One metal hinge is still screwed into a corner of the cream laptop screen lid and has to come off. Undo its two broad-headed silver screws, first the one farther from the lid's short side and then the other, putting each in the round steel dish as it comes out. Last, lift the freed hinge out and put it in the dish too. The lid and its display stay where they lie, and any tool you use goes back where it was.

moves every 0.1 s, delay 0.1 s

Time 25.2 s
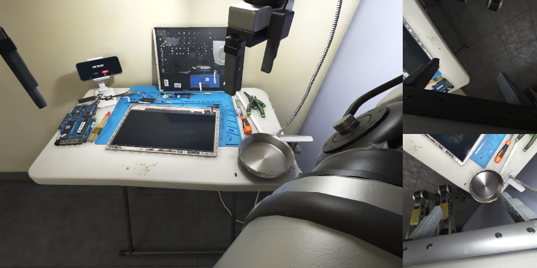C544 R520548338500600500570500571110e586495310 L432538294500600500430500429110e402494229

hold
R500502500 L500502500
R500506500e500506500 L500506500e500506500
R500512500e500513500 L500512500e500513500
R500517500e500518500 L500518500e500518500
R500522500e500520500 L500522500e499521500
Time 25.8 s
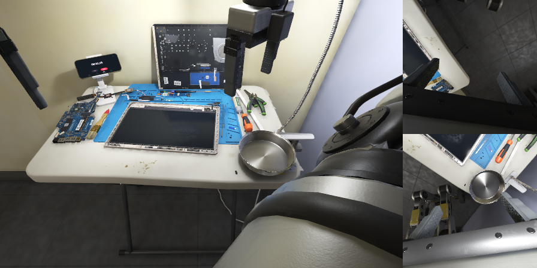C544 R520548338500600500570500571110e586495310 L432539294500600500430500429110e402495229

R500525500e500522501 L500525500e499522500
R500524500e500522501 L500524500e499522500
R500521500e500521500 L500521500e500521500
R500520500e500521500 L500520500e500520500
R500520500e500520500 L500520500e500520500
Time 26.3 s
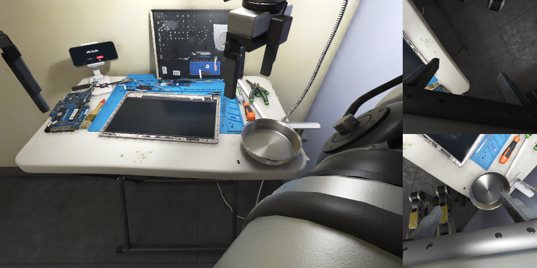C544 R520550338500600500570500571110e586496311 L432540294500600500430500429110e402495229

R500519500e500519500 L500519500e500520500
R500520500e500519500 L500519500e500520500
R500519500e500519500 L500519500e500519500
R500519500e500519500 L500519500e500519500
R500519500e500519500 L500519500e500519500
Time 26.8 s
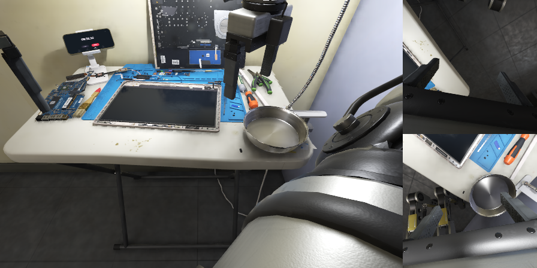C544 R520550338500600500570500571110e586495311 L432540294500600500430500429110e402494229

R500519500e500519500 L500519500e500519500
R500518500e500519500 L500518500e501518500
R500519500e500520500 L500519500e500519500
R500519500e500519500 L500519500e500519500
R500518500e500519500 L500518500e500519500
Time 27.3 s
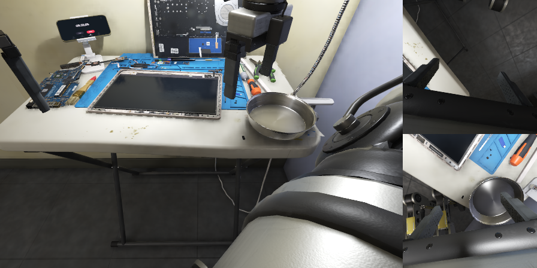C544 R520550338500600500570500571110e587495311 L432540294500600500430500429110e402494229

R500515500e499518499 L500515500e501517500
R500510500e499514498 L500510500e502513500
hold
hold
hold
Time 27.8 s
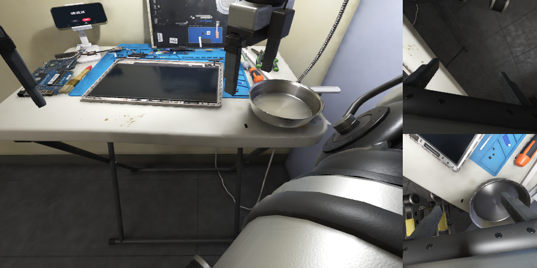C544 R520548338500600500570500571110e586495310 L432538294500600500430500429110e402494229

hold
R500501500
hold
Re497488493
Re493476485
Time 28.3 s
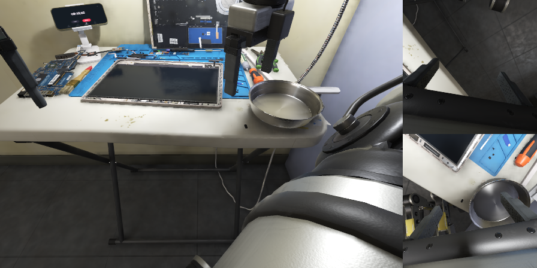C544 R520548338500600500570500571110e586493309 L432538294500600500430500429110e402494229

Re490472482
Re488473482
Re486474482
Re485475483
Re489483488
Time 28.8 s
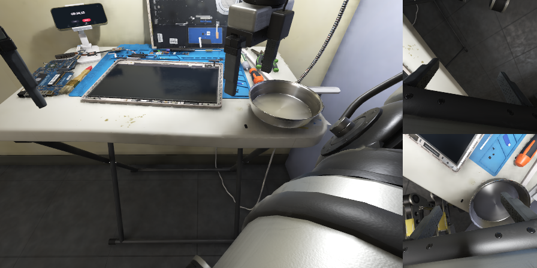C544 R520548338500600500570500571110e579478299 L432538294500600500430500429110e402494229

hold
L500501500
hold
hold
R503501507500504500460e503506505
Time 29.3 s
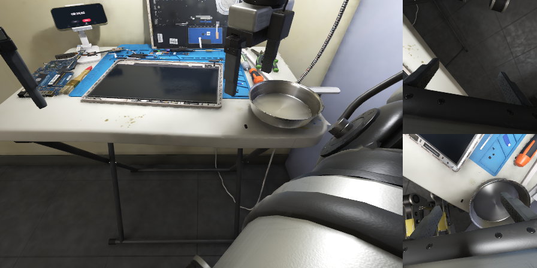C544 R520548338500600500570500571110e578477298 L432538294500600500430500429110e402494229

R507502515500509500460e507512511
R512504525500516500460e509517516
R516506534500522500470e503513516
R519507540500526500500
R519507543500527500500
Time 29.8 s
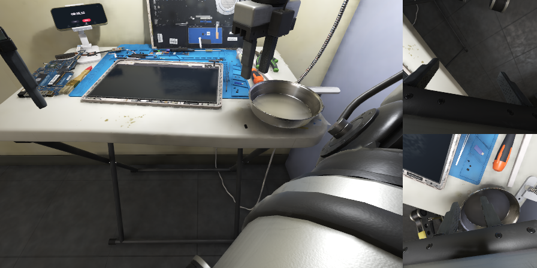C544 R527550353500600500590500544040e580483305 L432538294500600500430500429110e402494229

R519506542500526500500
R518506538500524499500
R513504528501518499500
R508503519501512500500e493499506
R504501510501506500500
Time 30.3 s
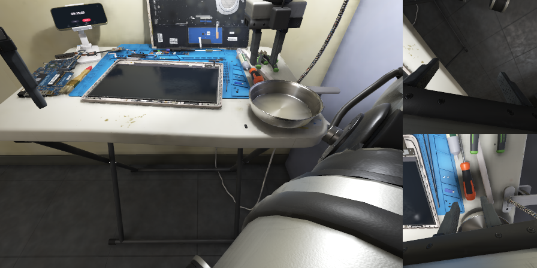C544 R535553370500600499600500507040e575484312 L432538294500600500430500429110e402494229

hold
hold
hold
R499506499
R498512499
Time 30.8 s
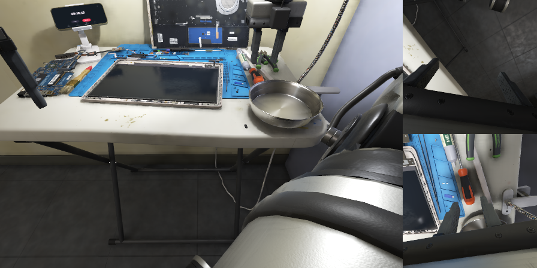C544 R535554371500600500600500506040e575484313 L432538294500600500430500429110e402494229

R498519500
R498523500500501500500
R498522499
R499519500
R500514500
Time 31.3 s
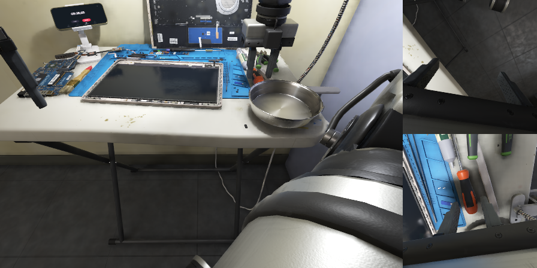C544 R534565371500600500600500505040e575488316 L432538294500600500430500429110e402494229

R500509500
hold
hold
hold
R500501500500500500460
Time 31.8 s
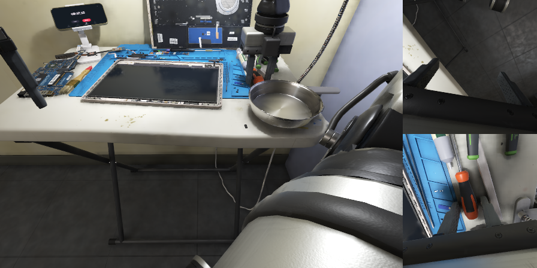C544 R534567371500600500600500505040e575489317 L432538294500600500430500429110e402494229

hold
hold
hold
hold
hold
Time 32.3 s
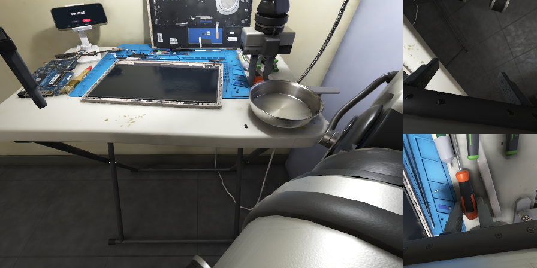C544 R534567371500600500600500505026e575489317 L432538294500600500430500429110e402494229

R500492500 L502499504503500498460
R500482500e498492494 L504497509507500496460
R498469499500499500500e498488491 L507494514513500492460
R494461497501497501500e498487489 L509492519517499489500
R484461491502492501500 L510490522520499488500
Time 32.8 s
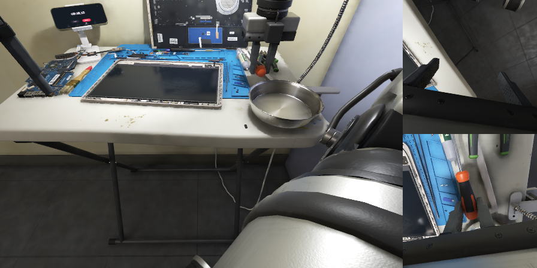C544 R532553370499600501600501508026e574484313 L436535301513597521432524431110e399497226

R475466485503487501500 L512489524521499487500
R465474480504483502500e500497495 L512488525522499487460
R459479477504480503500e502503501 L511488524522500487460
R456480475504479504500e498499502 L511487523522500487500
R456480475505478504500e492493500 L511486523522499487500
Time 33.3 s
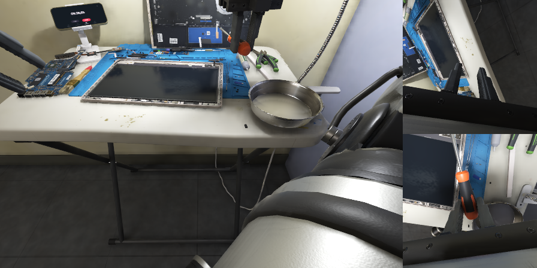C544 R514540359494600507592503539026e573482311 L441529313532577554442562447030e392505221

R455480475505478504500e490496504 L511486523521499487500
R455481475504478503500e489499509 L510486523521499487500
R456481475504479503500e486496508 L510486523522499487500
R456480474505479504500e484497509 L509485522522499487500
R457480475505479504500e482496508 L509485521522500487500
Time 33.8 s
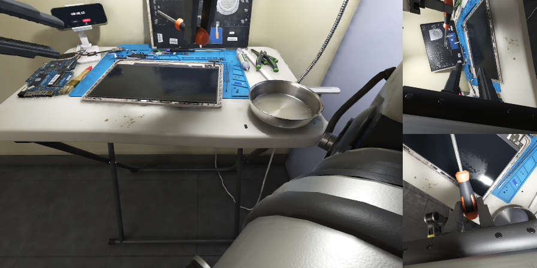C544 R487528344483598513566501576026e566479314 L447521327546536581464591481030e388516220

R461482478504481504500e481498510 L510485521522500487500
R470487483503486503500e484499509 L511488522520499488500
R481492490502491502500e489501507 L513492525516499490500
R491496495501495501500 L516496528511500493500
R497499499 L517501531507500496500
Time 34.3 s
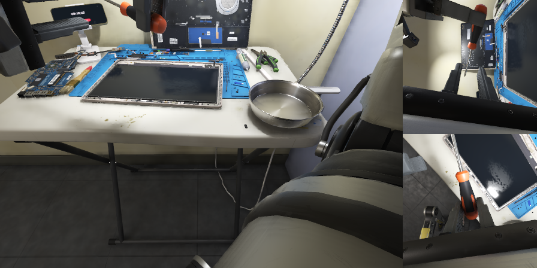C544 R475523337478597513549499587026e558478318 L455516341550502587481598509030e391528229

L516502529
L513502525
L509500518
L506500512
L502500506
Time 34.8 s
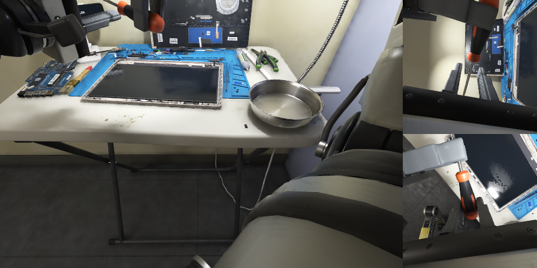C544 R475523337478597513549500587026e558478318 L460517351549500587482598510030e399529240

L500500502
hold
hold
L500500500500500500470
hold
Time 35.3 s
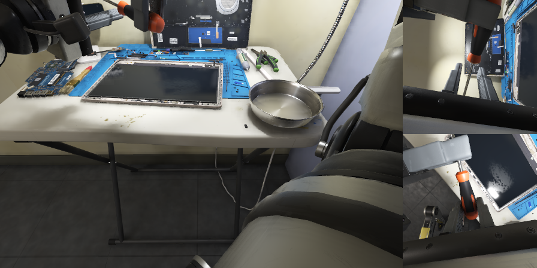C544 R475523337478597513549500587026e558478318 L460517351549500587482598510012e400529241

hold
hold
hold
hold
R500500500500500500518
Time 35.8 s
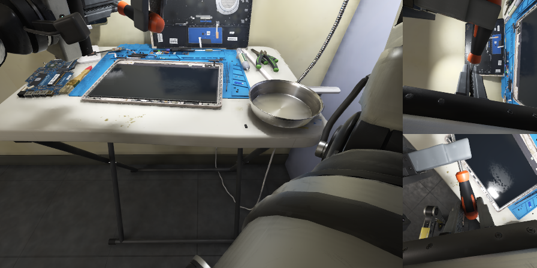C544 R475523337478597513550500587026e558478318 L460517351549500587482598510004e400529241

hold
hold
hold
L500503500498500496500
R500501500 L500507500495500490500e499508500
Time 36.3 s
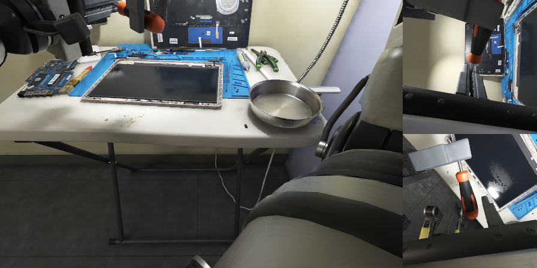C544 R475523337478597513550500587044e558478318 L460517351549500587484598509004e400530241

R500502500 L500513500491500483500e502519502
R499503500 L500519500487500477500
R499504501 L502523499484500473500
R499505501 L504523498483500471500
R499504500 L507522496484500471500
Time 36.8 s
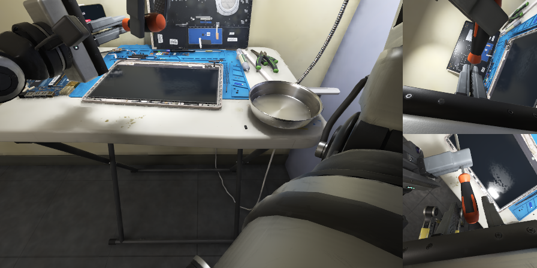C544 R475525337478597513550500587044e558478318 L461528351549500587527595484004e402547241

R499504500 L509521495484500471500
R499504501 L511519494484500471500e516537498
R499504501 L514517492484500471500e518536497
R499504501 L516515491484500472500
R499504500 L517513491484500472500
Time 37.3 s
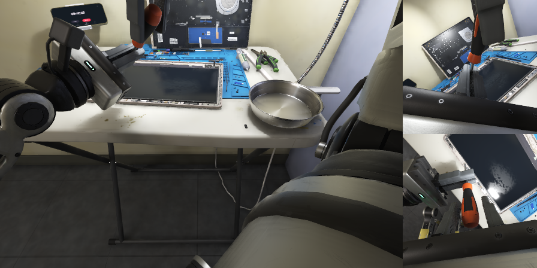C544 R474527338478597513550500587044e558479319 L468538347549500587571558460004e412567240

R499503500 L516510492486500475500e534535497
R500502500 L513507493489500480500e534530498
L508504495493500487500e525520498
Le512508499
R500500500
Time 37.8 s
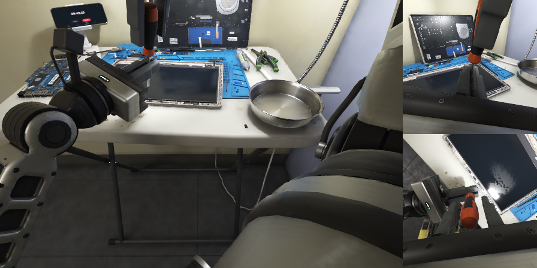C544 R474528338478597513550500587044e558479319 L473541344549499587584526453004e426580239

hold
hold
R500500500500500500460
R500500500500500500460
R500500500500500500471
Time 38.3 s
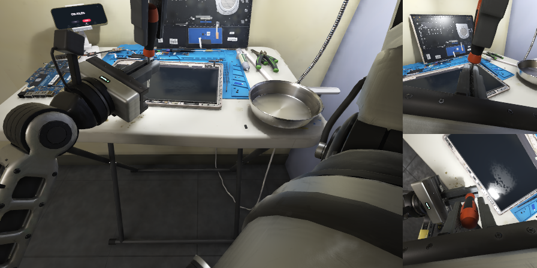C544 R474529338478597513550500587026e558479319 L473541344549500587584526452004e426580239

hold
hold
hold
L500499500499500500540
L500499500499500500540
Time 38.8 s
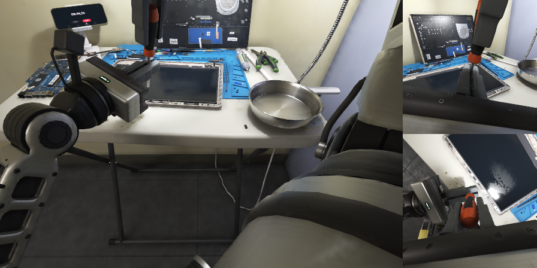C544 R474528338478597513549500587026e558479319 L473541344549500587584526452008e426580239

L500500500500500500540
L500501500500500500518
hold
hold
R502499504499502501500
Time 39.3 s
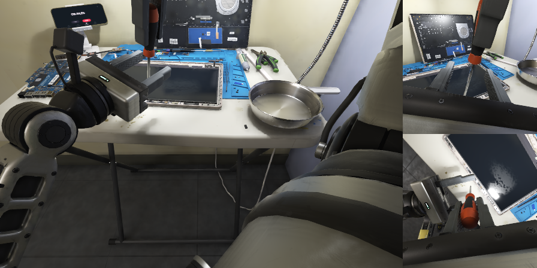C544 R474529338478597513550500587026e558479319 L473541344549500587584526452058e426580239

R506500510498506501500
R511500521495519502500
R517500533491538503500
R521501542488550503500
R521502546487553501500e494503506
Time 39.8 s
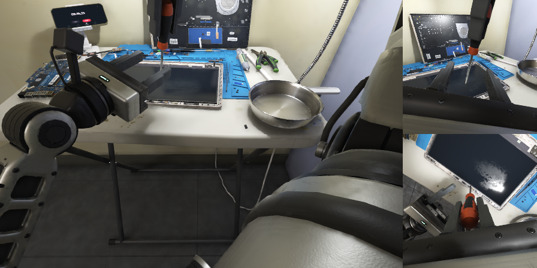C544 R481529352480597511586512550026e560480319 L473541344549500587584526452058e426580239

R521502548488553499500e487506511
R521503549488554497500e482507514
R521502548490554496500e478509517
R520502548491554495500e472509517
R519504546493554495500e469511517
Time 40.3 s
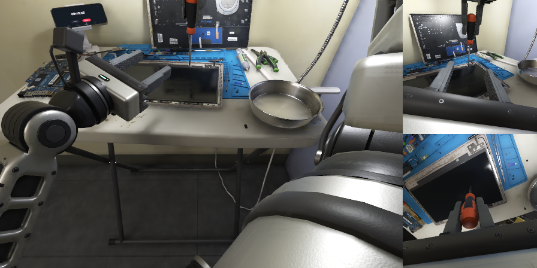C544 R493530378493600503586508450026e549484327 L473541344549500587584526452058e426580239

R517506542495554495500e468512515
R514508535497554496500e474515514
R510511526499554498500
R507512518500555499500
R504508511500555499500
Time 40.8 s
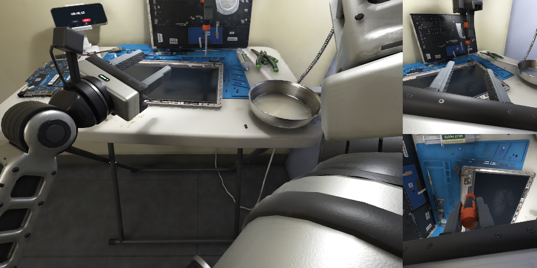C544 R500535396500600500490500400026e536491334 L473541344549500587584526452058e426580239

R502504506500542500500
R501502502500520500500
hold
hold
hold
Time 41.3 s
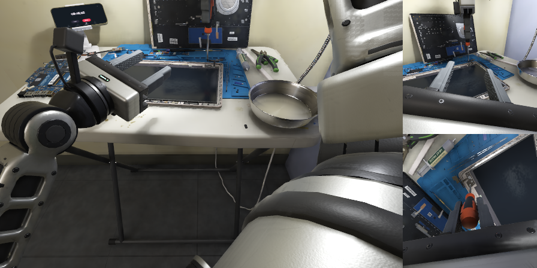C544 R501536397500600500463500407026e535491334 L473541344549500587584526452058e426580239

R499504500501500500500
R499508500
R500509500501500500500
R500507501
R500509500
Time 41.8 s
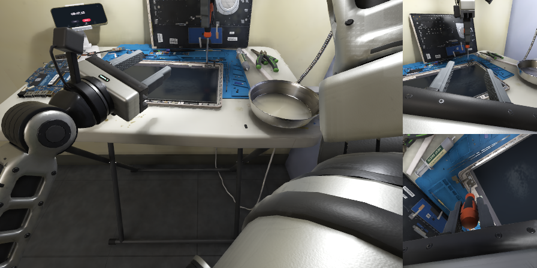C544 R500539397500600501463501407026e537491335 L473541344549500587584526452058e426580239

R500514500500496500500
R500515501499476500500
R501515502499455499500
R502515502499445499500
R502515502499443499500
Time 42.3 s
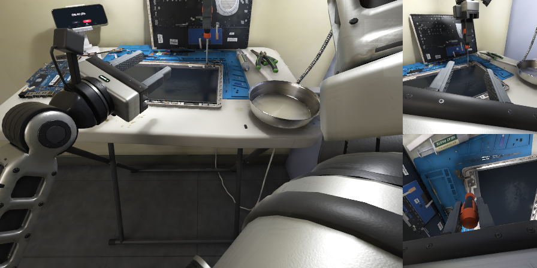C544 R500539397499600502518502402026e538493336 L473541344549500587584526452058e426580239

R502515502499443499500
R502515502499443499500
R501515502500443499500
R501515503500444500500
R501514503499444500500
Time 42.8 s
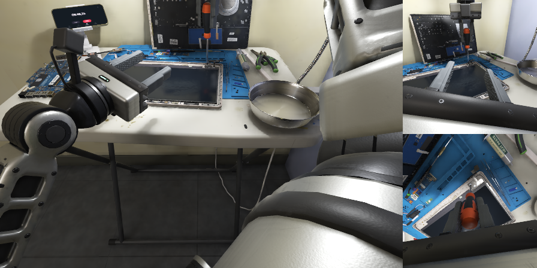C544 R500539397498600501597502477026e539496337 L473541344549500587584526452058e426580239

R501514503499443500500
R501514502500443500500
R501514502499443500500
R501514502499443499500
R501514502499443499500
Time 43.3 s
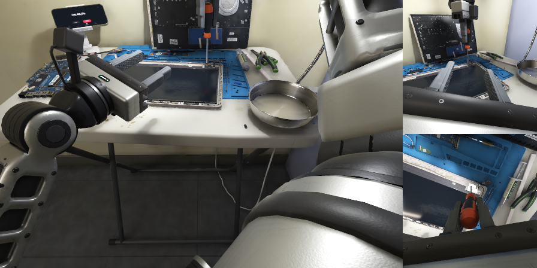C544 R500539397499600500567500574026e539498338 L473541344549500587584526452058e426580239

R502514501499443500500
R502514501499443500500
R502514501499443499500
R501514502499443499500
R501514502499443499500
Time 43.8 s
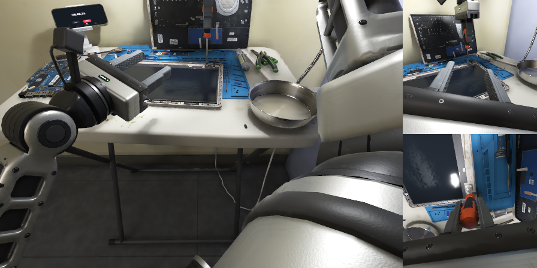C544 R500539397499600500468500595026e540499339 L473541344549500587584526452058e426580239

R502514502499443499500
R502514502499443498500
R502514502499443498500
R502514502499443499500
R502513502499447499500
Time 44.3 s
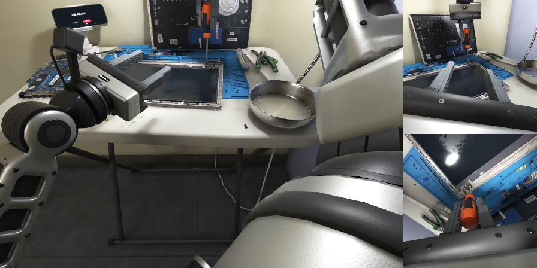C544 R500539397501600500402500518026e540501339 L473541344549500587584526452058e426580239

R502508503500467499500
R501502503500488500500
R501497502
R501493500500503499500
R500492499500523499500
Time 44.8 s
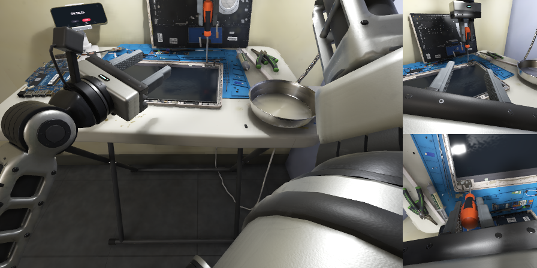C544 R500537397501600501400501505026e539500339 L473541344549500587584526452058e426580239

R500495500500545500500
R500498500500554500500
R500499500500556500500
R500500500500556500500
R500500500500556500500
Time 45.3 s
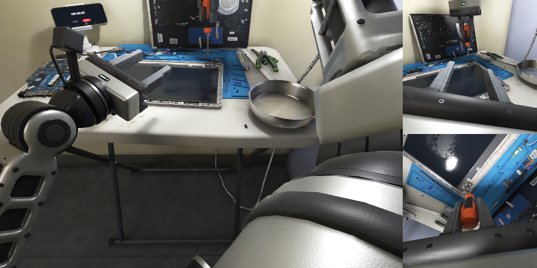C544 R500536397501600499453501588026e538499338 L473541344549500587584526452058e426580239

R500500500500556500500
R499500500500556501500
R500500500500556500500
R500500499499556500500
R500500500500556500500
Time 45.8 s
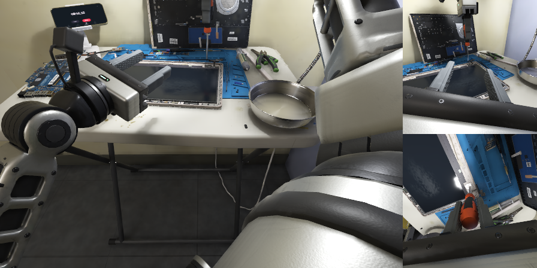C544 R500536397500600499545501589026e537497338 L473541344549500587584526452058e426580239

R500500500500556500500
R500500500500556500500
R499500500500556500500
R500500500500556500500
R500500500500556500500
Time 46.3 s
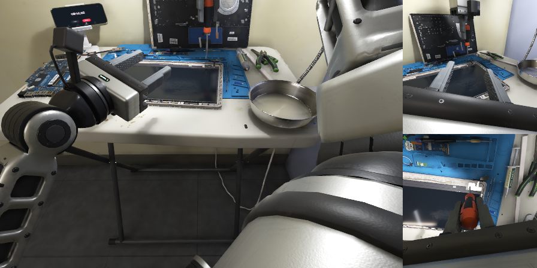C544 R500536397499600500600501504026e538496337 L473541344549500587584526452058e426580239

R500500500500556501500
R500500500500556500500
R500500500500556500500
R500500500500556500500
R500500500500556500500
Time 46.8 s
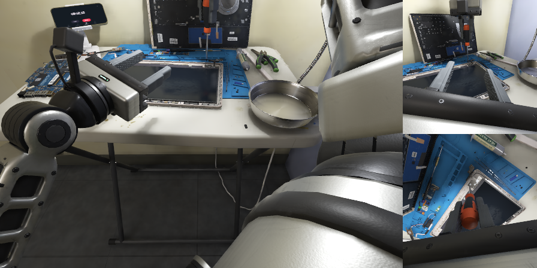C544 R500536397499600501543501410026e538494336 L473541344549500587584526452058e426580239

R500500500500556500500
R500500500500556500500
R500500500500552500500
R500499501500532500500
R501499501500511500500
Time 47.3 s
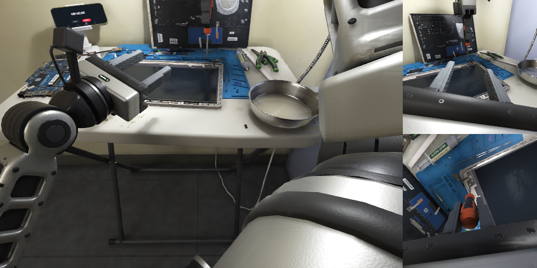C544 R500536397500600501465501406026e536492335 L473541344549500587584526452058e426580239

R501500500500502500500
hold
hold
R500504500
R500508500499500500500
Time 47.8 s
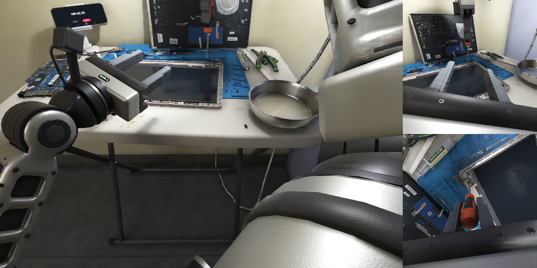C544 R500537397500600501463501407026e537492335 L473541344549500587584526452058e426580239

R500508500
R500507500
R500509499
R500513500499496500500e502501500
R500515501499476500500e502503501
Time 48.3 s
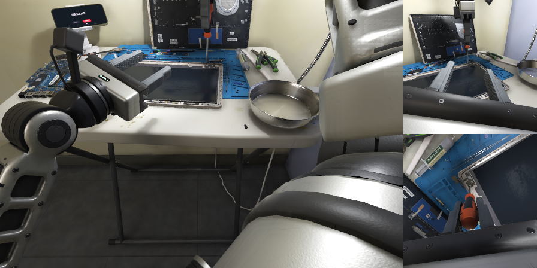C544 R500539397500600501465501406026e537493335 L473541344549500587584526452058e426580239

R501515501499455499500
R502515501499446499500
R502515501499444499500
R502515502499443499500
R502515502499443498500
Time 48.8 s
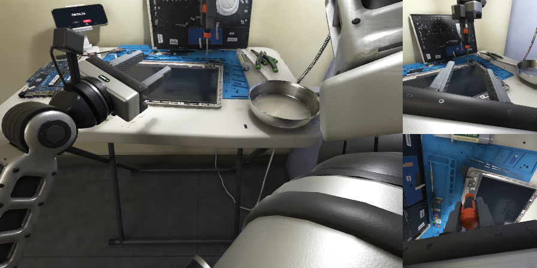C544 R500539397499600501565501424026e539494336 L473541344549500587584526452058e426580239

R501515502499443498500
R502515503499443499500
R502514503499443500500
R502514502499443500500
R501514502500443499500
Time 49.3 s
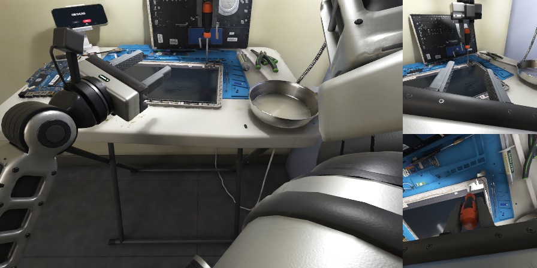C544 R500539397499600500600501509026e540497338 L473541344549500587584526452058e426580239

R500514502500443499500
R501514502499443499500
R501514502499443500500
R501514502499443500500
R502514502499443499500
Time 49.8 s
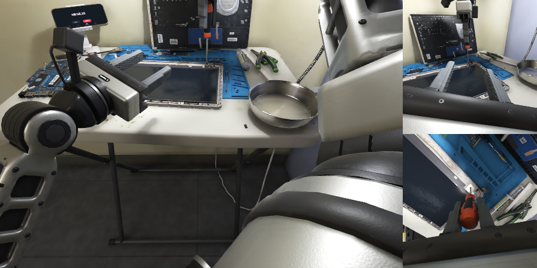C544 R500539397499600501540499592026e540499338 L473541344549500587584526452058e426580239

R502514502499443499500
R502514502499443499500
R501514502500443499500
R501514502500443499500
R502514502500443499500
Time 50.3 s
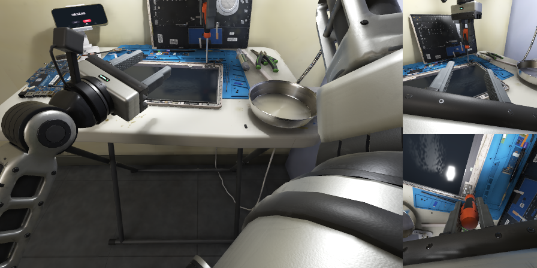C544 R500539397499600501439499579026e541500339 L473541344549500587584526452058e426580239

R502514503499444499500
R502514503499444499500
R501513503500447499500
R501508503500466500500
R501502502
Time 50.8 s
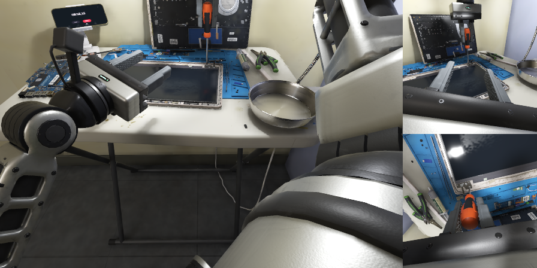C544 R500539397500600500400500499026e540501339 L473541344549500587584526452058e426580239

R501497502
R501493501501503500500
R500492500500523500500
R499495500500544500500
R499499500500554499500
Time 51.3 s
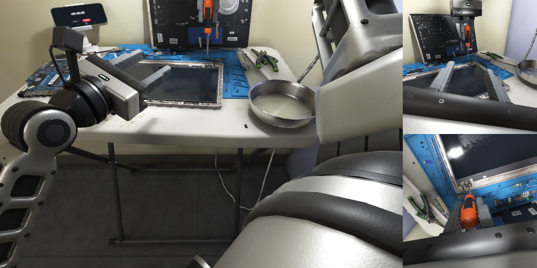C544 R500536397500600500405500533026e539500339 L473541344549500587584526452058e426580239

R500499500500556500500
R500500500500556500500
R501500500500556500500
R500500500500556500500
R500500500499556500500
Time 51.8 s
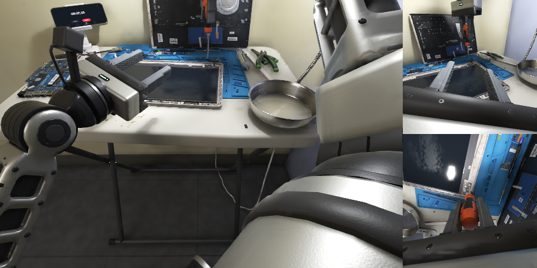C544 R500536397500600500483500598026e539498338 L473541344549500587584526452058e426580239

R500500500499556500500
R500500500500556500500
R500500499500556500500
R500500500500556500500
R500500500500556500500
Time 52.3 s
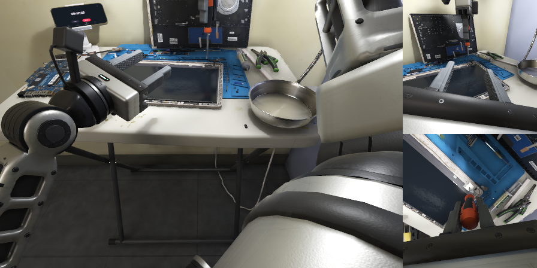C544 R500536397500600500578500563026e538497337 L473541344549500587584526452058e426580239

R500500500500556500500
R500500500500556500500
R500500500500556500500
R500500500500556500500
R500500500500556500500
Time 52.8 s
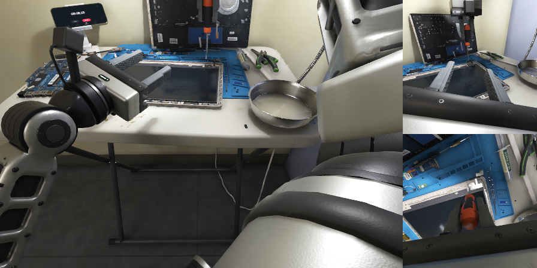C544 R500536397500600500588500453026e537495336 L473541344549500587584526452058e426580239

R500500500500556500500
R500500500500556500500
R500500500500556500500
R500499500500556500500
R500499500500556500500
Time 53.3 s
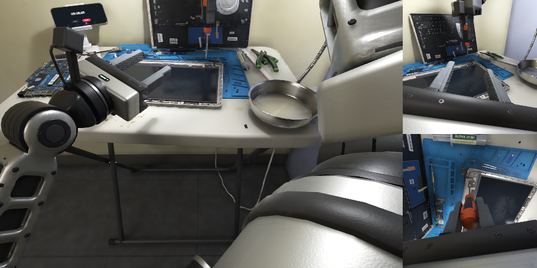C544 R500536397500600500513500401026e536494336 L473541344549500587584526452058e426580239

R500500500500552500500
R500500500500532500500
R500500500500512500500
hold
hold
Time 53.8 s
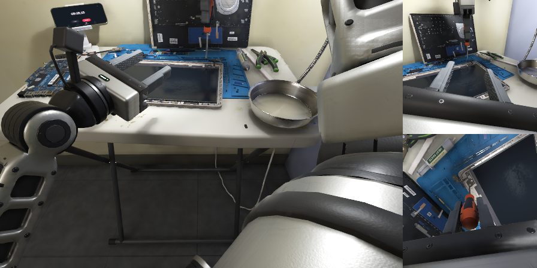C544 R500536397500600500463500407026e536493335 L473541344549500587584526452058e426580239

R500504499499499499500
R500508499
R500509500499500499500
R501507500
R500509500
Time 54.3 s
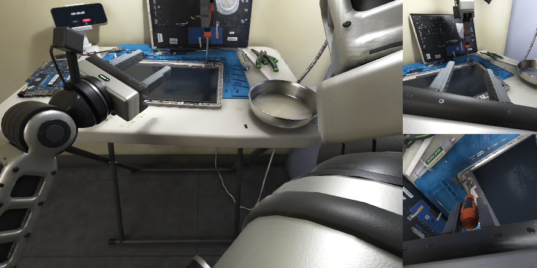C544 R500539397501600499463500407026e536494336 L473541344549500587584526452058e426580239

R500514500499496500500
R500515501499476500500
R501515501499455500500
R502515501498445499500
R502515502498443499500
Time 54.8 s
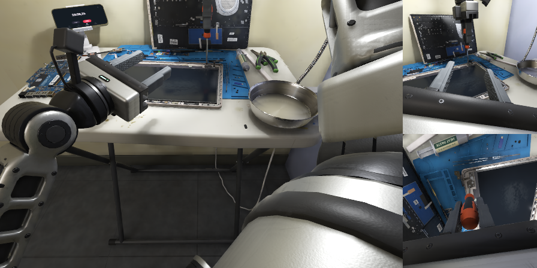C544 R500539397501600501518500402026e537495337 L473541344549500587584526452058e426580239

R502515502499443499500
R502515502499444499500
R502514502499443499500
R502514503499443499500
R502514503499443499500
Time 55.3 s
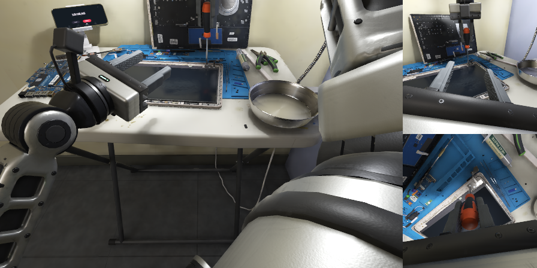C544 R500539397501600502595500468026e539496337 L473541344549500587584526452058e426580239

R501514502500443499500
R501514502500443499500
R501514502499443499500
R501514502499443499500
R501514502499443499500
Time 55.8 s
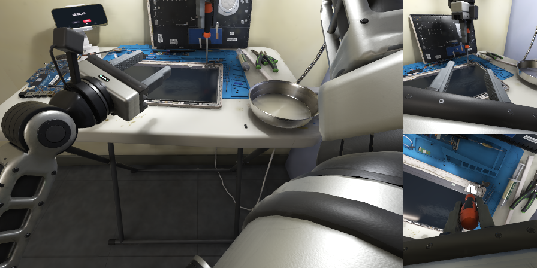C544 R500539397499600503566499575026e541498338 L473541344549500587584526452058e426580239

R502514502499444499500
R502514502499444499500
R502514502499443499500
R502514502500443499500
R502514503500443500500
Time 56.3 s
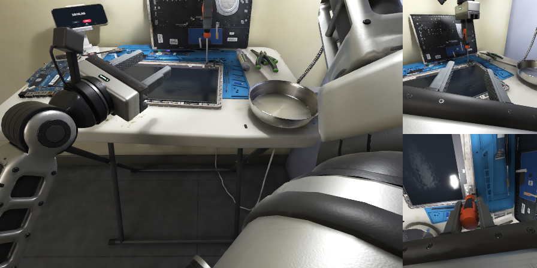C544 R500539397497600501467498594026e542500339 L473541344549500587584526452058e426580239

R502514503500443499500
R501514503500443499500
R501514502500443499500
R501514503500443499500e499501501
R501513503500447499500
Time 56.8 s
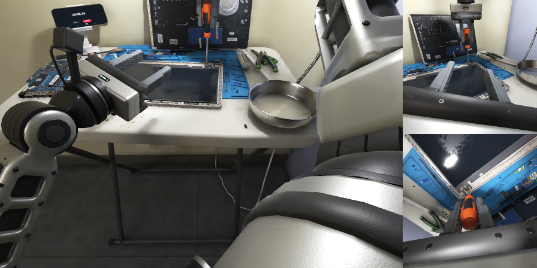C544 R500539397498600499402499518026e540501339 L473541344549500587584526452058e426580239

R501508503500467500500
R501502502499488500500
R501497502
R500493501500503500500
R500492500501523500500
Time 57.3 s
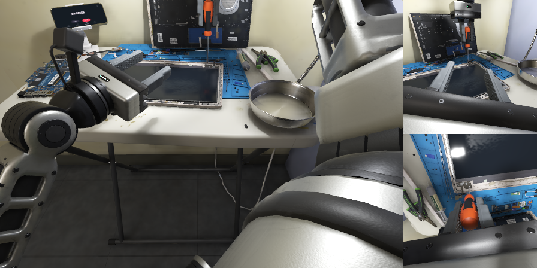C544 R500538397499600498400499500026e539500339 L473541344549500587584526452058e426580239

R500495500500545500500
R500498500500554500500
R499499500500556500500
R500500500500556500500
R500500501500556500500
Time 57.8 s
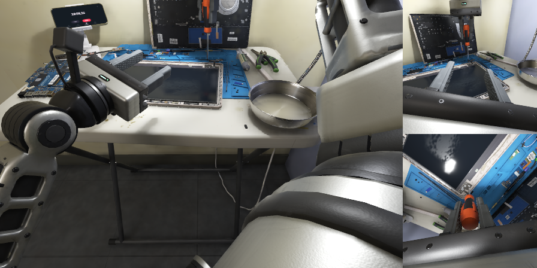C544 R500537397498600501452498588026e540498338 L473541344549500587584526452058e426580239

R500500501500556500500
R500500500500556500500
R500500500500556500500
R500500500500556500500
R500500500500556500500
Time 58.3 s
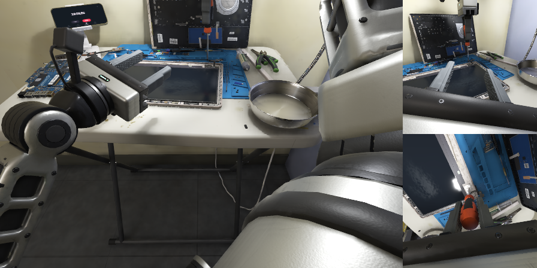C544 R500537397499600502544498590026e539496337 L473541344549500587584526452058e426580239

R501500500500556501500
R501500500500556501500
R500500500499556500500
R500500500499556500500
R500500500500556500500
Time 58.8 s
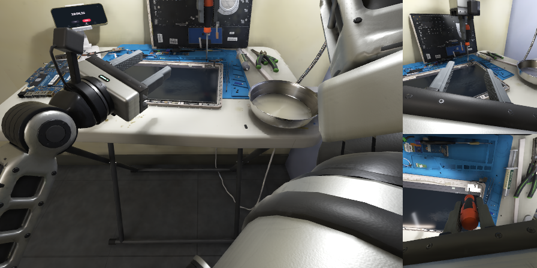C544 R500537397501600501600499505026e537495336 L473541344549500587584526452058e426580239

R500500499500556500500
R500500499500556500500
R500500500500556500500
R500499500500556500500
R500500500500556500500
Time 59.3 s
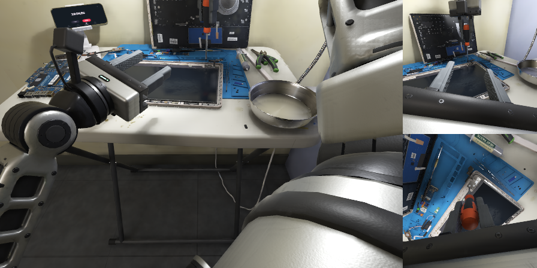C544 R500537397502600499553499415026e535493335 L473541344549500587584526452058e426580239

R500500500500556500500
R500500500500556500500
R500500500500552500500
R500499500500533500500
hold
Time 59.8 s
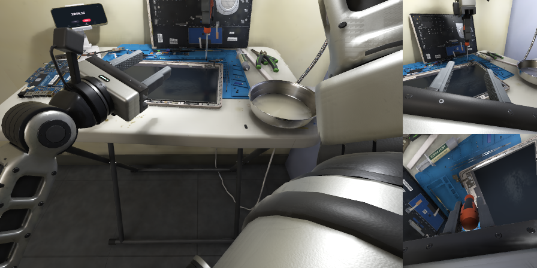C544 R500537397501600498465499407026e534492335 L473541344549500587584526452058e426580239

hold
hold
R500504499499500499500
R500508499
R500509500
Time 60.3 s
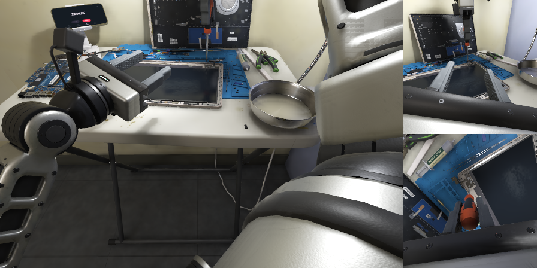C544 R500539397502600497463498407026e533493335 L473541344549500587584526452058e426580239

R501507500
R500509500
R500514500499496500500
R501515501499476499500
R501515501498455499500
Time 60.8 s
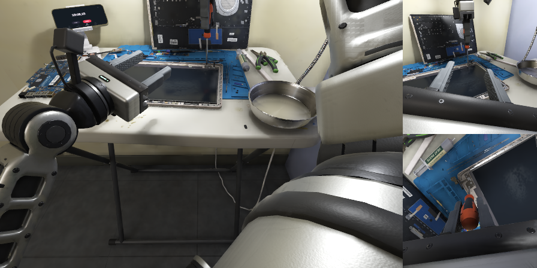C544 R500540397502600499478499403026e535493336 L473541344549500587584526452058e426580239

R502515501498446499500
R502515501498444499500
R502515502499443499500
R502515502499443499500
R502515502499443499500
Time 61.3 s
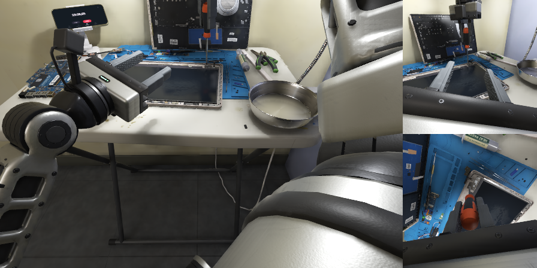C544 R500539397503600503579500439026e538495337 L473541344549500587584526452058e426580239

R502515503499443499500
R501514503499443498500
R501514502499443498500
R501514502499443499500
R502514502499443499500
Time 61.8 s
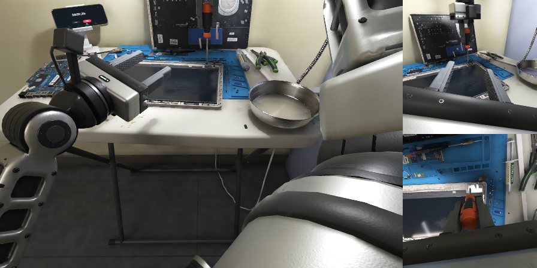C544 R500539397500600505592498540026e541496337 L473541344549500587584526452058e426580239

R502514502499443499500
R501514502499443499500
R501514502499443499500
R501514502499443499500
R502514502500444499500
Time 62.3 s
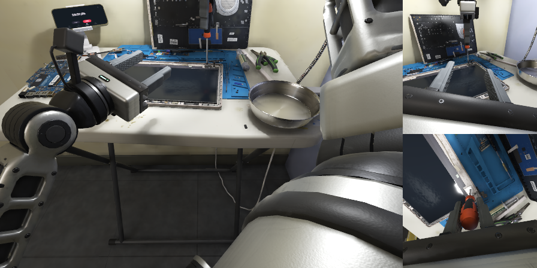C544 R499539397497600503519498598026e543499338 L473541344549500587584526452058e426580239

R502514502500444499500
R502514502500443499500
R502514503500443499500
R502514503500443499500
R501514503500443499500
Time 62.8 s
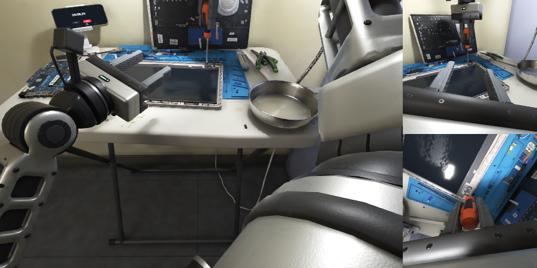C544 R500539397496600499424497565026e542501339 L473541344549500587584526452058e426580239

R501514503500444499500
R501513502500446500500
R501506503500458500500
R501499503500473500500
R500494502500484500500
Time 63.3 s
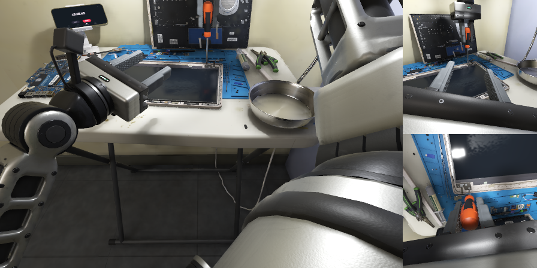C544 R500539397498600497401498484026e539501339 L473541344549500587584526452058e426580239

R500490500500491500500
R500492499500496500500
hold
hold
hold
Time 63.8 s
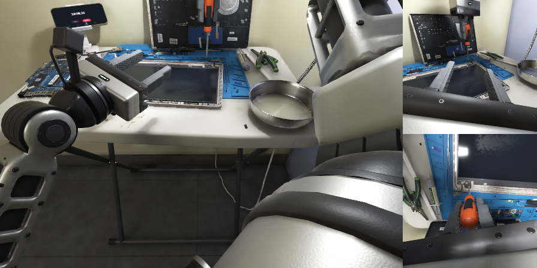C544 R500536397499600497402498479026e537501339 L473541344549500587584526452058e426580239

R499495497500502500500
R496490492500507500500
R492485482501525501500e512485493
R490485475501542502500
R488490470501547504500
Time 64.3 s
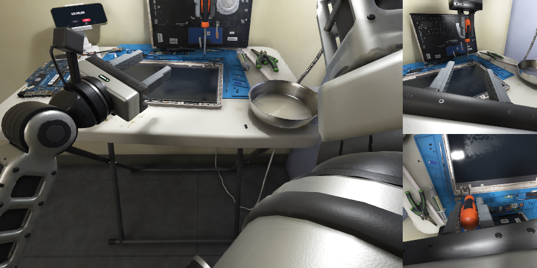C544 R497531390496600499401497514026e543495336 L473541344549500587584526452058e426580239

R487496468501545505500
R486498466500545506500
R485499465500546508500e525501493
R485499464499547510500
R485499463498548511500
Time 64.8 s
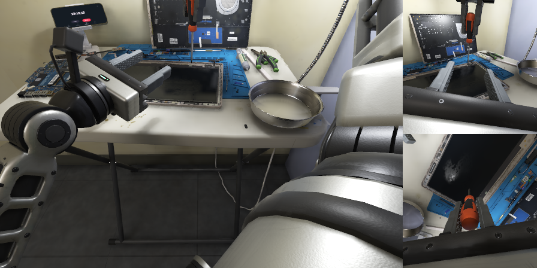C544 R489529369484598509456484589026e558494331 L473541344549500587584526452058e426580239

R484499462496549511500
R483499462494549512500
R483499463494547512500
R482499463493542511500
R482500465493534509500
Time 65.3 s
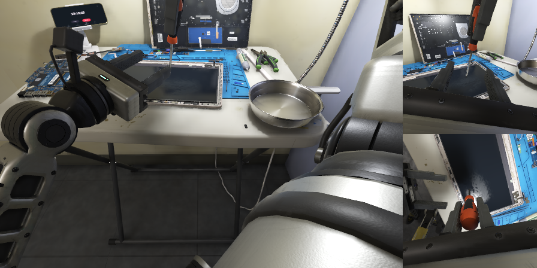C544 R480529350476595517535492594026e563490326 L473541344549500587584526452058e426580239

R484500470495519505500
R486500476
R490500483
R495500490
R498500496
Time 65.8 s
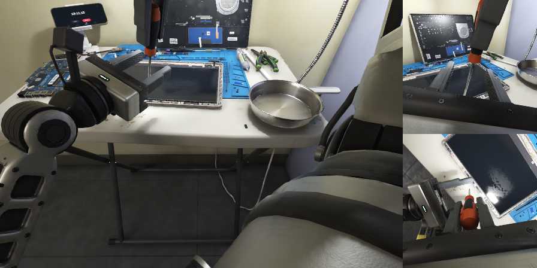C544 R474529338474595517550498587026e560484323 L473541344549500587584526452058e426580239

hold
hold
L500500500500500500460
L500500500500500500460
L500500500500500500460
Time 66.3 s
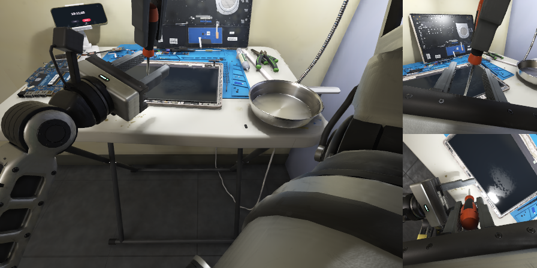C544 R474529338474595517550498587026e559484323 L473541344549500587584526452019e426580239

L500500500500500500481
hold
hold
hold
hold
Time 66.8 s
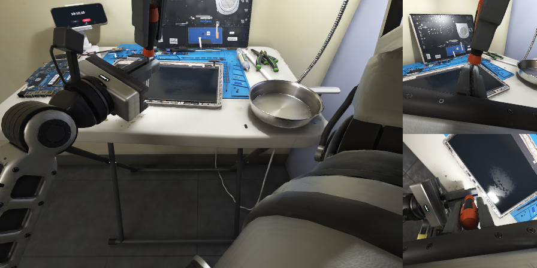C544 R474529338475595517550498587026e559484323 L473541344549500587584526452004e426580239

hold
Re499492493
Re499483484
Re498478479
Re496478477
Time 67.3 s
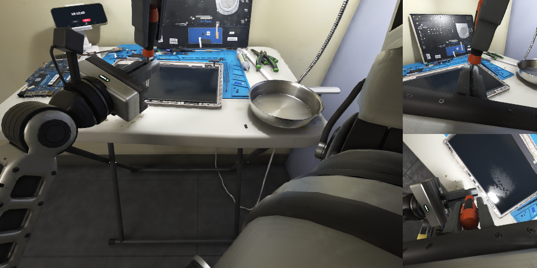C544 R474529338474595517550498587026e559479318 L473541344549500587584526452004e426580239

Re494479476
Re492480476
R500499500e493483480
Re495491489
hold
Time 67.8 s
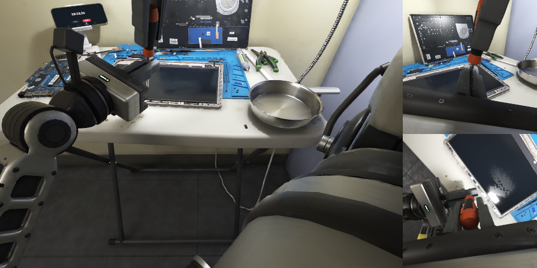C544 R474529338474595517550498587026e556470307 L473541344549500587584526452004e426580239

hold
hold
R500500500501501500516
hold
hold
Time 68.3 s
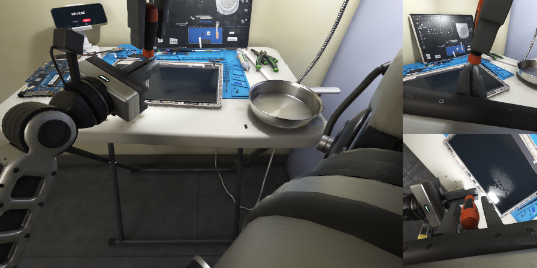C544 R474529338475595518550497586042e556469307 L473541344549500587584526452004e426580239

hold
R497498502
R491496506e492504511
R482494512e485509521
R475491521e477513527
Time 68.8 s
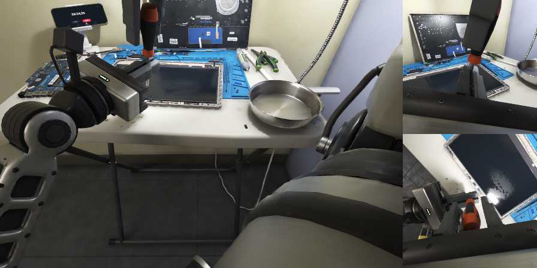C544 R469527341475595518550497586042e553471311 L473541344549500587584526452004e426580239

R476490529e477516529
R485494536501501501500e484518527
R498502539502504503500e498521523
R512511538504507505500e515520516
R523518536506509507500e526518509
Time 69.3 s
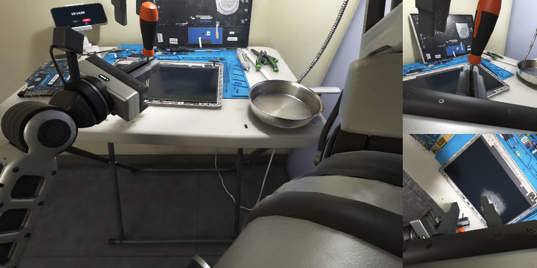C544 R466528362472593523557497582042e548481325 L473541344549500587584526452004e426580239

R528521534507510507500e532519505
R530523533506511507500
R530524533506511507500
R531524533507511507500
R531523533507511507500
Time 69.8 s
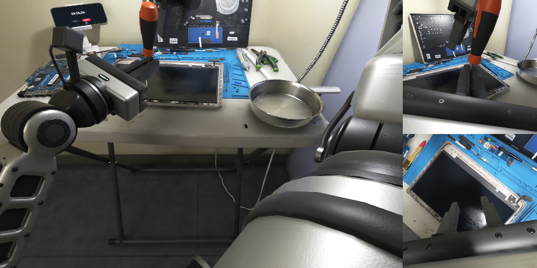C544 R481539379466586539571496570042e565493327 L473541344549500587584526452004e426580239

R531523533506510507500
R531523533506510507500
R529524531506510506500
R524524526505509505500
R517524518504506504500
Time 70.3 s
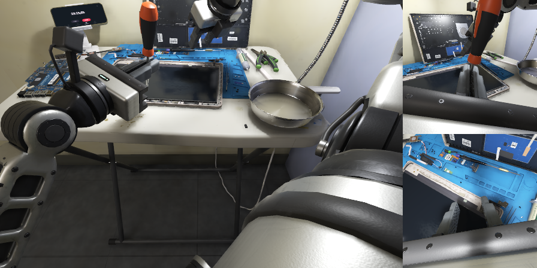C544 R497552396465576554583499555042e578510328 L473541344549500587584526452004e426580239

R509523510502504502500
R504520504501502501500
R501514501
R500508500
hold
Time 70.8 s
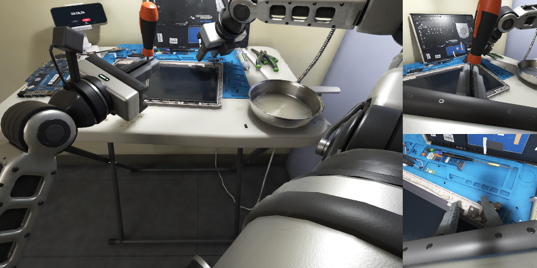C544 R499561398465574557585500552042e580517328 L473541344549500587584526452004e426580239

hold
hold
R500501500500500500468
hold
R500503500
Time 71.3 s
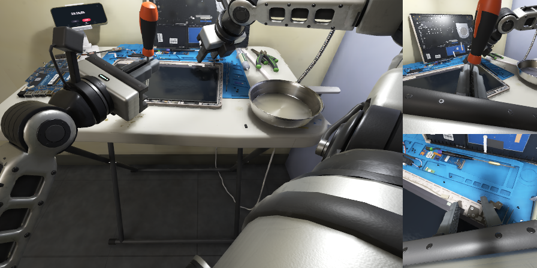C544 R499562398465574557585500552010e580517328 L473541344549500587584526452004e426580239

R500503500
R500504500
R500504500
R500504500
R500504500
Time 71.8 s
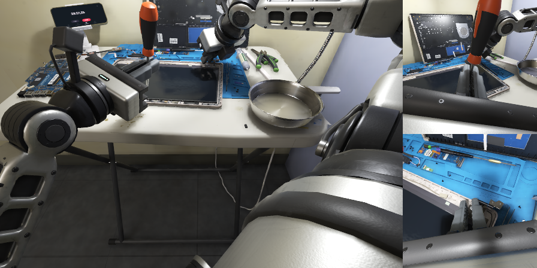C544 R499564398465574557585500552010e579517328 L473541344549500587584526452004e426580239

R500505500
R500504500
hold
hold
R500503500500500499497
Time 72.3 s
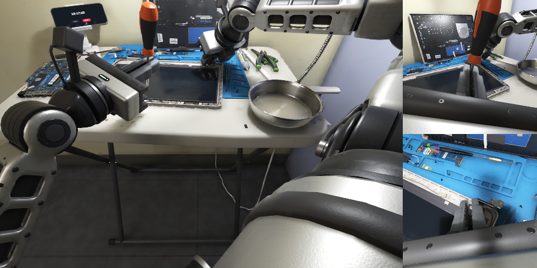C544 R499565398464574557585500553009e580518328 L473541344549500587584526452004e426580239

hold
R501503501499500500497
hold
hold
hold
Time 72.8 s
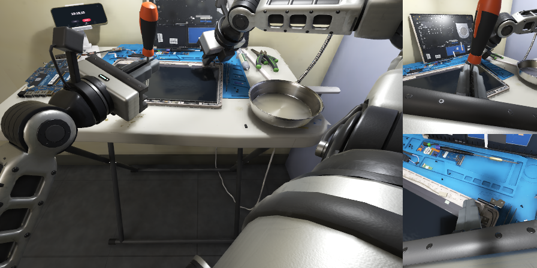C544 R499565398464574557585501553000e580518328 L473541344549500587584526452004e426580239

R501501501
R501498501
R501495501
R500492501
R500492500
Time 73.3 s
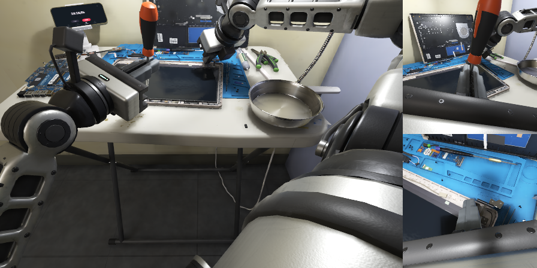C544 R499563398464574557585501553000e579517328 L473541344549500587584526452004e426580239

R500494500
hold
hold
hold
R501500500498502499513
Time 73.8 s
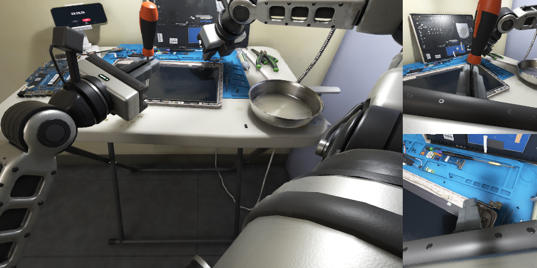C544 R499562398465574557585500553000e579516328 L473541344549500587584526452004e426580239

R501500501494504498500
R500499501490507497500
R500500500486510497500
R500500500484511496500
R500499500483512496500
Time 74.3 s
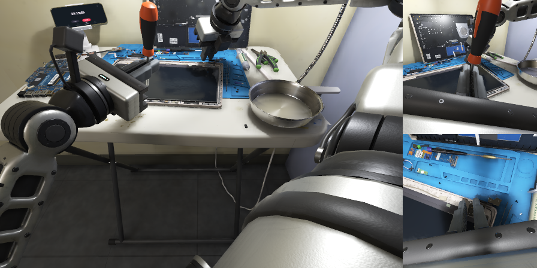C544 R500562399478588542593505537013e569504331 L473541344549500587584526452004e426580239

R500499499482512496500
R500500499482512496500
R499502499482512496500
R499503499482512496500
R500504499483512496500
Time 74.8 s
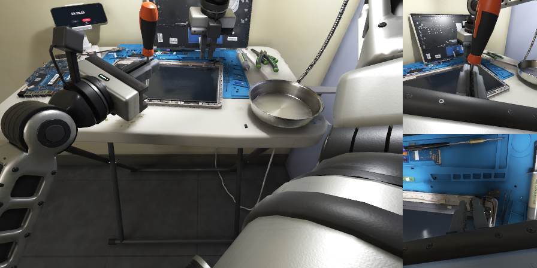C544 R499562398491598516599507514013e552499336 L473541344549500587584526452004e426580239

R500505498483512496500
R499504498483511496500
R498504499485510496500
R499503500489508497500
R500502500492505498500
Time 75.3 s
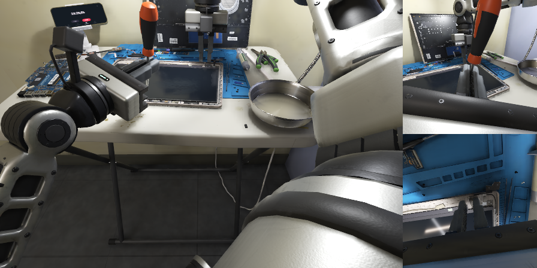C544 R499564397498599488600501493013e534505341 L473541344549500587584526452004e426580239

R500501500496503499500
R500500500499501500500
hold
R500500500
hold
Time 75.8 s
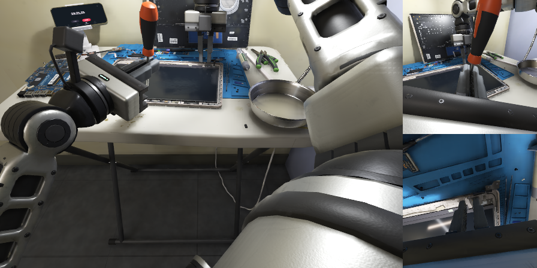C544 R499564397499599484600500491013e532507342 L473541344549500587584526452004e426580239

R500502500
R500503500
R500504500
R500505500
R500504500
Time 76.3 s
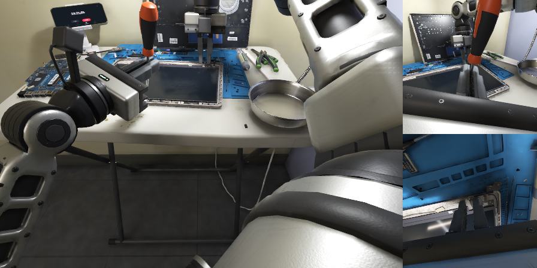C544 R499566397499599484600500491013e532507342 L473541344549500587584526452004e426580239

R500502500
R500501500
hold
hold
R500501500500500500497
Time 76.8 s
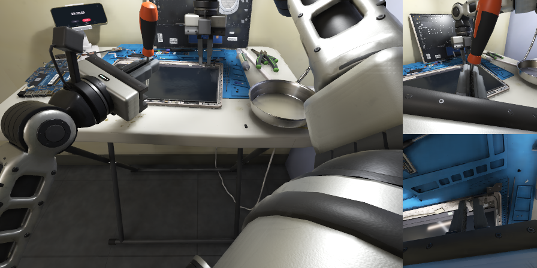C544 R499566397499599484600500491013e532507342 L473541344549500587584526452004e426580239

R501501500500500500496
hold
R500501500500500500497
hold
hold
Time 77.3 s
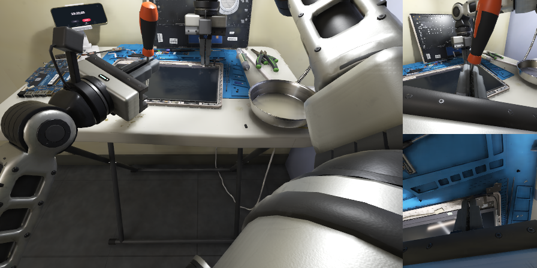C544 R499566397499599484600500491003e532507342 L473541344549500587584526452004e426580239

hold
hold
R500500500500500500496
R500498500
R499494500
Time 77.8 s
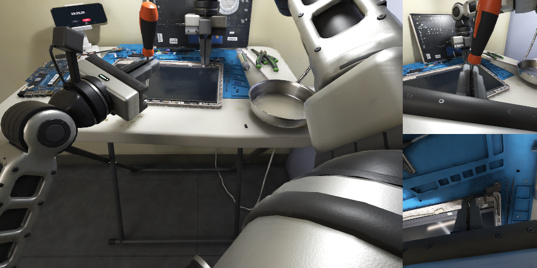C544 R499566397499599484600500491002e532507342 L473541344549500587584526452004e426580239

R499491500500500500508
R500491500
R500492500
hold
R500498500500500500508
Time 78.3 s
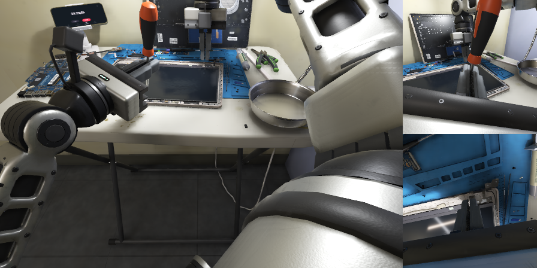C544 R499562397499599484600500491003e532506341 L473541344549500587584526452004e426580239

hold
hold
hold
hold
R502494497
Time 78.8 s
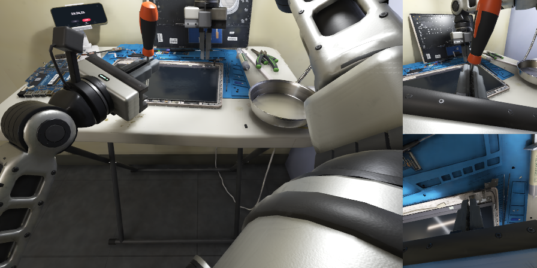C544 R499562397499599484600500491003e531506341 L473541344549500587584526452004e426580239

R504487493
R511480483
R518477473
R524478463
R527484457500500500500
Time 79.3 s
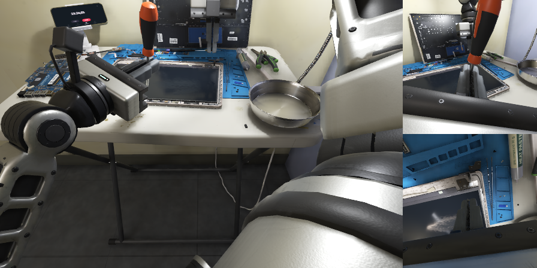C544 R508551383499599485600500491003e549497336 L473541344549500587584526452004e426580239

R530492454
R530497453500500500500e556511479
R527500457e549523482
R525500461500500499500e541536488
R521501468e531542493
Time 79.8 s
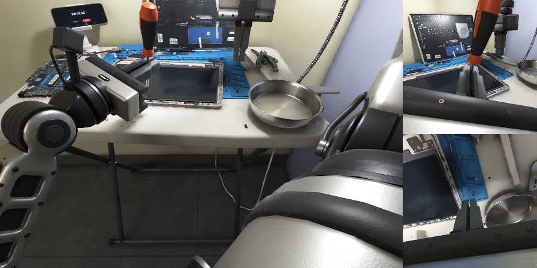C544 R521550362498599487600501491003e578507325 L473541344549500587584526452004e426580239

R515501477500500499500e518535497
R511501485e510529499
R510501487e506529501
R507500488500500499500e505513498
R506499488501499499500e510485487
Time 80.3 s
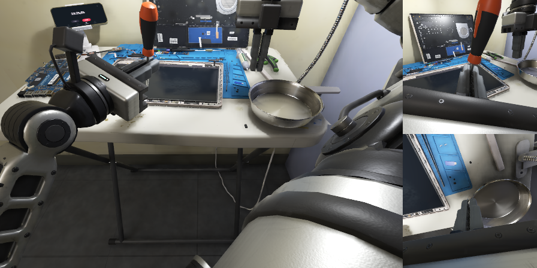C544 R527550353499599488600500491003e585522324 L473541344549500587584526452004e426580239

R508500487e513473480
R509500488e513476479
R514501480e516472469
R521503466501501500500e522469453
R525506461
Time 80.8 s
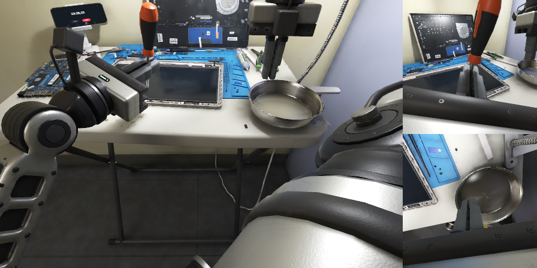C544 R534551342499599490600500491003e594507308 L473541344549500587584526452004e426580239

R523509464
R517510472
R511508482
R506505491
R503502496
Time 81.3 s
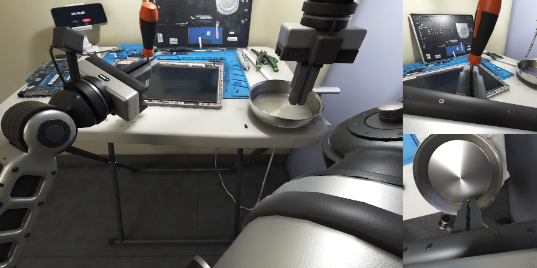C544 R542555329499599490600500491003e600503291 L473541344549500587584526452004e426580239

R501500499
hold
hold
R499503501
R498509502
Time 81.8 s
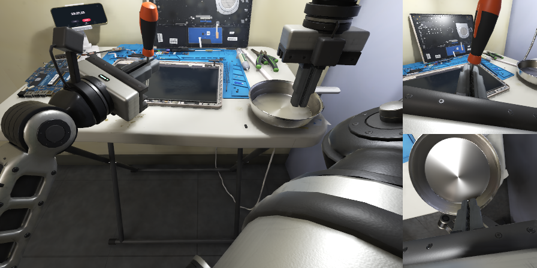C544 R542556329499599489600500491003e600503291 L473541344549500587584526452004e426580239

R498515502
R498519503
R499517502
R499511501
hold
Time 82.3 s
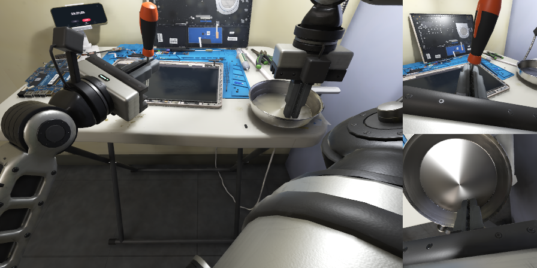C544 R542564330499599489600500491003e600504293 L473541344549500587584526452004e426580239

R500501500
hold
hold
R500500500500500500511
hold
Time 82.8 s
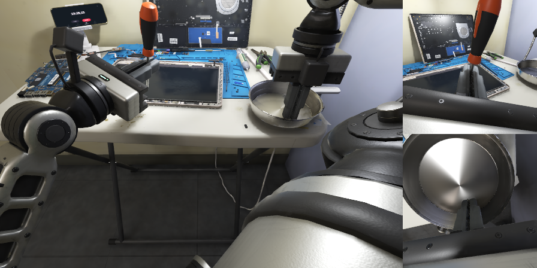C544 R542564330499599489600500491014e600504293 L473541344549500587584526452004e426580239

hold
hold
hold
hold
R500491500500500500528
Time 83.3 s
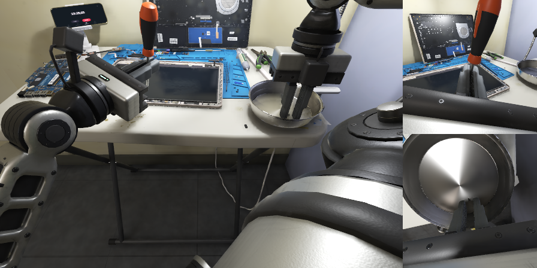C544 R542564330499599489600500491014e600504293 L473541344549500587584526452004e426580239

R500481500
R497471500501497501500
R492466500502494501500
R482470500503489502500
R473478500505483503500e493509527
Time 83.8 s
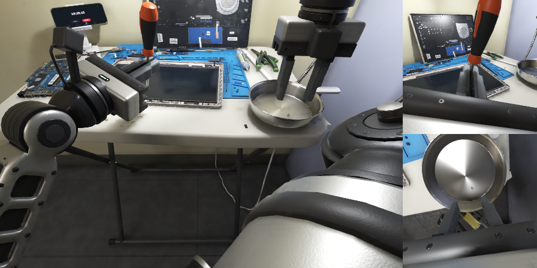C544 R538549330498600493600502500042e599504295 L473541344549500587584526452004e426580239

R467484500506479503500
R464487500507477504500e485507534
R462489500507476504500e482498529
R461489499507476504500e480494527
R461489500507476504500e479487521
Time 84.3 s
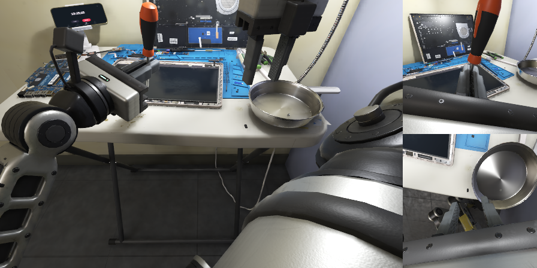C544 R516541329492600505588505547042e590505312 L473541344549500587584526452004e426580239

R462488500507476504500
R462488499507476504500
R461488499507476505500e479477506
R461487501507478505500e477478506
R460487504506480504500
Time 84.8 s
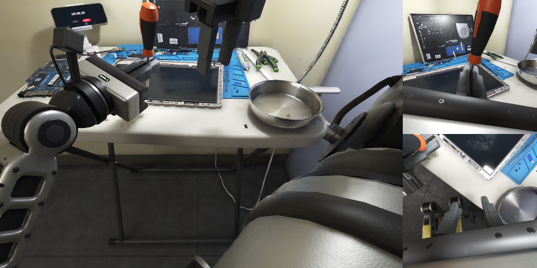C544 R495535329482598512560502580042e578492317 L473541344549500587584526452004e426580239

R459487509504485503500
R459488514503491502500
R464490516502495502500
R471491516
R481493512
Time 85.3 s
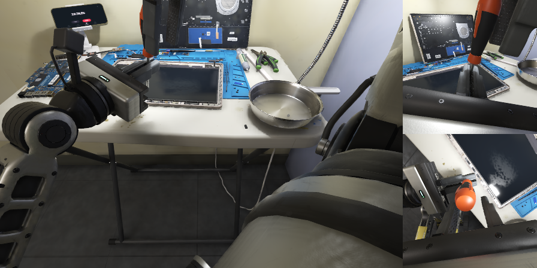C544 R477529336478597512549500587042e561480319 L473541344549500587584526452004e426580239

R489496507
R495499503
hold
hold
hold
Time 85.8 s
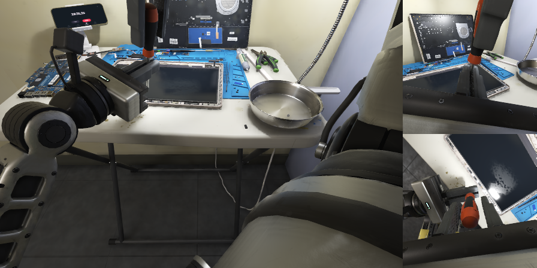C544 R474529338477597513549500587042e558479319 L473541344549500587584526452004e426580239

R500500501500500500460
R500500501500500500460
R500500500500500500460
R500500500500500500490
R500500500500500500490
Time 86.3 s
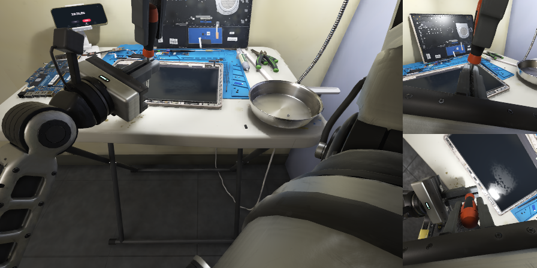C544 R474528338477597513549500587026e558479319 L473541344549500587584526452004e426580239

R500500500500500500490
hold
hold
hold
hold
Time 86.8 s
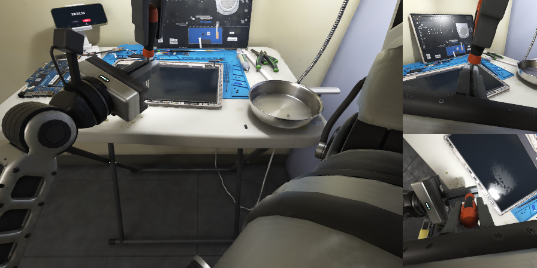C544 R474529338477597513549500587026e558479319 L473541344549500587584526452004e426580239

L500500500500500500540
L500500500500500500540
L500500500500500500540
L500500500500500500515
hold
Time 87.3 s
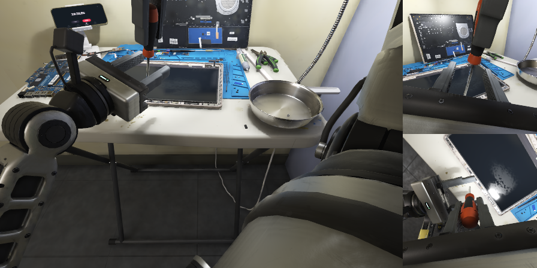C544 R474529338477597513549500587026e558479319 L473541344549500587584526452058e426580239

hold
R502500503499503500500
R506499510498507501500
R512499521496519502500
R518500532491537503500
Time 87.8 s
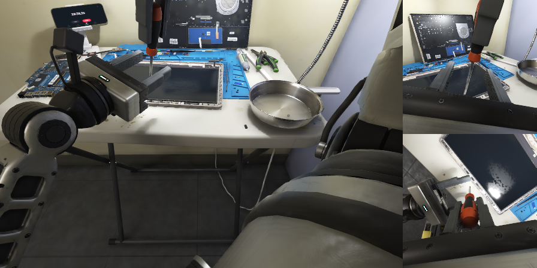C544 R478528344478597512567506574026e559480319 L473541344549500587584526452058e426580239

R521502540488548503500
R522503544487552501500e495503505
R522503546488553498500e488504509
R523503547488553497500e484507513
R522503546490553496500e480507515
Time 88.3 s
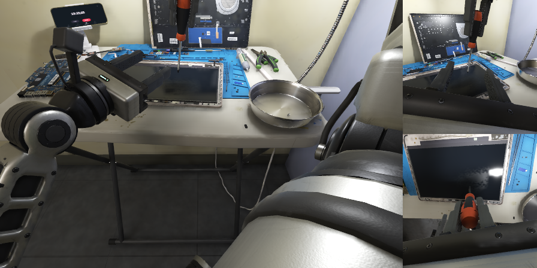C544 R489529367487599507599513492026e556482323 L473541344549500587584526452058e426580239

R522503546491553495500e476507516
R521504544493553495500e474510516
R519506540495554495500e474511515
R515509532497554496500e478511513
R510511524499553498500e485511510
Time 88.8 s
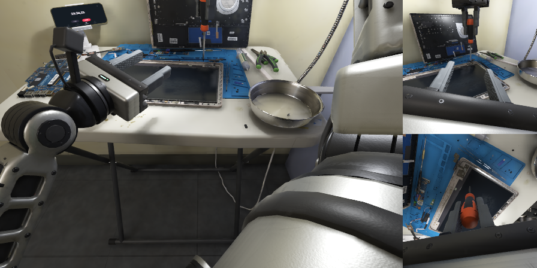C544 R500533390499600500535500406026e543487331 L473541344549500587584526452058e426580239

R507511517500553499500e491508506
R504508510500554499500
R502504505500542500500
R501502502500520500500
hold
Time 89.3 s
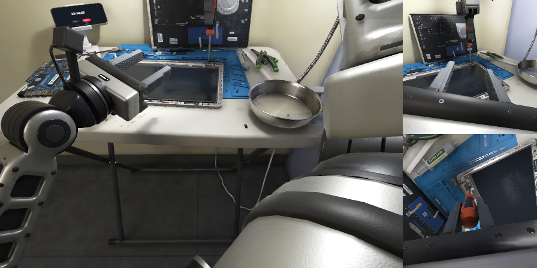C544 R502536394500600500467500405026e539490333 L473541344549500587584526452058e426580239

hold
R500503500
R500506500
R501507500
R501507500
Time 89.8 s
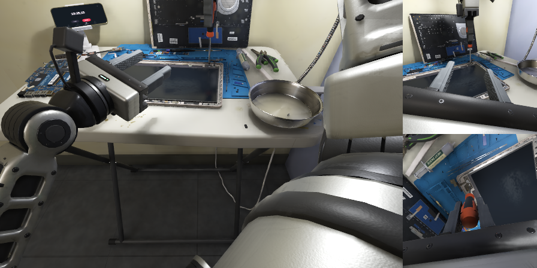C544 R502539394500600500467500405026e540490333 L473541344549500587584526452058e426580239

R500509500
R500513500500496500500
R500515501499476500500
R501515501498455500500
R502515501498446499500
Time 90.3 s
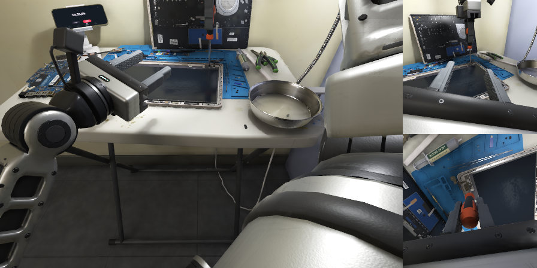C544 R502539394499600501501501400026e541491334 L473541344549500587584526452058e426580239

R502515501499444499500
R502515502499443499500
R502515502499443499500
R502515502499443499500
R502514502499443499500
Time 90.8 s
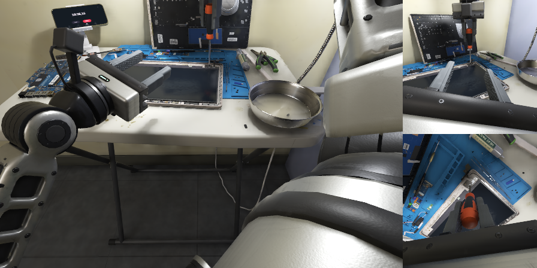C544 R502539394500600500592500462026e543494336 L473541344549500587584526452058e426580239

R502514503500443499500
R502515503500443500500
R502514502499443500500
R501514502499443499500
R501514502499443499500
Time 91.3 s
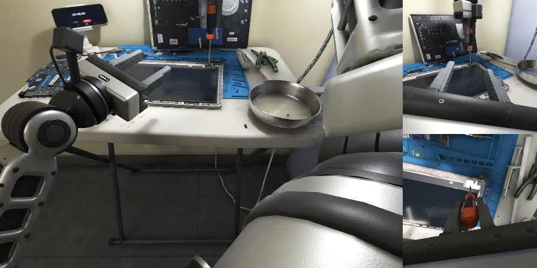C544 R502539394500600501584499553026e544496337 L473541344549500587584526452058e426580239

R502514502499443499500
R502514502499443499500
R502514502499443499500
R502514502499443499500
R502514502499443499500
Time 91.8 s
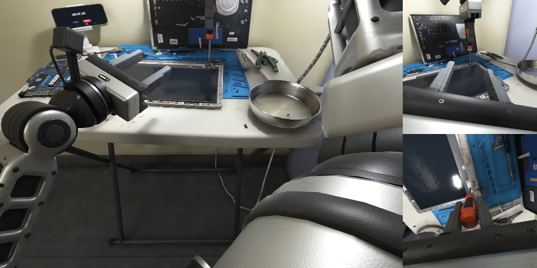C544 R502539394499600501483499599026e545498338 L473541344549500587584526452058e426580239

R502514502500443499500
R502514502500444499500
R502514502499444499500
R501514502499443499500
R501514502500443499500
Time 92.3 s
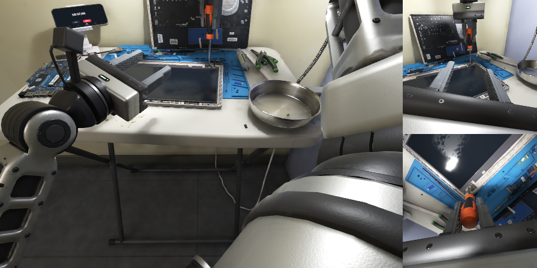C544 R502539394500600500406499534026e545500338 L473541344549500587584526452058e426580239

R501513503500447500500
R501508503499466500500
R501502502
R501497502
R501493501501503500500
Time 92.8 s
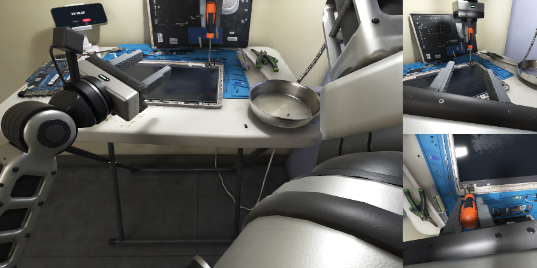C544 R502538394500600500400500495026e544500338 L473541344549500587584526452058e426580239

R500492500501523500500
R500495500500544500500
R500498500499554500500
R500499500500556500500
R499500500500556500500
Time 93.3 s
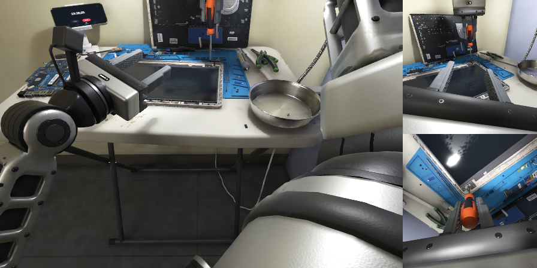C544 R502536394500600500424499565026e544498337 L473541344549500587584526452058e426580239

R500500500500556500500
R500500500500556500500
R500500500500556500500
R500500500500556500500
R500500500500556500500
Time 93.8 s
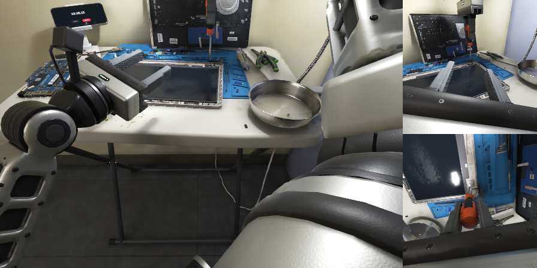C544 R502536394500600501520499598026e543496336 L473541344549500587584526452058e426580239

R500500500500556500500
R500500500500556500500
R500500499500556501500
R500500500500556501500
R500500500499556500500
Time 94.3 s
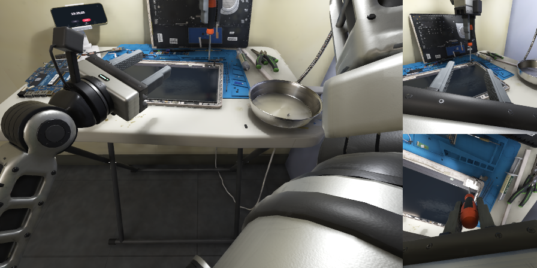C544 R502536394500600500598500520026e542494336 L473541344549500587584526452058e426580239

R500500500499556500500
R500500500500556500500
R500500500500556500500
R500500500500556500500
R500500500500556500500
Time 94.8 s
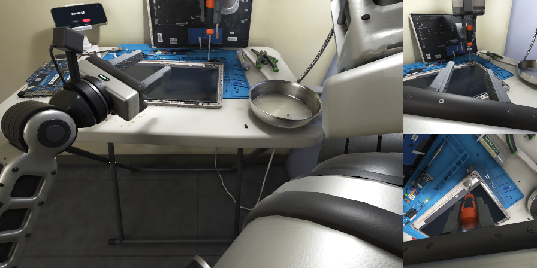C544 R502536394500600500572500431026e541492335 L473541344549500587584526452058e426580239

R500500499500556500500
R500500500500556500500
R500500500500556500500
R500500500500552500500
R500499500500533500500
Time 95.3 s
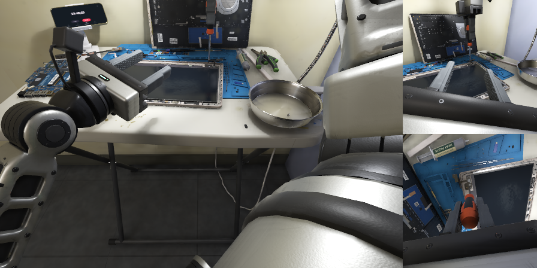C544 R502536394500600500471500404026e540490333 L473541344549500587584526452058e426580239

hold
hold
hold
R500505499499500499500
R500508499
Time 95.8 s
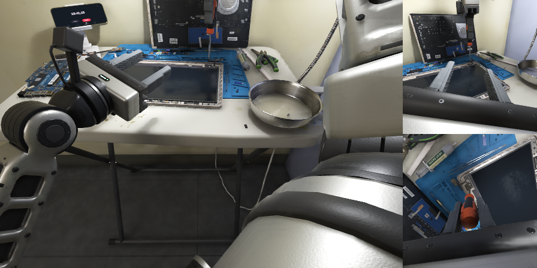C544 R502537394500600499467499405026e539490333 L473541344549500587584526452058e426580239

R500508500
R501507500
R500509500
R500513500499496500500
R501515501499476500500
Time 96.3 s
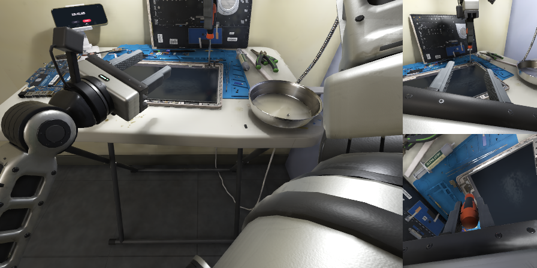C544 R502539394500600500474500403026e540491334 L473541344549500587584526452058e426580239

R502515501499455499500
R502515501498446499500
R502515502498444499500
R502515502499443499500
R502515502499443499500
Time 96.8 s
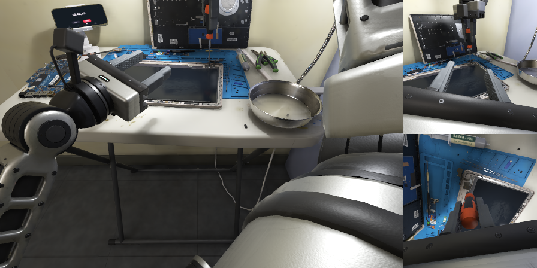C544 R502539394501600501560500420026e542493335 L473541344549500587584526452058e426580239

R503514502499443499500
R503514502499443499500
R502514502499443499500
R501514502500443499500
R501514503500443499500
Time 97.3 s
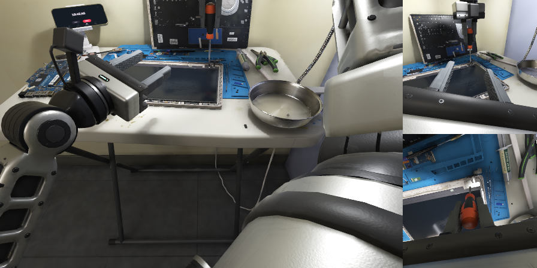C544 R502539394500600503597499524026e544496336 L473541344549500587584526452058e426580239

R502514503499443499500
R502514502499443499500
R502514502499443499500
R502514502499444499500
R502514502499444499500
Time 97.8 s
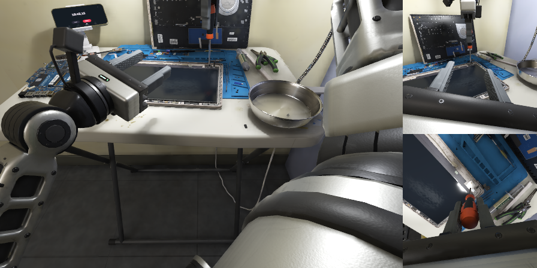C544 R501539394498600502526498597026e546498337 L473541344549500587584526452058e426580239

R502514502500443499500
R502514502500443499500
R503514502499443499500
R503514503500443499500
R502514503500443499500
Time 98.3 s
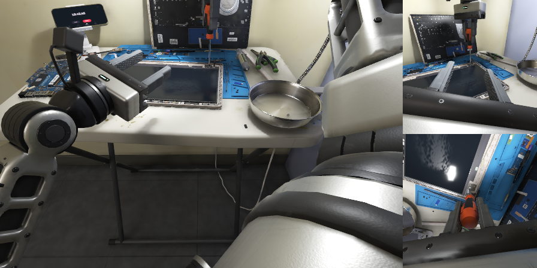C544 R502539394497600500436498577026e546500338 L473541344549500587584526452058e426580239

R502514503500444499500
R502514503500444499500
R502513503500447500500
R501508503500466500500
R501502502
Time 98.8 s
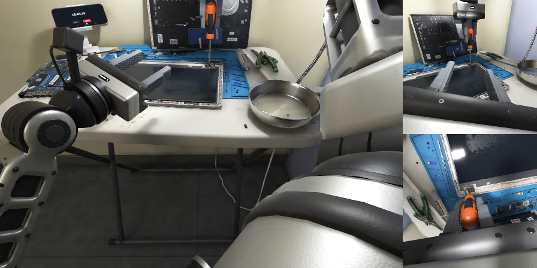C544 R502539394499600499400499495026e545501339 L473541344549500587584526452058e426580239

R501497502
R500493501500503500500
R499492500500523500500
R500495500500545500500
R501498501500554500500
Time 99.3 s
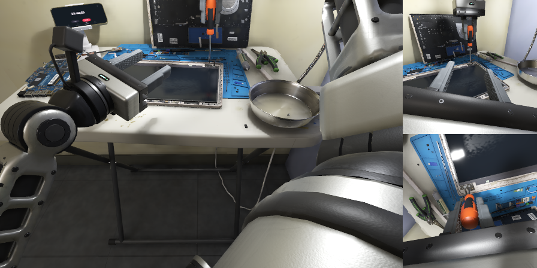C544 R502536394498600499404499529026e544499338 L473541344549500587584526452058e426580239

R500500500500555500500
R499500500500556500500
R500500500500556500500
R500500500500556500500
R500500500499556500500
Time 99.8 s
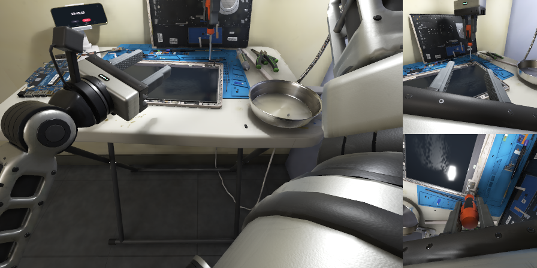C544 R502536394498600501478498598026e545497337 L473541344549500587584526452058e426580239

R500500500499556500500
R500500500500556500500
R500500500500556500500
R501500500500556500500
R501500500500556500500
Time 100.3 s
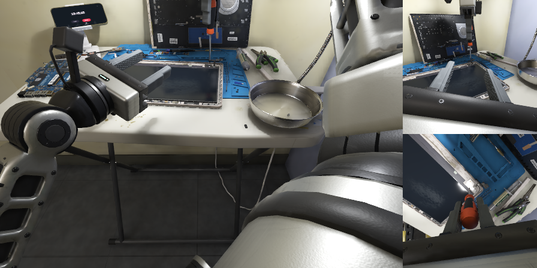C544 R502536394500600502575499567026e544495336 L473541344549500587584526452058e426580239

R500500500500556500500
R500500500500556500500
R500500500500556500500
R500500500500556500500
R500499500500556500500
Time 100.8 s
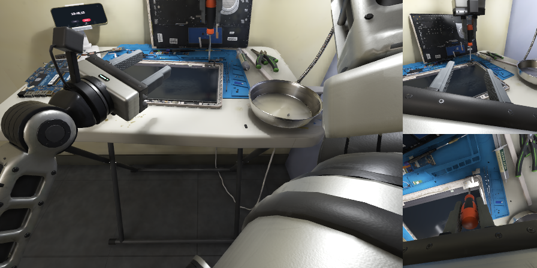C544 R502536394502600501591498458026e541493335 L473541344549500587584526452058e426580239

R500499499500556500500
R500500499500556500500
R500500500500556500500
R500500500500556500500
R500500500500556500500
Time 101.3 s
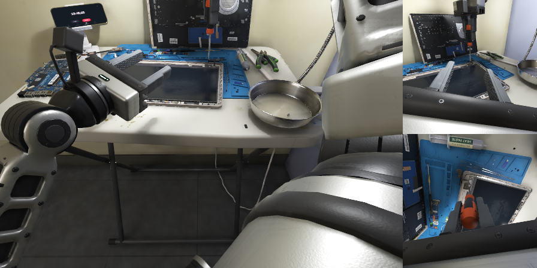C544 R502536394501600498507498400026e539491334 L473541344549500587584526452058e426580239

R500500500500552500500
R500500500500533500500
hold
hold
R500500500500500500500
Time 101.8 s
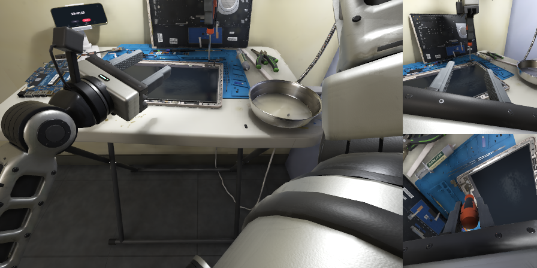C544 R502536394501600498468498405026e538490334 L473541344549500587584526452058e426580239

hold
hold
R500504499
R500508499499500499500
R500508500
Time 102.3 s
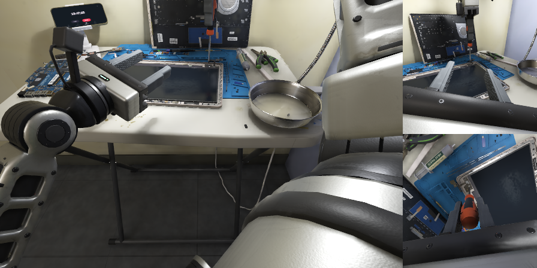C544 R502538394501600498467498406026e539491334 L473541344549500587584526452058e426580239

R500507500
R500509500
R500513500500496500500
R501515501499476499500
R502515501499455499500
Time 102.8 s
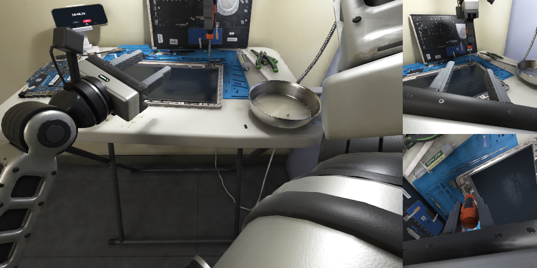C544 R502539394502600499482499402026e539491335 L473541344549500587584526452058e426580239

R502515502499446499500
R502515502498444499500
R502514502498443499500
R502514502499443499500
R502514502499443499500
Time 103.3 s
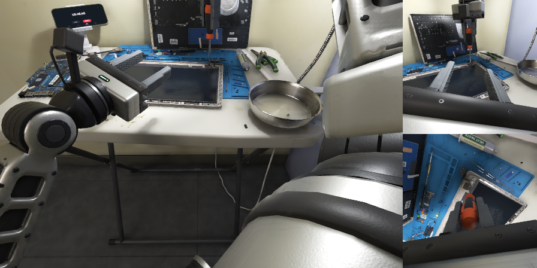C544 R502539394503600502576499435026e542494336 L473541344549500587584526452058e426580239

R502514502499443499500
R502514502499443499500
R502514502499443499500
R501514502499443499500
R501514502499443499500
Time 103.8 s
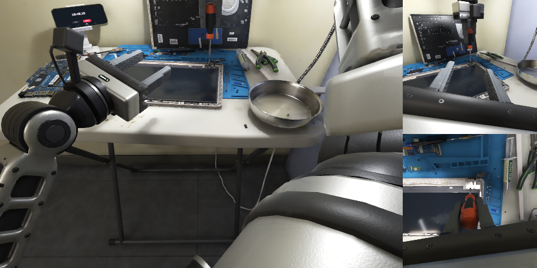C544 R502539394500600504594498535026e545496336 L473541344549500587584526452058e426580239

R501514502499443499500
R502514502499443499500
R502514502499444500500
R502514502500444499500
R502514501500443499500
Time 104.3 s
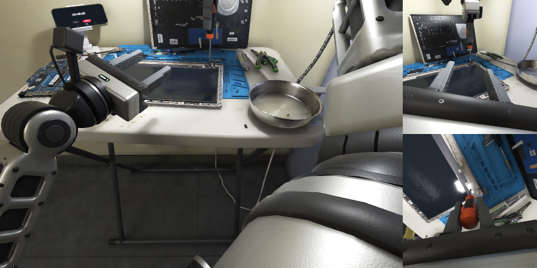C544 R501539394496600503505497600026e547498337 L473541344549500587584526452058e426580239

R502514501500443499500
R502514502499443499500
R502514502500443499500
R502514502500444499500
R502514503500444499500
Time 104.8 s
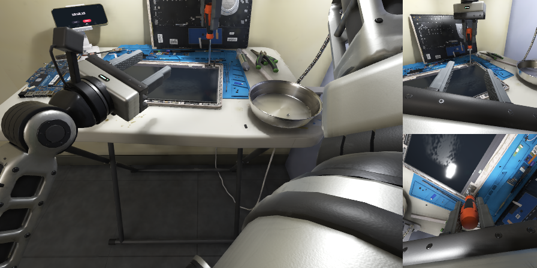C544 R501539394496600499415498553026e546500338 L473541344549500587584526452058e426580239

R502514503500443499500e498502501
R502513503500447500500e499501501
R501508503500467500500
R501502503500488500500
R501497502500497500500 L500501501
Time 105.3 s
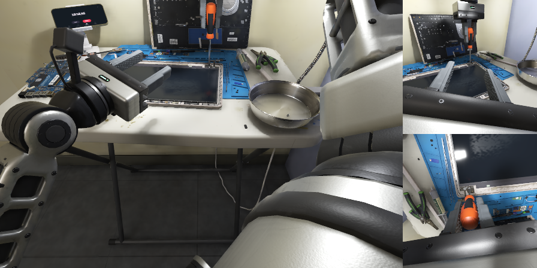C544 R502539394498600497400498495026e544500338 L473541344549500587584526452058e426580239

R500493501500503500500
R499492500500523500500
R500495500500545500500
R500498500500554500500
R500499500500556500500
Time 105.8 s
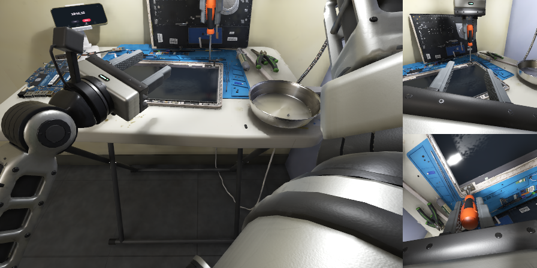C544 R502536394497600498412498548026e544498337 L473541344549500587584526452058e426580239

R499500501500556500500
R500500501500556500500
R500500500500556500500
R500500500500556500500
R500500500499556500500
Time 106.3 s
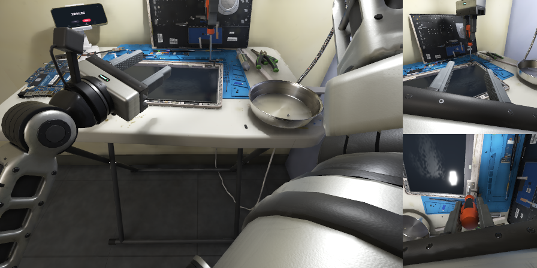C544 R502536394497600502499498600026e545496336 L473541344549500587584526452058e426580239

R500500500499556500500
R501500501500556500500
R501500500500556500500
R500500500500556500500
R500500500500556500500
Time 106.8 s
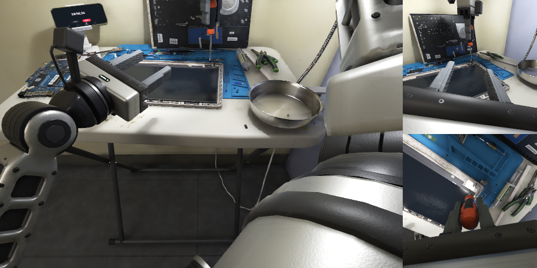C544 R502536394500600504587498549026e544493335 L473541344549500587584526452058e426580239

R501500500500556500500
R501500500500556500500
R500499499500556500500
R500500500500556500500
R500500500500556500500
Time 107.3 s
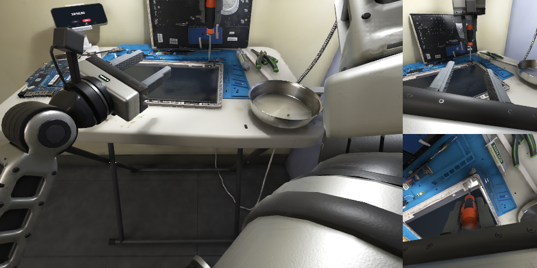C544 R502536394503600501585498448026e540491334 L473541344549500587584526452058e426580239

R500500499500556500500
R500500499500556500500
R500500500500556500500
R500500500500556500500e500504502
R500500499500552500500
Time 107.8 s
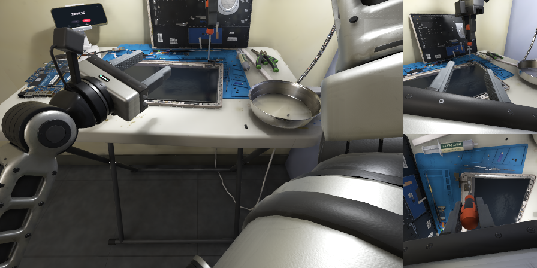C544 R502536394503600498486498401026e537491334 L473541344549500587584526452058e426580239

R500500500500533500500
R500499500
hold
hold
R500504500500500499500
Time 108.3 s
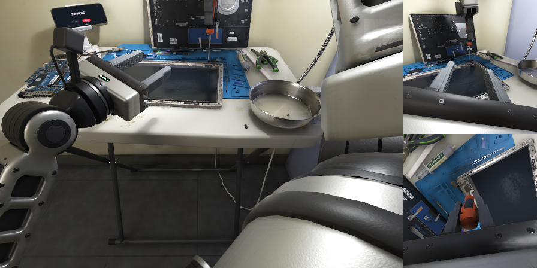C544 R502536394502600497467498405026e538491334 L473541344549500587584526452058e426580239

R500508500499500498500
R501509500
R500507500
R500509500
R500513500500496500500
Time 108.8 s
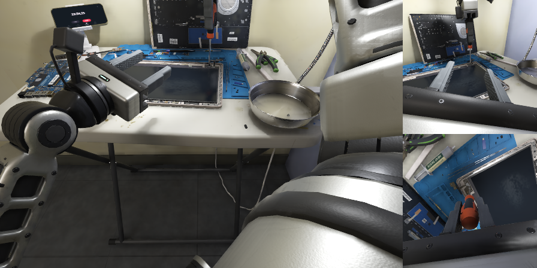C544 R502539394504600497467499405026e537492335 L473541344549500587584526452058e426580239

R501515501499476500500
R501515502498455500500
R501515502498446499500
R502515501499444499500
R502515502499443499500
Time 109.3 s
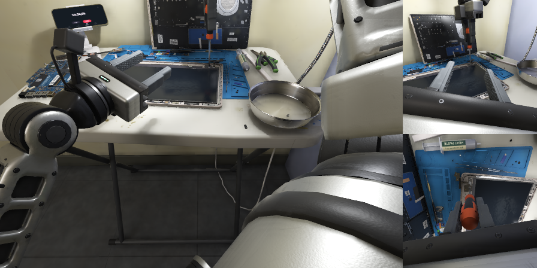C544 R502539394505600502542499409026e540493335 L473541344549500587584526452058e426580239

R502515502499443499500
R502515502499443499500
R502515503499443499500
R501515503499443499500
R501515502499443498500
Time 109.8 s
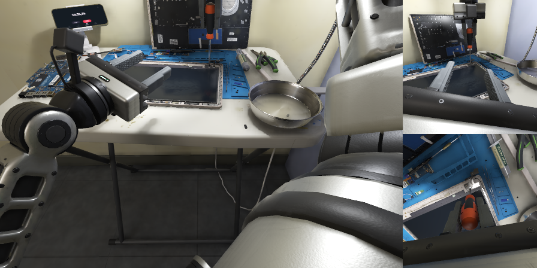C544 R502539395501600506600499503026e545495336 L473541344549500587584526452058e426580239

R501515502499443499500
R501515502499443499500
R501515502499443499500
R502515502499443499500
R502515502499444499500
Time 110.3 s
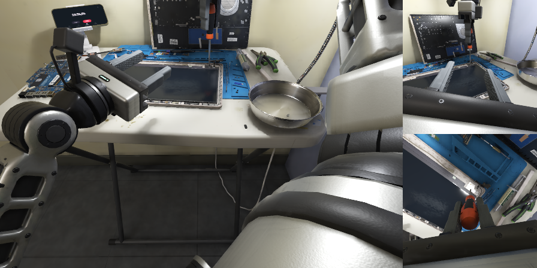C544 R501539395495600505545498589026e548498337 L473541344549500587584526452058e426580239

R502514501500444499500
R502514501500443499500
R502514502500443499500
R502514502500443498500
R501514502500443499500
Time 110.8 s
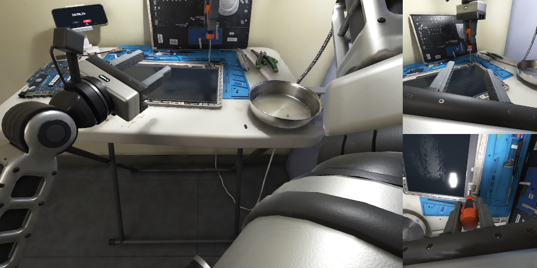C544 R501539394494600500453497588026e547500338 L473541344549500587584526452058e426580239

R502514502500444499500
R502514502500444499500
R502514502500443499500e496503502
R501513503500446500500e496502501
R501507503500459500500
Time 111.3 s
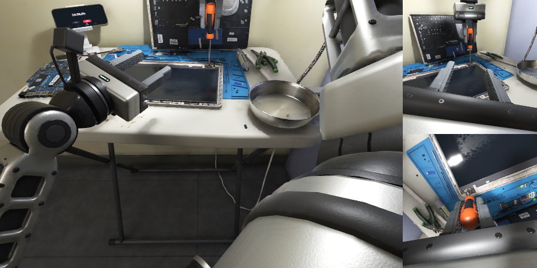C544 R502539394498600495400498497026e543500339 L473541344549500587584526452058e426580239

R501499502500473500500
R501494502500484500500
R500490500500490500500
R499492499
hold
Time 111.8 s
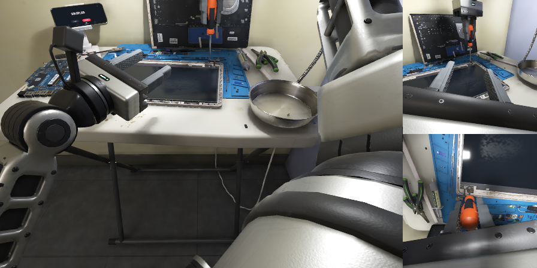C544 R502536394499600495403498474026e541499338 L473541344549500587584526452058e426580239

hold
hold
R499495497500502500500
R496490492500507500500
R492486484501525500500e510487492
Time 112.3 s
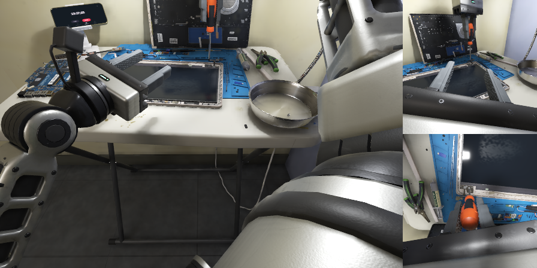C544 R501534392499600495402498479026e541498338 L473541344549500587584526452058e426580239

R489486477501543501500
R487489472502548503500
R485495470502546505500
R484498468501546507500
R483499467500547508500
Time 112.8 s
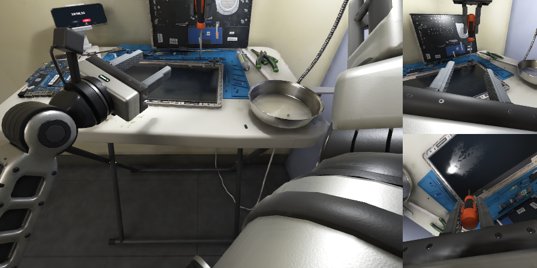C544 R494530377490599503420490559026e554493332 L473541344549500587584526452058e426580239

R483499466499548509500
R483499465498549511500e519500492
R482499464497550512500
R482499464495549513500
R482499464493547513500
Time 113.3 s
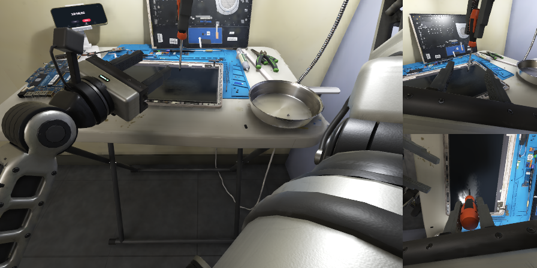C544 R483529356476596515510487599026e563491327 L473541344549500587584526452058e426580239

R481500465492544511500
R481500466492535508500
R484500470495519504500
R487500477498506502500
R490499484
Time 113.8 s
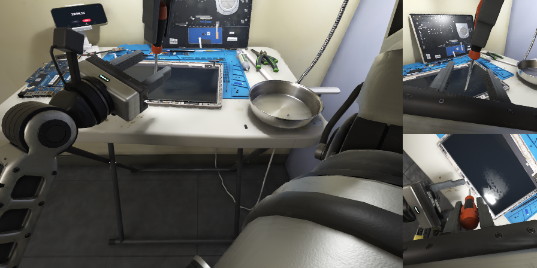C544 R475529341474595518550497587026e561484322 L473541344549500587584526452058e426580239

R495500491
R498500497
hold
hold
L500500500500500500460
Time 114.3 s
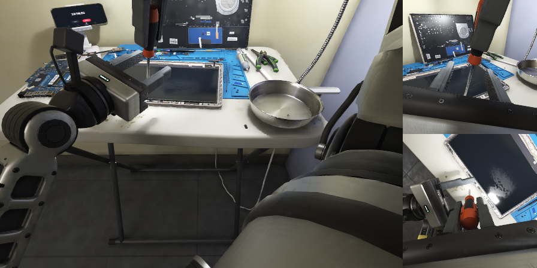C544 R474529338473595518550498587026e560483322 L473541344549500587584526452058e426580239

R500500500 L500500500500500500460
L500500500500500500460
L500500500500500500475
hold
hold
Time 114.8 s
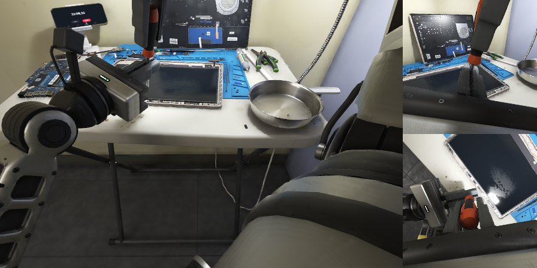C544 R474529338473595517550498587026e560483322 L473541344549500587584526452004e426580239

hold
hold
R500500500500500500516
hold
hold
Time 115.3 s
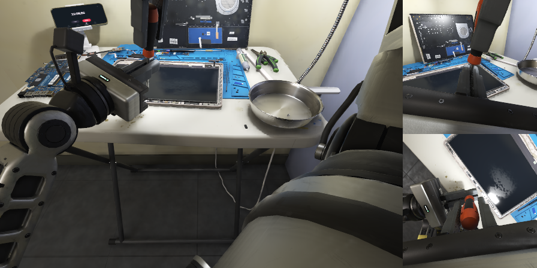C544 R474529338474595517550498587042e560483322 L473541344549500587584526452004e426580239

hold
R498499501
R492496504
R484493510
R476490520
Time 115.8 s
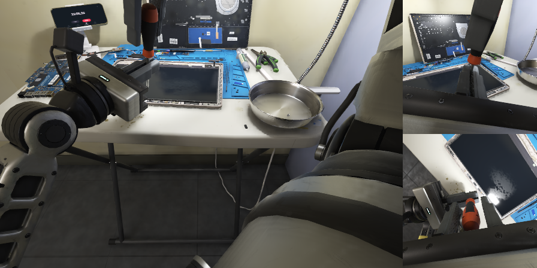C544 R470527341474595517550498587042e556481322 L473541344549500587584526452004e426580239

R475490530501501500500e470497507
R484494536502505501500e479507512
R497500539503509502500e492510511
R511509537504515503500e506508506
R522517534506520504500
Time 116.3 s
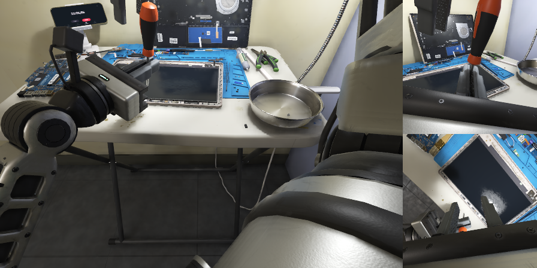C544 R465526359475594525561496579042e548483326 L473541344549500587584526452004e426580239

R529521532507523504500
R531523531507524504500
R531523531507524504500
R531523531507524504500
R532523530508524504500
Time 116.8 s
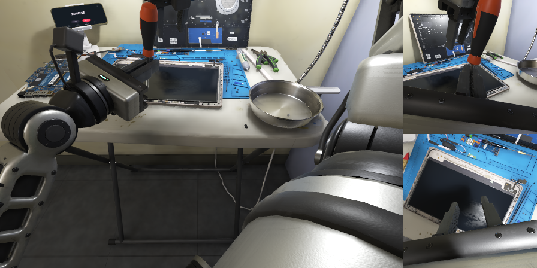C544 R483540379485586548592494539042e558487326 L473541344549500587584526452004e426580239

R532523529507524504500
R532522529507524504500
R531523529507523504500
R528524525506520503500
R522524520505517503500
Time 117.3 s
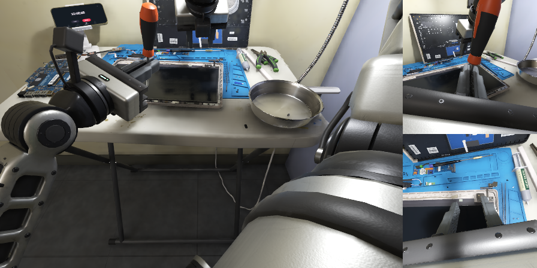C544 R498551392501580560600498501042e561491328 L473541344549500587584526452004e426580239

R514524512503511502500
R507523506502505500500
R502517502
R500510500500500500500
R500505499
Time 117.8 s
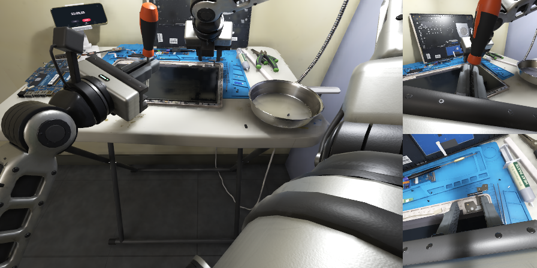C544 R502562396506578563600500491042e559494331 L473541344549500587584526452004e426580239

hold
R500500500
hold
R500500500500500500468
R500501500
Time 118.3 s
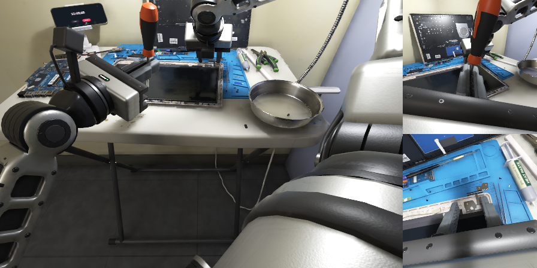C544 R502562396506578563600500491037e560495331 L473541344549500587584526452004e426580239

R500502500
R500502500
R500503500
R500503500
R500503500
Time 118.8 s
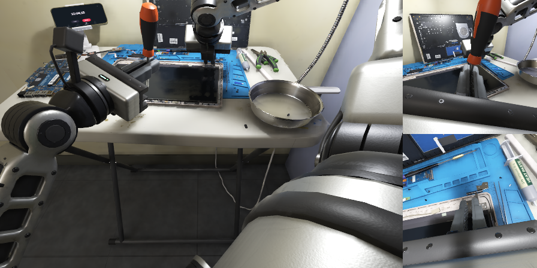C544 R502564396506578563600500491009e559495331 L473541344549500587584526452004e426580239

R500504500
R500505500
R500504500
R500503500
hold
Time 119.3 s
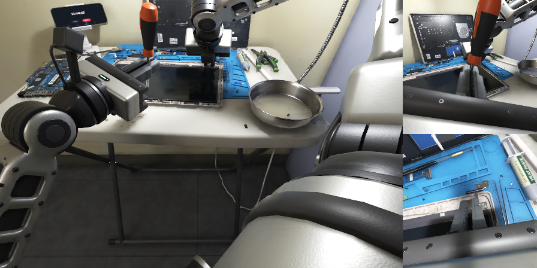C544 R502565396506578563600500491009e559496332 L473541344549500587584526452004e426580239

hold
R500502500500500500497
hold
hold
hold
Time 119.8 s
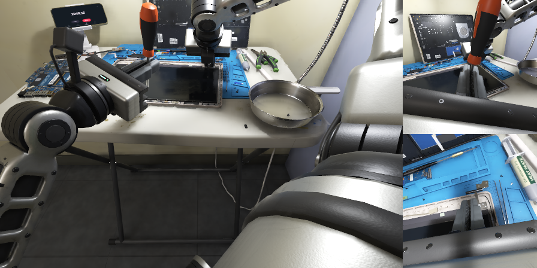C544 R502565396506577563600500491005e559496332 L473541344549500587584526452004e426580239

hold
R500502500499500500508
hold
hold
hold
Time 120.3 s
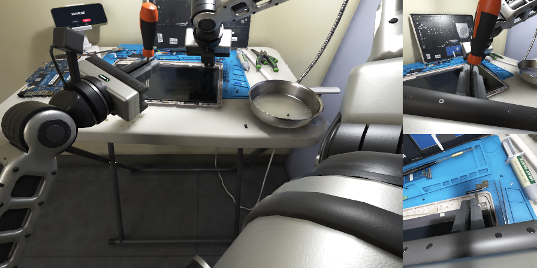C544 R502565396506578563600500491006e559496332 L473541344549500587584526452004e426580239

hold
R500501500
R500499500
R500496500
R500494500
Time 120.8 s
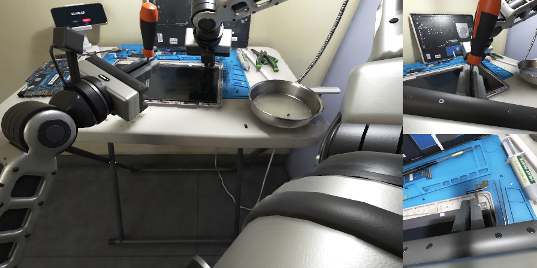C544 R502564396506578563600500491006e559495331 L473541344549500587584526452004e426580239

R500496500
hold
hold
R501493499
R503485496
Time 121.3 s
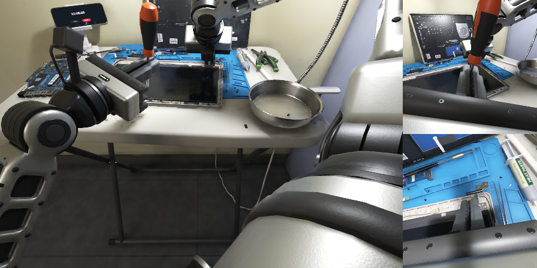C544 R502562396506578563600500491006e560495331 L473541344549500587584526452004e426580239

R507478488
R512475480
R517476471499500500500
R521481464497501500500
R523487460494501500500
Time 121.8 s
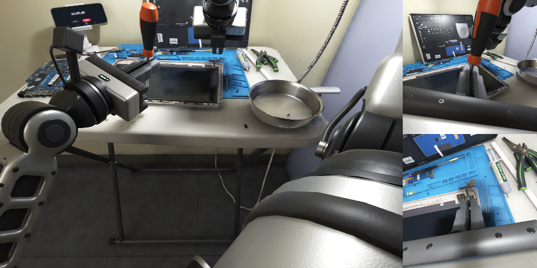C544 R511549381505579561600501491006e573495323 L473541344549500587584526452004e426580239

R524494457490500500500
R525499455486500501500
R526502454484501501500
R526503453483501501500
R525503453484500500500
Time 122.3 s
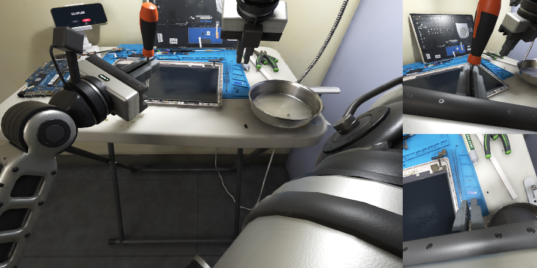C544 R523549359503591541600501491006e589504312 L473541344549500587584526452004e426580239

R525505455486500500500
R524508458488501500500
R521510464492501501500
R517512470496500500500
R512510479498500500500
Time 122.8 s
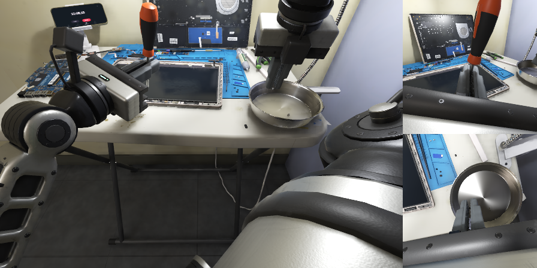C544 R535554337502597525600500491006e599502294 L473541344549500587584526452004e426580239

R508507487
R504504494
R501501498
hold
hold
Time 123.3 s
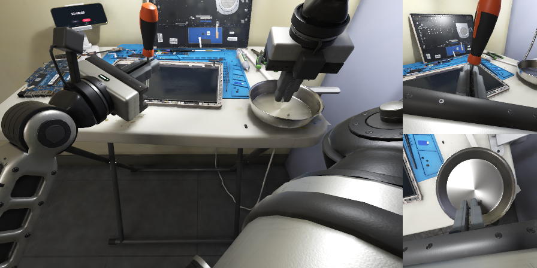C544 R537555335502597524600500491006e600502289 L473541344549500587584526452004e426580239

R499505501
R498511501
R497516501
R497517501
R498513501
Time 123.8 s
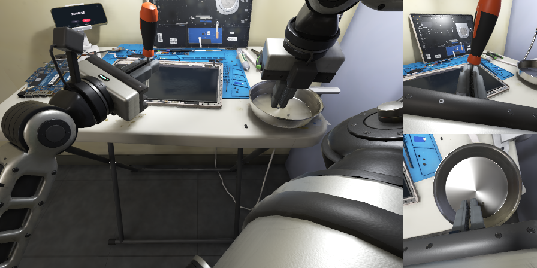C544 R536562335502597524600500491006e600502291 L473541344549500587584526452004e426580239

R500507501
R500503500
R500501500
hold
hold
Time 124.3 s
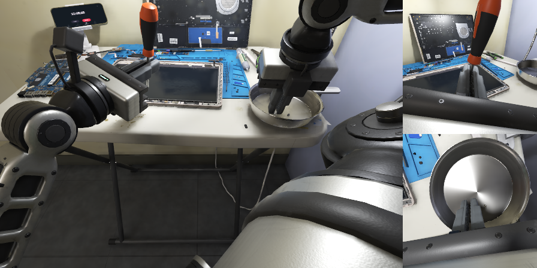C544 R536564335502597524600500491006e599502292 L473541344549500587584526452004e426580239

R500500500500500500510
R500500500500500500508
hold
hold
hold
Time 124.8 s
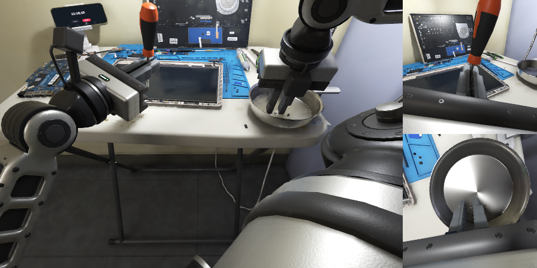C544 R536564335502597524600500491014e599502292 L473541344549500587584526452004e426580239

hold
R500492501
R498484503
R494475511
R490471521501500500500
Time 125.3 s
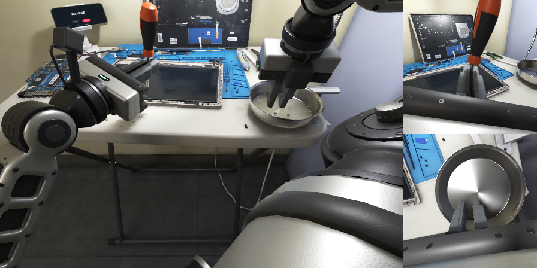C544 R534557338502597524600500491014e599502294 L473541344549500587584526452004e426580239

R485476533503500499500
R481485542506500499500
R478495548509500499500
R477501550511500499500
R478504549511500499500
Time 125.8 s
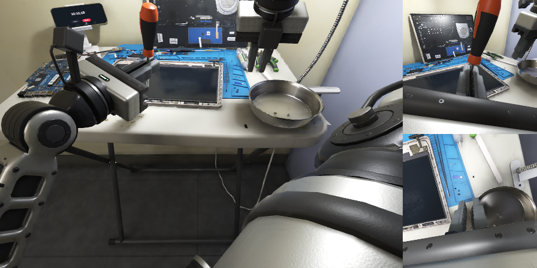C544 R524550360504593536600500491014e589506315 L473541344549500587584526452004e426580239

R480504546511500500500e480505525
R480504546512500500500e477485516
R478504548512500499500e472475513
R478507546511499499500e469478514
R480511541509499500500e471486514
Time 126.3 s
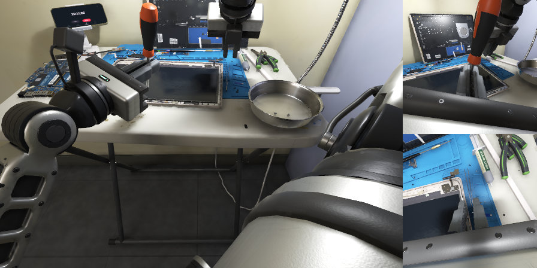C544 R512554388506584554600500490014e575500325 L473541344549500587584526452004e426580239

R484513533506499500500e475492513
R487517525
R490515518
R493511512
R496506506
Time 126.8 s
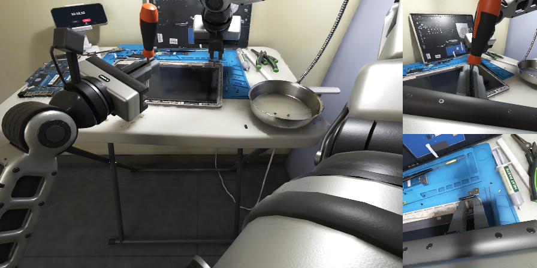C544 R506561398506582557600500491014e564498331 L473541344549500587584526452004e426580239

hold
hold
R500500500
hold
R500502500
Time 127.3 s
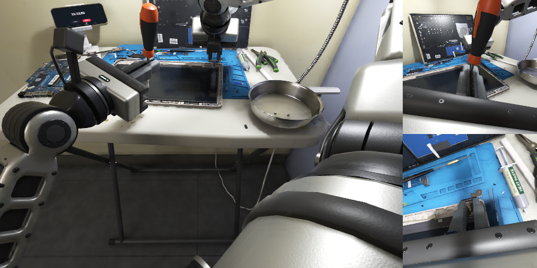C544 R506561399505582557600500491014e563498331 L473541344549500587584526452004e426580239

R500504500
R500505499
R500507499
R500507500
R500506500
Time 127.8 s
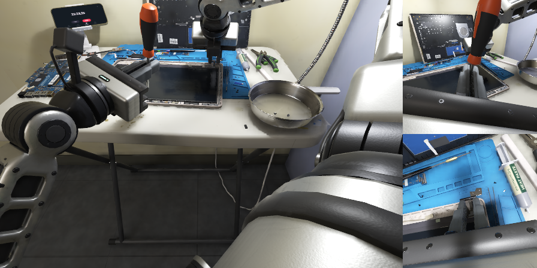C544 R506565398505582557600500491014e563499332 L473541344549500587584526452004e426580239

R500504500
R500504500
hold
hold
R500502500500500500495
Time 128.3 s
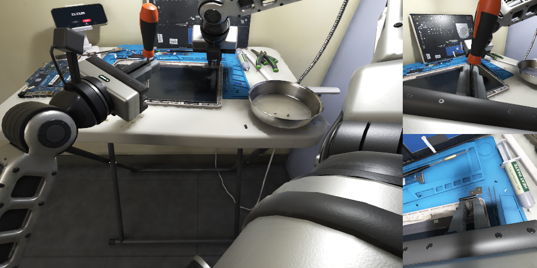C544 R506566399505582557600500491013e563499332 L473541344549500587584526452004e426580239

hold
R500502500499500500497
hold
hold
hold
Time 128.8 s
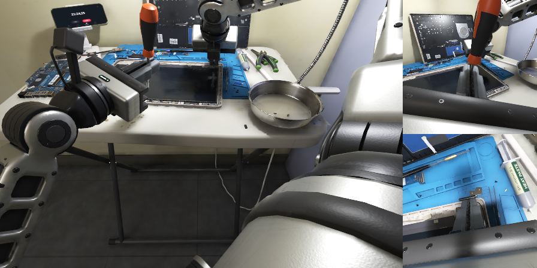C544 R506565399505582557600500491004e563499332 L473541344549500587584526452004e426580239

R500501500500500500497
R500499500
R500496500
R500494500500500500504
R500495500
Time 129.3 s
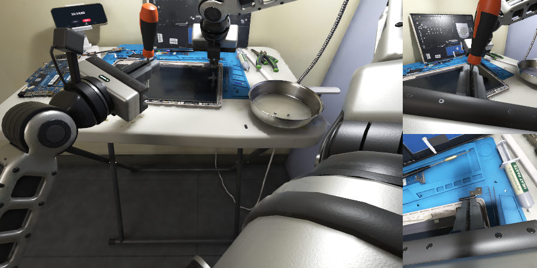C544 R506564398505582557600500491004e563499332 L473541344549500587584526452004e426580239

hold
hold
hold
hold
hold
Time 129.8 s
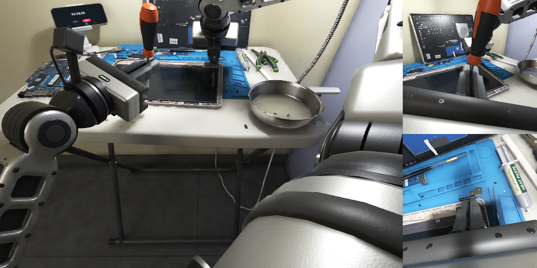C544 R506564398505582557600500491004e563499332 L473541344549500587584526452004e426580239

R501493498
R503485494
R508477486
R514473477
R519475469500503500500
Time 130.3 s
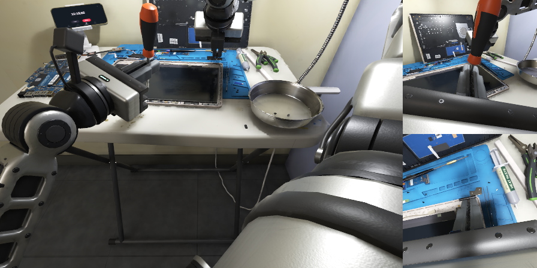C544 R510553391505582558600501491004e570499328 L473541344549500587584526452004e426580239

R522481464499507499500
R522488465499512499500
R521493468500517499500
R521498470500521500500
R521500470499523500500
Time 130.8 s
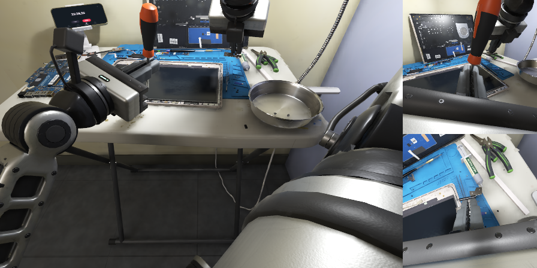C544 R521548375518582555594501467004e579500321 L473541344549500587584526452004e426580239

R520500471499524499500
R519500471500524499500
R519501470500523500500e498485491
R520501470499523500500e497479486
R519502470499521500500e498479483
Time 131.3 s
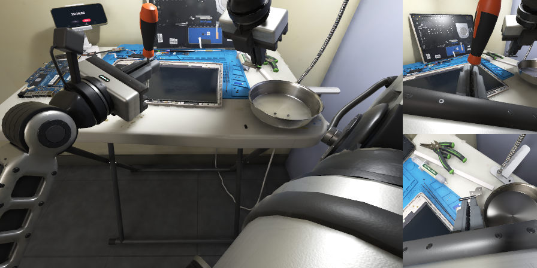C544 R532548359540582541572500430004e578492317 L473541344549500587584526452004e426580239

R518505469500517500500e500480481
R518508470500511500500e506488482
R517511472499506500500
R513511479499503500500
R508508486
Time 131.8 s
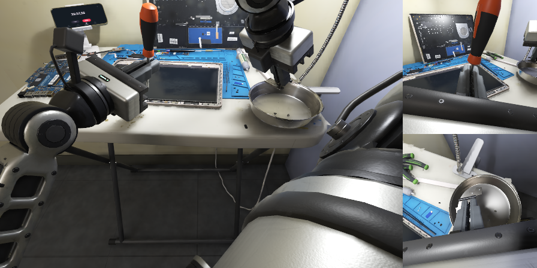C544 R541553344547582533557500418004e582488308 L473541344549500587584526452004e426580239

R504504493
hold
hold
R500505501
R500512501
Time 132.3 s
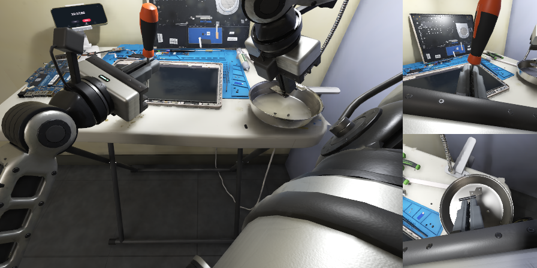C544 R542555342547582532557500418004e583488308 L473541344549500587584526452004e426580239

R500518501
R500520500
R500515500
R500509500
hold
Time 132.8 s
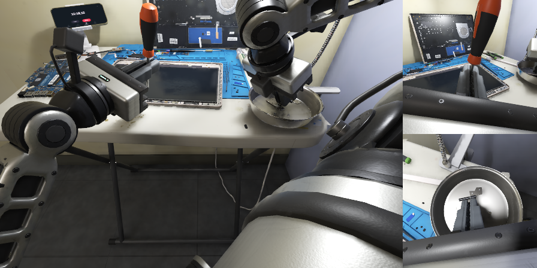C544 R542563342547582533557500418004e582491312 L473541344549500587584526452004e426580239

hold
hold
R499500500500500500512
hold
R500500500
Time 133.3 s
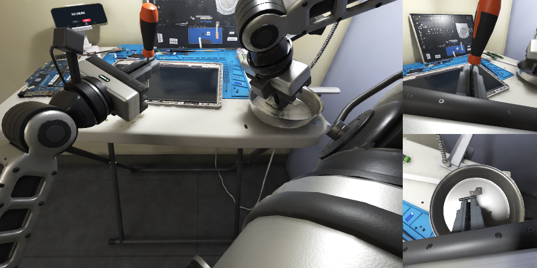C544 R542563342547582533557500418016e581491312 L473541344549500587584526452004e426580239

hold
hold
hold
R500491500500500500528 L498499501503500504500
R500481500 L494497503505500509500
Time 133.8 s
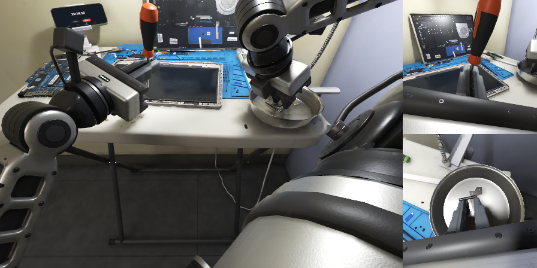C544 R542562342547582532557500418024e582490311 L473541344549500587583529453004e425580239

R498471500500497500500 L490494506509500515500
R495465499499494500500 L486492508512500521500e475478503
R489467498497488500500 L485489508514500524500e472473503
R484474498496482499500 L485487508515500526500
R481481497496478499500 L486485508515500526500
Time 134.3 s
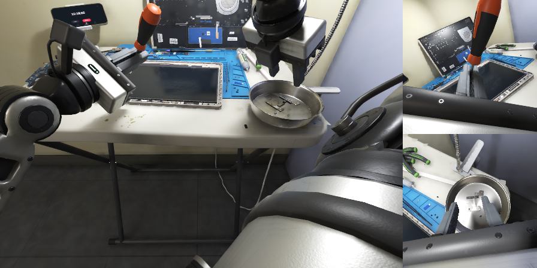C544 R536544341539583539574496432044e584487305 L466535349549500587560572466004e413568241

R479484496495476500500 L487483507515500526500
R478486496494475500500 L490482505515500526500
R477486496495475500500 L492481504515500526500
R477486495495475500500 L494480504514500526500e487468502
R478485495495475500500 L495479503515499526500e489468502
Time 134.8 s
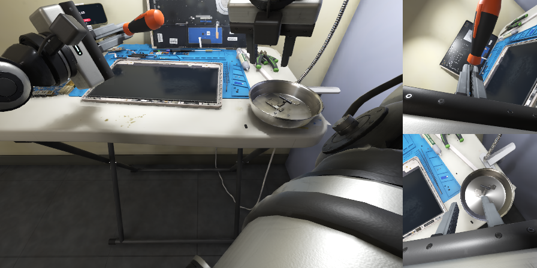C544 R525537339522587544595492470044e585489306 L461526351550500587521597488004e405551242

R478485495495475500500 L497479501514499525500e492473501
R477486495495475500500 L499481500513500523500
R477486494494475500500 L500486500510500518500
R477485494494475500500 L500490500506500511500
R478485494495475500500 L501495500503500505500
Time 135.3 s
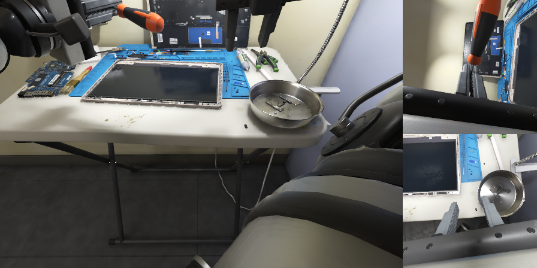C544 R512528336501591540598491518044e583490309 L460517351549500587484598509004e402540243

R478486493495475500500
R478486493495475500500
R478485493495475500500
R478485493495475500500 L500500499
R479485493495475500500
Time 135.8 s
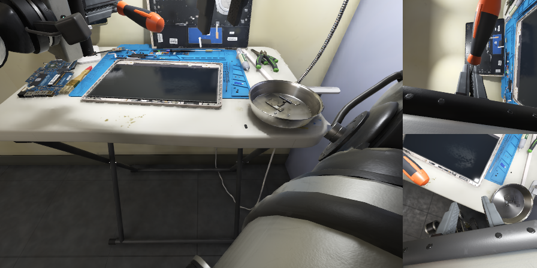C544 R500520332485595528578494562044e578487312 L461517351549500587483598510004e402540243

R478486493495476500500
R476487496495478500500
R471490503497483500500
R466494510498488500500
R466501514499493500500
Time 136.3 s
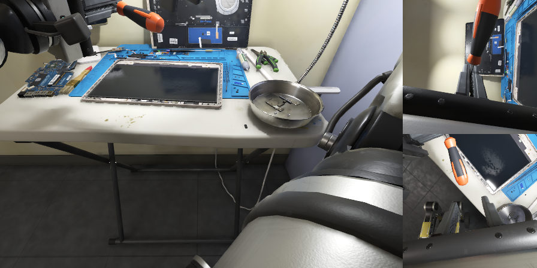C544 R483514333478597513550500587044e566480315 L461517351549500587483598510004e402540243

R471509515
R481516511
R489519507
R495516504
R498511502
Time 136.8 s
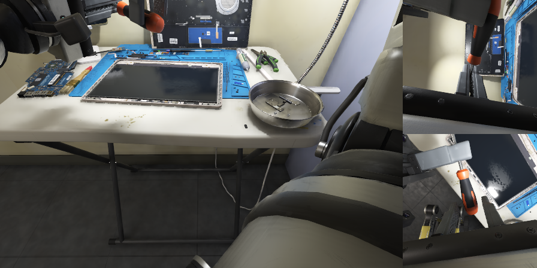C544 R476522337478597513549500587044e558479319 L461517351549500587483598510004e402540242

R499506500
hold
hold
hold
R501499500500500500460
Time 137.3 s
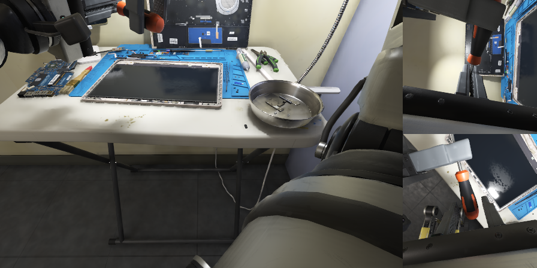C544 R475523337478597513549500587044e558479319 L461517351549500587483598510004e402540242

R501500500500500500460
R500500500500500500471
hold
hold
hold
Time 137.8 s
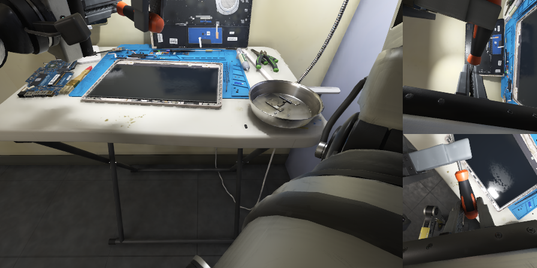C544 R475523337478597513549500587026e558479319 L461517351549500587483598510004e402540242

hold
hold
L500500500500500501526
hold
hold
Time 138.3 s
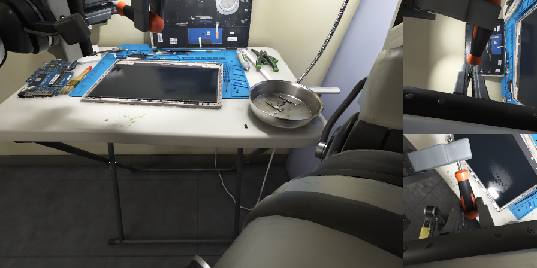C544 R475523337478597513549500587026e558479319 L461517351549500587482598510030e402539242

hold
R502500504
R506500511
R513502519499502500500
R521505525498506500500
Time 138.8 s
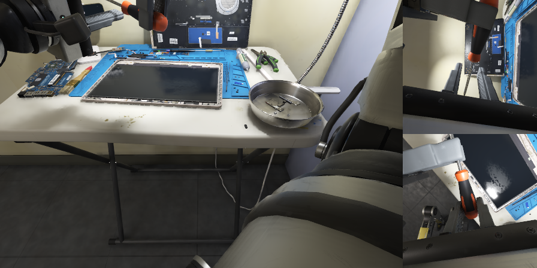C544 R478524342478597513550500587026e560481320 L460517351549500587482598510030e402539242

R528510526498511499500
R533515523497517497500
R535519519495521496500
R536521516495523496500
R537522515495524496500
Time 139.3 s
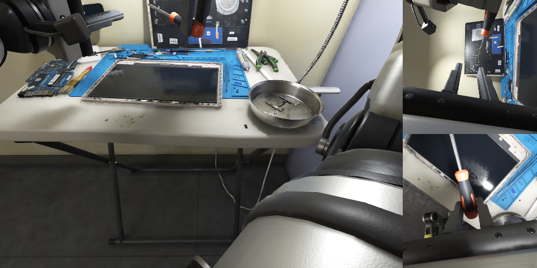C544 R496532354486598511575503566026e570490321 L461517351549500587482598510030e402539242

R537521515495523496500e517521503
R536521515494523496500e516522503
R536522515494524497500e515521501
R535521515495523496500
R534520514495522496500
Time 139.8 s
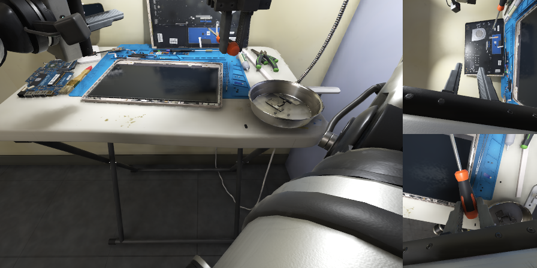C544 R516544362496600504597503526026e579501322 L461517351549500587482598510030e402539242

R528516511496518497500
R520511508497513498500
R511506505499507498500
R505502502500503499500
R501500500
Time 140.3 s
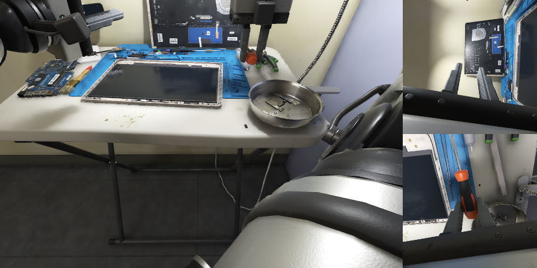C544 R526550366500600500600500505026e582506322 L460517351549500587482598510030e402539242

hold
hold
Re499492497
Re497479492
Re493469488 L500500500
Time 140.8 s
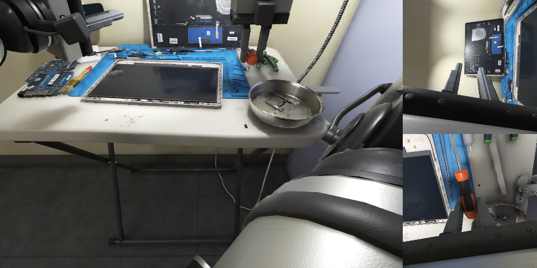C544 R525550366500600500600500505026e581502321 L461517351549500587482598510030e402539242

Re490465486
Re487466486
Re484467486
Re482469487
Re479471487
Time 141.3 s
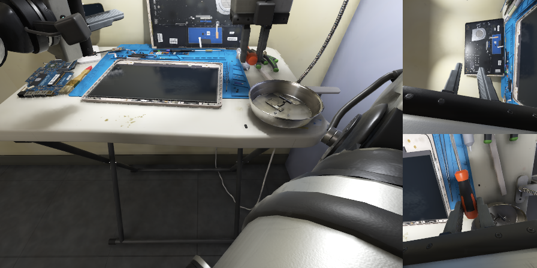C544 R525550366500600500600500505026e574484313 L461517351549500587482598510030e402540243

Re477473488
Re476476489
Re483485493
hold
hold
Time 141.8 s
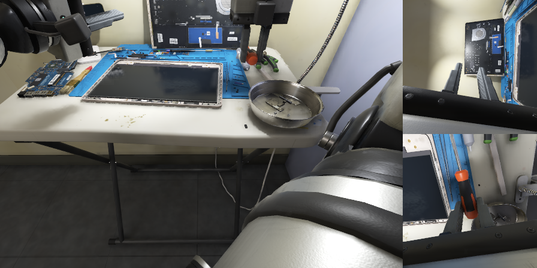C544 R525550366500600500600500505026e564474309 L461517351549500587482598510030e402539243

hold
R505503503e507506503
R511507507e515513507
R517514510e520521510
R518519511e518521510
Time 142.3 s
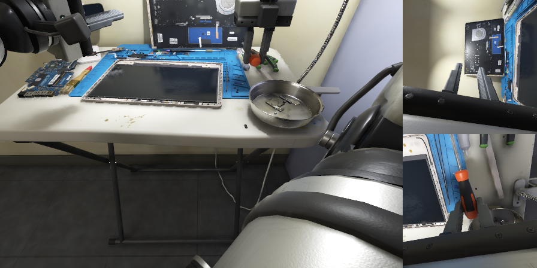C544 R530553368500600500600500505026e570479311 L461517351549500587482598510030e402539243

R514525509
R508527505
R504524502
R501517500
R500511500
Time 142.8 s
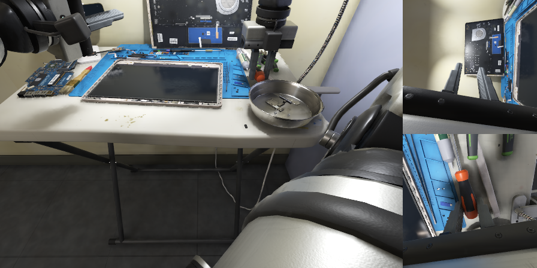C544 R534566371500600500600500505026e573486316 L461517351549500587482598510030e402539242

R500506500
R500503500
hold
hold
R500501500500500500514
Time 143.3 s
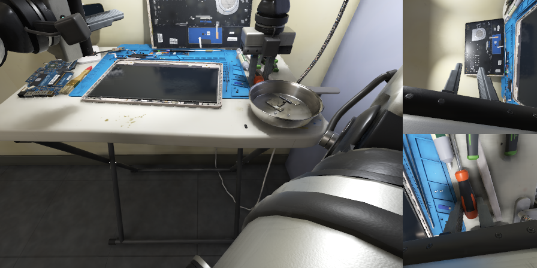C544 R534567371500600500600500505026e573486316 L461517351549500587482598510030e402539243

hold
hold
hold
R499498500
R499493500
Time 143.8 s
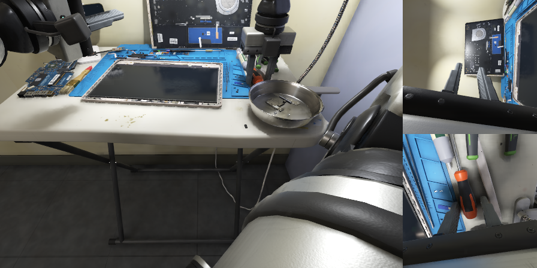C544 R534566371500600500600500505040e573486316 L461517351549500587482598510030e402539242

R500484499
R500474498e499490491
R500467493e501489487
R500463487e509495485
R500462481e513497483
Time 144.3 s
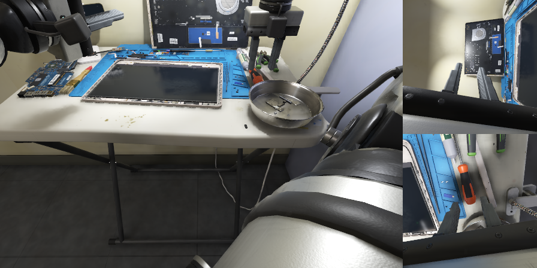C544 R534552368500600501600500505040e575483310 L461517351549500587482598510030e402539243

R500463477e514500483
R500468479e513503486
R500478485e511506494
R500487491e507506499
hold
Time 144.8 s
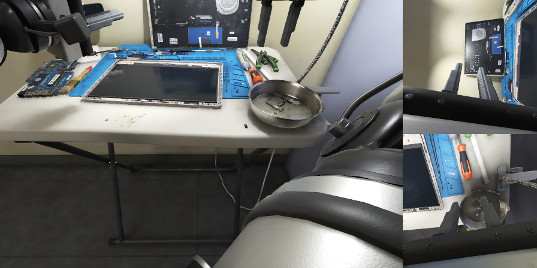C544 R534537358500600501600500505040e582484304 L461517351549500587482598510030e402539243

hold
hold
hold
hold
R500500500
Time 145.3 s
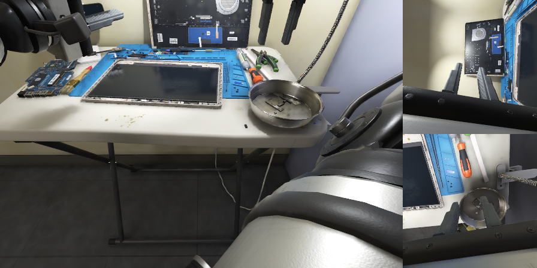C544 R534537358500600500600500505040e582484304 L461517351549500587482598510030e402539243

hold
hold
hold
hold
hold
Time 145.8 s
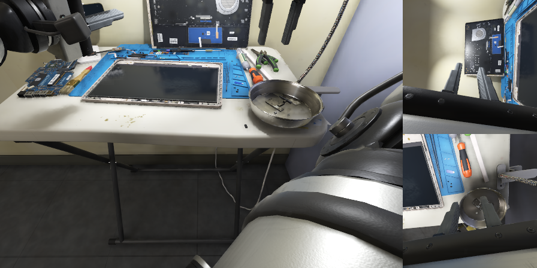C544 R534537358500600500600500505040e582484304 L461517351549500587482598510030e402539243

hold
hold
hold
hold
hold
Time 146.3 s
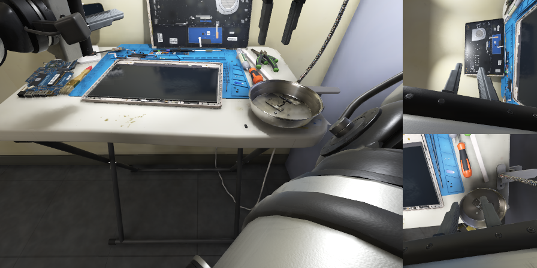C544 R534537358500600500600500505040e582484304 L461517351549500587482598510030e402539243

done
